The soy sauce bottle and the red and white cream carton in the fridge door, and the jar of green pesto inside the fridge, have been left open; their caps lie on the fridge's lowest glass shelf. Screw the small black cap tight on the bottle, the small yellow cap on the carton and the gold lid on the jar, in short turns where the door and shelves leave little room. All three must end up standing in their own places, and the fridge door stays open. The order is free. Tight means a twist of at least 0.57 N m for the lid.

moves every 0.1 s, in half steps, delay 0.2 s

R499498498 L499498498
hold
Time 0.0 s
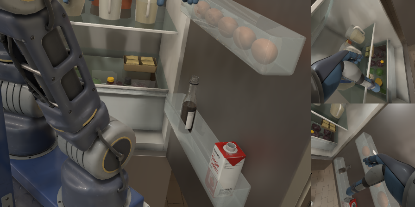C529 R515533439500600500564500577081t513490603i518589604m503590605r489590602e458514355 L446556517500600500436500423080t513510603i518411604m503411605r489410602e427506418

Li501500500r500509501
Lm501500500r500536496
Li502500500m502500500r502553473
Lr502543457
Lr502519463
hold
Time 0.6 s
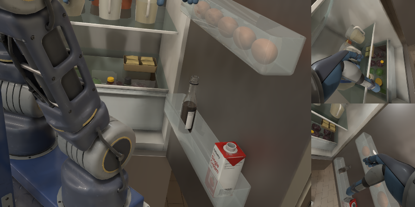C529 R515533439500600500564500577081t513490603i518589604m503590605r489590602e458514355 L446556517500600500436500423080t513510603i519411604m505411605r490458587e427506418

Lr500501494
Lr500500496
R499502498 L499502498
R499506498e500508500 L499506498r500499498e500508500
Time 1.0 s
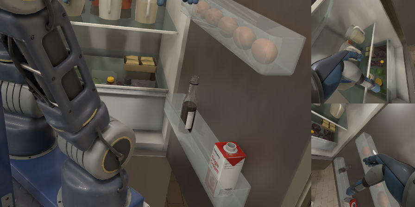C529 R515533439500600500564500577081t513490603i518589604m503590605r489590602e458514355 L446556517500600500436500423080t513511603i520411604m505411605r491467558e427506418

R499514498e500516500 L499514498e500516500
R499522498e500524500 L499522498e500524500
R499528498e500532500 L499528498e500532500
R497536497e500540500 L499536498e500540500
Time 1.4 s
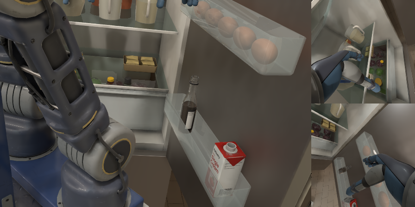C529 R515536439500600500564500577081t513490603i518589604m503590605r489590602e458517355 L446559517500600500436500423080t513511603i520411604m505411605r491466556e427509418

R499542496e499544498 L499542498e500544500
R500548497e499544498 L499548498e500544500
R499554498e497544497 L500554497e500542500
R499550498e499542498 L500548497e500542500
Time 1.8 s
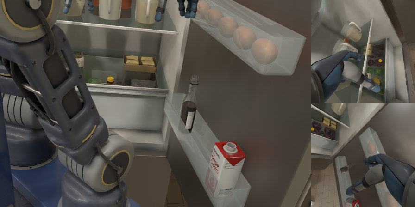C529 R515544439500600500564500577081t513490603i518589604m503590605r489590602e458526354 L446568517500600500436500423080t513511603i520411604m505411605r491466556e427518418

R499542498e500542500 L499540498e500542500
R499538498e500542500 L499538498e500542500
R499538498e500542500 L499540498e500542500
R499540498e500542500 L499542498e500542500
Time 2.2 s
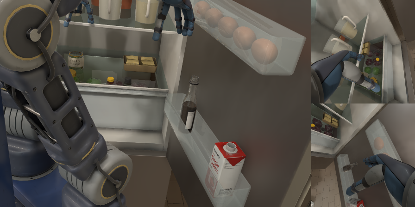C529 R515555439500600500564500577081t513490603i518589604m503590605r489590602e458535354 L446578517500600500436500423080t513511603i520411604m505411605r491466556e427526418

R499540498e500542500 L499540498e500542500
R499542498e500542500 L499540498e500542500
R499540498e500542500 L499538498e500542500
R499538498e500542500 L499538498e500542500
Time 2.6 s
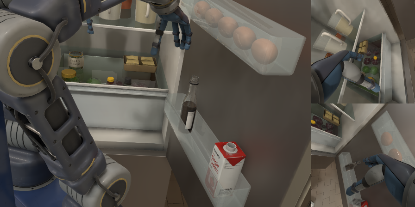C529 R515564439500600500564500577081t513490603i518589604m503590605r489590602e458544354 L446587517500600500436500423080t513511603i520411604m505411605r491466556e427535418

R499540498e500542500 L499542498e500542500
R499540498e500542500 L499542498e500542500
R499540498e500542500 L499540498e500542500
R499542498e500542500 L499540498e500542500
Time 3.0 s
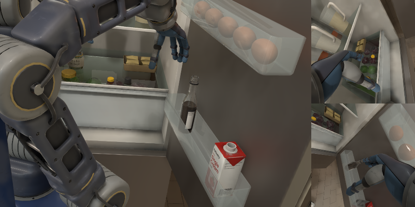C529 R515573439500600500564500577081t513490603i518589604m503590605r489590602e458553354 L446596517500600500436500423080t513511603i520411604m505411605r491466556e427544418

R500542497e500542500 L499540498e500542500
R500538497e500542500 L499540498e499542498
R499540498e500542500 L499540498e500542500
R499540498e500542500 L499540498e502542499
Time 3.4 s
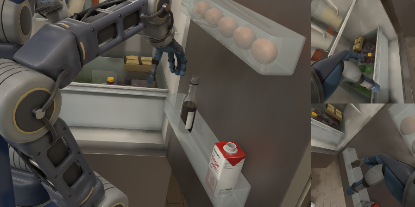C529 R516582439500600500564500577081t513490603i518589604m503590605r489590602e458562354 L446605517500600500436500423080t513511603i520411604m505411605r491466556e427553418

R499542498e500542500 L500542497e500542500
R499540498e500542500 L499538498e499542498
R499540498e500542500 L499538498e500542500
R499540498e500542500 L499540498e500542500
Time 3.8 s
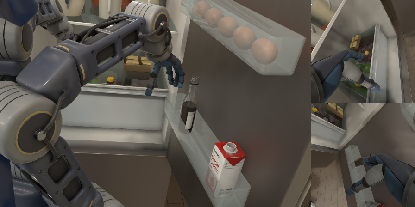C529 R515591439500600500564500577081t513490603i518589604m503590605r489590602e458571354 L446614517500600500436500423080t513511603i520411604m505411605r491466556e427562418

R499540498e500542500 L499542498e500542500
R499540498e500542500 L499542498e500542500
R499540498e500542500 L499542498e500542500
R499540498e500542500 L499540498e500542500
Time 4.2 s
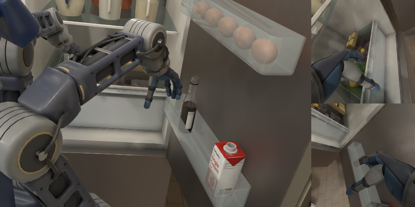C529 R515600439500600500564500577081t513490603i518589604m503590605r489590602e458580354 L446623517500600500436500423080t513511603i520411604m505411605r491466556e427571418

R499540498e500542500 L499538498e500542500
R500542500e500542500 L499540498e500542500
R500542500e500542500 L499540498e500542500
R499538498e501542502 L499538498e500542500
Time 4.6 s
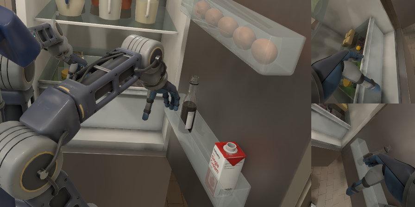C529 R515609439500600500564500577081t513490603i518589604m503590605r489590602e458589354 L446632517500600500436500423080t513511603i520411604m505411605r491466556e427580418

R499530498e501542502 L500530500e500542500
R500522497e503534503 L502522499e500536500
R500514497e501522502 L500514497e502522499
R499508498 L499506498e500508500
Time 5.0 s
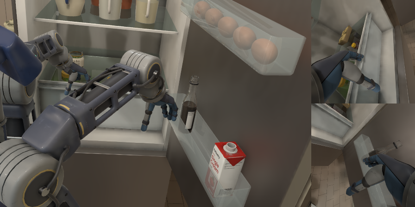C529 R515616439500600500564500577081t513490603i518589604m503590605r489590602e458597355 L446639517500600500436500423080t513511603i520411604m505411605r491466556e427589418

hold
hold
hold
R499492521510496497500t500506501i500494501m500493500r500493500 L517488499502492499500t500494501i500508501m500507500
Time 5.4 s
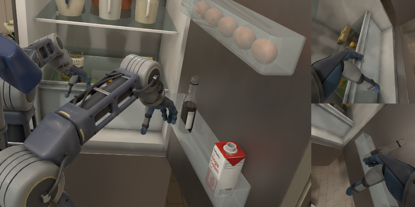C529 R515618439500600500564500577081t513490603i518589604m503590605r489590602e458598355 L446641517500600500436500423080t513511603i520411604m505411605r491466556e427590418

R498484542522492492500m500499500r500494500 L536474499503482497500t500488501i500515501m500512500
R498478558528490490500t500518503i500490502m500493500r500493500 L546464499505478496500t500486501i500513500m500512500
R495474563532490489500t500506500i500495500r500495500 L546466499505476496500t500488500i500511500m500512500
R493472565535490489500r500495500 L547470501504476499500t500489500i500505500m500511500
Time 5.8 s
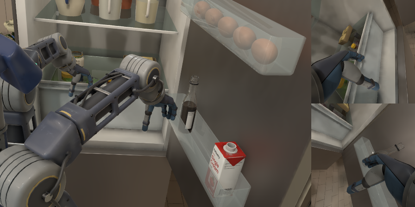C529 R516616446503599510561490579077t513495604i518583605m503586605r490584602e459598355 L451637517501600501442502418068t513502605i520423606m505419605r491466556e428590416

R492468563536490491500t500498499i500499499m500495500 L547472503504478499500t500494500i500505500m500505500
R488464561536490491500t500510500i500494500m500495500 L545478508503478497500t500498500i500501500m500501500
R486462555536490491500t499500500i500499500m500497500 L544482510503478497500t500491499i500505500m500503499r500500499
R483460552538492493500t500498500i500501500 L544488513504478499500t499500500i500501500m500501500
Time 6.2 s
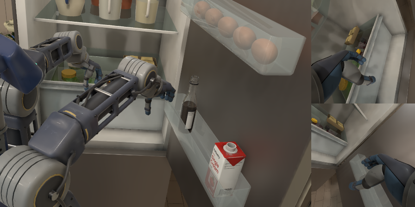C529 R514609461508593535554466577065t513501605i518578605m503579605r490579602e461597355 L461631518502600505457505410047t513490605i520431605m505430605r491466556e430590415

R482456548539492494500 L544492516504476499500t500491499i500505499m500506499
R481454544537492495500 L544496519504476499500t500503500i500499500m500501500r500500501
R482454538537494495500 L544496519504478499500i500499500r500500501
R480452532537494495500 L544496519504478499500
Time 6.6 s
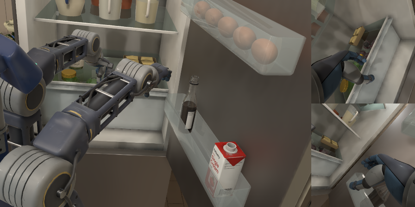C529 R511600473510580559547444568063t512502605i518577605m503577605r490579602e464597354 L470629521501600507473508404038t512485604i520434605m505434605r491466555e433590418

R479450528539494497500 L542496517504476499500t500502500
R480450524539496497500 L542498517504476499500
R479452519537498498500 L544496519504478499500
R479454515537498501500 L542496523503478497500
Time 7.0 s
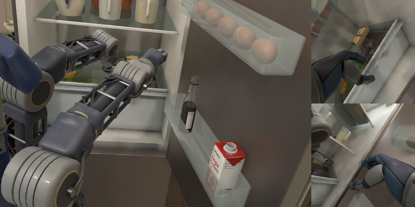C529 R507589480509560579543426552064t513502605i518577605m503577605r490579602e467596354 L480628526500599511490511401043t512489604i520433605m505433605r491466556e436590425

R480456511538498505500 L540498527503478497500
R484464505534498514500 L528504541504482499500
R488474502530498522500 L516508554503490500500
R493480501527500527500 L504512556502496499500
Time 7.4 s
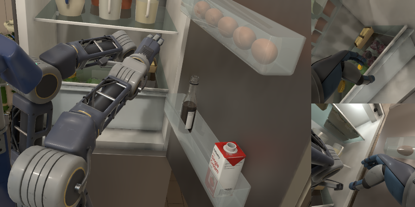C529 R503579484507537593544416530064t513501605i518577605m503577605r490579602e469596355 L488628531499599513505513401043t512489604i520433605m505433605r491466556e437590438

R496484498525500528500 L496512549
R499488496525502528500 L495506529
R503494495523504528500 L498500510
R509498492521506529500 L499498498500500500500
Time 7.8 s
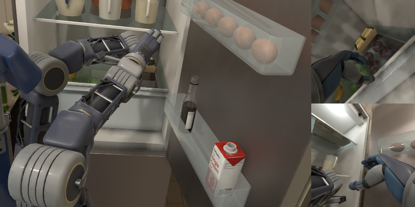C529 R502574484501519598560421514064t513501605i518577605m503577605r490579602e467595356 L489631543499599514509514401044t512489604i520433605m505433605r491466556e438592448

R512502490520508530500
R513506487520510530500
R514512486518512532500
R517518486515514531500
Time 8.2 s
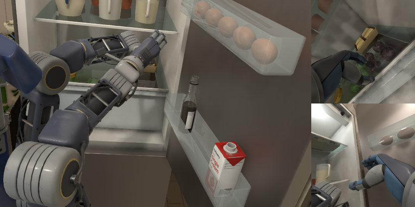C529 R504574483504504600576435500064t513501605i518577605m503577605r490579602e464595358 L489631543499599514509514401044t512489604i520433605m505433605r491466556e438592448

R520522484515516531500
R521528481512516531500
R519534479510518531500
R518540478507520531500
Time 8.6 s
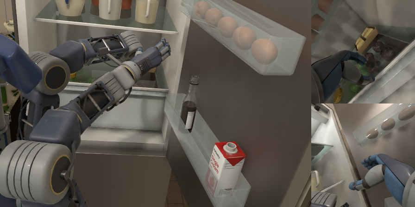C529 R509578480514494599588456484064t513501605i518577605m503577605r490579602e460596359 L489631543499599514509514401044t512489604i520433605m505433605r491466556e438592448

R517544476507520531500
R516550472504522530500
R515554470501524530500
R512556467498524530500
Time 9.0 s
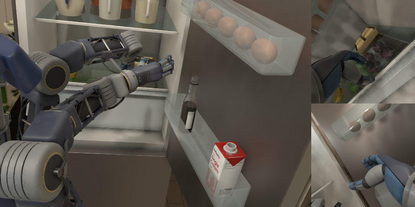C529 R513587475530494595593478470064t513501605i518577605m503577605r490579602e458597360 L489631543499599514509514401044t512489604i520433605m505433605r491466556e438592448

R511556463499526527500
R517548448499530521500
R525540436499534514500
R532528425498536507500
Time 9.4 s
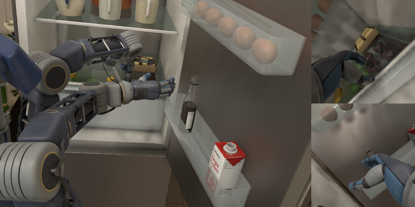C529 R517600468547502588588497453064t513501605i518577605m503577605r490579602e456597359 L489631543499599514509514401044t512489604i520433605m505433605r491466556e438592448

R534520424500534503500
R530512435500528500500
R522508451500522500500
R511504473500514500500
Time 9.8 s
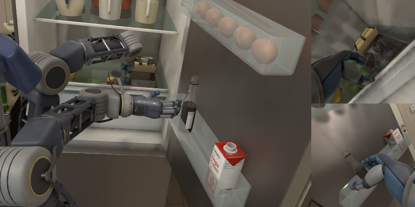C529 R524606452567505574574500433064t513501605i518577605m503577605r490579602e452599357 L489631543499599514509514401044t512489604i520433605m505433605r491466556e438592448

hold
hold
hold
hold
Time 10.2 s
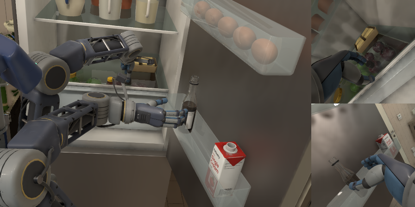C529 R527607447573505568568500427064t513501605i518577605m503577605r490579602e451600358 L489631543499599514509514401044t512489604i520433605m505433605r491466556e438592448

hold
L497496497
R500498497
hold
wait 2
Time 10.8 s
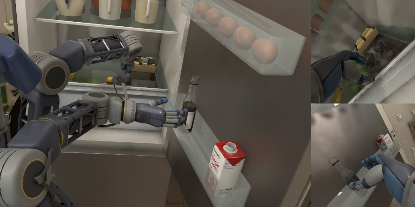C529 R527607447573505568568500427064t513501605i518577605m503577605r490579602e451600358 L489630543499599514509514401044t512489604i520433605m505433605r491466556e438592447

R509506508 L500504510494500499500
R522512518 L499510521489500499500
R530510527 L497512528486500499500
R530504527 L499512527486500499500
R530500527 L499516524489500499500e498516545
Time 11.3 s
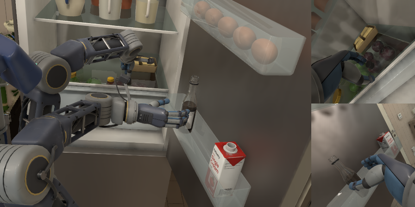C529 R530608450573505568568500427064t513501605i518577605m503577605r490579602e454597362 L489632546499600508509508401044t512489604i520433605m505433605r491466556e439594454

R530500527 L499518518492500499500
R527498524 L496520511
R522498518 L498518504497500500500
R510498510 L498510501
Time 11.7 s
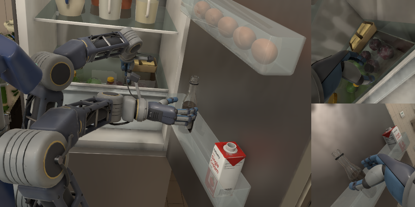C529 R537609456573506568568500427064t513501605i518577605m503577605r490579602e459594369 L489636551500600501509501400044t512489604i520433605m505433605r491466556e439596461

hold
R499498498 L499498498
hold
Rt500504500i500495500m500494500r500494500 Lt500494500i500506500m500505500
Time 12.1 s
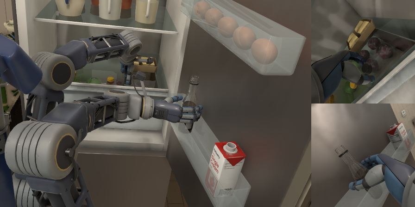C529 R539609458573505568568500427064t513501605i518577605m503577605r490579602e461593371 L489638551500600500509500400044t512489604i520433605m505433605r491466556e439596461

Rt500510500i500489500m500488500r500488500 Lt500488500i500512500m500511500
Rt500510500i500489500m500488500r500488500 Lt500488500i500512500m500511500
Rt500509500i500489500m500488500r500488500 Lt500495500i500505500m500505500
Rt500509500i500488500m500497500r500488500 Lt501492498i500503499m500503499r500500499
Rt500499500i500496500r500497500 Lt502479493i499509497m500508497r500500497
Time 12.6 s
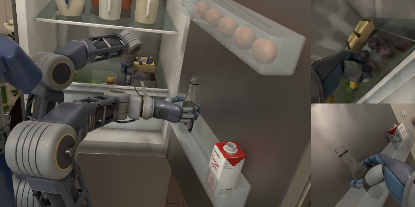C529 R539609458573505568568500427044t513510605i518567605m503566605r490567602e461593371 L489638551500600500509500400024t512479604i520443605m505443605r491466556e439596461

Rt501514498i500496499m500497499r500498499 Lt504468486i498516494m499514493
Rt502530493i499490497m500492498r500496499 Li498517494m499515493
Rt503538488i499484495m500490497 Lt504469486i497519493m499517493r500500498
Rt501532491i499485496 Lr500500498
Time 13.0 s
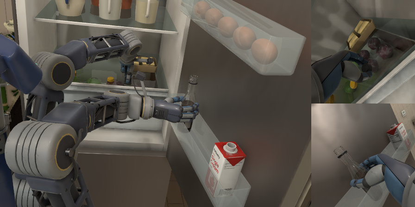C529 R539609458573505568568500427040t513511605i518562605m503564605r489563602e461593371 L489638551500600500509500400019t513476603i520444605m505444604r491466553e439596461

Rt500528492i500484496m501487497r501495499 Lr500500498
Rt499531490i500481495m501486496 Lt504472488i497516495m501514494r500500498
Rt500535488i500480494m501486496r501494499 Lt502479492i498512496m502510496r500500498
Rt498528492i499485496m500489497r501496499 Lr500499498
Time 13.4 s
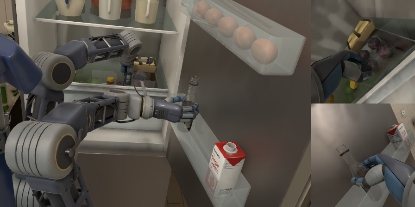C529 R539609458573505568568500427037t515513605i518562605m503564605r489563602e461593371 L489638551500600500509500400019t512476604i520445605m503445604r491466551e439596461

Rt498527493i499486496 Lt502480493i499512496r500499498
Rt498529492i499485496 Lt502479493r500499498
Rt499533490i499483495m500488496
Rt499536488i499481495m501487496r500495499 Lt502478492r500499499
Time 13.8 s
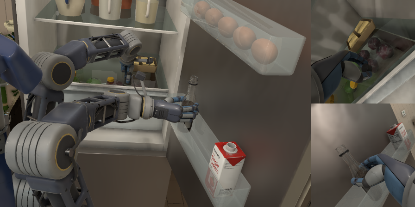C529 R539609458573505568568500427037t514512605i518561605m503563605r490563602e461593371 L489638551500600500509500400020t512477604i521445605m505444605r491465548e439596461

Rt500537487i500480494m501486496 Lt503477491
Lt503475491i497512496m500511496
Rt499537487 Lt504474490i497513496m500512495
Lt504473489i497514495
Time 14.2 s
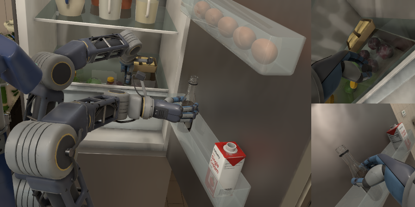C529 R539609458573505568568500427037t514513605i519561605m504563605r489563602e461593371 L489638551500600500509500400020t512477604i521445605m505444605r491464547e439596461

Lt504472489m499513495
Li498515495
Lt505471488m499513494
R497496497
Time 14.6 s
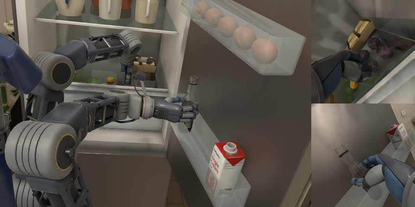C529 R539609458573505568568500427037t514513605i519560605m504563606r490564602e461593371 L489638551500600500509500400020t512477604i520445605m505444605r491464547e439596461

R497480497
R499460498t499534489i498483495m500487496 Lt504472488
R499444498t500529492i498487496m500488496r501495499
R497438497t501527493i499488497m500489497r501495499
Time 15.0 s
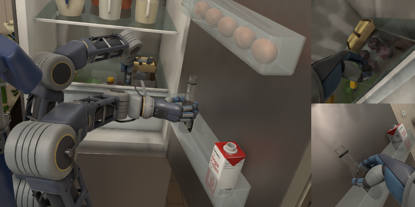C529 R539607458573506568568500427036t511513604i519560605m504563606r489565602e460594370 L489638551500600500509500400019t512477604i520445605m505444605r491464547e439596461

R497438497t503531491i499486496m500488496
R497442497t504534489i499484495m500487496
R492450496t504538487i499482494m501486495r501494499
R482460494t504537487
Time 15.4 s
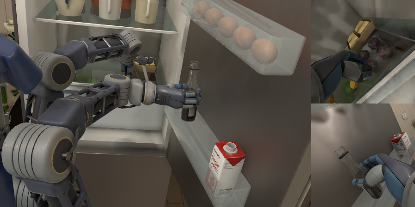C529 R539594458573506568568500427037t511513604i518560605m503563606r490565602e460594369 L489638551500600500509500400019t512476604i520444605m505444605r491464547e439596461

R468476490m501486496
R459490487r500494499
R445496483
R435502486500498500500 L499496498
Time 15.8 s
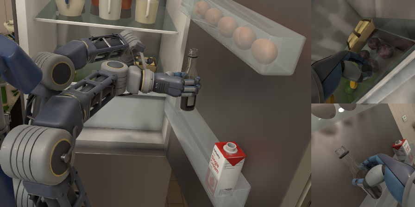C529 R534588457573505568568500427036t511513604i518560605m504563605r490564602e458595367 L489638551500600500509500400019t512476604i520444605m505444605r491464547e439596461

R432518501500490500500 L497486497t504473489
R436542523500480500500 L494476492
R444560545500472500500 L479478481
R454570558500466500500 L461484465
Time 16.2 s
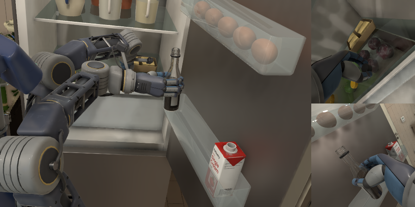C529 R521591457570505571572500430036t511513604i517560605m503563605r489564602e455597362 L489636551500600500509500400019t513477604i520444605m505444605r491464547e438596461

R459574564500464500500 L442488447
R459574564500464500500 L429488434
R459574564500464500500t505537488 L422488429
R459574564500464500500 L420486426
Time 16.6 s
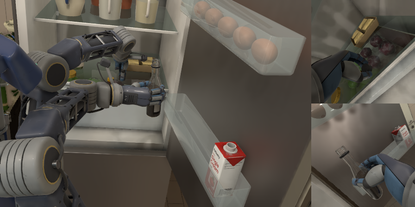C529 R511606470551505586586500449036t511513604i517560605m503563605r489564602e458596364 L479634543500600500509500400019t513477604i520444605m505444605r491464547e435591445

R460574566500464500500 L420488426
R460574566500464500500 L421486425500498500500
R459574567500464500500 L429482421500494500500
R459572567500464500500 L444476422500488500500
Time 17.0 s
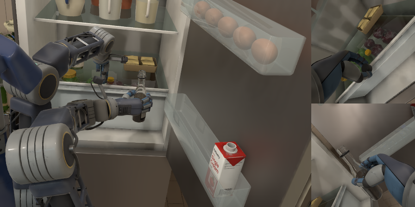C529 R501622485526505596596500474036t513513604i517560605m503563605r490564602e465592373 L463631527500600500509500400019t513477604i520444605m505444605r491464547e437590422

R460570566500464500500 L485468437498478501500
R462568564500466500500 L529460456498468501500e528506477
R468556552500472500500 L558458473498462501500
R476540537501478502500 L570458482500462500500
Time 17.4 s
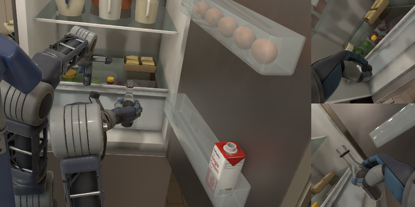C529 R492638499501505600600500499036t513513605i517560605m503563605r490563602e480590392 L456626513500600500521500402019t513477604i520444605m505444605r491464547e441592409

R486520521 L576460485500462500500
R495506507500496500500 L574462486500464500500
Rt502537487 L565470488500468500500
L558480489500476500500
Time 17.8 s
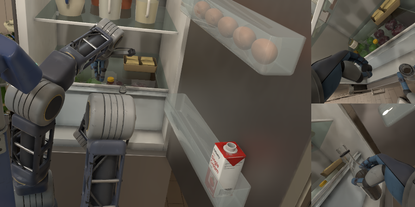C529 R487646506488505599599500512036t513513605i517560605m503563605r490563602e488591402 L471618509500600500547500412019t513477604i520444605m505444605r491464547e444591417

L549496491500484500500
L541512490
L535520489
L529522492t503474489m500512495e482504545
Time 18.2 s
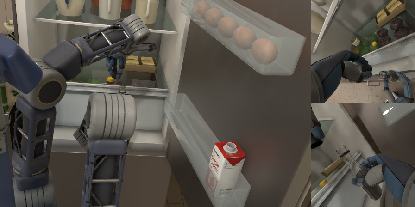C529 R487646506487505599599500513036t513513604i517560605m503563605r490563602e487591401 L482615508499600500561500420019t513477604i520444605m505444605r491464547e439590433

L517514496e488504533
Le496502514
hold
hold
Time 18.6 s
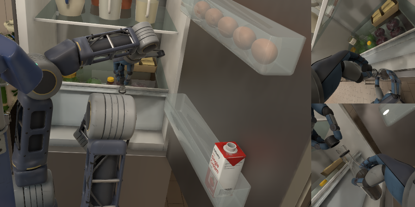C529 R487646506488505599599500513036t513513604i517560605m503563605r490563602e487591401 L488619507499600500560500420019t512477604i520445605m505444605r491464547e436590439

hold
R499498498497500500500 L497500497
L496502495
R500496497497500500500 L495504494
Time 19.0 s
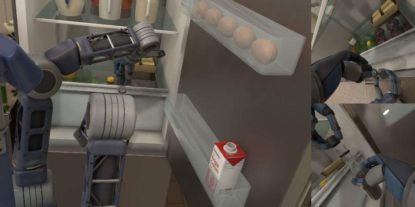C529 R487646506488505599599500512036t513513604i517560605m503563605r490563602e487591401 L487619507500600500560500420019t512477604i520445605m505444605r491464547e437590439

R500496500496500501500 L495506494502498499500
R500496500497500500500 L496506495
R499498498499500498500 L497502497500500500500
L497500497
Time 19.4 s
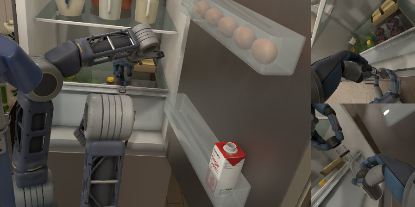C529 R487646506488508599599501512036t513513604i517560605m503563605r490563602e486591399 L487620506500600500561500421019t512477604i520445605m505444605r491464547e438590434

hold
hold
hold
Lt503475490i498514495
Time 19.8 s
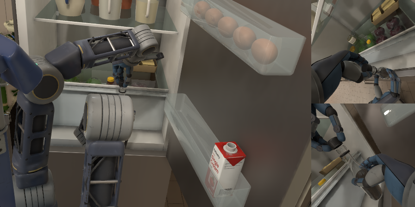C529 R488646506488509599599500512036t513513604i517560605m503563605r490563602e486591400 L487621506500600500561500421019t512477604i520445605m505444605r491464547e439590433

Rt501537487i500482495m500486495 L500500497t503477492i498513496m500511496
L500502497
L499504496t503478492m500510496
L497504497t503478492i497512496
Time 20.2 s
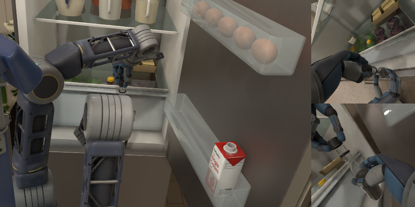C529 R488646506488509599599500512036t513513604i518560605m503563605r489564602e486591400 L487621506500600500561500421020t512477604i521445605m506444605r491464547e439590433

L499506498m499510496
L499508498t503479493
R499496498500500500500 L499510498
R499494498 L499510498
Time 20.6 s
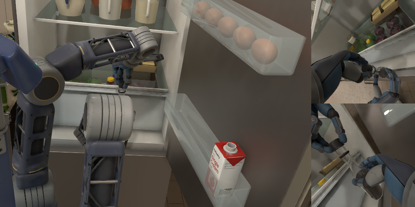C529 R488646506488509599599500512036t511513604i518559605m502563605r489564602e486591400 L487622506500600500561500421020t512477604i519444605m505444605r491464547e439590432

R499496498 L500496497i499511497m500509497
Rt506537488i498484495m502485495
hold
hold
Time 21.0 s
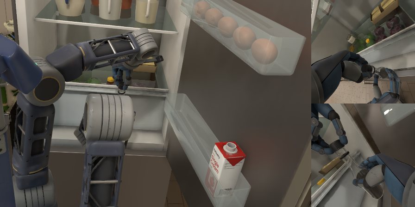C529 R488646506488509599599500512036t510513604i519559605m502563605r489565602e486591400 L487622506500600500561500421020t512477604i519445605m505445605r491464547e439590432

hold
hold
L499496498
L499494498
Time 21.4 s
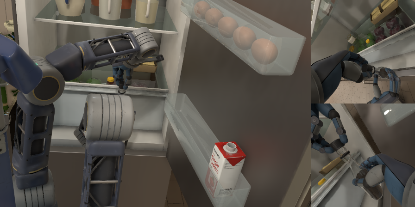C529 R488646506488509599599500512036t511513604i517559605m503563605r489564602e486591400 L487622505500600500561500421020t512477604i520445605m505444605r491464547e439590432

L496494498
L496494498
hold
hold
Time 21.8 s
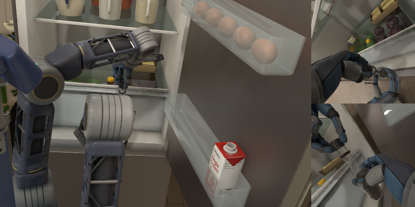C529 R488646506488509599599500512036t512513604i517560605m503563605r489564602e486591400 L486622505500600500561500421020t512477604i520444605m505444605r491464547e439590432

hold
L500498497
Rt505537487i500483495 L502498496
hold
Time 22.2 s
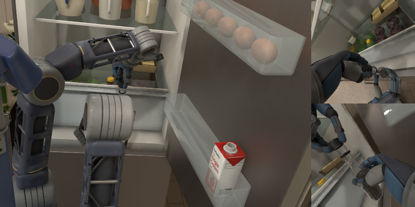C529 R488646506488509599599500512036t512513604i517560605m503563605r489564602e486591400 L487622505500600500561500421020t512477604i520444605m505444605r491464547e439590432

hold
hold
L500498500
hold
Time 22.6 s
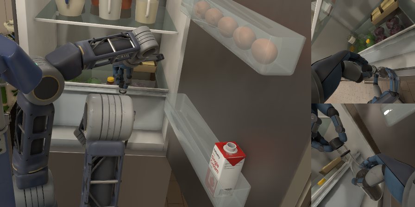C529 R488646506488509599599500512036t513513604i518560605m503563605r489563602e486591400 L487622505500600500561500421020t512477604i520444605m505444605r491464547e439590432

L499500498
L500502497
L499504498
L499506498
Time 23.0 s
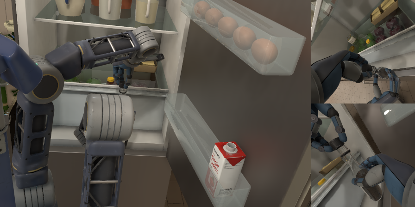C529 R488646506488509599599500512036t513513604i518560605m503563605r489563602e486591400 L487622505500600500561500421020t512477604i520444605m505444605r491464547e439590433

L499508498
L499510498
R499496498 L499496498
hold
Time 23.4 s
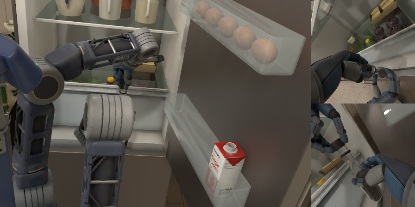C529 R488647506488509599599500512036t513513604i518560605m503563605r489563602e486591400 L487623506500600500561500421020t512477604i520444605m505444605r491464547e439590432

hold
hold
hold
hold
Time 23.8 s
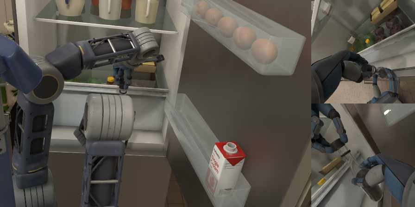C529 R488646506488509599599500512036t513513604i518560605m503563605r489563602e486591400 L487622506500600500561500421020t512477604i520444605m505444605r491464547e439590433

hold
hold
Rt502536487 L500500497
L502502499
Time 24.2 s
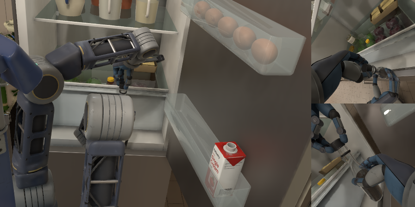C529 R488646506488509599599500512036t513513604i518560605m503563605r489563602e486591400 L487622505500600500561500421020t512477604i520444605m505444605r491464547e439590433

hold
L500502497
L500502497
L499504498
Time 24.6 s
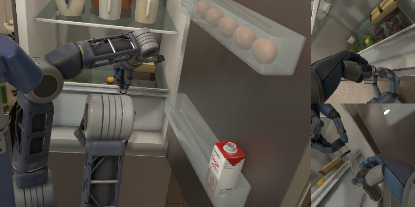C529 R488646506488509599599500512035t513513604i518560605m503563605r489563602e486591400 L488623506500600500561500421020t512477604i520444605m505444605r491464547e438590434

L499506498
L497508497
L497510497
L499508498
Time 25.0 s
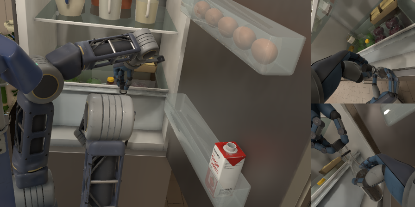C529 R488646506488509599599500512036t513513604i518560605m503563605r489563602e486591400 L488624506500600500561500421020t512477604i520444605m505444605r491464547e439590433

L497506500
L499502498
hold
hold
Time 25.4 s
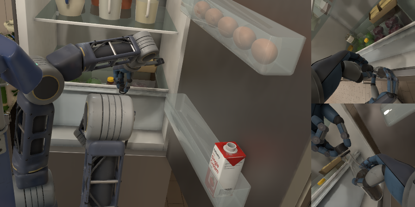C529 R488646506488509599599500512035t512513604i518560605m503563605r489564602e486591400 L487625506500600500561500421020t512477604i520444605m505444605r491464547e439590432

L500502497499528498500e527502437
L499502498499554498500
L499496496502566499500
L499498498500568500500
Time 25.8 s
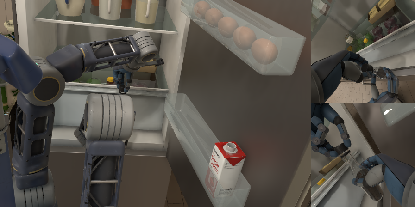C529 R488647506488509599599500512035t512514604i517560605m503563605r489564602e486591400 L488626506500600500550500413020t513477604i520444605m505444605r491464547e443591422

L499498498500570500500
L499500498500570500500
L499500498502570499500
R499498498 L499500498500570500500
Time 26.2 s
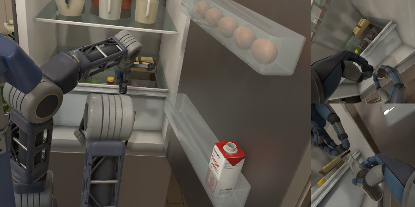C529 R488646506488509599599500512035t512513604i517560605m503563605r489564602e486591400 L487625506500600500503500400020t513477604i520444605m505444605r491464547e440591413

L499500498500568500500
L499500498500568500500
L499498498500570500500
L499498498500570500500
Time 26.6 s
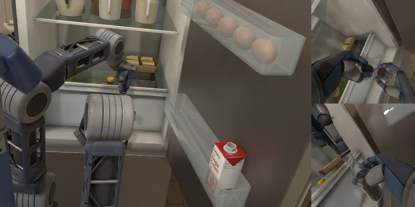C529 R488646506488509599599500512035t513514604i517560605m503563605r489564602e486591400 L488625506500600500454500411020t513477604i520444605m505444605r491464547e434591414

L499498498500570500500
L499498498500570500500
L499500498500570500500
L499500498500568500500
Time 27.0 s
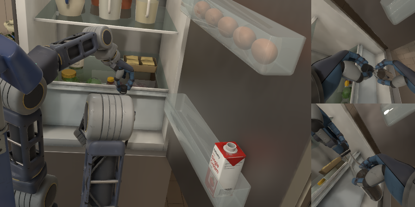C529 R488646506488509599599500512035t513514604i518560605m503563605r489564602e486591400 L488625506500600500413500450020t513477604i520444605m505444605r491464547e432590422

L502498499500568500500
L502498499500570500500
L499498498500570500500
L499498498502566499500t501480493m500509496
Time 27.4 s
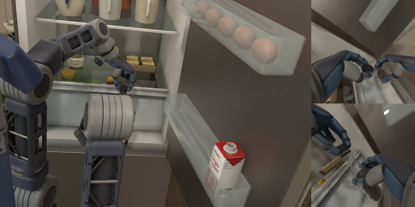C529 R488646506488509599599500512035t513514604i518560605m503563605r489563602e486591400 L488625506500600500400500492020t513477604i520444605m505444605r491464547e434590434

L499498498502542499500
L499498498500516500500
hold
L500498497500500500500
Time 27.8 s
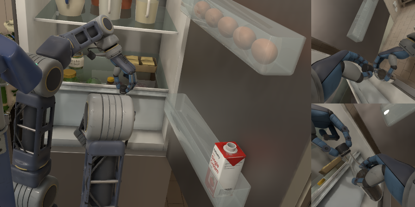C529 R488646506488509599599500512035t513514604i518560605m503563605r489564602e486591400 L488625506500600500405500530020t513477604i520444605m505445605r491464547e436591442

hold
hold
L499498498t500489497i499507498m500505498
Lt500499500i500501500m500501500
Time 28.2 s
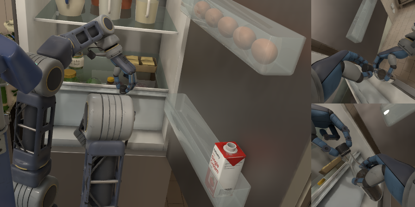C529 R488646506488509599599500512035t513514604i518560605m503563605r489564602e486591400 L488625506500600500405500530020t513477604i520444605m505445605r491464547e436591442

Lt500502500i500498500m500498500
Lt500503500i500496500m500496500
Lt500507500i500492500m500491500r500501502
Lt500508500i500493500r500501504
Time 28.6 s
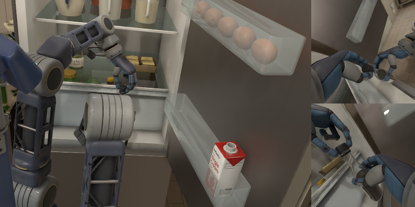C529 R488646506488509599599500512035t513514604i518560605m503563605r489564602e486591400 L488625506500600500405500530024t513480604i520443605m505443605r491464547e436591442

Lt500505500m500496500r500501504
Lm500499500r500501505
Lr500501504
Lr500501503
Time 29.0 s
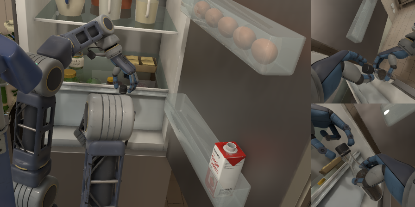C529 R488646506488509599599500512035t513514604i518560605m503563605r489564602e486591400 L488625506500600500405500530038t513487604i520435605m505435605r491465551e436591442

Lt500499500r500500502
hold
L499498498500482500500
L499498498500444500500
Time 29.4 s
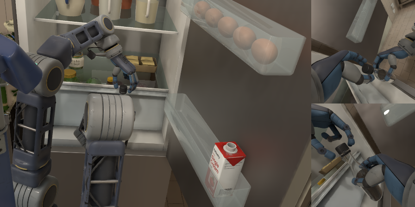C529 R488646506488509599599500512035t513514604i518560605m503563605r489564602e486591400 L488625506500600500405500530038t513486604i520435605m505435605r491466555e436591442

L500498497500414500500
L500498497500404500500
L499498498501402502500
L499498498500402500500e496502426
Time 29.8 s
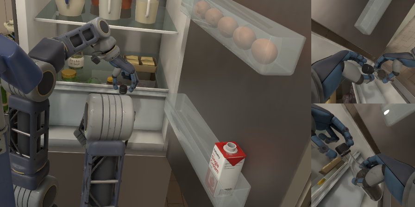C529 R488646506488509599599500512035t513514604i518560605m503563605r489564602e486591400 L488626506500600499403500477038t513486604i520435605m505435605r491466555e432590429

L497498497502402499500
L499498498502404499500
L500496497500406500500
Rt501536488m501485495r501494499 L500498497500406500500
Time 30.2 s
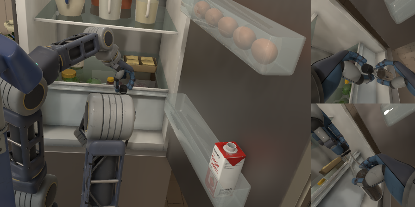C529 R488646506488509599599500512035t513514604i518560605m503563605r489564602e487591400 L488626506500600500441500419038t513486604i520435605m505435605r491466555e433590415

L499498498500404500500
L499498498502402499500e538502515
L499498498502402499500
L499500498500408500500
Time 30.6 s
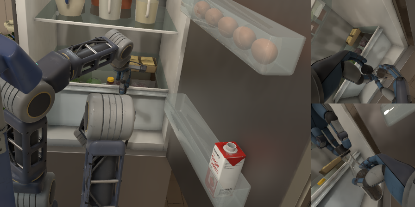C529 R488646506488509599599500512036t512513604i518560605m504563605r490564602e486591400 L488626506500600500507500400038t513486604i520435605m505435605r491466555e440591414

L500498497500416500500
L499496498502446499500
L499496498502478499500
hold
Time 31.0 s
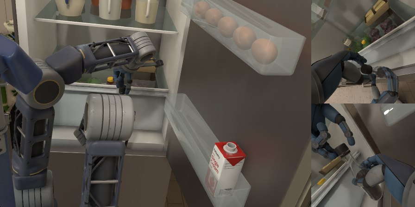C529 R488646506488509599599500512036t512513604i518560605m504563605r490564602e486591400 L488626506500600500559500420038t513486604i520435605m505435605r491466555e439590432

hold
L499500498t499496500i500505500m500504500
L497500497t499488500i500512500m500512500
L495500497i500512500m500512500
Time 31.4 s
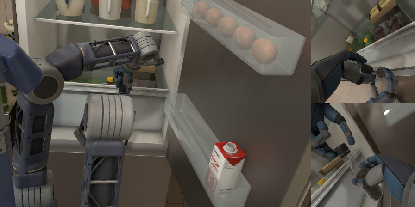C529 R488646506488509599599500512036t512513604i518560605m504563605r490564602e486591400 L488626506500600500561500421036t513485604i520436605m505436605r491466555e439590433

L495500497t500489500i500512500m500512500
Lt501499499i500501499m500501499
Rt504536487m500485494 Lt502485495i498505497m499506496r500500499
Lt503471488i497511495m499512493r500500497
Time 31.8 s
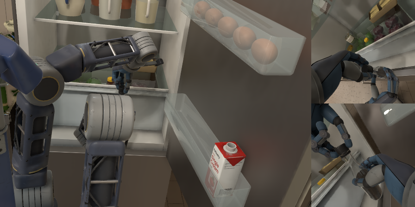C529 R488647506488509599599500512036t512513604i518559605m504563605r490564602e486591400 L487626505500600500561500421022t512480605i521447606m506445606r491466555e439590431

Lt504464483i497517493m499517492
Lt504466484
L499500498500504500500i498518493r500500498
L499500498500526500500r500500498
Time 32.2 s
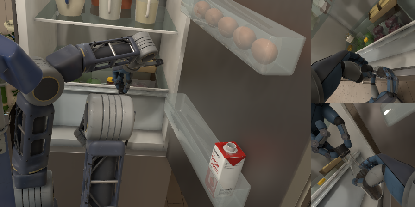C529 R488646506488509599599500513035t512513604i518559605m503563605r490564602e486591400 L487626505500600500561500421019t512477604i520446605m504444605r491466553e439590431

L499500498500550500500r500500498
L497498497500562500500
L499498498502564499500r500499498
L499498498502564499500
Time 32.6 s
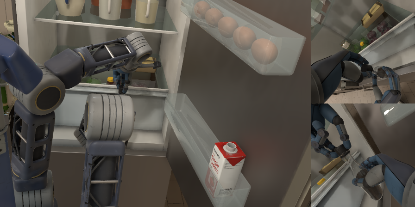C529 R488646506488509599599500512035t512513604i518559605m503563605r490564602e486591400 L487626505500600500529500404018t513476604i521446605m504444605r491466550e442591418

L499498498500566500500
L499498498500566500500r500499498
L499498498500564500500
L497498497500564500500
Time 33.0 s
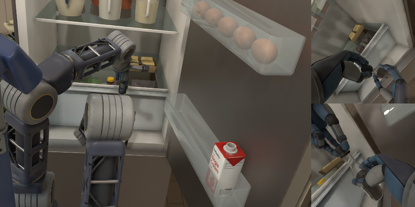C529 R488646506488509599599500512035t512513604i518559605m503563605r490564602e486591400 L487626506500600500487500401018t513476604i521446605m504444605r491465548e438591412

L499498498500564500500
L499498498501566502500
L499498498501566502500
L499498498500564500500
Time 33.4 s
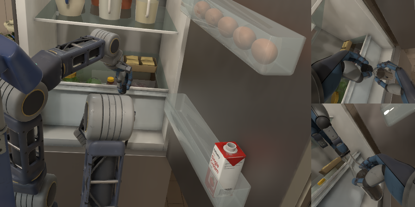C529 R488646506488509599599500512035t512513604i518559605m503563605r490563602e486591400 L487626505500600500444500417018t513476604i521446605m504444605r491464547e433591415

L499498498500562500500
L499498498500556500500
L499498498500548500500
L499498498500544500500
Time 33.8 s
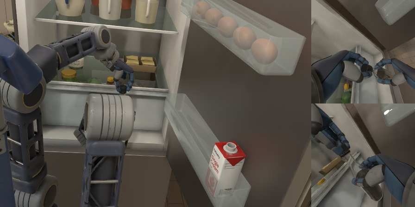C529 R488646506488509599599500512035t513513604i518559605m503563605r490563602e486591400 L487626505500600500414500449018t513476604i521446605m504444605r491464547e431590421

L499498498500544500500
L499498498500544500500t502468485
L499498498500540500500
L499498498500524500500
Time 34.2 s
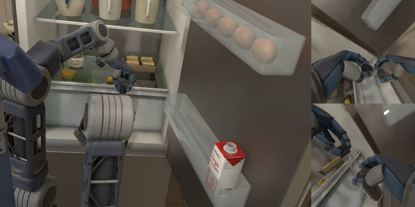C529 R488646506488509599599500512035t513513604i518559605m503562605r490563602e486591400 L487626506500600500402500480018t515476604i521445605m504445605r491464547e432590429

L499498498500510500500
Lt497467485i496519493
hold
L499498496500504500500
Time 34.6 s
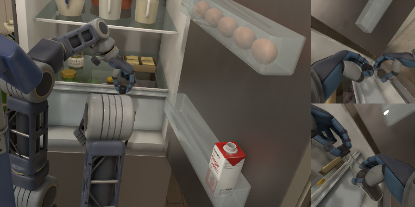C529 R488646506488509599599500512035t514513604i518559605m503562605r490563602e486591400 L487626506500600500400500490018t517476604i521445605m504446605r491464547e433590431

L499498496500518500500t496468484
L499498498499532498500
L499498498499538498500t495468485
L499498498500536500500
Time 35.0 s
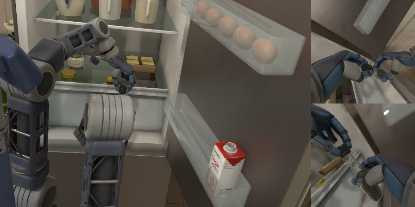C529 R488646506488509599599500512034t515514604i518559605m503562604r490563602e486591400 L487626506500600500400500502018t517476604i519444606m503446605r491464547e434590434

L499498498500524500500t493469485i498521492
hold
Rt499536488m501486496r500495499 Lt491469485
hold
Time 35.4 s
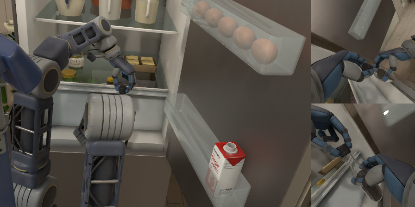C529 R488646506489509599599500512034t515513604i517558605m503562604r490563602e486591400 L487626506500600500402500518018t519476604i519444606m503446605r491464547e435590438

L500498497500504500500t490469485
L500498497500510500500
L499498498500516500500t489469485
hold
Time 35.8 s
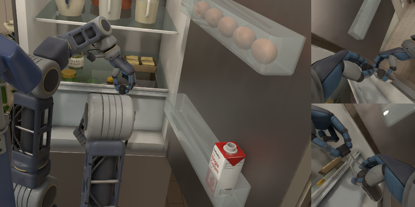C529 R488646506489509599599500511034t515514604i517558605m503562604r489563601e486591400 L487626506500600500402500521018t518476604i520444606m503446605r491464547e435590439

L499496498500506500500
hold
Lt489469485m502517492
Lt494475490i498516495m502514494
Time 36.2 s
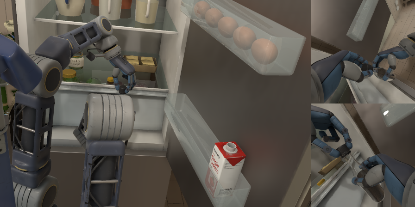C529 R488646506489509599599500511033t514514604i517558605m503561604r490562601e486591400 L487626506500600500403500525018t517475604i520444606m503446605r491464547e436591440

Rt499535488 Lt496491498i499505499m500505498
Lt501500500i500497501m498500500
Lt500502499i500495500m498497499
Lt499504500i500493500m499495500
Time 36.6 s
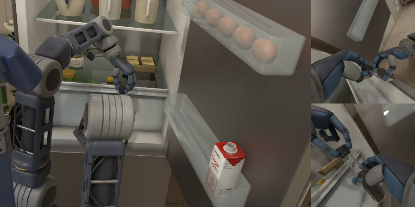C529 R488646506488509599599500512033t513514604i517558605m503562604r489563602e486591400 L487626506500600500403500525020t517478605i520445606m504445606r491464547e436591440

Lt497512499i500488499m500487499r500501504
Lt496513500m501490500
Lt496508500i500495500m502494500r500501505
Lt498502500i500499500r500501504
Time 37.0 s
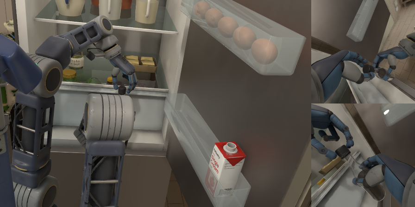C529 R488646506488509599599500512033t511515604i517558605m503562605r489564602e486591400 L487626506500600500403500526044t514489604i520433605m504433605r491465551e436591440

Lr500501504
hold
Lt500499501
hold
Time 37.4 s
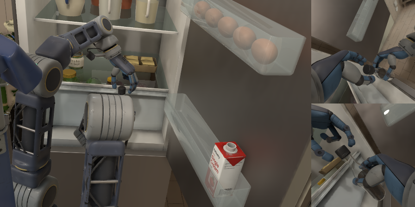C529 R488646506488509599599500512033t511515604i517558605m503562605r489564602e486591400 L487626506500600500403500526045t513490604i520433605m505432605r491466555e436591440

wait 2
Rt503535488i500485496
L500494497
L499472498500498500500
R502496493500502500500 L499452498500496500500
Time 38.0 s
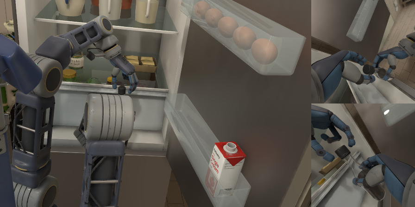C529 R488646506488509599599500512033t511515604i518558605m503562605r489564602e486591400 L487626506500600500403500526044t513489605i520433605m505432605r491466555e436591440

R516494469500508500500 L496458501500486500500
R529486443500518500500 L494476502500476500500
R535464428498526501500 L490490503500468500500
R536440427498532501500 L489496506502464499500
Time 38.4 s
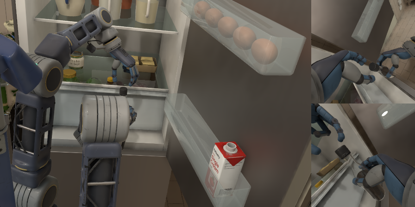C529 R491645500494509599600500506033t511515604i518558605m503562605r490564602e481590394 L487618506500600500401500516044t513489605i520433605m505432605r491466555e436591440

R534422431500534500500 L489498506502462499500
R531414439500534500500 L491500505500462500500
R526408443500534500500 L491500505500462500500
R526408443498534501500t504535488 L491500505500462500500
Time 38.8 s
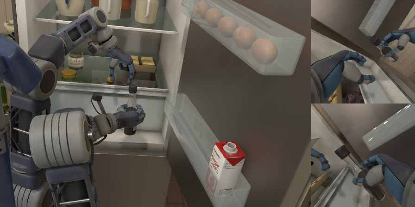C529 R499631486517509598598501482033t511515604i518558605m503562605r490564602e464592373 L485618508500600500401500489044t513489605i520433605m505432605r491466555e433590433

R529410440498534501500 L491502505500462500500
R531412439500534500500 L491502505500462500500
R531416436500536500500 L489504506500462500500
R534420434500538500500 L489504506503462500500
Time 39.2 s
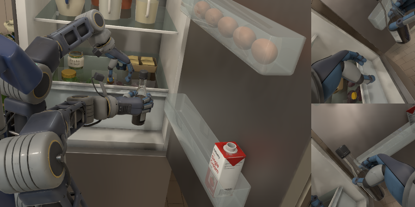C529 R506612474541510591591501459033t513515604i518558605m503562605r490564602e456596362 L483619509500600499408500462044t513489605i520433605m505432605r491466555e432590428

R536422433500538500500 L489506506503462500500
R537424434500536500500 L490504503502462499500
R547432447500532500500 L491508505502462499500
R558446463500526500500 L491508505504462499500e506502472
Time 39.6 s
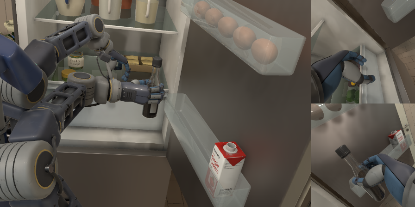C529 R515595459564511576577501436033t513515604i518558605m503562605r490564602e454598360 L481620511500600500422500437044t513489605i520433605m505432605r491466555e431590422

R566470486500516500500 L489510506506462498500
R565488504 L488508504506462498500
R561500515 L491508505506462498500
R554500516 L491506505506462498500
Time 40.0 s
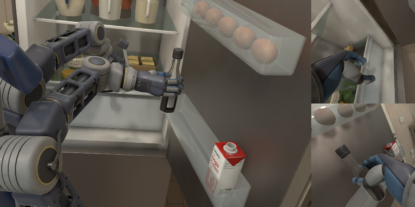C529 R528588455573511568568502427033t513515604i518558605m503562605r490563602e456596365 L479623512501600504443504418044t513489605i520433605m505432605r491466555e432590417

R548500512 L491508505504462499500
R540500509 L490508503504462499500
R524498504 L490508503506462498500
L491508505506462498500
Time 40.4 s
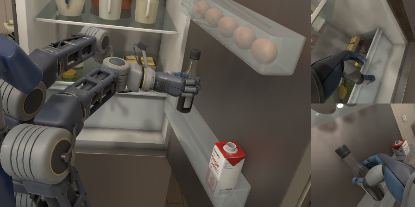C529 R539589458573511568568501427033t513515604i518558605m503562605r490563602e460594370 L477624514501600508468507406044t513489605i520433605m505432605r491466555e434591413

L491508508505462496500
L490508513505464496500
L489512540506468498500
L487516570504472499500
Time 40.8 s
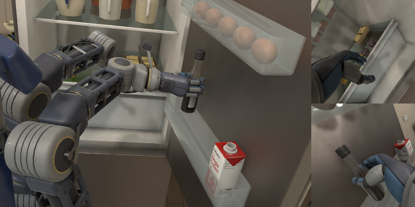C529 R540589459573511568568501427033t513515604i518558605m503562605r490563602e461594370 L475626516500599512495512401044t513489605i520433605m505432605r491466555e437591411

L488516590502482499500
L489514594
L491510582
R499498498 L493508562
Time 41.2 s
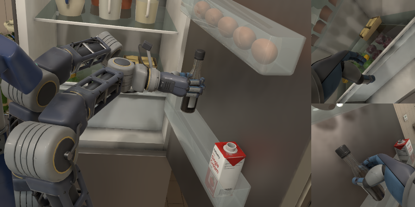C529 R540589459573511568568501427033t513515604i518558605m503562605r490563602e461594370 L473630533499599513509513401044t513489605i520433605m505432605r491466555e437590428

L496504534
hold
hold
hold
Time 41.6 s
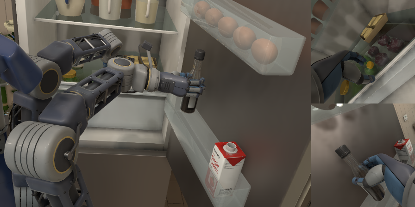C529 R540589459573511568568501427033t513515604i518558605m503562605r490563602e461594370 L472631542499599513508513401044t513489605i520433605m505432605r491466555e435590438

R499498498501500502500
hold
R499498498500500503500
R499500498501500504500
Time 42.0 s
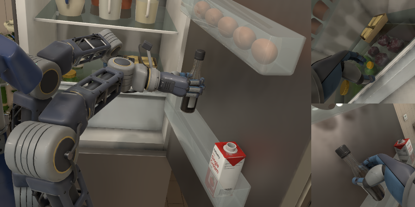C529 R540589459573511568568502427033t513515604i518558605m503562605r490563602e461593370 L472631542499599513508513401044t513489605i520433605m505432605r491466555e435590437

hold
R500502497501500502500
R500510497501500502500
R497520497
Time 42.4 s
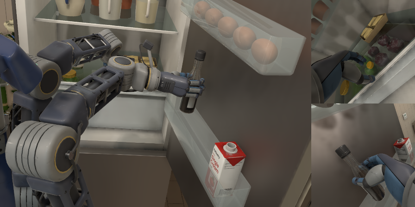C529 R540590459572512568568504427033t513515604i518558605m503562605r490564602e461593370 L472631542499599513508513401044t513489605i520433605m505432605r491466555e435590437

R497524497
R499526498
R499532498
R499538498
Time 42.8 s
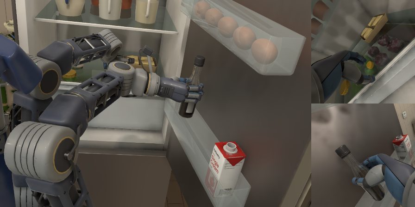C529 R540595459572512568568505427033t513515604i518558605m503562605r490564602e461594370 L472631542499599513508513401044t513489605i520433605m505432605r491466555e435590437

R499540498
R499540498
R497536497
R497528497
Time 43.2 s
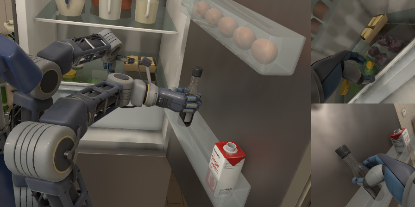C529 R540604459572512568568505427033t513515604i518558605m503562605r490563602e461594370 L472631542499599513508513401044t513489605i520433605m505432605r491466555e435590437

R499518498
R500510497
R500508497
hold
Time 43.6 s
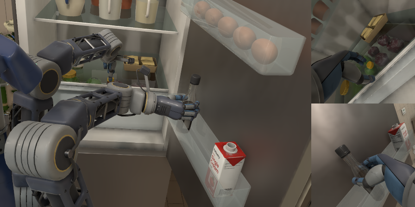C529 R540608459572512568568504427033t514515604i518558605m504562605r490563602e461593371 L472631542499599513508513401044t513489605i520433605m505432605r491466555e435590437

R500506500500500503500
Ri498484495r500494499
hold
R499498498500500500500
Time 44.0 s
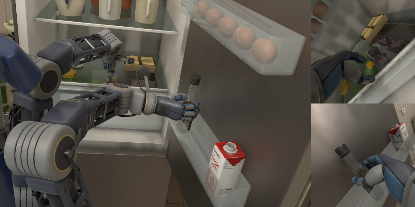C529 R540608459572512568568505427033t514515604i518558605m504562605r490563602e461593371 L472631542499599513508513401044t513489605i520433605m505432605r491466555e435590437

hold
hold
hold
R499498498500500500500
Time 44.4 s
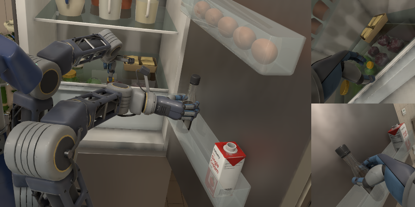C529 R540608459572512568568504427033t514515604i517558605m503562605r490563602e461594371 L472631542499599513508513401044t513489605i520433605m505432605r491466555e435590437

hold
hold
hold
R499498498
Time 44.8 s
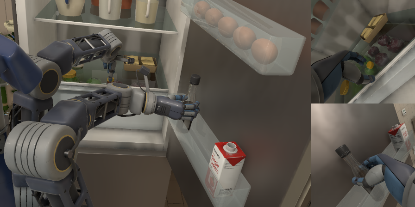C529 R540608459572512568568504427033t513515604i517558605m503562605r490563602e461594371 L472631542499599513508513401044t513489605i520433605m505432605r491466555e435590437

Rt501534488
hold
hold
hold
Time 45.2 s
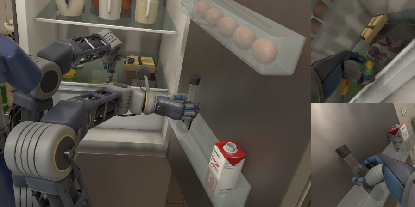C529 R540607459572512568568504427033t513515604i517558605m503562605r490563602e461594371 L472631542499599513508513401044t513489605i520433605m505432605r491466555e435590437

Rt500520496i500491498m501492498r500496499
Rt500502500i500499500m500499500r500499500
Rt500498500i500502500m500502500r500502500
Rt500497500i500504500m500504500r500504500
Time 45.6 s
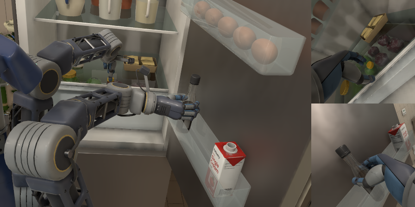C529 R540607459572512568568504427035t513513605i517558605m503562605r489563602e461594371 L472631542499599513508513401044t513489605i520433605m505432605r491466555e435590437

Rt500493499i500511500m500509500r500508500
Rt500481499i500522500m500520500r500518500
Rt500484500m500516500r500514500
Rt500491500r500510500
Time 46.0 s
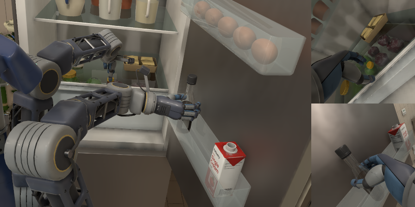C529 R540607459572512568568504427056t513504604i517571606m503573605r489573602e461594371 L472631542499599513508513401044t513489605i520433605m505432605r491466555e435590437

Rt500499500
hold
hold
hold
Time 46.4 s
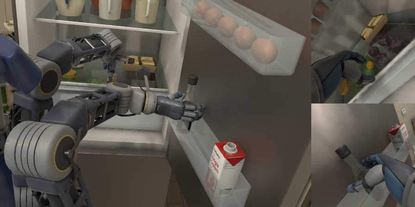C529 R540607459572512568568504427074t513496604i517582605m503582605r489583602e461594371 L472631542499599513508513401044t513489605i520433605m505432605r491466555e435590437

hold
hold
hold
hold
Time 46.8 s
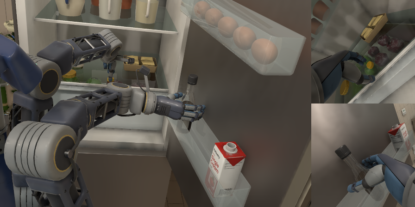C529 R540607459572512568568504427074t513496604i517582605m503582605r489583602e461594371 L472631542499599513508513401044t513489605i520433605m505432605r491466555e435590437

hold
hold
R492500491
R480502478501500502500
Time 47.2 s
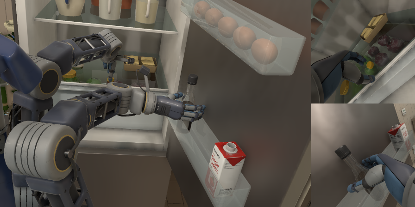C529 R540607459572512568568504427074t513496604i517582605m503582605r489583602e461594371 L472631542499599513508513401044t513489605i520433605m505432605r491466555e435590437

R468502467
R460498463
R456494458
R454492455
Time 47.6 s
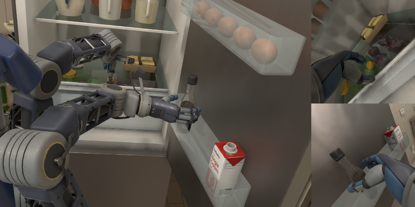C529 R534608453572512568568505427074t513496604i517582605m503582605r489583602e456596364 L472631542499599513508513401044t513489605i520433605m505432605r491466555e435590437

R453494445500504500500
R458496429500510500500
R472496412499516498500
R498496402499522496500
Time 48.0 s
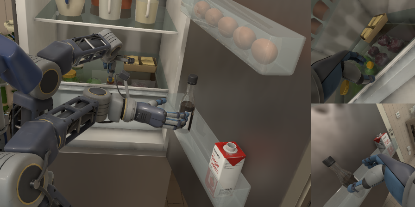C529 R525607441574512566566505425074t513496604i517582605m503582605r489583602e449603353 L472631542499599513508513401044t513489605i520433605m505432605r491466555e435590437

R512498397499528496500
R517498397499530496500 L499498498
R518498398501532494500
R519498397501532494500
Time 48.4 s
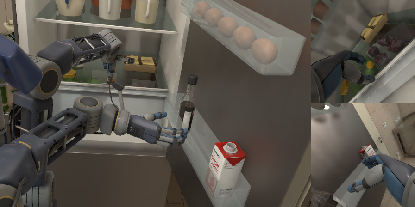C529 R526607420585510551551502414074t513496604i517582605m503582605r489583602e441611344 L472631542499599513508513401044t513489605i520433605m505432605r491466555e435590437

R522500400501530494500
R527498406498528494500
R533498430499522496500
R543500468500512497500
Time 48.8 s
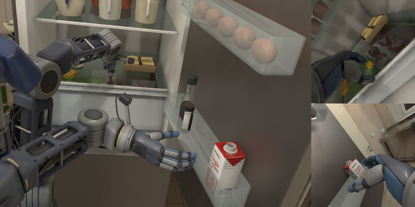C529 R532606398595506531531500405074t513496604i517582605m503582605r489583602e435617342 L472631542499599513508513401044t513489605i520433605m505432605r491466555e435590437

R540500496
R521498504500502500500
R504498502
hold
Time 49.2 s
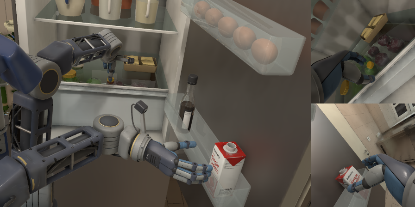C529 R539606394596506526526500403074t513496604i517582605m503582605r489583602e436613345 L472631542499599513508513401044t513489605i520433605m505432605r491466555e435590437

hold
R517504505 L498502510494500499500
R535510508 L498508523489500499500
R543510509 L499512527486500499500
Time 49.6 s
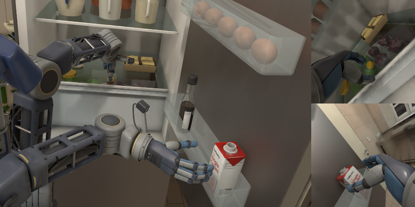C529 R540607395596505526526500403074t513496604i517582605m503582605r489583602e437612346 L472631543499599512508512401044t513489605i520433605m505432605r491466555e435590439

R543504509 L497512525486500499500
R543500512 L496516521489500499500
R542500510 L498520517492500499500
R538500508 L499520511
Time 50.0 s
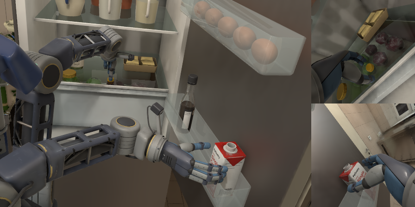C529 R550608397596506526526500403074t513496604i517582605m503582605r489583602e442606352 L472635548500600502508502400044t513489605i520433605m505432605r491466555e434592449

R533498506 L498518504
R518498503 L498510501
L499502498500500500500
R499500498 L499500498
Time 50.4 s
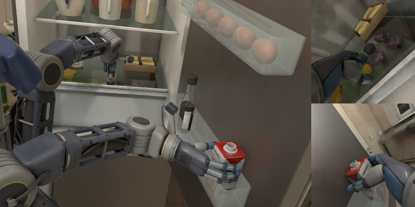C529 R557608399596506526526500403074t513496604i517582605m503582605r489583602e447602356 L472638550500600500508500400044t513489605i520433605m505432605r491466555e433593451

Lt499500499
Rt500507500i500494500m500494500r500495500 Lt499495499i500506500m500506500
R499498498500502500500t500513500i500488500m500488500r500489500 Lt500488500i500512500m500512500
R500498497t500512500i500488500m500488500r500489500 L499500498t500488500i500512500m500512500
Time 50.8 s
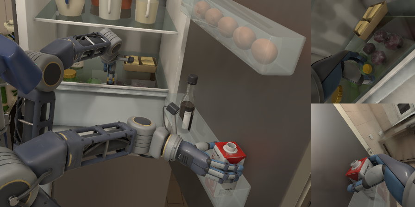C529 R557608399596505526526500403071t513497604i517581605m503581605r489582602e447602356 L472639550500600500508500400042t512488604i520434605m505433605r491466555e433593451

Rt500504500i500499500m500496500 Lt500489500i500513500m500512500
R499498498t500504500i500499500r500495500 Lt500490500i500506500m500505500
Rt500510500i500495500m500499500 Lt500497499i499502499m500501499
Rt501517499i500491500m500496500r500498500 Lt501490497i499504498m500503498r500500499
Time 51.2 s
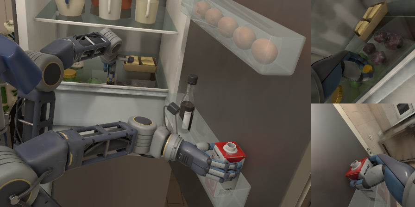C529 R557608399597506525525500403054t513506605i517573605m503572605r489572602e447602357 L472638550500600500508500400022t512480605i521446606m505445606r491466555e433593451

Rr500497500 Lt502484495i498507497m500507497r500500497
Rt501518498i500490499m500494499 Lt502482495i499508498m500508497
Rt500517498i500489499 Lt502482495i499509498m500509497
Rm500494499 Lr500500498
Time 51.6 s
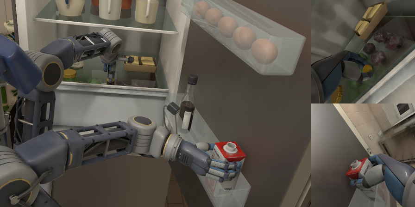C529 R557608399597506525525500403050t513509605i517571605m503571605r489571602e447602357 L472639550500600500508500400020t513478604i520446605m505445605r491466553e433593451

Ri500490499 Li498509497r500500498
Lr500500498
hold
R499496498 Lr500499498
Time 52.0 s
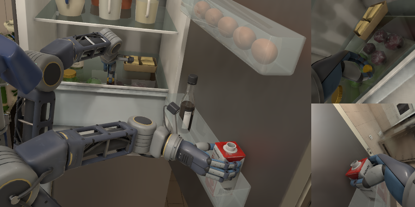C529 R557608399597506525525500403049t513509605i517570605m503571605r489571603e447602357 L472638550500600500508500400020t513478604i520446605m505446605r491466551e433593451

R499480498
R499462498
R499448498 Lr500499498
R499440498
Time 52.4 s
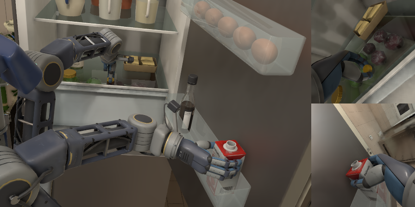C529 R557605399597506525525500403049t512509605i517570605m503571605r489571603e447602357 L472639550500600500508500400020t513478604i520446605m505446605r491465549e433593452

R499440498
R497444497
R493450495
R486458496
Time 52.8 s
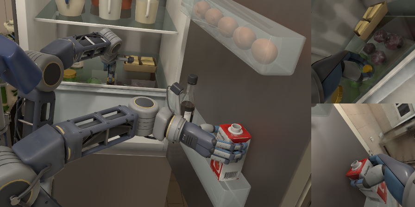C529 R556591399597506525525500403049t512509605i517570605m503571605r489571603e447602357 L472639550500600500508500400020t513478604i520446605m505446605r491465547e433593452

R472474491
R460486489
R449496485
R442500488500498500500
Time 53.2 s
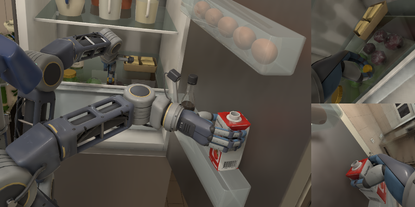C529 R551587397597506525525500403049t512509605i517570605m503571605r489571603e445604354 L472639550500600500508500400020t513478604i520446605m505446605r491465547e433593452

R433506503500492500500
R431516523500484500500
R439528549500476500500t502517498r501497499
R451536573500470500500e507512471
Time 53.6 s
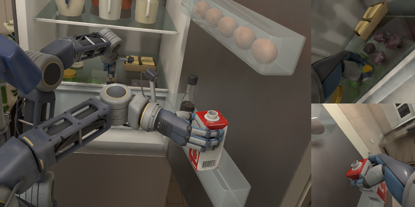C529 R538589399595505531531500405049t512509605i517570605m503571605r489571603e439611347 L472639550500600500508500400020t513478604i520446605m505446605r491465547e433593452

R458538585500466500500
R460540587500464500500
R460540587500464500500
R461540585500464500500 L499498498
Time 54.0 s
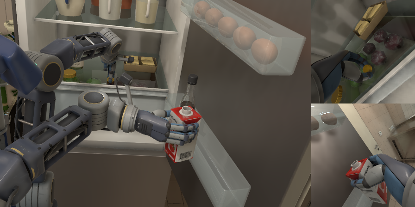C529 R528597417585505552552500415049t512509605i517570605m503570605r490571602e441612343 L472639550500600500508500400020t513478604i520446605m505446605r491465547e433593452

R462538587501464502500 L499488498
R464538589501464502500 L499478493
R465540587500464500500 L501476473
R466540589500464500500 L504480451
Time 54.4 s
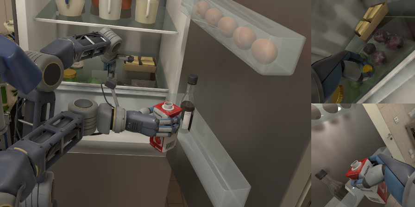C529 R520606436569505572573500431049t512509605i517570605m503570605r490571602e445609343 L472637549500600500508500400020t513478605i520446605m505446605r491465547e433593451

R466540589500464500500 L505482427
R468538590500464500500t503518498r500497500 L507482410
R469538589500464500500 L511480399500498500500
R472540589500464500500 L515476398500494500500
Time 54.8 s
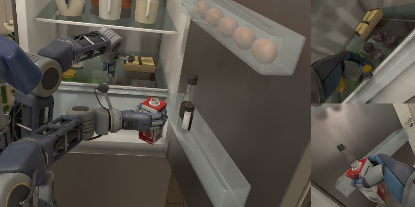C529 R512615456548505588588500452049t513509605i517570605m503570605r490571602e450604350 L473633535500600500508500400020t513478605i520446605m505446605r491465547e435590436

R472540589500464500500 L527468403498486501500
R472540592500464500500 L542460415498478501500
R473540594500464500500 L551454433500472500500e514502486
R475540593500464500500 L557452449500468500500
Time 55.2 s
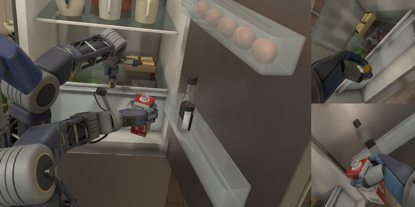C529 R505624477523505597597500477049t514509605i517570605m503570605r489570602e457596362 L479627515500600500518500402020t513478605i520446605m505446605r491465547e439590420

R476538591500464500500t501518497 L554462462499470498500
R476534589500466500500 L547474469499476498500
R481528572500472500500 L538494474500484500500
R486520553500480500500 L534510478500492500500
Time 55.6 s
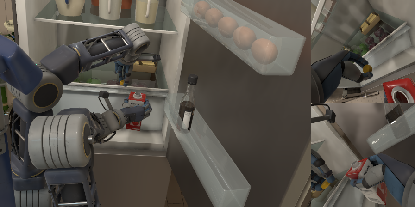C529 R499633497498505600600500502049t514509605i517570605m503570605r489570602e472591380 L490619506500600500538500407020t513478605i520446605m505446605r491465547e439590427

R491510528502488499500 L529520479
L525522483
R500498497500500500500 L514512489
hold
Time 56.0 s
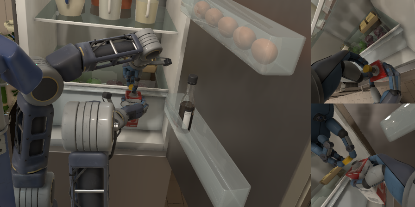C529 R497636504488505599599500512049t513509605i517570605m503570605r489570602e478590388 L497623502500600500541500409020t513478605i520446605m505446605r491465547e439590432

hold
hold
R499496498497500497500t500517498m501496500 L498500501
R499496498496500495500 L498500504
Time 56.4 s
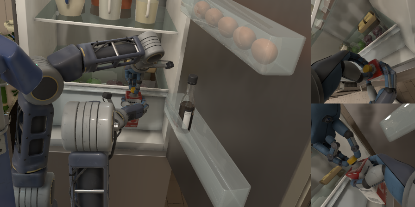C529 R497636504488505599599500512049t513509605i517570605m503570605r489570602e478590388 L497623502500600500541500409020t513478605i520446605m505446605r491465547e439590433

R499496498496500495500 L498500504
R499496498496500495500 L497500503
hold
hold
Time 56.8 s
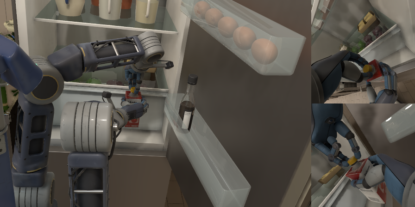C529 R497636504488508599599497512049t513509605i517570605m504571605r489571602e478590387 L497624503500600500541500409020t513478605i520446605m505446605r491465547e439590433

L499498498
hold
hold
L497500497i499508498r500499500
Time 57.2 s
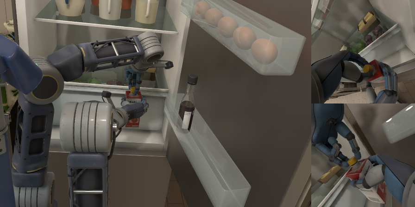C529 R497636504488509599599497512049t513509605i517570605m504571605r489571602e478590387 L497624503500600500541500409020t513478605i520446605m505446605r491465547e439590433

hold
L497502497
L499504498
L499506498
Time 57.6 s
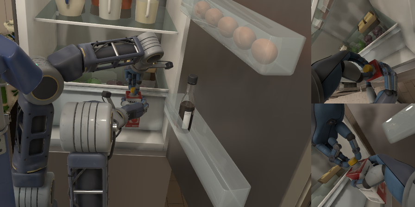C529 R497636504488509599599497512049t513509605i517570605m504571605r489571602e478590387 L497624503500600500541500409020t513478605i520446606m505446605r491464547e439590433

L499506498
hold
hold
Rt502517498m500495499
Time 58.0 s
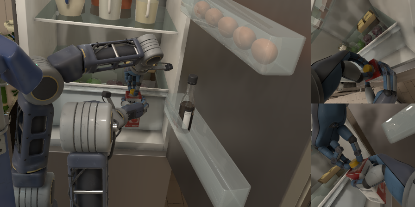C529 R497636504488509599599497512049t512509605i517570605m504571605r489571602e478590387 L497626503500600500541500409020t513478605i520446606m505446605r491464547e439590432

hold
L500498497500502500500t502480494i499510497m499510496
L499500498500514500500t503478492i498511496m499511495
L499500498500528500500t503477492
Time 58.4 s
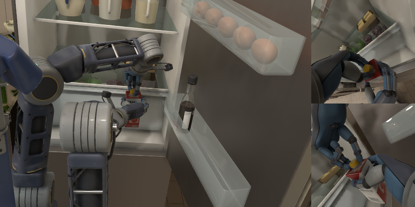C529 R497636504488509599599497512049t513509605i517570605m503570605r489571602e478590387 L497626503500600500541500409020t513478605i521446606m505446605r491464547e439590432

L499500496500548500500
L500500497500564500500t501478492
L499498498500572500500
L499498498500572500500
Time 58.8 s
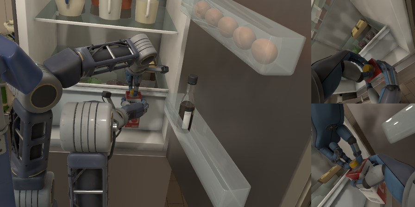C529 R497636504488509599599497512049t513509605i517570605m503570605r489571602e478590387 L497626503500600500510500400019t514477604i520446605m504446605r491464547e440590420

L499498498500572500500
L499498498500574500500
L499498498500574500500t499478493
L500500497500574500500
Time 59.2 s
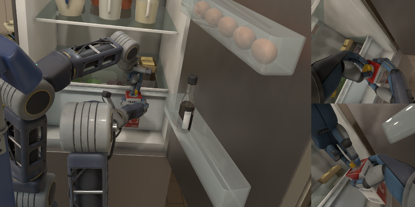C529 R497636504488509599599497512049t513509605i517570605m503570605r489570602e478590387 L497626503500600500458500409019t514477604i520446605m504446605r491464547e436591416

L500500497500574500500
L499498498500574500500
L497498497500574500500
L499498496500574500500
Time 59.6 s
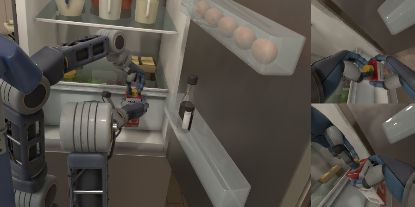C529 R497636504488509599599497512049t513509605i517570605m503570605r489570602e478590387 L497626503500600500417500444019t513478605i520446605m504446605r491464547e433590422

L500500497500572500500
L499498498500572500500
L499498498500574500500
L499498498500574500500
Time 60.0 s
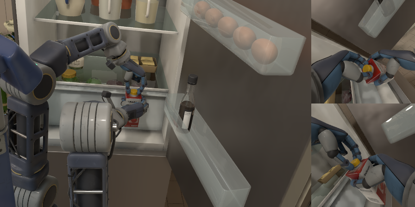C529 R497636504488509599599497512049t514509605i517570605m503570605r489570602e478590387 L497626503500600500400500493019t513478605i520446605m504446605r491464547e435590433

L499498498500572500500
L497498497502568499500
L497498497502544499500
L499498498500516500500
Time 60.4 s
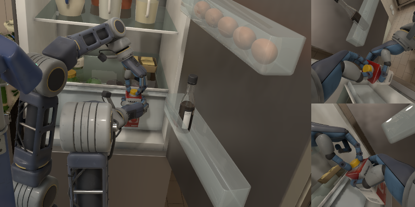C529 R497636504488509599599497512049t514509605i517570605m503570605r489570602e478590387 L497626503500600500411500545019t513478605i520446605m504446605r491464547e439592446

hold
hold
Lt500488497i499506499m500505498
Lt500499500i500501500m500501500
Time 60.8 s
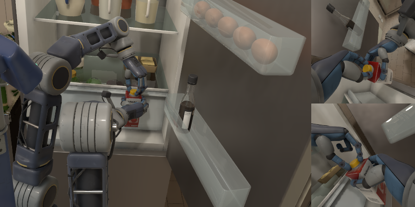C529 R497636504488509599599497512049t514509605i517570605m503570605r489570602e478590387 L497626503500600500414500551019t513478605i520446605m504446605r491464547e439593448

Rt500518497 Lt500502500i500498500m500498500
Lt500504500i500496500m500496500
Lt500508500i500490500m500490500r500501502
Lt500507499m501491500r500502505
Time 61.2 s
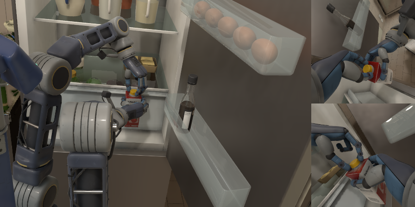C529 R497636504488509599599497512049t513509604i517570605m503570605r489570602e478590387 L497626503500600500414500551025t513481605i520443605m504444605r491464547e439593448

Lt500504500i500495500m501495500r500502506
Lr500501505
Lt500499500r500500503
Lr500500502
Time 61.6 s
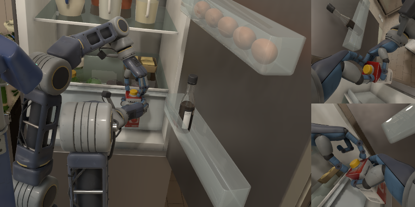C529 R497636504488509599599497512049t513509604i517570605m503570605r489570602e478590387 L497626503500600500414500551039t512487605i520435606m505436605r491466553e439593448

hold
hold
hold
hold
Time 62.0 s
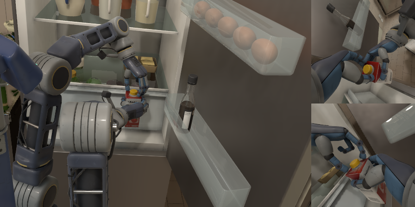C529 R497636504488509599599497512049t513509604i517570605m503570605r489570602e478590387 L497626503500600500414500551038t512486605i520435606m505436605r491466555e439593448

L500498497500478500500
L500498497500440500500
L497498497500412500500
L497498497500404500500
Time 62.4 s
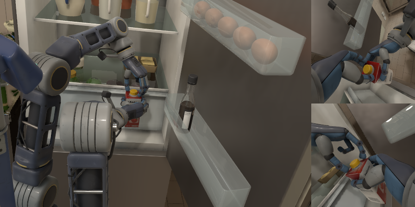C529 R497636504488509599599497512049t513509604i517570605m503570605r489570602e478590387 L497626503500600500406500533038t512486605i520435606m505436605r491466555e438591443

L499498498501402502500
L499498498501402502500
L500498497502404499500e493500431
L500496497502406499500
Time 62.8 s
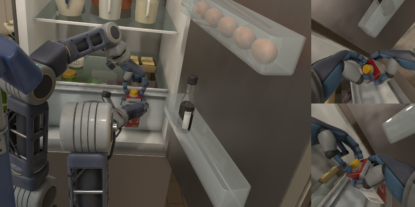C529 R497636504488509599599497512049t513509604i517570605m503570605r489570602e478590387 L497626503499600500407499463038t512486605i520435606m505436605r491466555e433590426

L499496498500408500500
L499498498500410500500
L499498498500410500500
L499498498502408499500e530502502
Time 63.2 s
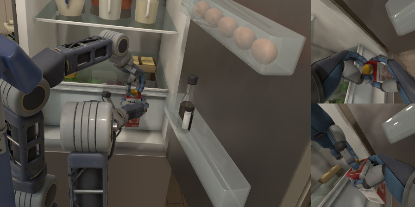C529 R497636504488509599599497512049t513509604i517570605m503570605r489570602e478590388 L497626502499600500451499413038t512486605i520435606m505436605r491466555e435590417

L499498498502406499500
L499498498500406500500
L500498500500410500500
L500496500502440499500
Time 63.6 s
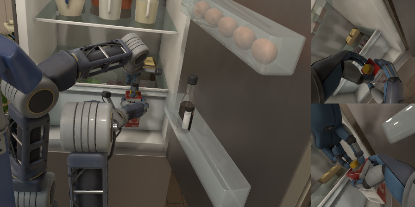C529 R497636504488509599599497512049t513509604i517570605m503570605r489570602e478590387 L497626502499600499516499401038t512486605i520435606m505436605r491466555e439590422

L499496498502476499500
hold
hold
hold
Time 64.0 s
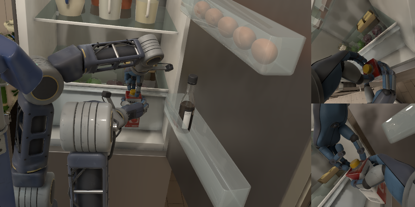C529 R497636504488509599599497512049t513509604i517570605m503570605r489570602e478590387 L497626503500600500542500409038t512486605i520435606m505436605r491466555e439590433

hold
Rt502517498r500497500 L499500498t500495500i499506500m500505500
L497502500
L496502498t500495500i500506500m500505500
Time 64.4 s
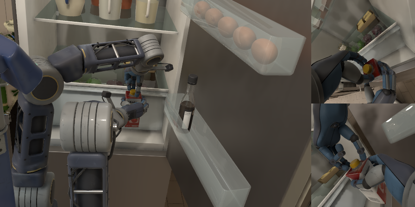C529 R497636504488509599599497512049t513509604i517570605m503570605r489570602e478590387 L497626503500600500541500409036t513485605i520437606m505437605r491466555e439590433

L496502498t500496500i500506500m500505500
Lt500496500i500506500m500505500
Lt500496500i500506500m500505500
L499498498t500501500i500501500m500505500
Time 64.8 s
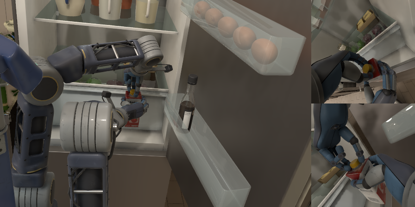C529 R497636504488509599599497512049t513509604i517570605m503570605r489570602e478590387 L497627503500600500541500409024t513480605i520444606m505444605r491466555e439590432

Lt500498500i500503499m500501500
Lt501484496i499509497m500505497r500500499
L499498498500504500500t503471490i498515495m500511495r500500497
L499498498500526500500t504468487i497517494m500514494
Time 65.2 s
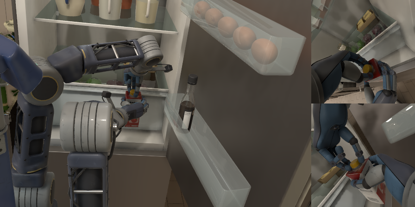C529 R497636504488509599599497512049t513509604i517570605m503570605r489570602e478590387 L497627503500600500541500409020t512479605i521446606m505446605r491466554e439590432

L499498498500550500500t503473489i497516494m499512494
L500498497502562499500t503475491i497515495m499511495r500500498
L499498498502566499500r500500498
L499498498500566500500r500500498
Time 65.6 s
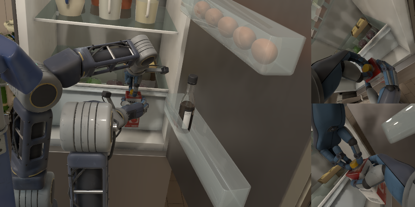C529 R497636504488509599599497512049t513509604i517570605m503570605r489570602e478590387 L497627503500600500512500401019t513477604i521446606m505447605r491466552e440590421

L499498498500566500500
L500498497500566500500r500499498
L499498498500566500500
L499498498500566500500
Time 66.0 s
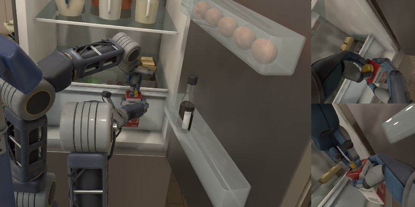C529 R497636504488509599599497512049t513509604i517570605m503570605r489570602e478590387 L497627503500600500465500406019t513478604i520446606m505447605r491466549e436591416

L499498498500564500500t501475491r500499498
L499498496500564500500
L499498496500566500500
L499498498500566500500
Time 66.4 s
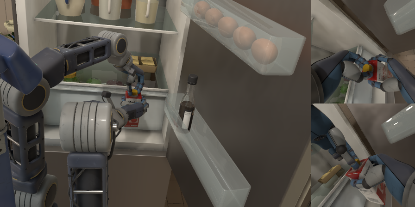C529 R497636504488509599599497512049t514509604i517570605m503570605r489570602e478590387 L497627503500600500426500432019t513478604i520446606m505447605r491464547e433590420

L499498498500564500500
Rt500518498i500491500 L499498498500558500500
R499498498 L499498498503552500500
L500498497502546499500
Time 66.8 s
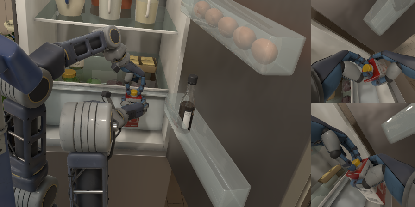C529 R497636504488509599599497512049t514509604i517570605m503570605r489570602e478590387 L497627503500600499404500472019t513478604i520446606m505447605r491464547e433590428

L497498497500544500500
L497496497500544500500t502473489i497516494
L499496498500546500500t502470487i497518493m500512494
L499498498500546500500t501467485i497520492m500514494
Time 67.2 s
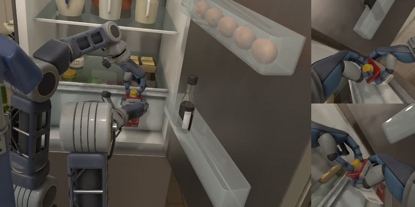C529 R497636504488509599599497512049t513509604i517570606m503570605r489570602e478590387 L497627503500600500400500505019t514478604i520446606m505447605r491464547e435590435

L497498497500542500500t500466484i497521492
L499496496500526500500i498522491
Lt497466484i499522491
hold
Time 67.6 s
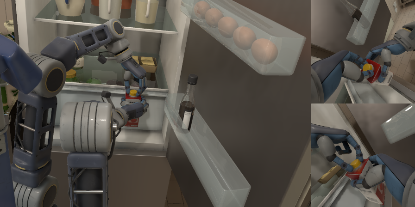C529 R497636504489509599599497512049t513508604i517570606m503570605r489570602e478590387 L497627503500600500405500532018t518477604i520445606m505448604r491464547e438591443

L499496498500502500500i493519492
hold
L499498498
L499498498500502500500
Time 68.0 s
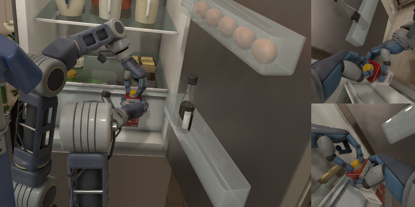C529 R497636504489509599599497512049t513508604i517570606m503570605r489570602e478590387 L497627503500600500406500533017t517477604i523447606m505448605r491464547e438591443

L499496498500512500500t496467484
L499496498500522500500
Rt499518497i500491499 L499498496500526500500
L499496496500524500500
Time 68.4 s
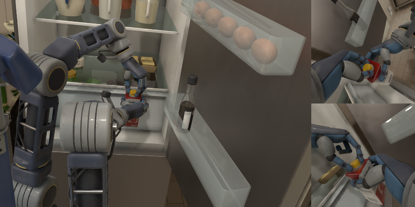C529 R497636504489509599599497512049t514508605i517570606m503570605r489570602e478590387 L497627503500600500408500540017t517477604i523447606m505448605r491464547e438592445

L499496498500516500500
L499496498500508500500
Lt494467484
hold
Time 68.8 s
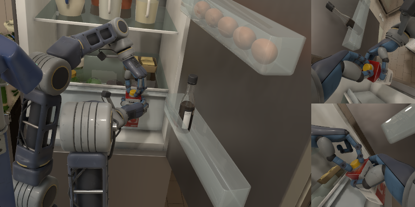C529 R497636504489509599599497511049t513508604i517569605m504570605r489570602e478590387 L497627503500600500413500550017t517477604i523446606m505448605r491464547e439592448

L499498498500504500500
L499498498500514500500
L499496498500524500500
L499496498500518500500
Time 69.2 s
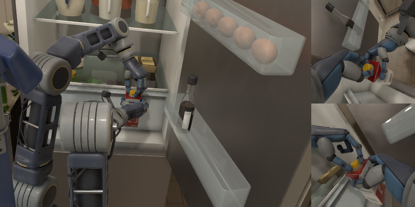C529 R497636504489509599599497511049t513508604i517569605m503570605r489570602e478590387 L497627503500600500417500555017t517477604i523446606m505448605r491464547e440593449

L497498497500508500500
Lt493467484
L499496498
hold
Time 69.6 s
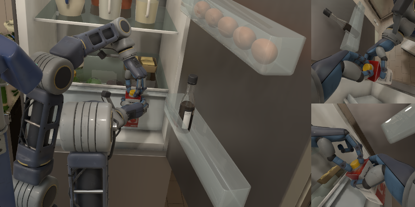C529 R497636504489509599599497511049t513508604i517569605m504570605r489570602e478590387 L497627503500600500419500559017t517477604i523446606m505448605r491464547e440593450

L500496497500506500500
L500498497500516500500t492467483i494520491
L499498498500524500500
L499496498500518500500
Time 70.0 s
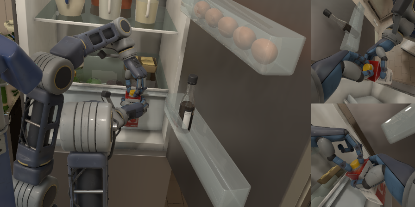C529 R497636504489509599599497511049t513508604i518569605m504570605r489570602e478590387 L497627503500600500422500563017t514476604i524446606m505448605r491464547e441593452

Lt497469485i493523490m500512494
L497496497t513475488i493521492m499512494
Rt504519499i500495500m500497500 Lt512487495
Li500507498
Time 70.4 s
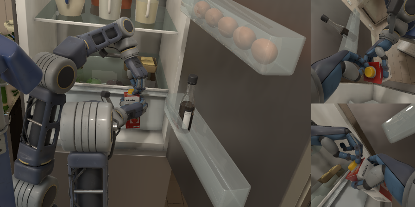C529 R497636504488509599599497512049t509507604i518568605m504569605r489570602e478590388 L498626502500600500427500569000t504456596i517461600m505453602r491464547e442594454

Rt505520498 L497496500m500513493
Rt506520498i499494499 L497482500t508498500i500497501m500505497r500500502
Rm500496499 L497468500500498500500t503520507i501481505m500489501r500502505
Ri499492499 L492468499500484500500t502534507i501469505m499481501r500501506
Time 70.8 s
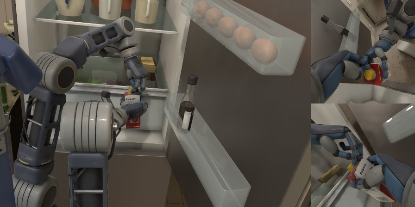C529 R497636504488509599599497512049t512508604i518569606m504570605r489571602e478590388 L497625502500600500427500569000t508456597i520463601m508452604r491464547e442594454

Rt502518498 L485478497500466500500t502533506i501476503m501479501
L487490497500436500500t503522502i499482500m499486501r500501504
L494496499501410502500m498493500r500501503
L499498498501398502500
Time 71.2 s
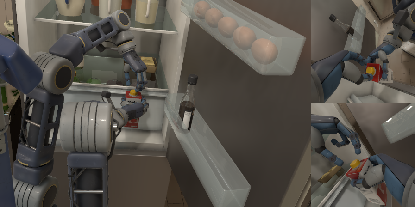C529 R497636504488509599599497512049t514509605i517570605m503570605r489570602e478590387 L495621502500600500412500548044t511489605i520433606m507430606r491466553e439592447

L499498498500396500500
L497498497502396499500
L497498497502396499500
L500496497500400500500e497502433
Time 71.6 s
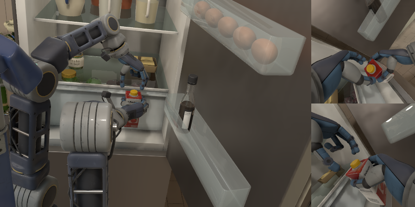C529 R497636504488509599599497512049t514509605i517570605m503570605r489570602e478590387 L495621502500600500403500475053t513493605i520428605m505428605r491466555e433590428

L502496499500404500500
Rt500517497i501490499 L499498498500404500500
L500498497502404499500
L499498498502404499500
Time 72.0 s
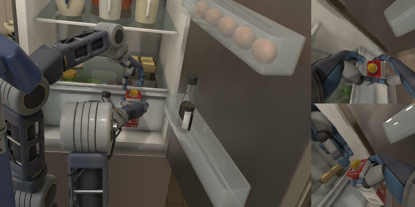C529 R497636504488509599599497512049t513509605i517570605m503570605r489570602e478590388 L495621502500600499444499417053t513493605i520428605m505428605r491466555e434590417

L499498498500404500500
L497496500500422500500
L498496501502458499500
hold
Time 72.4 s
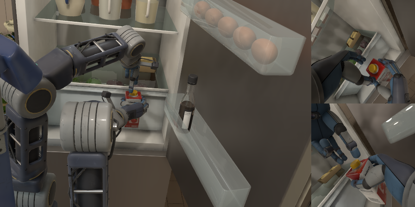C529 R497636504488509599599497512049t512509604i517570605m503570605r489570602e478590387 L495621502500600500506500400053t513493605i520428605m505428605r491466555e438590420

L497498497500498500500
hold
hold
R508492468500510500500 L481494518t500507500i500493500m500493500
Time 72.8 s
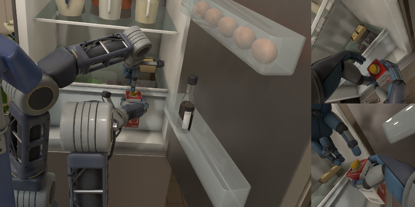C529 R497636504488509599599497512049t512509604i517570605m503570605r489570602e478590387 L495620502500600500512500401053t513493605i520428605m505428605r491466555e438590421

R515488436500522500500 L462490539
R520482414500532500500t502518498i500492500 L447496546m500495500
R523476407500536500500 L443506544
R523468404500536500500 L443514541
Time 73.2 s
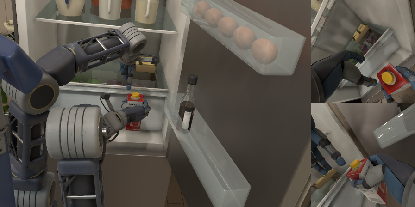C529 R501634493502509600600497498049t512509604i517570605m503570605r489570602e470591378 L489620509500600500511500401065t513500605i520422606m505422605r491466555e438590422

R523462404498536501500 L442516539
R524456406498534501500 L441516538
R524454406500534500500 L441514538
R525454407500536500500 L438514535503494500500
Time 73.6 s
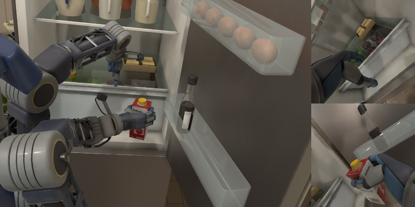C529 R507626473527509596596498473049t513509604i517570605m503570605r489570602e456597360 L476623518500600500511500401066t513500605i520421605m505421605r491466555e437590422

R525456407500536500500 L436514532504490499500
R527458409500536500500 L435510527506486501500
R527458409500536500500 L432508521506482501500e508502494
R527458409498534501500 L431506517508478501500
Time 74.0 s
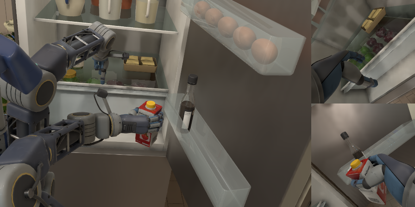C529 R513618453551509586586498449049t513509604i517570605m503570605r489570602e448605348 L463626525500600502518502402066t513500605i520421605m505421605r491466555e436590423

R527458409500534500500 L428506512511474501500
R528456411500536500500 L429504508511470501500
R528454411500536500500 L428504507511468501500
R529454412500534500500 L432506514511470501500
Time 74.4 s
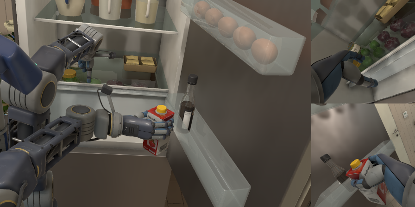C529 R520609433571510570570498429049t513509604i517570605m503570605r489570602e443611342 L448628528499600509536509407066t513500605i520421605m505421605r491466555e438590420

R529454412500534500500 L438510525510474500500
R529452412500534500500 L454514542507480499500
R529452412500536500500 L473516555504488499500
R529452415500536500500 L487518560
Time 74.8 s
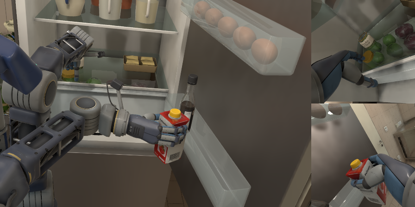C529 R527599414586511550551498414049t513509604i517570605m503570605r489570602e439614341 L435630534496599515553515416066t513500605i520421605m505421605r491466555e438590424

R533452420500534500500 L492516550
R546458437500526500500 L497508531
R560470459500520500500
R564484487 L500498500501500502500
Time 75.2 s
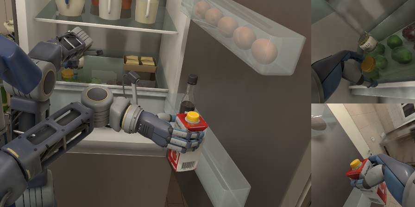C529 R535590397595511529529498404049t513509604i517570605m503571605r489570602e438612346 L433633545496599515554515417066t513500605i520421605m505421605r491466555e434590434

R561494505
R554498513
R550500514
R546502512
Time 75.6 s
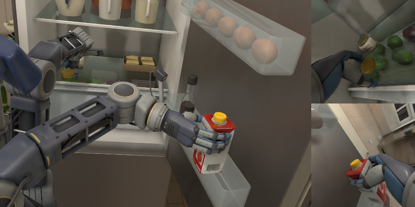C529 R548588396596511525525498403049t513509604i517570605m503571605r489570602e443606352 L434633545496599516554516418066t513500605i520421605m505421605r491466555e434590434

R539500510
R524500504
hold
hold
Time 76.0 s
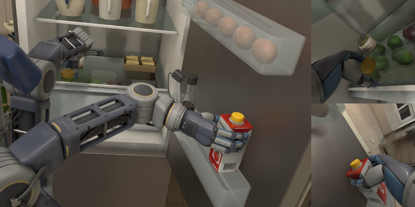C529 R556589399596511525525498403049t513509604i517570605m503571605r489570602e448602357 L434633545496599516554516418066t513500605i520421605m505421605r491466555e434590434

hold
R497498500499502498500 L494500505499502498500
R497498500500502497500 L489502512497504500500
R499500498500502497500 L486502514497506500500
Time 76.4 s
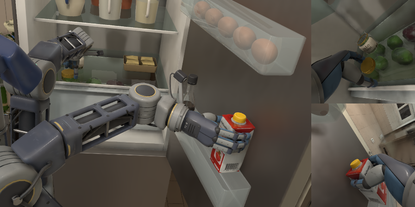C529 R556589399596511524525498403049t513509604i517570605m503571605r489570602e448601357 L433633545496599516554515417066t513500605i520421605m505421605r491466555e434590435

R499502498500502497500 L487502516497506500500
R499510498 L487502516497506500500
R499518498 L489504514497506500500
R499524498 L490510513493504498500
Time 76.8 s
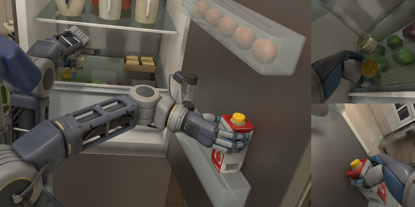C529 R556590399597509523523497403049t513509604i517570605m503571605r489570602e448601357 L431634549497599513550513415066t513500605i520421605m505421605r491466555e432590438

R499526498 L492514509489504496500
R497532497 L494514505486502496500
R497536497 L497514503486500496500
R499540498e502500496 L500508500492500496500
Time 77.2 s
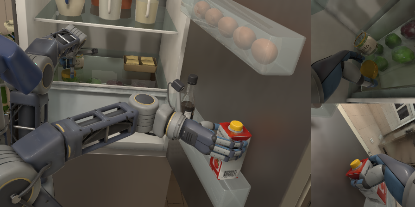C529 R556596399597509523523497403049t513509604i517570605m503571605r489570602e447602357 L429637551499600506548506413066t513500605i520421605m505421605r491466555e430591443

R499542498e503498497
R499538498e503498500
R499530498
R499520498
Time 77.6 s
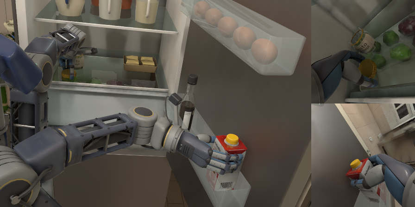C529 R556605399597509523523497403049t513509604i517570605m503571605r489570602e447602357 L429638551501600502548502413066t513500605i520421605m505421605r491466555e429591445

R499514498
hold
hold
hold
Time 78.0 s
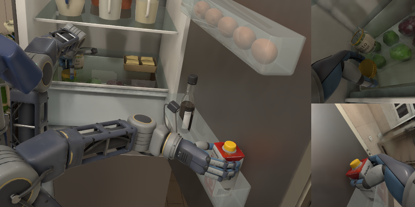C529 R556608399597509523523497403049t514509604i517570605m504571605r489570602e447602357 L429638551501600502548502413066t513500605i520421605m505421605r491466555e429591445

R499498498
hold
hold
Rt499517498i501490499m499495499
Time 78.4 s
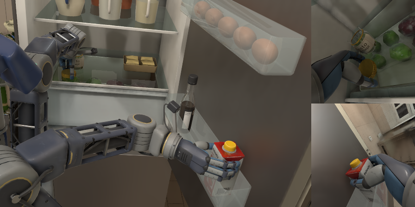C529 R556608399597509523523497403049t514509604i517570605m504570605r489570602e447602357 L429638551501600502548502413066t513500605i520421605m505421605r491466555e429591445

hold
hold
hold
hold
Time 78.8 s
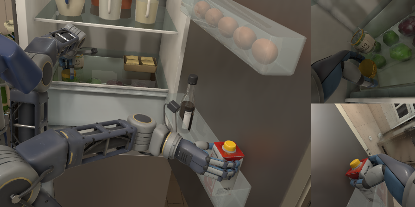C529 R556608399597509523523497403049t514509604i518570605m503570605r489570602e447602357 L429638551501600502548502413066t513500605i520421605m505421605r491466555e429591445

Rt499513499i500494500m500497500r500498500 Lt500494500i500506500m500507500
Rt500504500i500498500m500499500r500499500 Lt500490500i500511500m500512500
Rt500499500i500501500m500501500r500501500 Lt500490500i500511500m500512500
Rt500497500i500503500m500503500r500504500 Lt500494500i500511500m500508500
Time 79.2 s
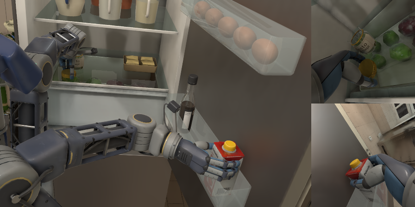C529 R556608399597509523523497403050t514508604i518570605m503570605r489570602e447602357 L429638551501600502548502413055t513495605i520427606m505428606r491466555e429591445

Rt500495500i500505500m500506500r500506500 Lt500493500i500502500m500503499
Rt500484499i500517499m500517500r500517500 Lt501477497i499507499m500508497r500500498
Rt499482497i500514499m500516500r500517500 Lt503462492i499513498m500514495
Rt499489498 Lt503462491i499516497m500517495r500500497
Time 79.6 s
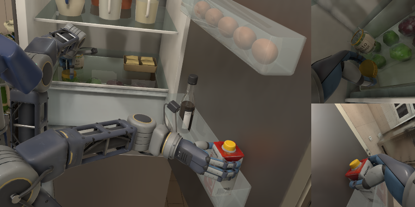C529 R556608399597509523523497403067t514500605i518579606m503579605r489579603e447602357 L429638551501600502548502413051t513495605i520430606m505430605r491466555e429591445

Ri500504499 Lt503462490i498520497m500521495
Lr500500498
Rt500501501 Lr500500498
Lr500500498
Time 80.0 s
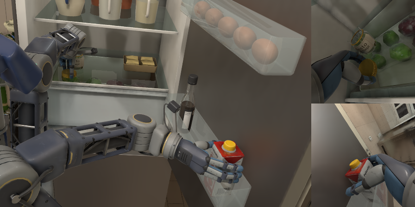C529 R556608399597509523523497403081t513489603i518589604m503589605r489590602e447602357 L429638551501600502548502413049t513493605i520430605m505431605r491466552e429591445

hold
Lr500499498
hold
hold
Lr500499498
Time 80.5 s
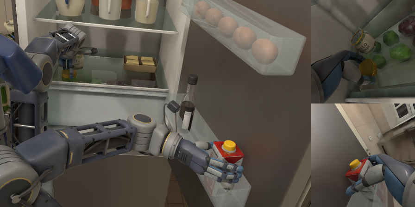C529 R556608399597509523523497403081t513490603i518589604m503589605r489590602e447602357 L429638551501600502548502413049t513493605i520430605m505431605r491466549e429591445

hold
hold
hold
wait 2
R495498497
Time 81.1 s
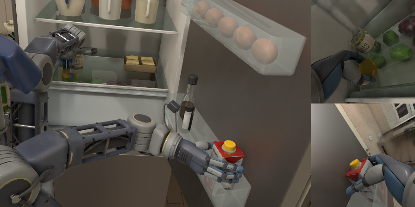C529 R556608399597509523523497403081t513490603i518589604m503589605r489590602e447602357 L429638551501600502548502413049t513493605i520430605m505431605r491465547e429591445

R477498493
R459498487
R446496484 L497498500
R441494484
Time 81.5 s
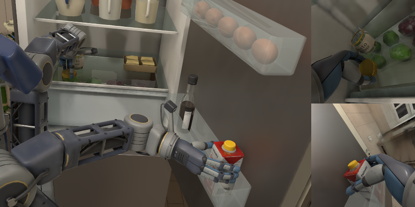C529 R552608398597509523523497403081t513490603i518589604m503589605r489590602e444604354 L429638551501600502548502413049t513493605i520430605m505431605r491465547e429591445

R438492483
R436490490500498500500
R431494510500490500500
R431500533500480500500
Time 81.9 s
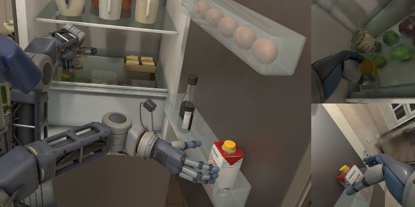C529 R539607395597509524524497403081t513490603i518589604m503589605r489590602e436612347 L429638551501600502548502413049t513493605i520430605m505431605r491465547e429591445

R444508561500470503500
R459516582500464503500
R465520590500462503500
R466520589501462504500
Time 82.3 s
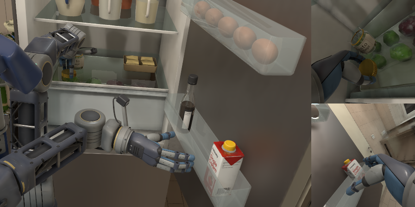C529 R526608408590510542543497410081t513490603i518589604m503589605r489590602e436616340 L429638551501600502548502413049t513493605i520430605m505431605r491465547e429591445

R466518589499462506500
R468520590498460504500
R466520592500460503500
R467520593500462503500
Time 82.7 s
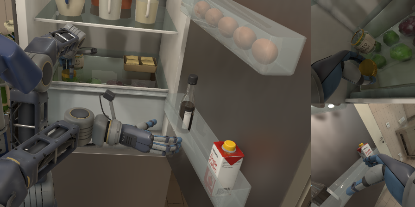C529 R519613428575513565566498425081t513490603i518589604m503589605r489590602e442613340 L429638551501600502548502413049t513493605i520430605m505431605r491465547e429591445

R467522596500464503500
R468526598501468502500 Lt501462490r500499500
R468528598501472502500
R470528599500474500500 L500498497
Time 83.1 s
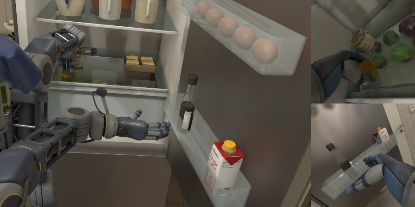C529 R511618449555514582583500444081t513490603i518589604m503589605r489590602e448606346 L429638551501600502548502413049t513493605i520430605m505431605r491464547e429591445

R471528598500476500500 L501490494
R471530598500476500500 L501484486
R471530598500478500500e551462585 L501484473
R471530601500478500500 L501486460501500502500
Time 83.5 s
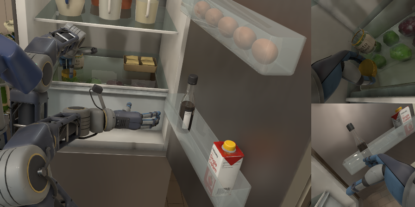C529 R504625471540514591592500460081t513490603i518589604m503589605r489590602e454597362 L429637550501600503548502413049t512493605i520430605m505430605r491464547e430591444

R470528599500476500500 L502484445503502503500
R466524597500476500500 L501476435504504502500
R453518592500472500500 L496466431501508502500t504462490
R443510585500468500500 L490454434498514501500
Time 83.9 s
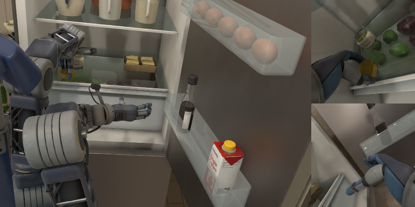C529 R497631493524514596597500476081t513490603i518589604m503589605r489590602e470591383 L430633539500600505547504412049t512493605i520430605m505430605r491464547e434590432

R429496571500464500500 L482438433497520500500
R418484558502462499500 L477428431497526500500
R412478553502462499500 L477422431496528501500
R411478552501462502500 L479422432494528499500
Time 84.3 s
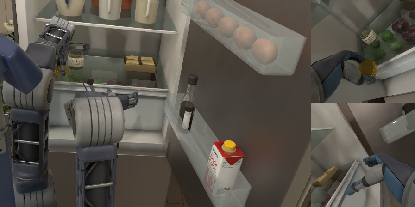C529 R482631509500514599600500500081t513490603i518589604m503589605r489590602e483590396 L426621525500600503535503406049t513493605i520430605m505430605r491464547e438590419

R413482558500468500500 L486420434494528499500
R416486565500474500500 L495416437497526500500
R421492574500480500500 L506414441498526501500
R424496577502484499500e528544614 L516414443498526501500
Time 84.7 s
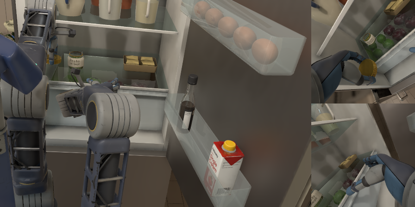C529 R463627522477514596597500523081t513490603i518589604m503589605r489590602e491593409 L424605512500600501515501401049t513493605i520430605m505431605r491464547e438591412

R425502582502488499500 L521416447497524500500
R427502582501490502500 L523422453499522498500
R433504583501490502500 L519436464500518500500
R443506579 L514454473500512500500
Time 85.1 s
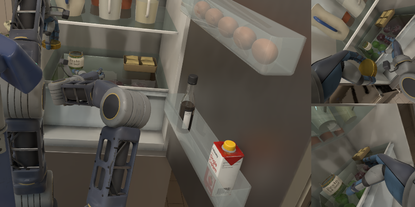C529 R447628540468514594595500533081t513490603i518589604m503589605r489590602e493604432 L428587500500600500497500400049t513493605i520430605m505431605r491464547e436591413

R459508570500496500500 L507476484
R475508551 L502490493500502500500
R490504526 L500498497
R495500507502500499500
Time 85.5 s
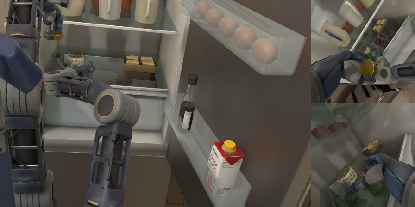C529 R438630555465514592593501536081t513490603i518589604m503589605r489590602e487614446 L430581497500600500491500400049t513493605i520430605m505431605r491464547e435590414

hold
hold
hold
hold
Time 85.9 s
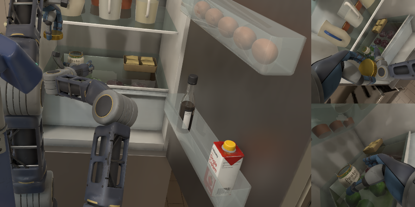C529 R437630556465514593593500536081t513490603i518589604m503589605r489590602e486615447 L430581497500600500491500400049t513493605i520430605m505431605r491464547e435590414

R500496497
hold
R500496497
hold
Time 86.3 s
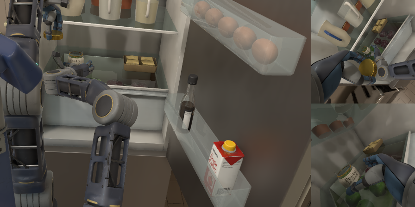C529 R437630556465514593593500536081t513490603i518589604m503589605r489590602e486615447 L430581497500600500491500400049t513493605i520430605m505431605r491464547e435590414

hold
R498498501
R494502518
R489506537
R484506547
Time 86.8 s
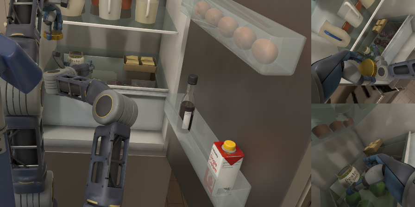C529 R437630557465514593593500536081t513490603i518589604m503589605r489590602e486616448 L430581497500600500491500400049t513493605i520430605m505431605r491464547e435590414

R482504548
R481502546
R481500546
R481500541
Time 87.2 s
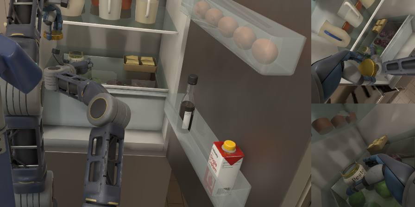C529 R433631568465514592593500536081t513490603i518589604m503589605r489590602e480624455 L430581497500600500491500400049t513493605i520430605m505431605r491464547e435590414

R485500533
R491498518
Lt504462489
R499498498
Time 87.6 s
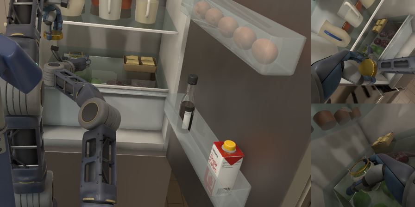C529 R431632575465514593593500536081t513490603i518589604m503589605r489590602e473630459 L430581497500600500491500400049t513493605i520430605m505431605r491464547e435590414

hold
Rt500507501i499493501m501494500r500494500
R502498499t500513501i499484501m501488500r500488500
Rt500504501i500485501m500488500r500489500
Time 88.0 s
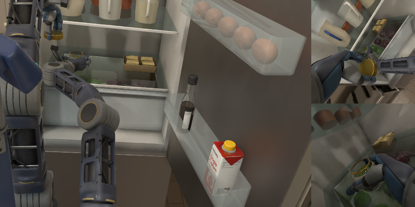C529 R430632575465514592593500536081t513491603i518587605m503588605r489589602e473631460 L430581497500600500491500400049t514492605i520430605m505431605r491464547e435590414

Rt500498500i500501500m500488500r500489500
Rm500488500r500501500
R499496498t500505502i500494501m500500501r500501500
Rt500520503i500483500m500498499r500498500
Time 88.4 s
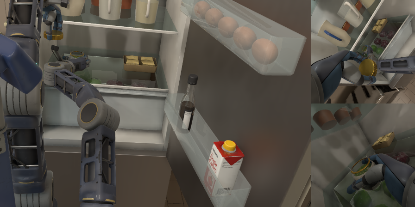C529 R431632575465514593593500536073t513492604i518582605m503573605r489577602e473631460 L430581497500600500491500400049t514492605i520430605m505431605r491464547e435590414

Rt501535502i499477499m500495499
Rt501537499i499479498m500490498r500495500
Rt502535497i499478497m500486497r500494500
Rt501531497i499477497m500485497
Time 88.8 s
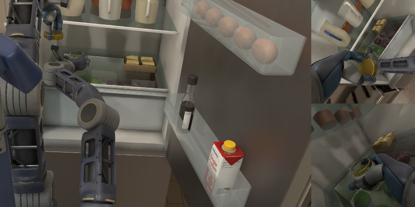C529 R431631575465514593593500536058t513503606i518574605m503574605r489577602e473631460 L430581497500600500491500400049t514492605i520430605m505431605r491464547e435590414

Rr501493500
Lt502462490
hold
hold
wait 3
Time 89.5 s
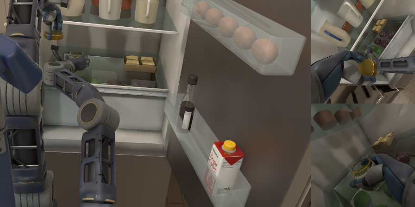C529 R431631575465514593593500536054t514506606i518572605m503573605r490575602e473631460 L430581497500600500491500400049t514493605i520430605m505431605r491464547e435590414

hold
Rt499528498m501486498r500494500
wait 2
R501486494 L505508503500490500500t501462490
R501476489 L512518508500476500500
R502472470 L516526513500468500500
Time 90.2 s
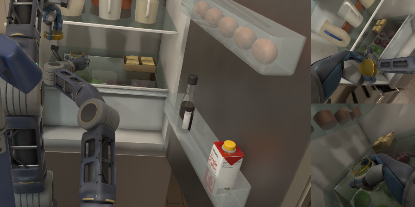C529 R431631575465514593593500536055t513506606i518572605m503572606r489575602e473630459 L430581497500600500492500400049t514493605i520430605m505431605r491464547e435590414

R501480450e532464476 L517530515502464499500e524504485
R505484429 L519532513502462499500
R507490417 L519532513500462500500
R507492410 L520532515500464500500
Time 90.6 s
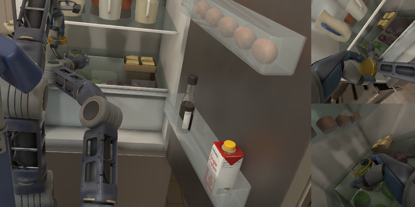C529 R431627568465514593593500536055t512506606i518572605m503573606r489575602e479623454 L434587501500600500516500401049t513493605i520430605m505430605r491464547e440591411

R507494410 L520532515500464500500
R507492410 L520532515501462502500
R507492410 L520532515501462502500
R505492411 L520532515500462500500
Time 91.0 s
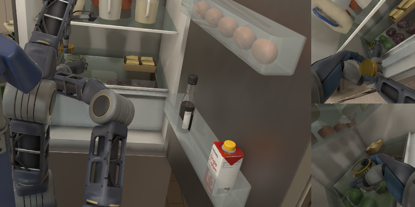C529 R433626550465514593593500536055t512506606i518572605m503573606r489575602e486611442 L438595504500600500542500409049t513493605i520430605m505430605r491464547e443592412

R509496413 L518532516502462499500
R521504421500498500500 L518532516502462499500
R537514431500496500500e522464426 L519532513500462500500
R555522448498494501500e523468427 L520532515500462500500
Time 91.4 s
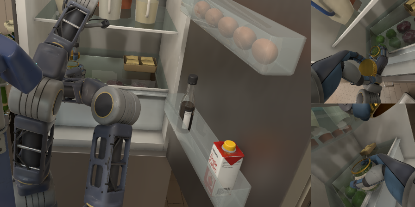C529 R435626531464513592593500536055t512506606i518572605m503573606r489575602e489601427 L443602508500600500566500425049t513493605i520430605m505430605r491464547e445591416

R564526461498492501500 L520530515500464500500
R558522473499492498500 L517528515500468500500
R543514480499494498500 L516528513502472499500
R522504490 L519530513502480499500
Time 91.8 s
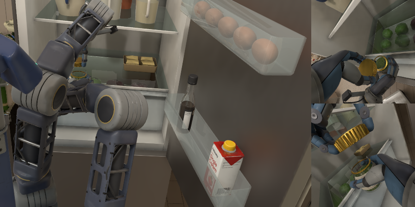C529 R447631521460513591591501541055t512506606i518572605m503573606r489575602e492594412 L447609512499600500583500445049t513493605i520430605m505430605r491464547e443590424

L520532515500490500500
R499498498 L518532516499496498500
L517528515
L511516507
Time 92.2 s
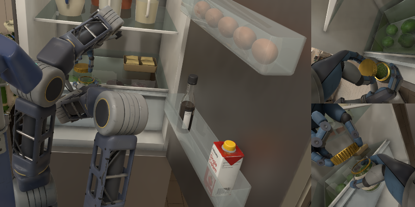C529 R451633519458514590591500542055t512506606i518572605m503573606r489575602e492593409 L451616515500600500590500456049t513493605i520430605m505430605r491464547e438590431

L503504500
hold
hold
hold
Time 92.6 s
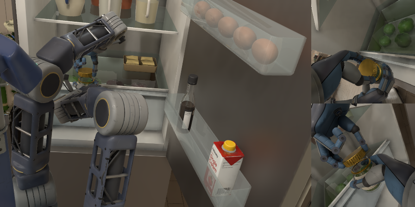C529 R451633519458514590591500542055t512506606i518572605m503573606r489575602e492593409 L453619517500600500590500456049t513493605i520430605m505430605r491464547e437590433

hold
R499498498
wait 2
R499498498502500499500 L499500498
L500502497
R500498500503500497500 L499502496
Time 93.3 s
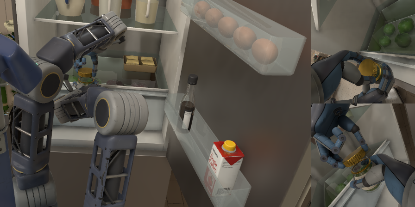C529 R451633519458514590591500542055t512506606i518572605m503573606r489575602e492594409 L453619517500600500590499456049t513493605i520430605m505430605r491464547e437590433

L499502496
Rt499528498i499477498r501494500 L499504498
L499506498
L499506498
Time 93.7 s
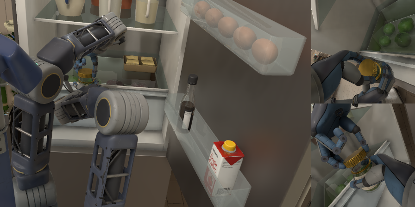C529 R451633520458513590591498542055t512506606i517572605m503573606r489575602e493594410 L453620516500600500590499456049t513493605i520430605m505430605r491464547e438590432

L500506497
L500506497
L499506498
Rt501528497
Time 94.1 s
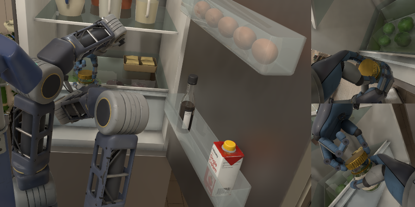C529 R451633520458513590591498542055t511505606i517572605m503572606r489575603e493594410 L453622516500600500590499456049t513493605i520430605m505430605r491464547e438590432

hold
hold
hold
Rt502527498r501494499
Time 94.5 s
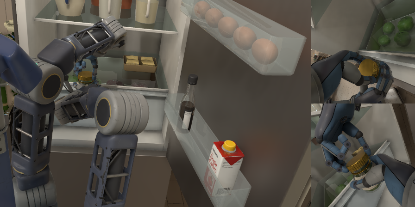C529 R451633520458513590591498542054t511506605i517572605m503572606r489575603e493594410 L453622516500600500590499456049t512492605i520430605m505430605r491464547e438590432

L500500497500508500500
L500500497500520500500e525502467
Rr501493500 L500500497500538500500
L500500497500558500500
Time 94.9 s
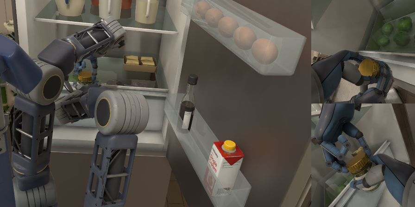C529 R451633520458513590591498542054t512505605i517571605m503572606r489574602e493594410 L453623516500600500587500450049t513492605i520430605m505430605r491464547e440590429

L500498497500572500500
L500498497502574499500
L499498498502574499500t504462490i499520496
L499498498500576500500
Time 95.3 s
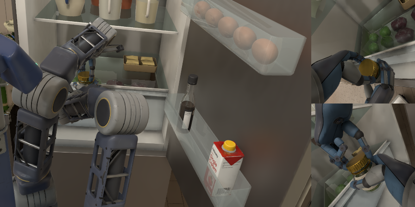C529 R451633520458513590591498542054t512505605i517571605m503572606r489574602e493594410 L453623516500600500555500416049t513492605i520430605m505430605r491464547e445591416

L500498497500576500500
L502498499500574500500
L502498499500574500500
L500498497500576500500
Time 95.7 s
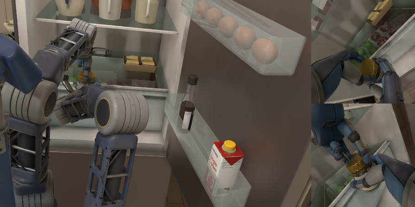C529 R451633520458513590591499542054t513505605i517571605m503571606r489573602e493594410 L453623517500600500503500400049t514493605i520430605m505431605r491464547e439591412

L500498497500576500500
L500498497498576501500
L500498497498574501500
L500498497500574500500
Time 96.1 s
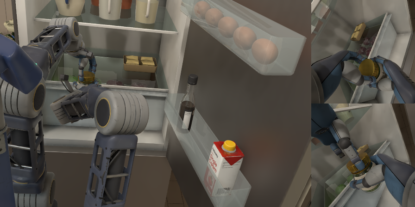C529 R451633520458513590591499542054t513505605i517571605m503571606r489573602e493594410 L453623517500600500450500413049t514493605i520431605m505431605r491464547e433590416

L500498497500576500500
L500498497500576500500
L499498498500576500500
L499498498500574500500t501462490
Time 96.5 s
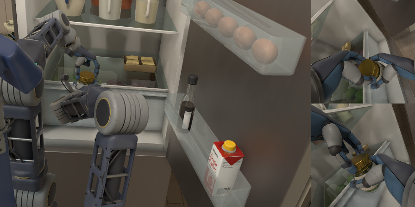C529 R451632520458513590591499542054t513505605i517571605m503571606r490573602e493594410 L453623516500600500413500452049t514493605i520431605m505431605r491464547e431590427

L500498497500558500500
L499498496500530500500
hold
hold
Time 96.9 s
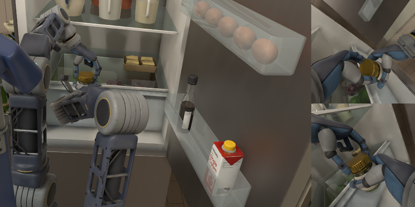C529 R451633520458513590591498542054t513505605i517571605m503571606r490573602e493594410 L453623516500600500401500490049t513493605i520431605m505431605r491464547e431590438

hold
Lt501480498i499510499m500510498
Lt501500500i500501500m500501500
Lt500502500i500498500m500498500
Lt500503499i500496500m500496500
Lt500509499i500489500m500490500r500501502
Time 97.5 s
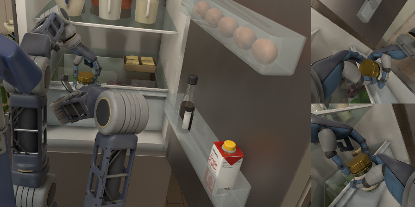C529 R451633520458513590591498542054t513505605i517571605m503571606r490573602e492594410 L453623516500600500401500490053t514496605i520430605m505430606r491464547e431590438

Lt499510499i500489500m500488500r500502505
L499498498t499505500i500495500m500494500r500502506
Lt500500501r500501505
Lt500497501
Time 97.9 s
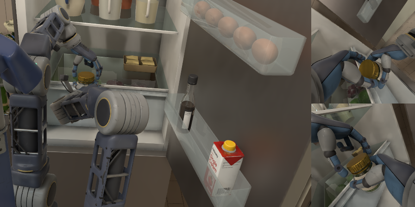C529 R451633520458513590591498542054t513505605i517571605m503571606r490573602e493594410 L453623516500600500400500490072t513504604i521419605m505419606r491465551e431590438

Lr500500502
Rt499528498m502488498r499494500
hold
hold
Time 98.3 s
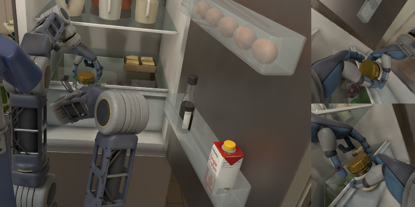C529 R451633520458513590591498542054t513505605i517571605m503571606r490573602e493594410 L453623516500600500401500490070t513502605i520420605m505420606r491466555e431590438

hold
L499498498500476500500
L499498498500436500500
L499496496500406500500
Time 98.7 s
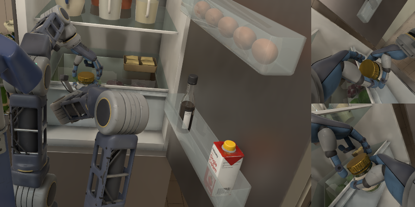C529 R451633520458513590591498542054t511505605i517571605m504571606r489574603e493594410 L453623516500600500401500488070t513502605i520420605m505420606r491466555e431590436

L500498497500396500500e507502410
L500498497502396499500
L499498498502398499500
Rt502528498r500495499 L500496497500400500500
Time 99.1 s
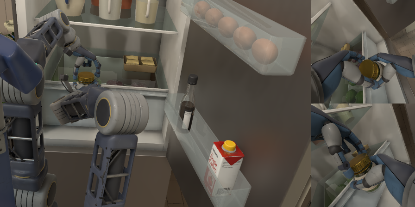C529 R451633520458513590591498542054t511505605i517571605m504571606r489574603e493594410 L453623516500600499430499429070t513502605i520420605m505420606r491466555e432590419

L499498498500402500500
L499498498500402500500e544504485
Ri500479498m500488498r500494500 L499498498500402500500
L499496498500400500500
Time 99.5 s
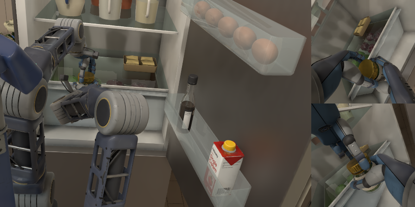C529 R451633520458513590591498542054t511505605i517571605m504571606r489574602e493594410 L453623516500600499494499400069t513502605i520420605m505420606r491466555e439591412

L502498499501398502500
L500498500501394502500
L499500498502396499500
L499498498502406499500
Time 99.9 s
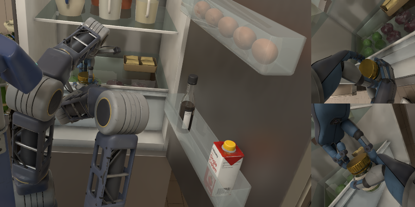C529 R451633520458513590591498542054t511505605i517571605m503571606r489574602e493594410 L453623516499600499563500422069t513502605i520420605m505420606r491466555e443590421

L499496498501440502500
L499496498501476502500
hold
Rt503528498
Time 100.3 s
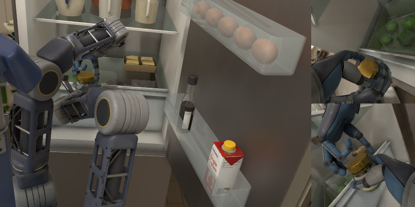C529 R451633520458513590591498542054t511505605i517571605m503571606r489574602e493594410 L453622517500600500594500467069t513502605i520420605m505420606r491466555e435590438

hold
hold
L500500497
hold
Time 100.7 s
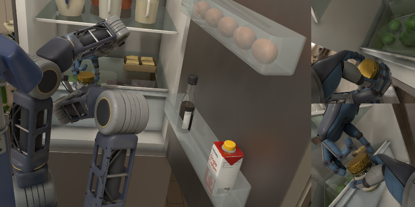C529 R451633520458513590591498542054t512505605i517571605m503571606r489574602e493594410 L453622516500600500595500467069t513502605i520420605m505420606r491466555e435590438

L500500497
hold
hold
hold
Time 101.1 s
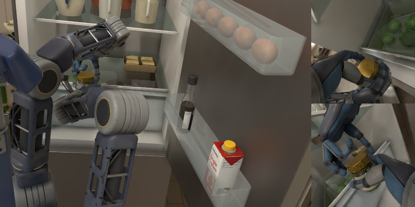C529 R451633520458513590591498542054t513505605i517571605m503571606r488574602e493594410 L453623516500600500594500467069t513502605i520420605m505420606r491466555e435590437

L496498498t500489500i499512500m500511500
L494500499
L493500501t500490500i500511500m500511500
Lt500503500i500498500m500509500
L497498500t501487500i500505500m500505499r500500499
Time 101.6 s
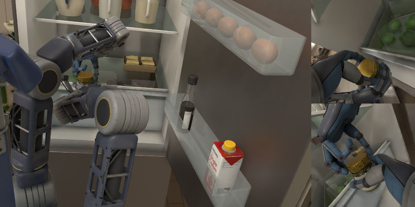C529 R451633520458513590591498542054t513505605i517571605m503571606r488574602e493594410 L453623517500600500595500467053t513495605i520429605m505428606r491466555e435590437

Lt502471496i499512499m500510497r500500497
L499500498t503459490i499518497m500515495
R500498497 Lt503462490
Lt503462490i498519497m500518495r500500498
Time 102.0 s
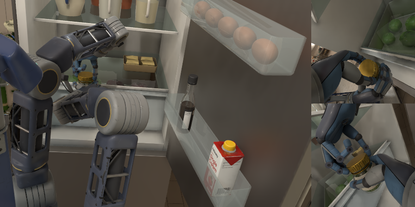C529 R451633520458513590591498542054t513505605i517571605m503571606r488573602e493594410 L452623517500600500594500467050t513493605i520430606m505431606r491466553e435590437

Lr500500498
Lr500500498
hold
Lt504462490r500499498
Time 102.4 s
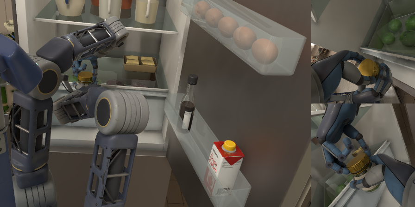C529 R451633520458513590591498542054t513505605i517571605m503571606r488573602e493594410 L452623517500600500594500467049t512493605i520431605m505431605r491466550e435590437

Rt501529498r501494500 L499498498500506500500
L499498498500530500500
L499500498500556500500r500499498
L499498498500570500500
L499498498502572499500
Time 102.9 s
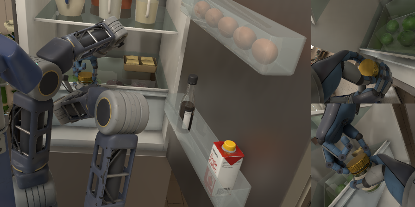C529 R451633520458513590591499542054t513505605i517571605m503571606r489573603e493594410 L453623517500600500589500454049t513493605i520431605m505431605r491465548e440590428

L499498498502574499500
L499498498501574502500
L500498500501574502500e491504466
L500498500500572500500
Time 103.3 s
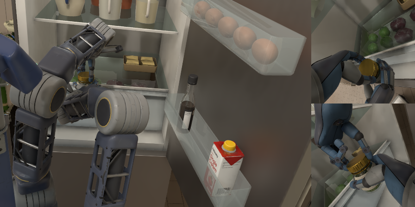C529 R451633520458513590591498542054t512505605i517571605m503571606r489573603e493594410 L452623517501600500553499415049t514493605i520430605m505431605r491464547e443591415

L499498498500572500500
L499498498500574500500
L499498498501574502500
L499498498501572502500
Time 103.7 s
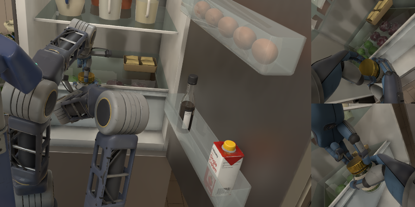C529 R451633520458513590591499542054t512505605i517571605m503571606r489573603e493594410 L453623517500600499503499400049t514493605i520430605m505431605r491464547e438591412

L499498498500564500500t500462489
L499498498500554500500
L499498498500550500500
L500498497500548500500
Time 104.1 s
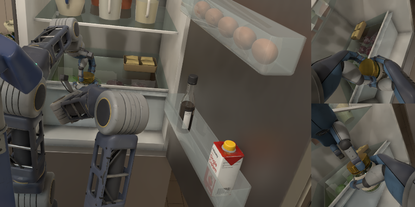C529 R451633520458513590591498542054t512505605i518571605m503571606r489574603e493594410 L453623517500600500456500410049t514493605i520430606m505431605r491464547e433590416

L500496497500548500500
L500498497500548500500t497463490i499521496
L499498498500550500500
Rt499529498m501489498r501495500 L500498497502548499500t492463490
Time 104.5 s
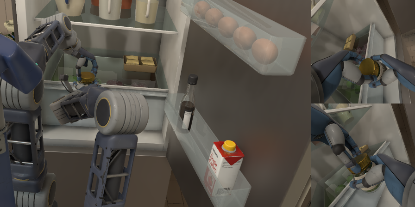C529 R451633520459513590591498541054t513505605i517571605m503571606r489573603e492594410 L453623517500600499428500430049t519492605i519429606m504431605r491464547e431590422

L500496497502532499500t489463490
hold
Lt486463489m502515496
hold
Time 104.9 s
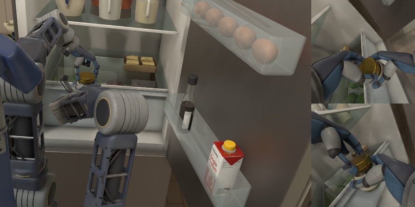C529 R451632519460513591591498541054t513505605i518571605m503571606r489574603e492594410 L453623517500600500413500450048t522492604i518429605m504433605r491464547e431590427

L499498496500506500500t485463489i501521496
L499498496500512500500
L500496497500520500500t485463489
L500496497500524500500
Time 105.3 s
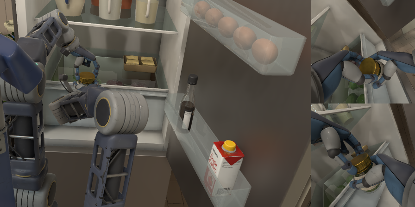C529 R451633519460513591592498540054t513505605i518571605m503572606r489574603e492594411 L453623517500600500413500451048t518492605i519429605m504432605r491464547e431590427

L499496496500522500500
L499496496500516500500t486463489
Lt493466490
L499496496t504472493i499522496
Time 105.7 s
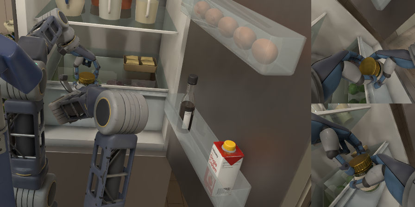C529 R451632519460513591592498540054t512505605i518571606m504572606r489574603e492594410 L453623517500600500408500462045t507489604i520429605m505433605r491464547e431590430

Lt518472491i498526495m499520494
L499498498500500500500t518477493i497524495m499518494
Lt517477493m499516495
hold
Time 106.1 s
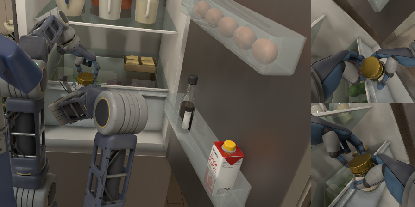C529 R451633519459512590591498542054t510505605i518571606m504571606r490574603e492594410 L453623518500600500407500464024t498475601i522434606m505441604r491464547e431590431

L498498491
Rt505529498i499481498r500495499
Lt513484496i498515497m500506497r500500501
R502498506498500501500 Lt512504503i499499500m500491501r500501504
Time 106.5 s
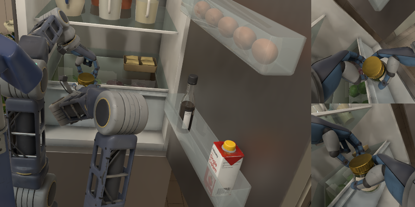C529 R451633519458512590591498542054t509505605i518571606m504572606r490574603e492594410 L453623518500600501407500464023t500475601i520435606m505443604r491464547e431590431

Lt508522504i500486500m500480502r500502506
R501496504t505529498m499489498 Lt508526503i500484500m500478502r500501505
Lt510527500i500484499m500482500r500501505
Lt509514499i500494499m500491499
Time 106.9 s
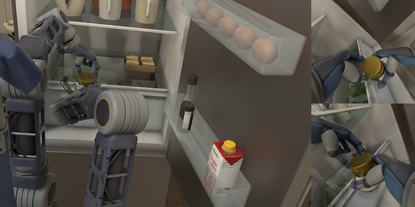C529 R451633519459512590591498542053t512505605i518571606m504571606r489574602e493594410 L453623518500600500407500464047t504488605i520426606m505430606r491466552e431590431

Lt505504499
Rt503529498i499480498r501494500 Li500502500
Lt499498500
hold
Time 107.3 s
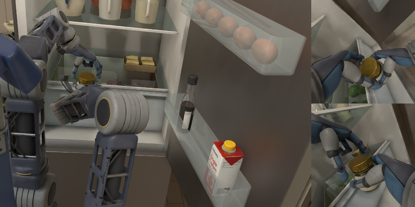C529 R451633520458513590591499542053t513505605i517571606m503571606r489574602e493594410 L453623517500600500407500464075t513505604i520417605m505417605r491466555e431590431

hold
hold
Rt500529497i500479497
hold
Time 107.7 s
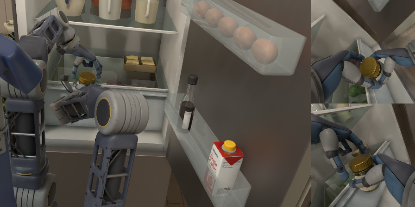C529 R451633520458513590591499542054t515506606i517571606m503571606r489573603e493594410 L453623517500600500407500464074t512504604i520417606m505417605r491466555e431590431

hold
hold
L497476497
R494494499t499528498 L497454493
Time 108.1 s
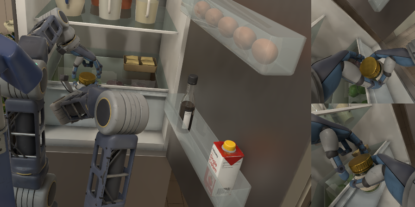C529 R451633520458513590591499542053t514506605i518571605m503571606r489573603e493594410 L453623517500600500407500464074t512504604i520417606m505417605r491466555e431590431

R471482505497504493500 L489446486500494500500
R447468514490508485500 L481446479500486500500
R436462526487508484500 L470440473500476500500
R440468541489508486500 L465434466500468500500
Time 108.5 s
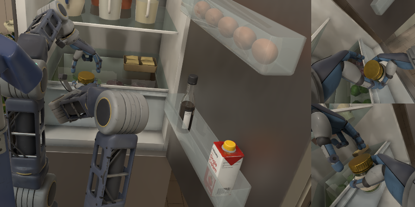C529 R447631521461516591591496540053t513505606i518571605m503572606r489573603e491595414 L451615516500600500408500461074t512504604i520417606m505417605r491466555e430590430

R457480552494506489500 L460432463500466500500
R474492560 L460430463500466500500
R485496564499500498500 L461432465500466500500
R487500567 L464438465500468500500
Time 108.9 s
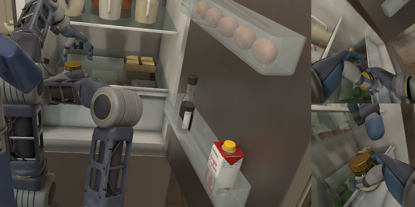C529 R437626531467525591593491536054t513505606i518571605m503572606r489573603e488601429 L444601509500600500419500441074t512504604i520417606m505417605r491466555e430590424

R490500567 L470448470500474500500
R490500567 L477460478500482500500
R490498567 L487478487500490500500
R489498566
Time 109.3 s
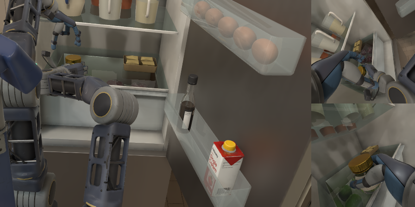C529 R435626545467526591593491536053t512505606i518571605m503572606r489573603e485609441 L437589503500600500433500425074t512504604i520417606m505417605r491466555e430590421

R489500566
R489500566
R489500566
R489498563
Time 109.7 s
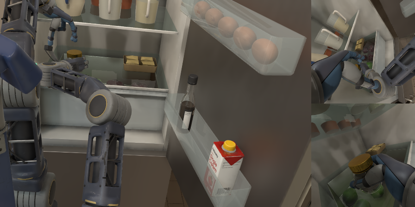C529 R432627560467526591593491536053t512505606i518571605m503572606r489573603e479619451 L436588502500600500436500423074t512504604i520417606m505417605r491466555e430590421

R493498555
R494498543
R496498524
hold
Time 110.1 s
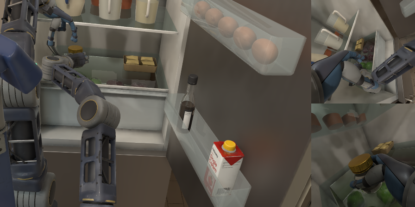C529 R430627573467526591593491536053t512505606i518571605m503572606r489573603e471629458 L436588502500600500436500424074t512504604i520417606m505417605r491466555e430590421

hold
hold
hold
R499502498501500502500
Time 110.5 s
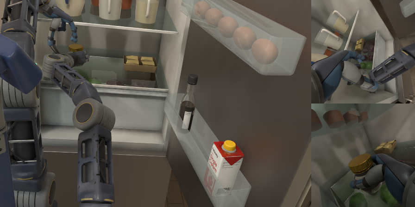C529 R430628575467526591593491536053t512505606i518571605m503572606r489573603e470631459 L436588502500600500435500424074t512504604i520417606m505417605r491466555e430590421

R497510497
R497514497500500503500
R500510497
R500508497
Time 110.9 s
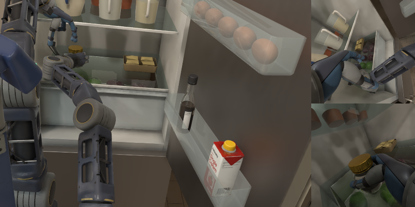C529 R430630575467525591593492536053t512505606i518571605m503572606r489573603e471631459 L436588502500600500435500424074t512504604i520417606m505417605r491466555e430590421

R500506497
hold
hold
hold
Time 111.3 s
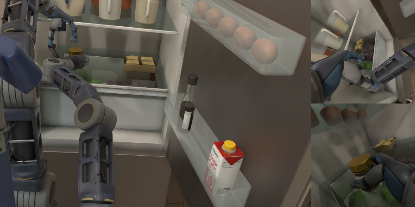C529 R430631575467525591593492536053t513505606i518571605m503572606r489573603e471631459 L436588502500600500435500424074t512504604i520417606m505417605r491466555e430590421

R497500497501500502500t499515500i499490500m501494499r501497500
Rt499500500i500499500m500499500r500499500
Rt500498500i500502500m500502500r500502500
Rt500497501i500503500m500504500r500504500
Rt500491499i500512500m500515499r500512500
R499498498t499489498i500515499m500518499r500514500
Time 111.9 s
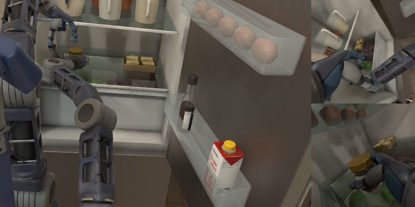C529 R430631575466524591593493536060t513502605i518574605m503574606r489575603e471631459 L436588502500600500435500424074t512504604i520417606m505417605r491466555e430590421

Rt499489496i499512497m500512499
Rt500494498
Rt500499500i500501500m501500500
hold
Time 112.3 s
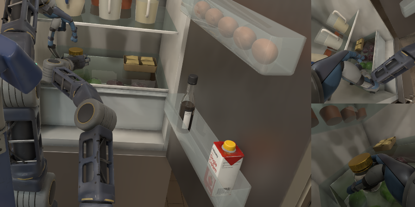C529 R430632575466524591593493536081t512489603i518589604m503590605r489589603e471631459 L436588502500600500435500424074t512504604i520417606m505417605r491466555e430590421

hold
hold
hold
Ri500499500
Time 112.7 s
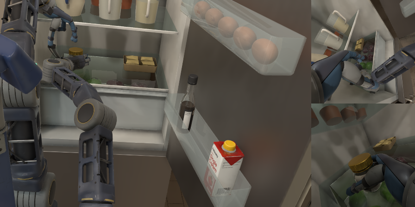C529 R430632575466524591593493536081t512489603i518590604m504590605r489590603e471631459 L436588502500600500435500424074t512504604i520417606m505417605r491466555e430590421

hold
hold
hold
hold
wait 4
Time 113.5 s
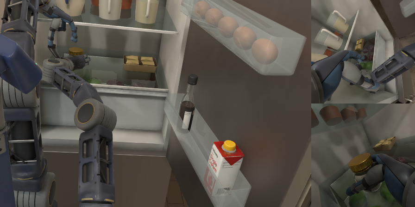C529 R430632575466524591593493536081t512490603i518589604m504590605r489590603e471631459 L436588502500600500435500424074t512504604i520417606m505417605r491466555e430590421

hold
hold
R503496487
R510494471e530478489
R516492456
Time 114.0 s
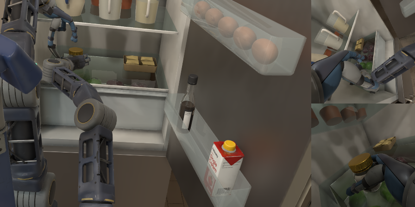C529 R430632575466524591593493536081t512490603i518589604m504590605r489590603e472630459 L436588502500600500435500424074t512504604i520417606m505417605r491466555e430590421

R518492446
R519492444
R519492444
R521490440
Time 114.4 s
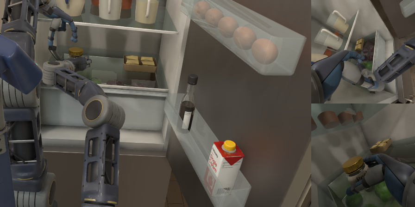C529 R433631566466524591593492536081t512490603i518589604m504590605r489590603e481621453 L436588502500600500435500424074t512504604i520417606m505417605r491466555e430590421

R524488431
R526486425
R527484422
R525484426e525454439
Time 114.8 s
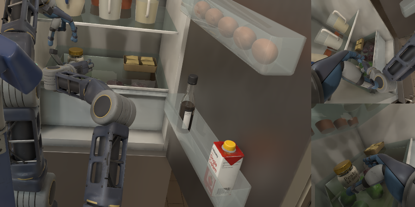C529 R438629553466524591593493536081t512490603i518589604m504590605r489590603e488611442 L436588502500600500435500424074t512504604i520417606m505417605r491466555e430590421

R521488440
R514492460
R505496481
hold
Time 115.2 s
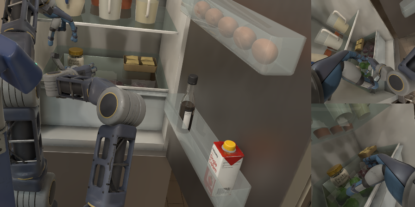C529 R443626538466524591593493536081t512490603i518589604m504590605r489590603e492603431 L436588502500600500435500424074t512504604i520417606m505417605r491466555e430590421

R499498498
hold
hold
hold
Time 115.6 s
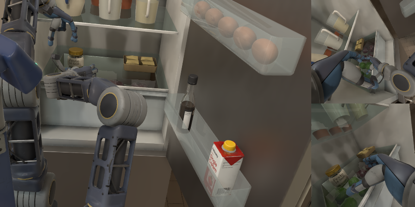C529 R443626538466524591593493536081t512490603i518589604m504590605r489590603e492602430 L436588502500600500435500424074t512504604i520417606m505417605r491466555e430590421

hold
hold
hold
hold
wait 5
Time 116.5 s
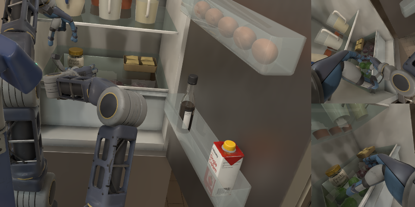C529 R443626538466524591593493536081t512490603i518589604m504590605r489590603e492602430 L436588502500600500435500424074t512504604i520417606m505417605r491466555e430590421

hold
hold
hold
hold
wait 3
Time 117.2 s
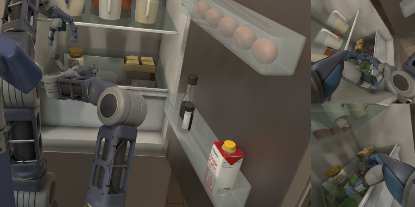C529 R443626538466524591593493536081t512490603i518589604m504590605r489590603e492602430 L436588502500600500435500424074t512504604i520417606m505417605r491466555e430590421

hold
hold
hold
hold
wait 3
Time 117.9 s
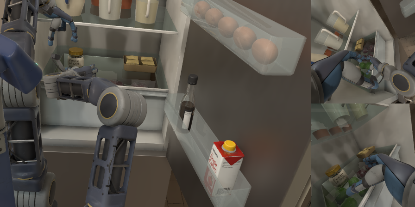C529 R443626538466524591593493536081t512490603i518589604m504590605r489590603e492602430 L436588502500600500435500424074t512504604i520417606m505417605r491466555e430590421

hold
hold
hold
hold
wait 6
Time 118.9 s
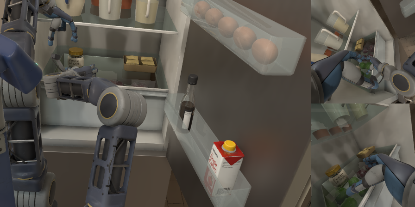C529 R443626538466524591593493536081t512490603i518589604m504590605r489590603e492602430 L436588502500600500435500424074t512504604i520417606m505417605r491466555e430590421

hold
hold
hold
hold
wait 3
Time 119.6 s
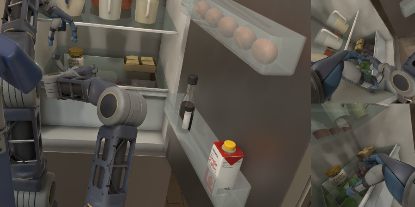C529 R443626538466524591593493536081t512490603i518589604m504590605r489590603e492602430 L436588502500600500435500424074t512504604i520417606m505417605r491466555e430590421

hold
hold
hold
hold
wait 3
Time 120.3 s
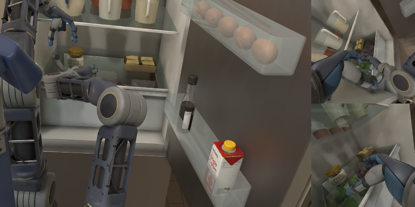C529 R443626538466524591593493536081t512490603i518589604m504590605r489590603e492602430 L436588502500600500435500424074t512504604i520417606m505417605r491466555e430590421

hold
hold
hold
hold
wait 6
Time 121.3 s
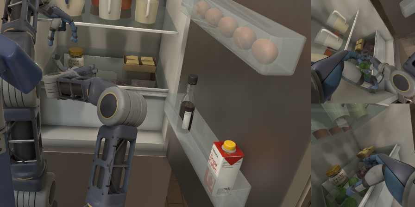C529 R443626538466524591593493536081t512490603i518589604m504590605r489590603e492602430 L436588502500600500435500424074t512504604i520417606m505417605r491466555e430590421

hold
hold
hold
hold
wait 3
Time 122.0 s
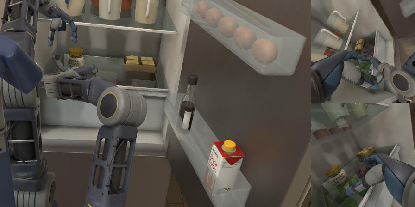C529 R443626538466524591593493536081t512490603i518589604m504590605r489590603e492602430 L436588502500600500435500424074t512504604i520417606m505417605r491466555e430590421

hold
hold
hold
hold
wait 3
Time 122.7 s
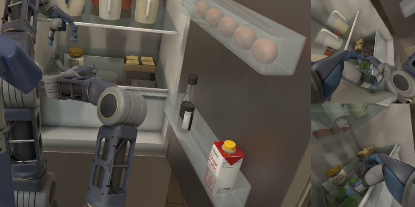C529 R443626538466524591593493536081t512490603i518589604m504590605r489590603e492602430 L436588502500600500435500424074t512504604i520417606m505417605r491466555e430590421

hold
hold
hold
hold
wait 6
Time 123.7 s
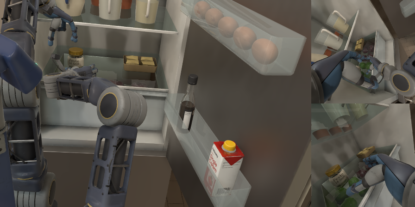C529 R443626538466524591593493536081t512490603i518589604m504590605r489590603e492602430 L436588502500600500435500424074t512504604i520417606m505417605r491466555e430590421

hold
hold
hold
hold
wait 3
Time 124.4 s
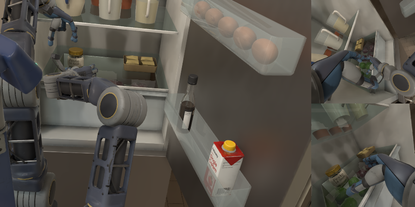C529 R443626538466524591593493536081t512490603i518589604m504590605r489590603e492602430 L436588502500600500435500424074t512504604i520417606m505417605r491466555e430590421

hold
hold
hold
hold
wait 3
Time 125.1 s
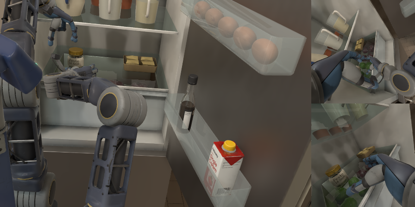C529 R443626538466524591593493536081t512490603i518589604m504590605r489590603e492602430 L436588502500600500435500424074t512504604i520417606m505417605r491466555e430590421

hold
hold
hold
hold
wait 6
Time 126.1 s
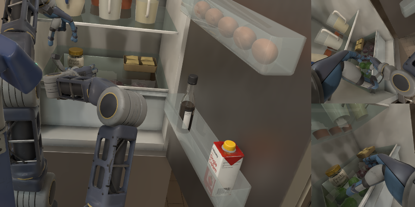C529 R443626538466524591593493536081t512490603i518589604m504590605r489590603e492602430 L436588502500600500435500424074t512504604i520417606m505417605r491466555e430590421

hold
hold
hold
hold
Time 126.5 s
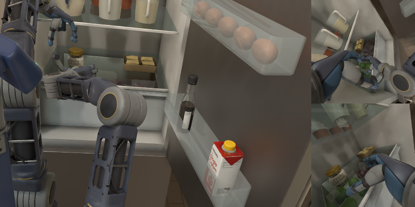C529 R443626538466524591593493536081t512490603i518589604m504590605r489590603e492602430 L436588502500600500435500424074t512504604i520417606m505417605r491466555e430590421

done
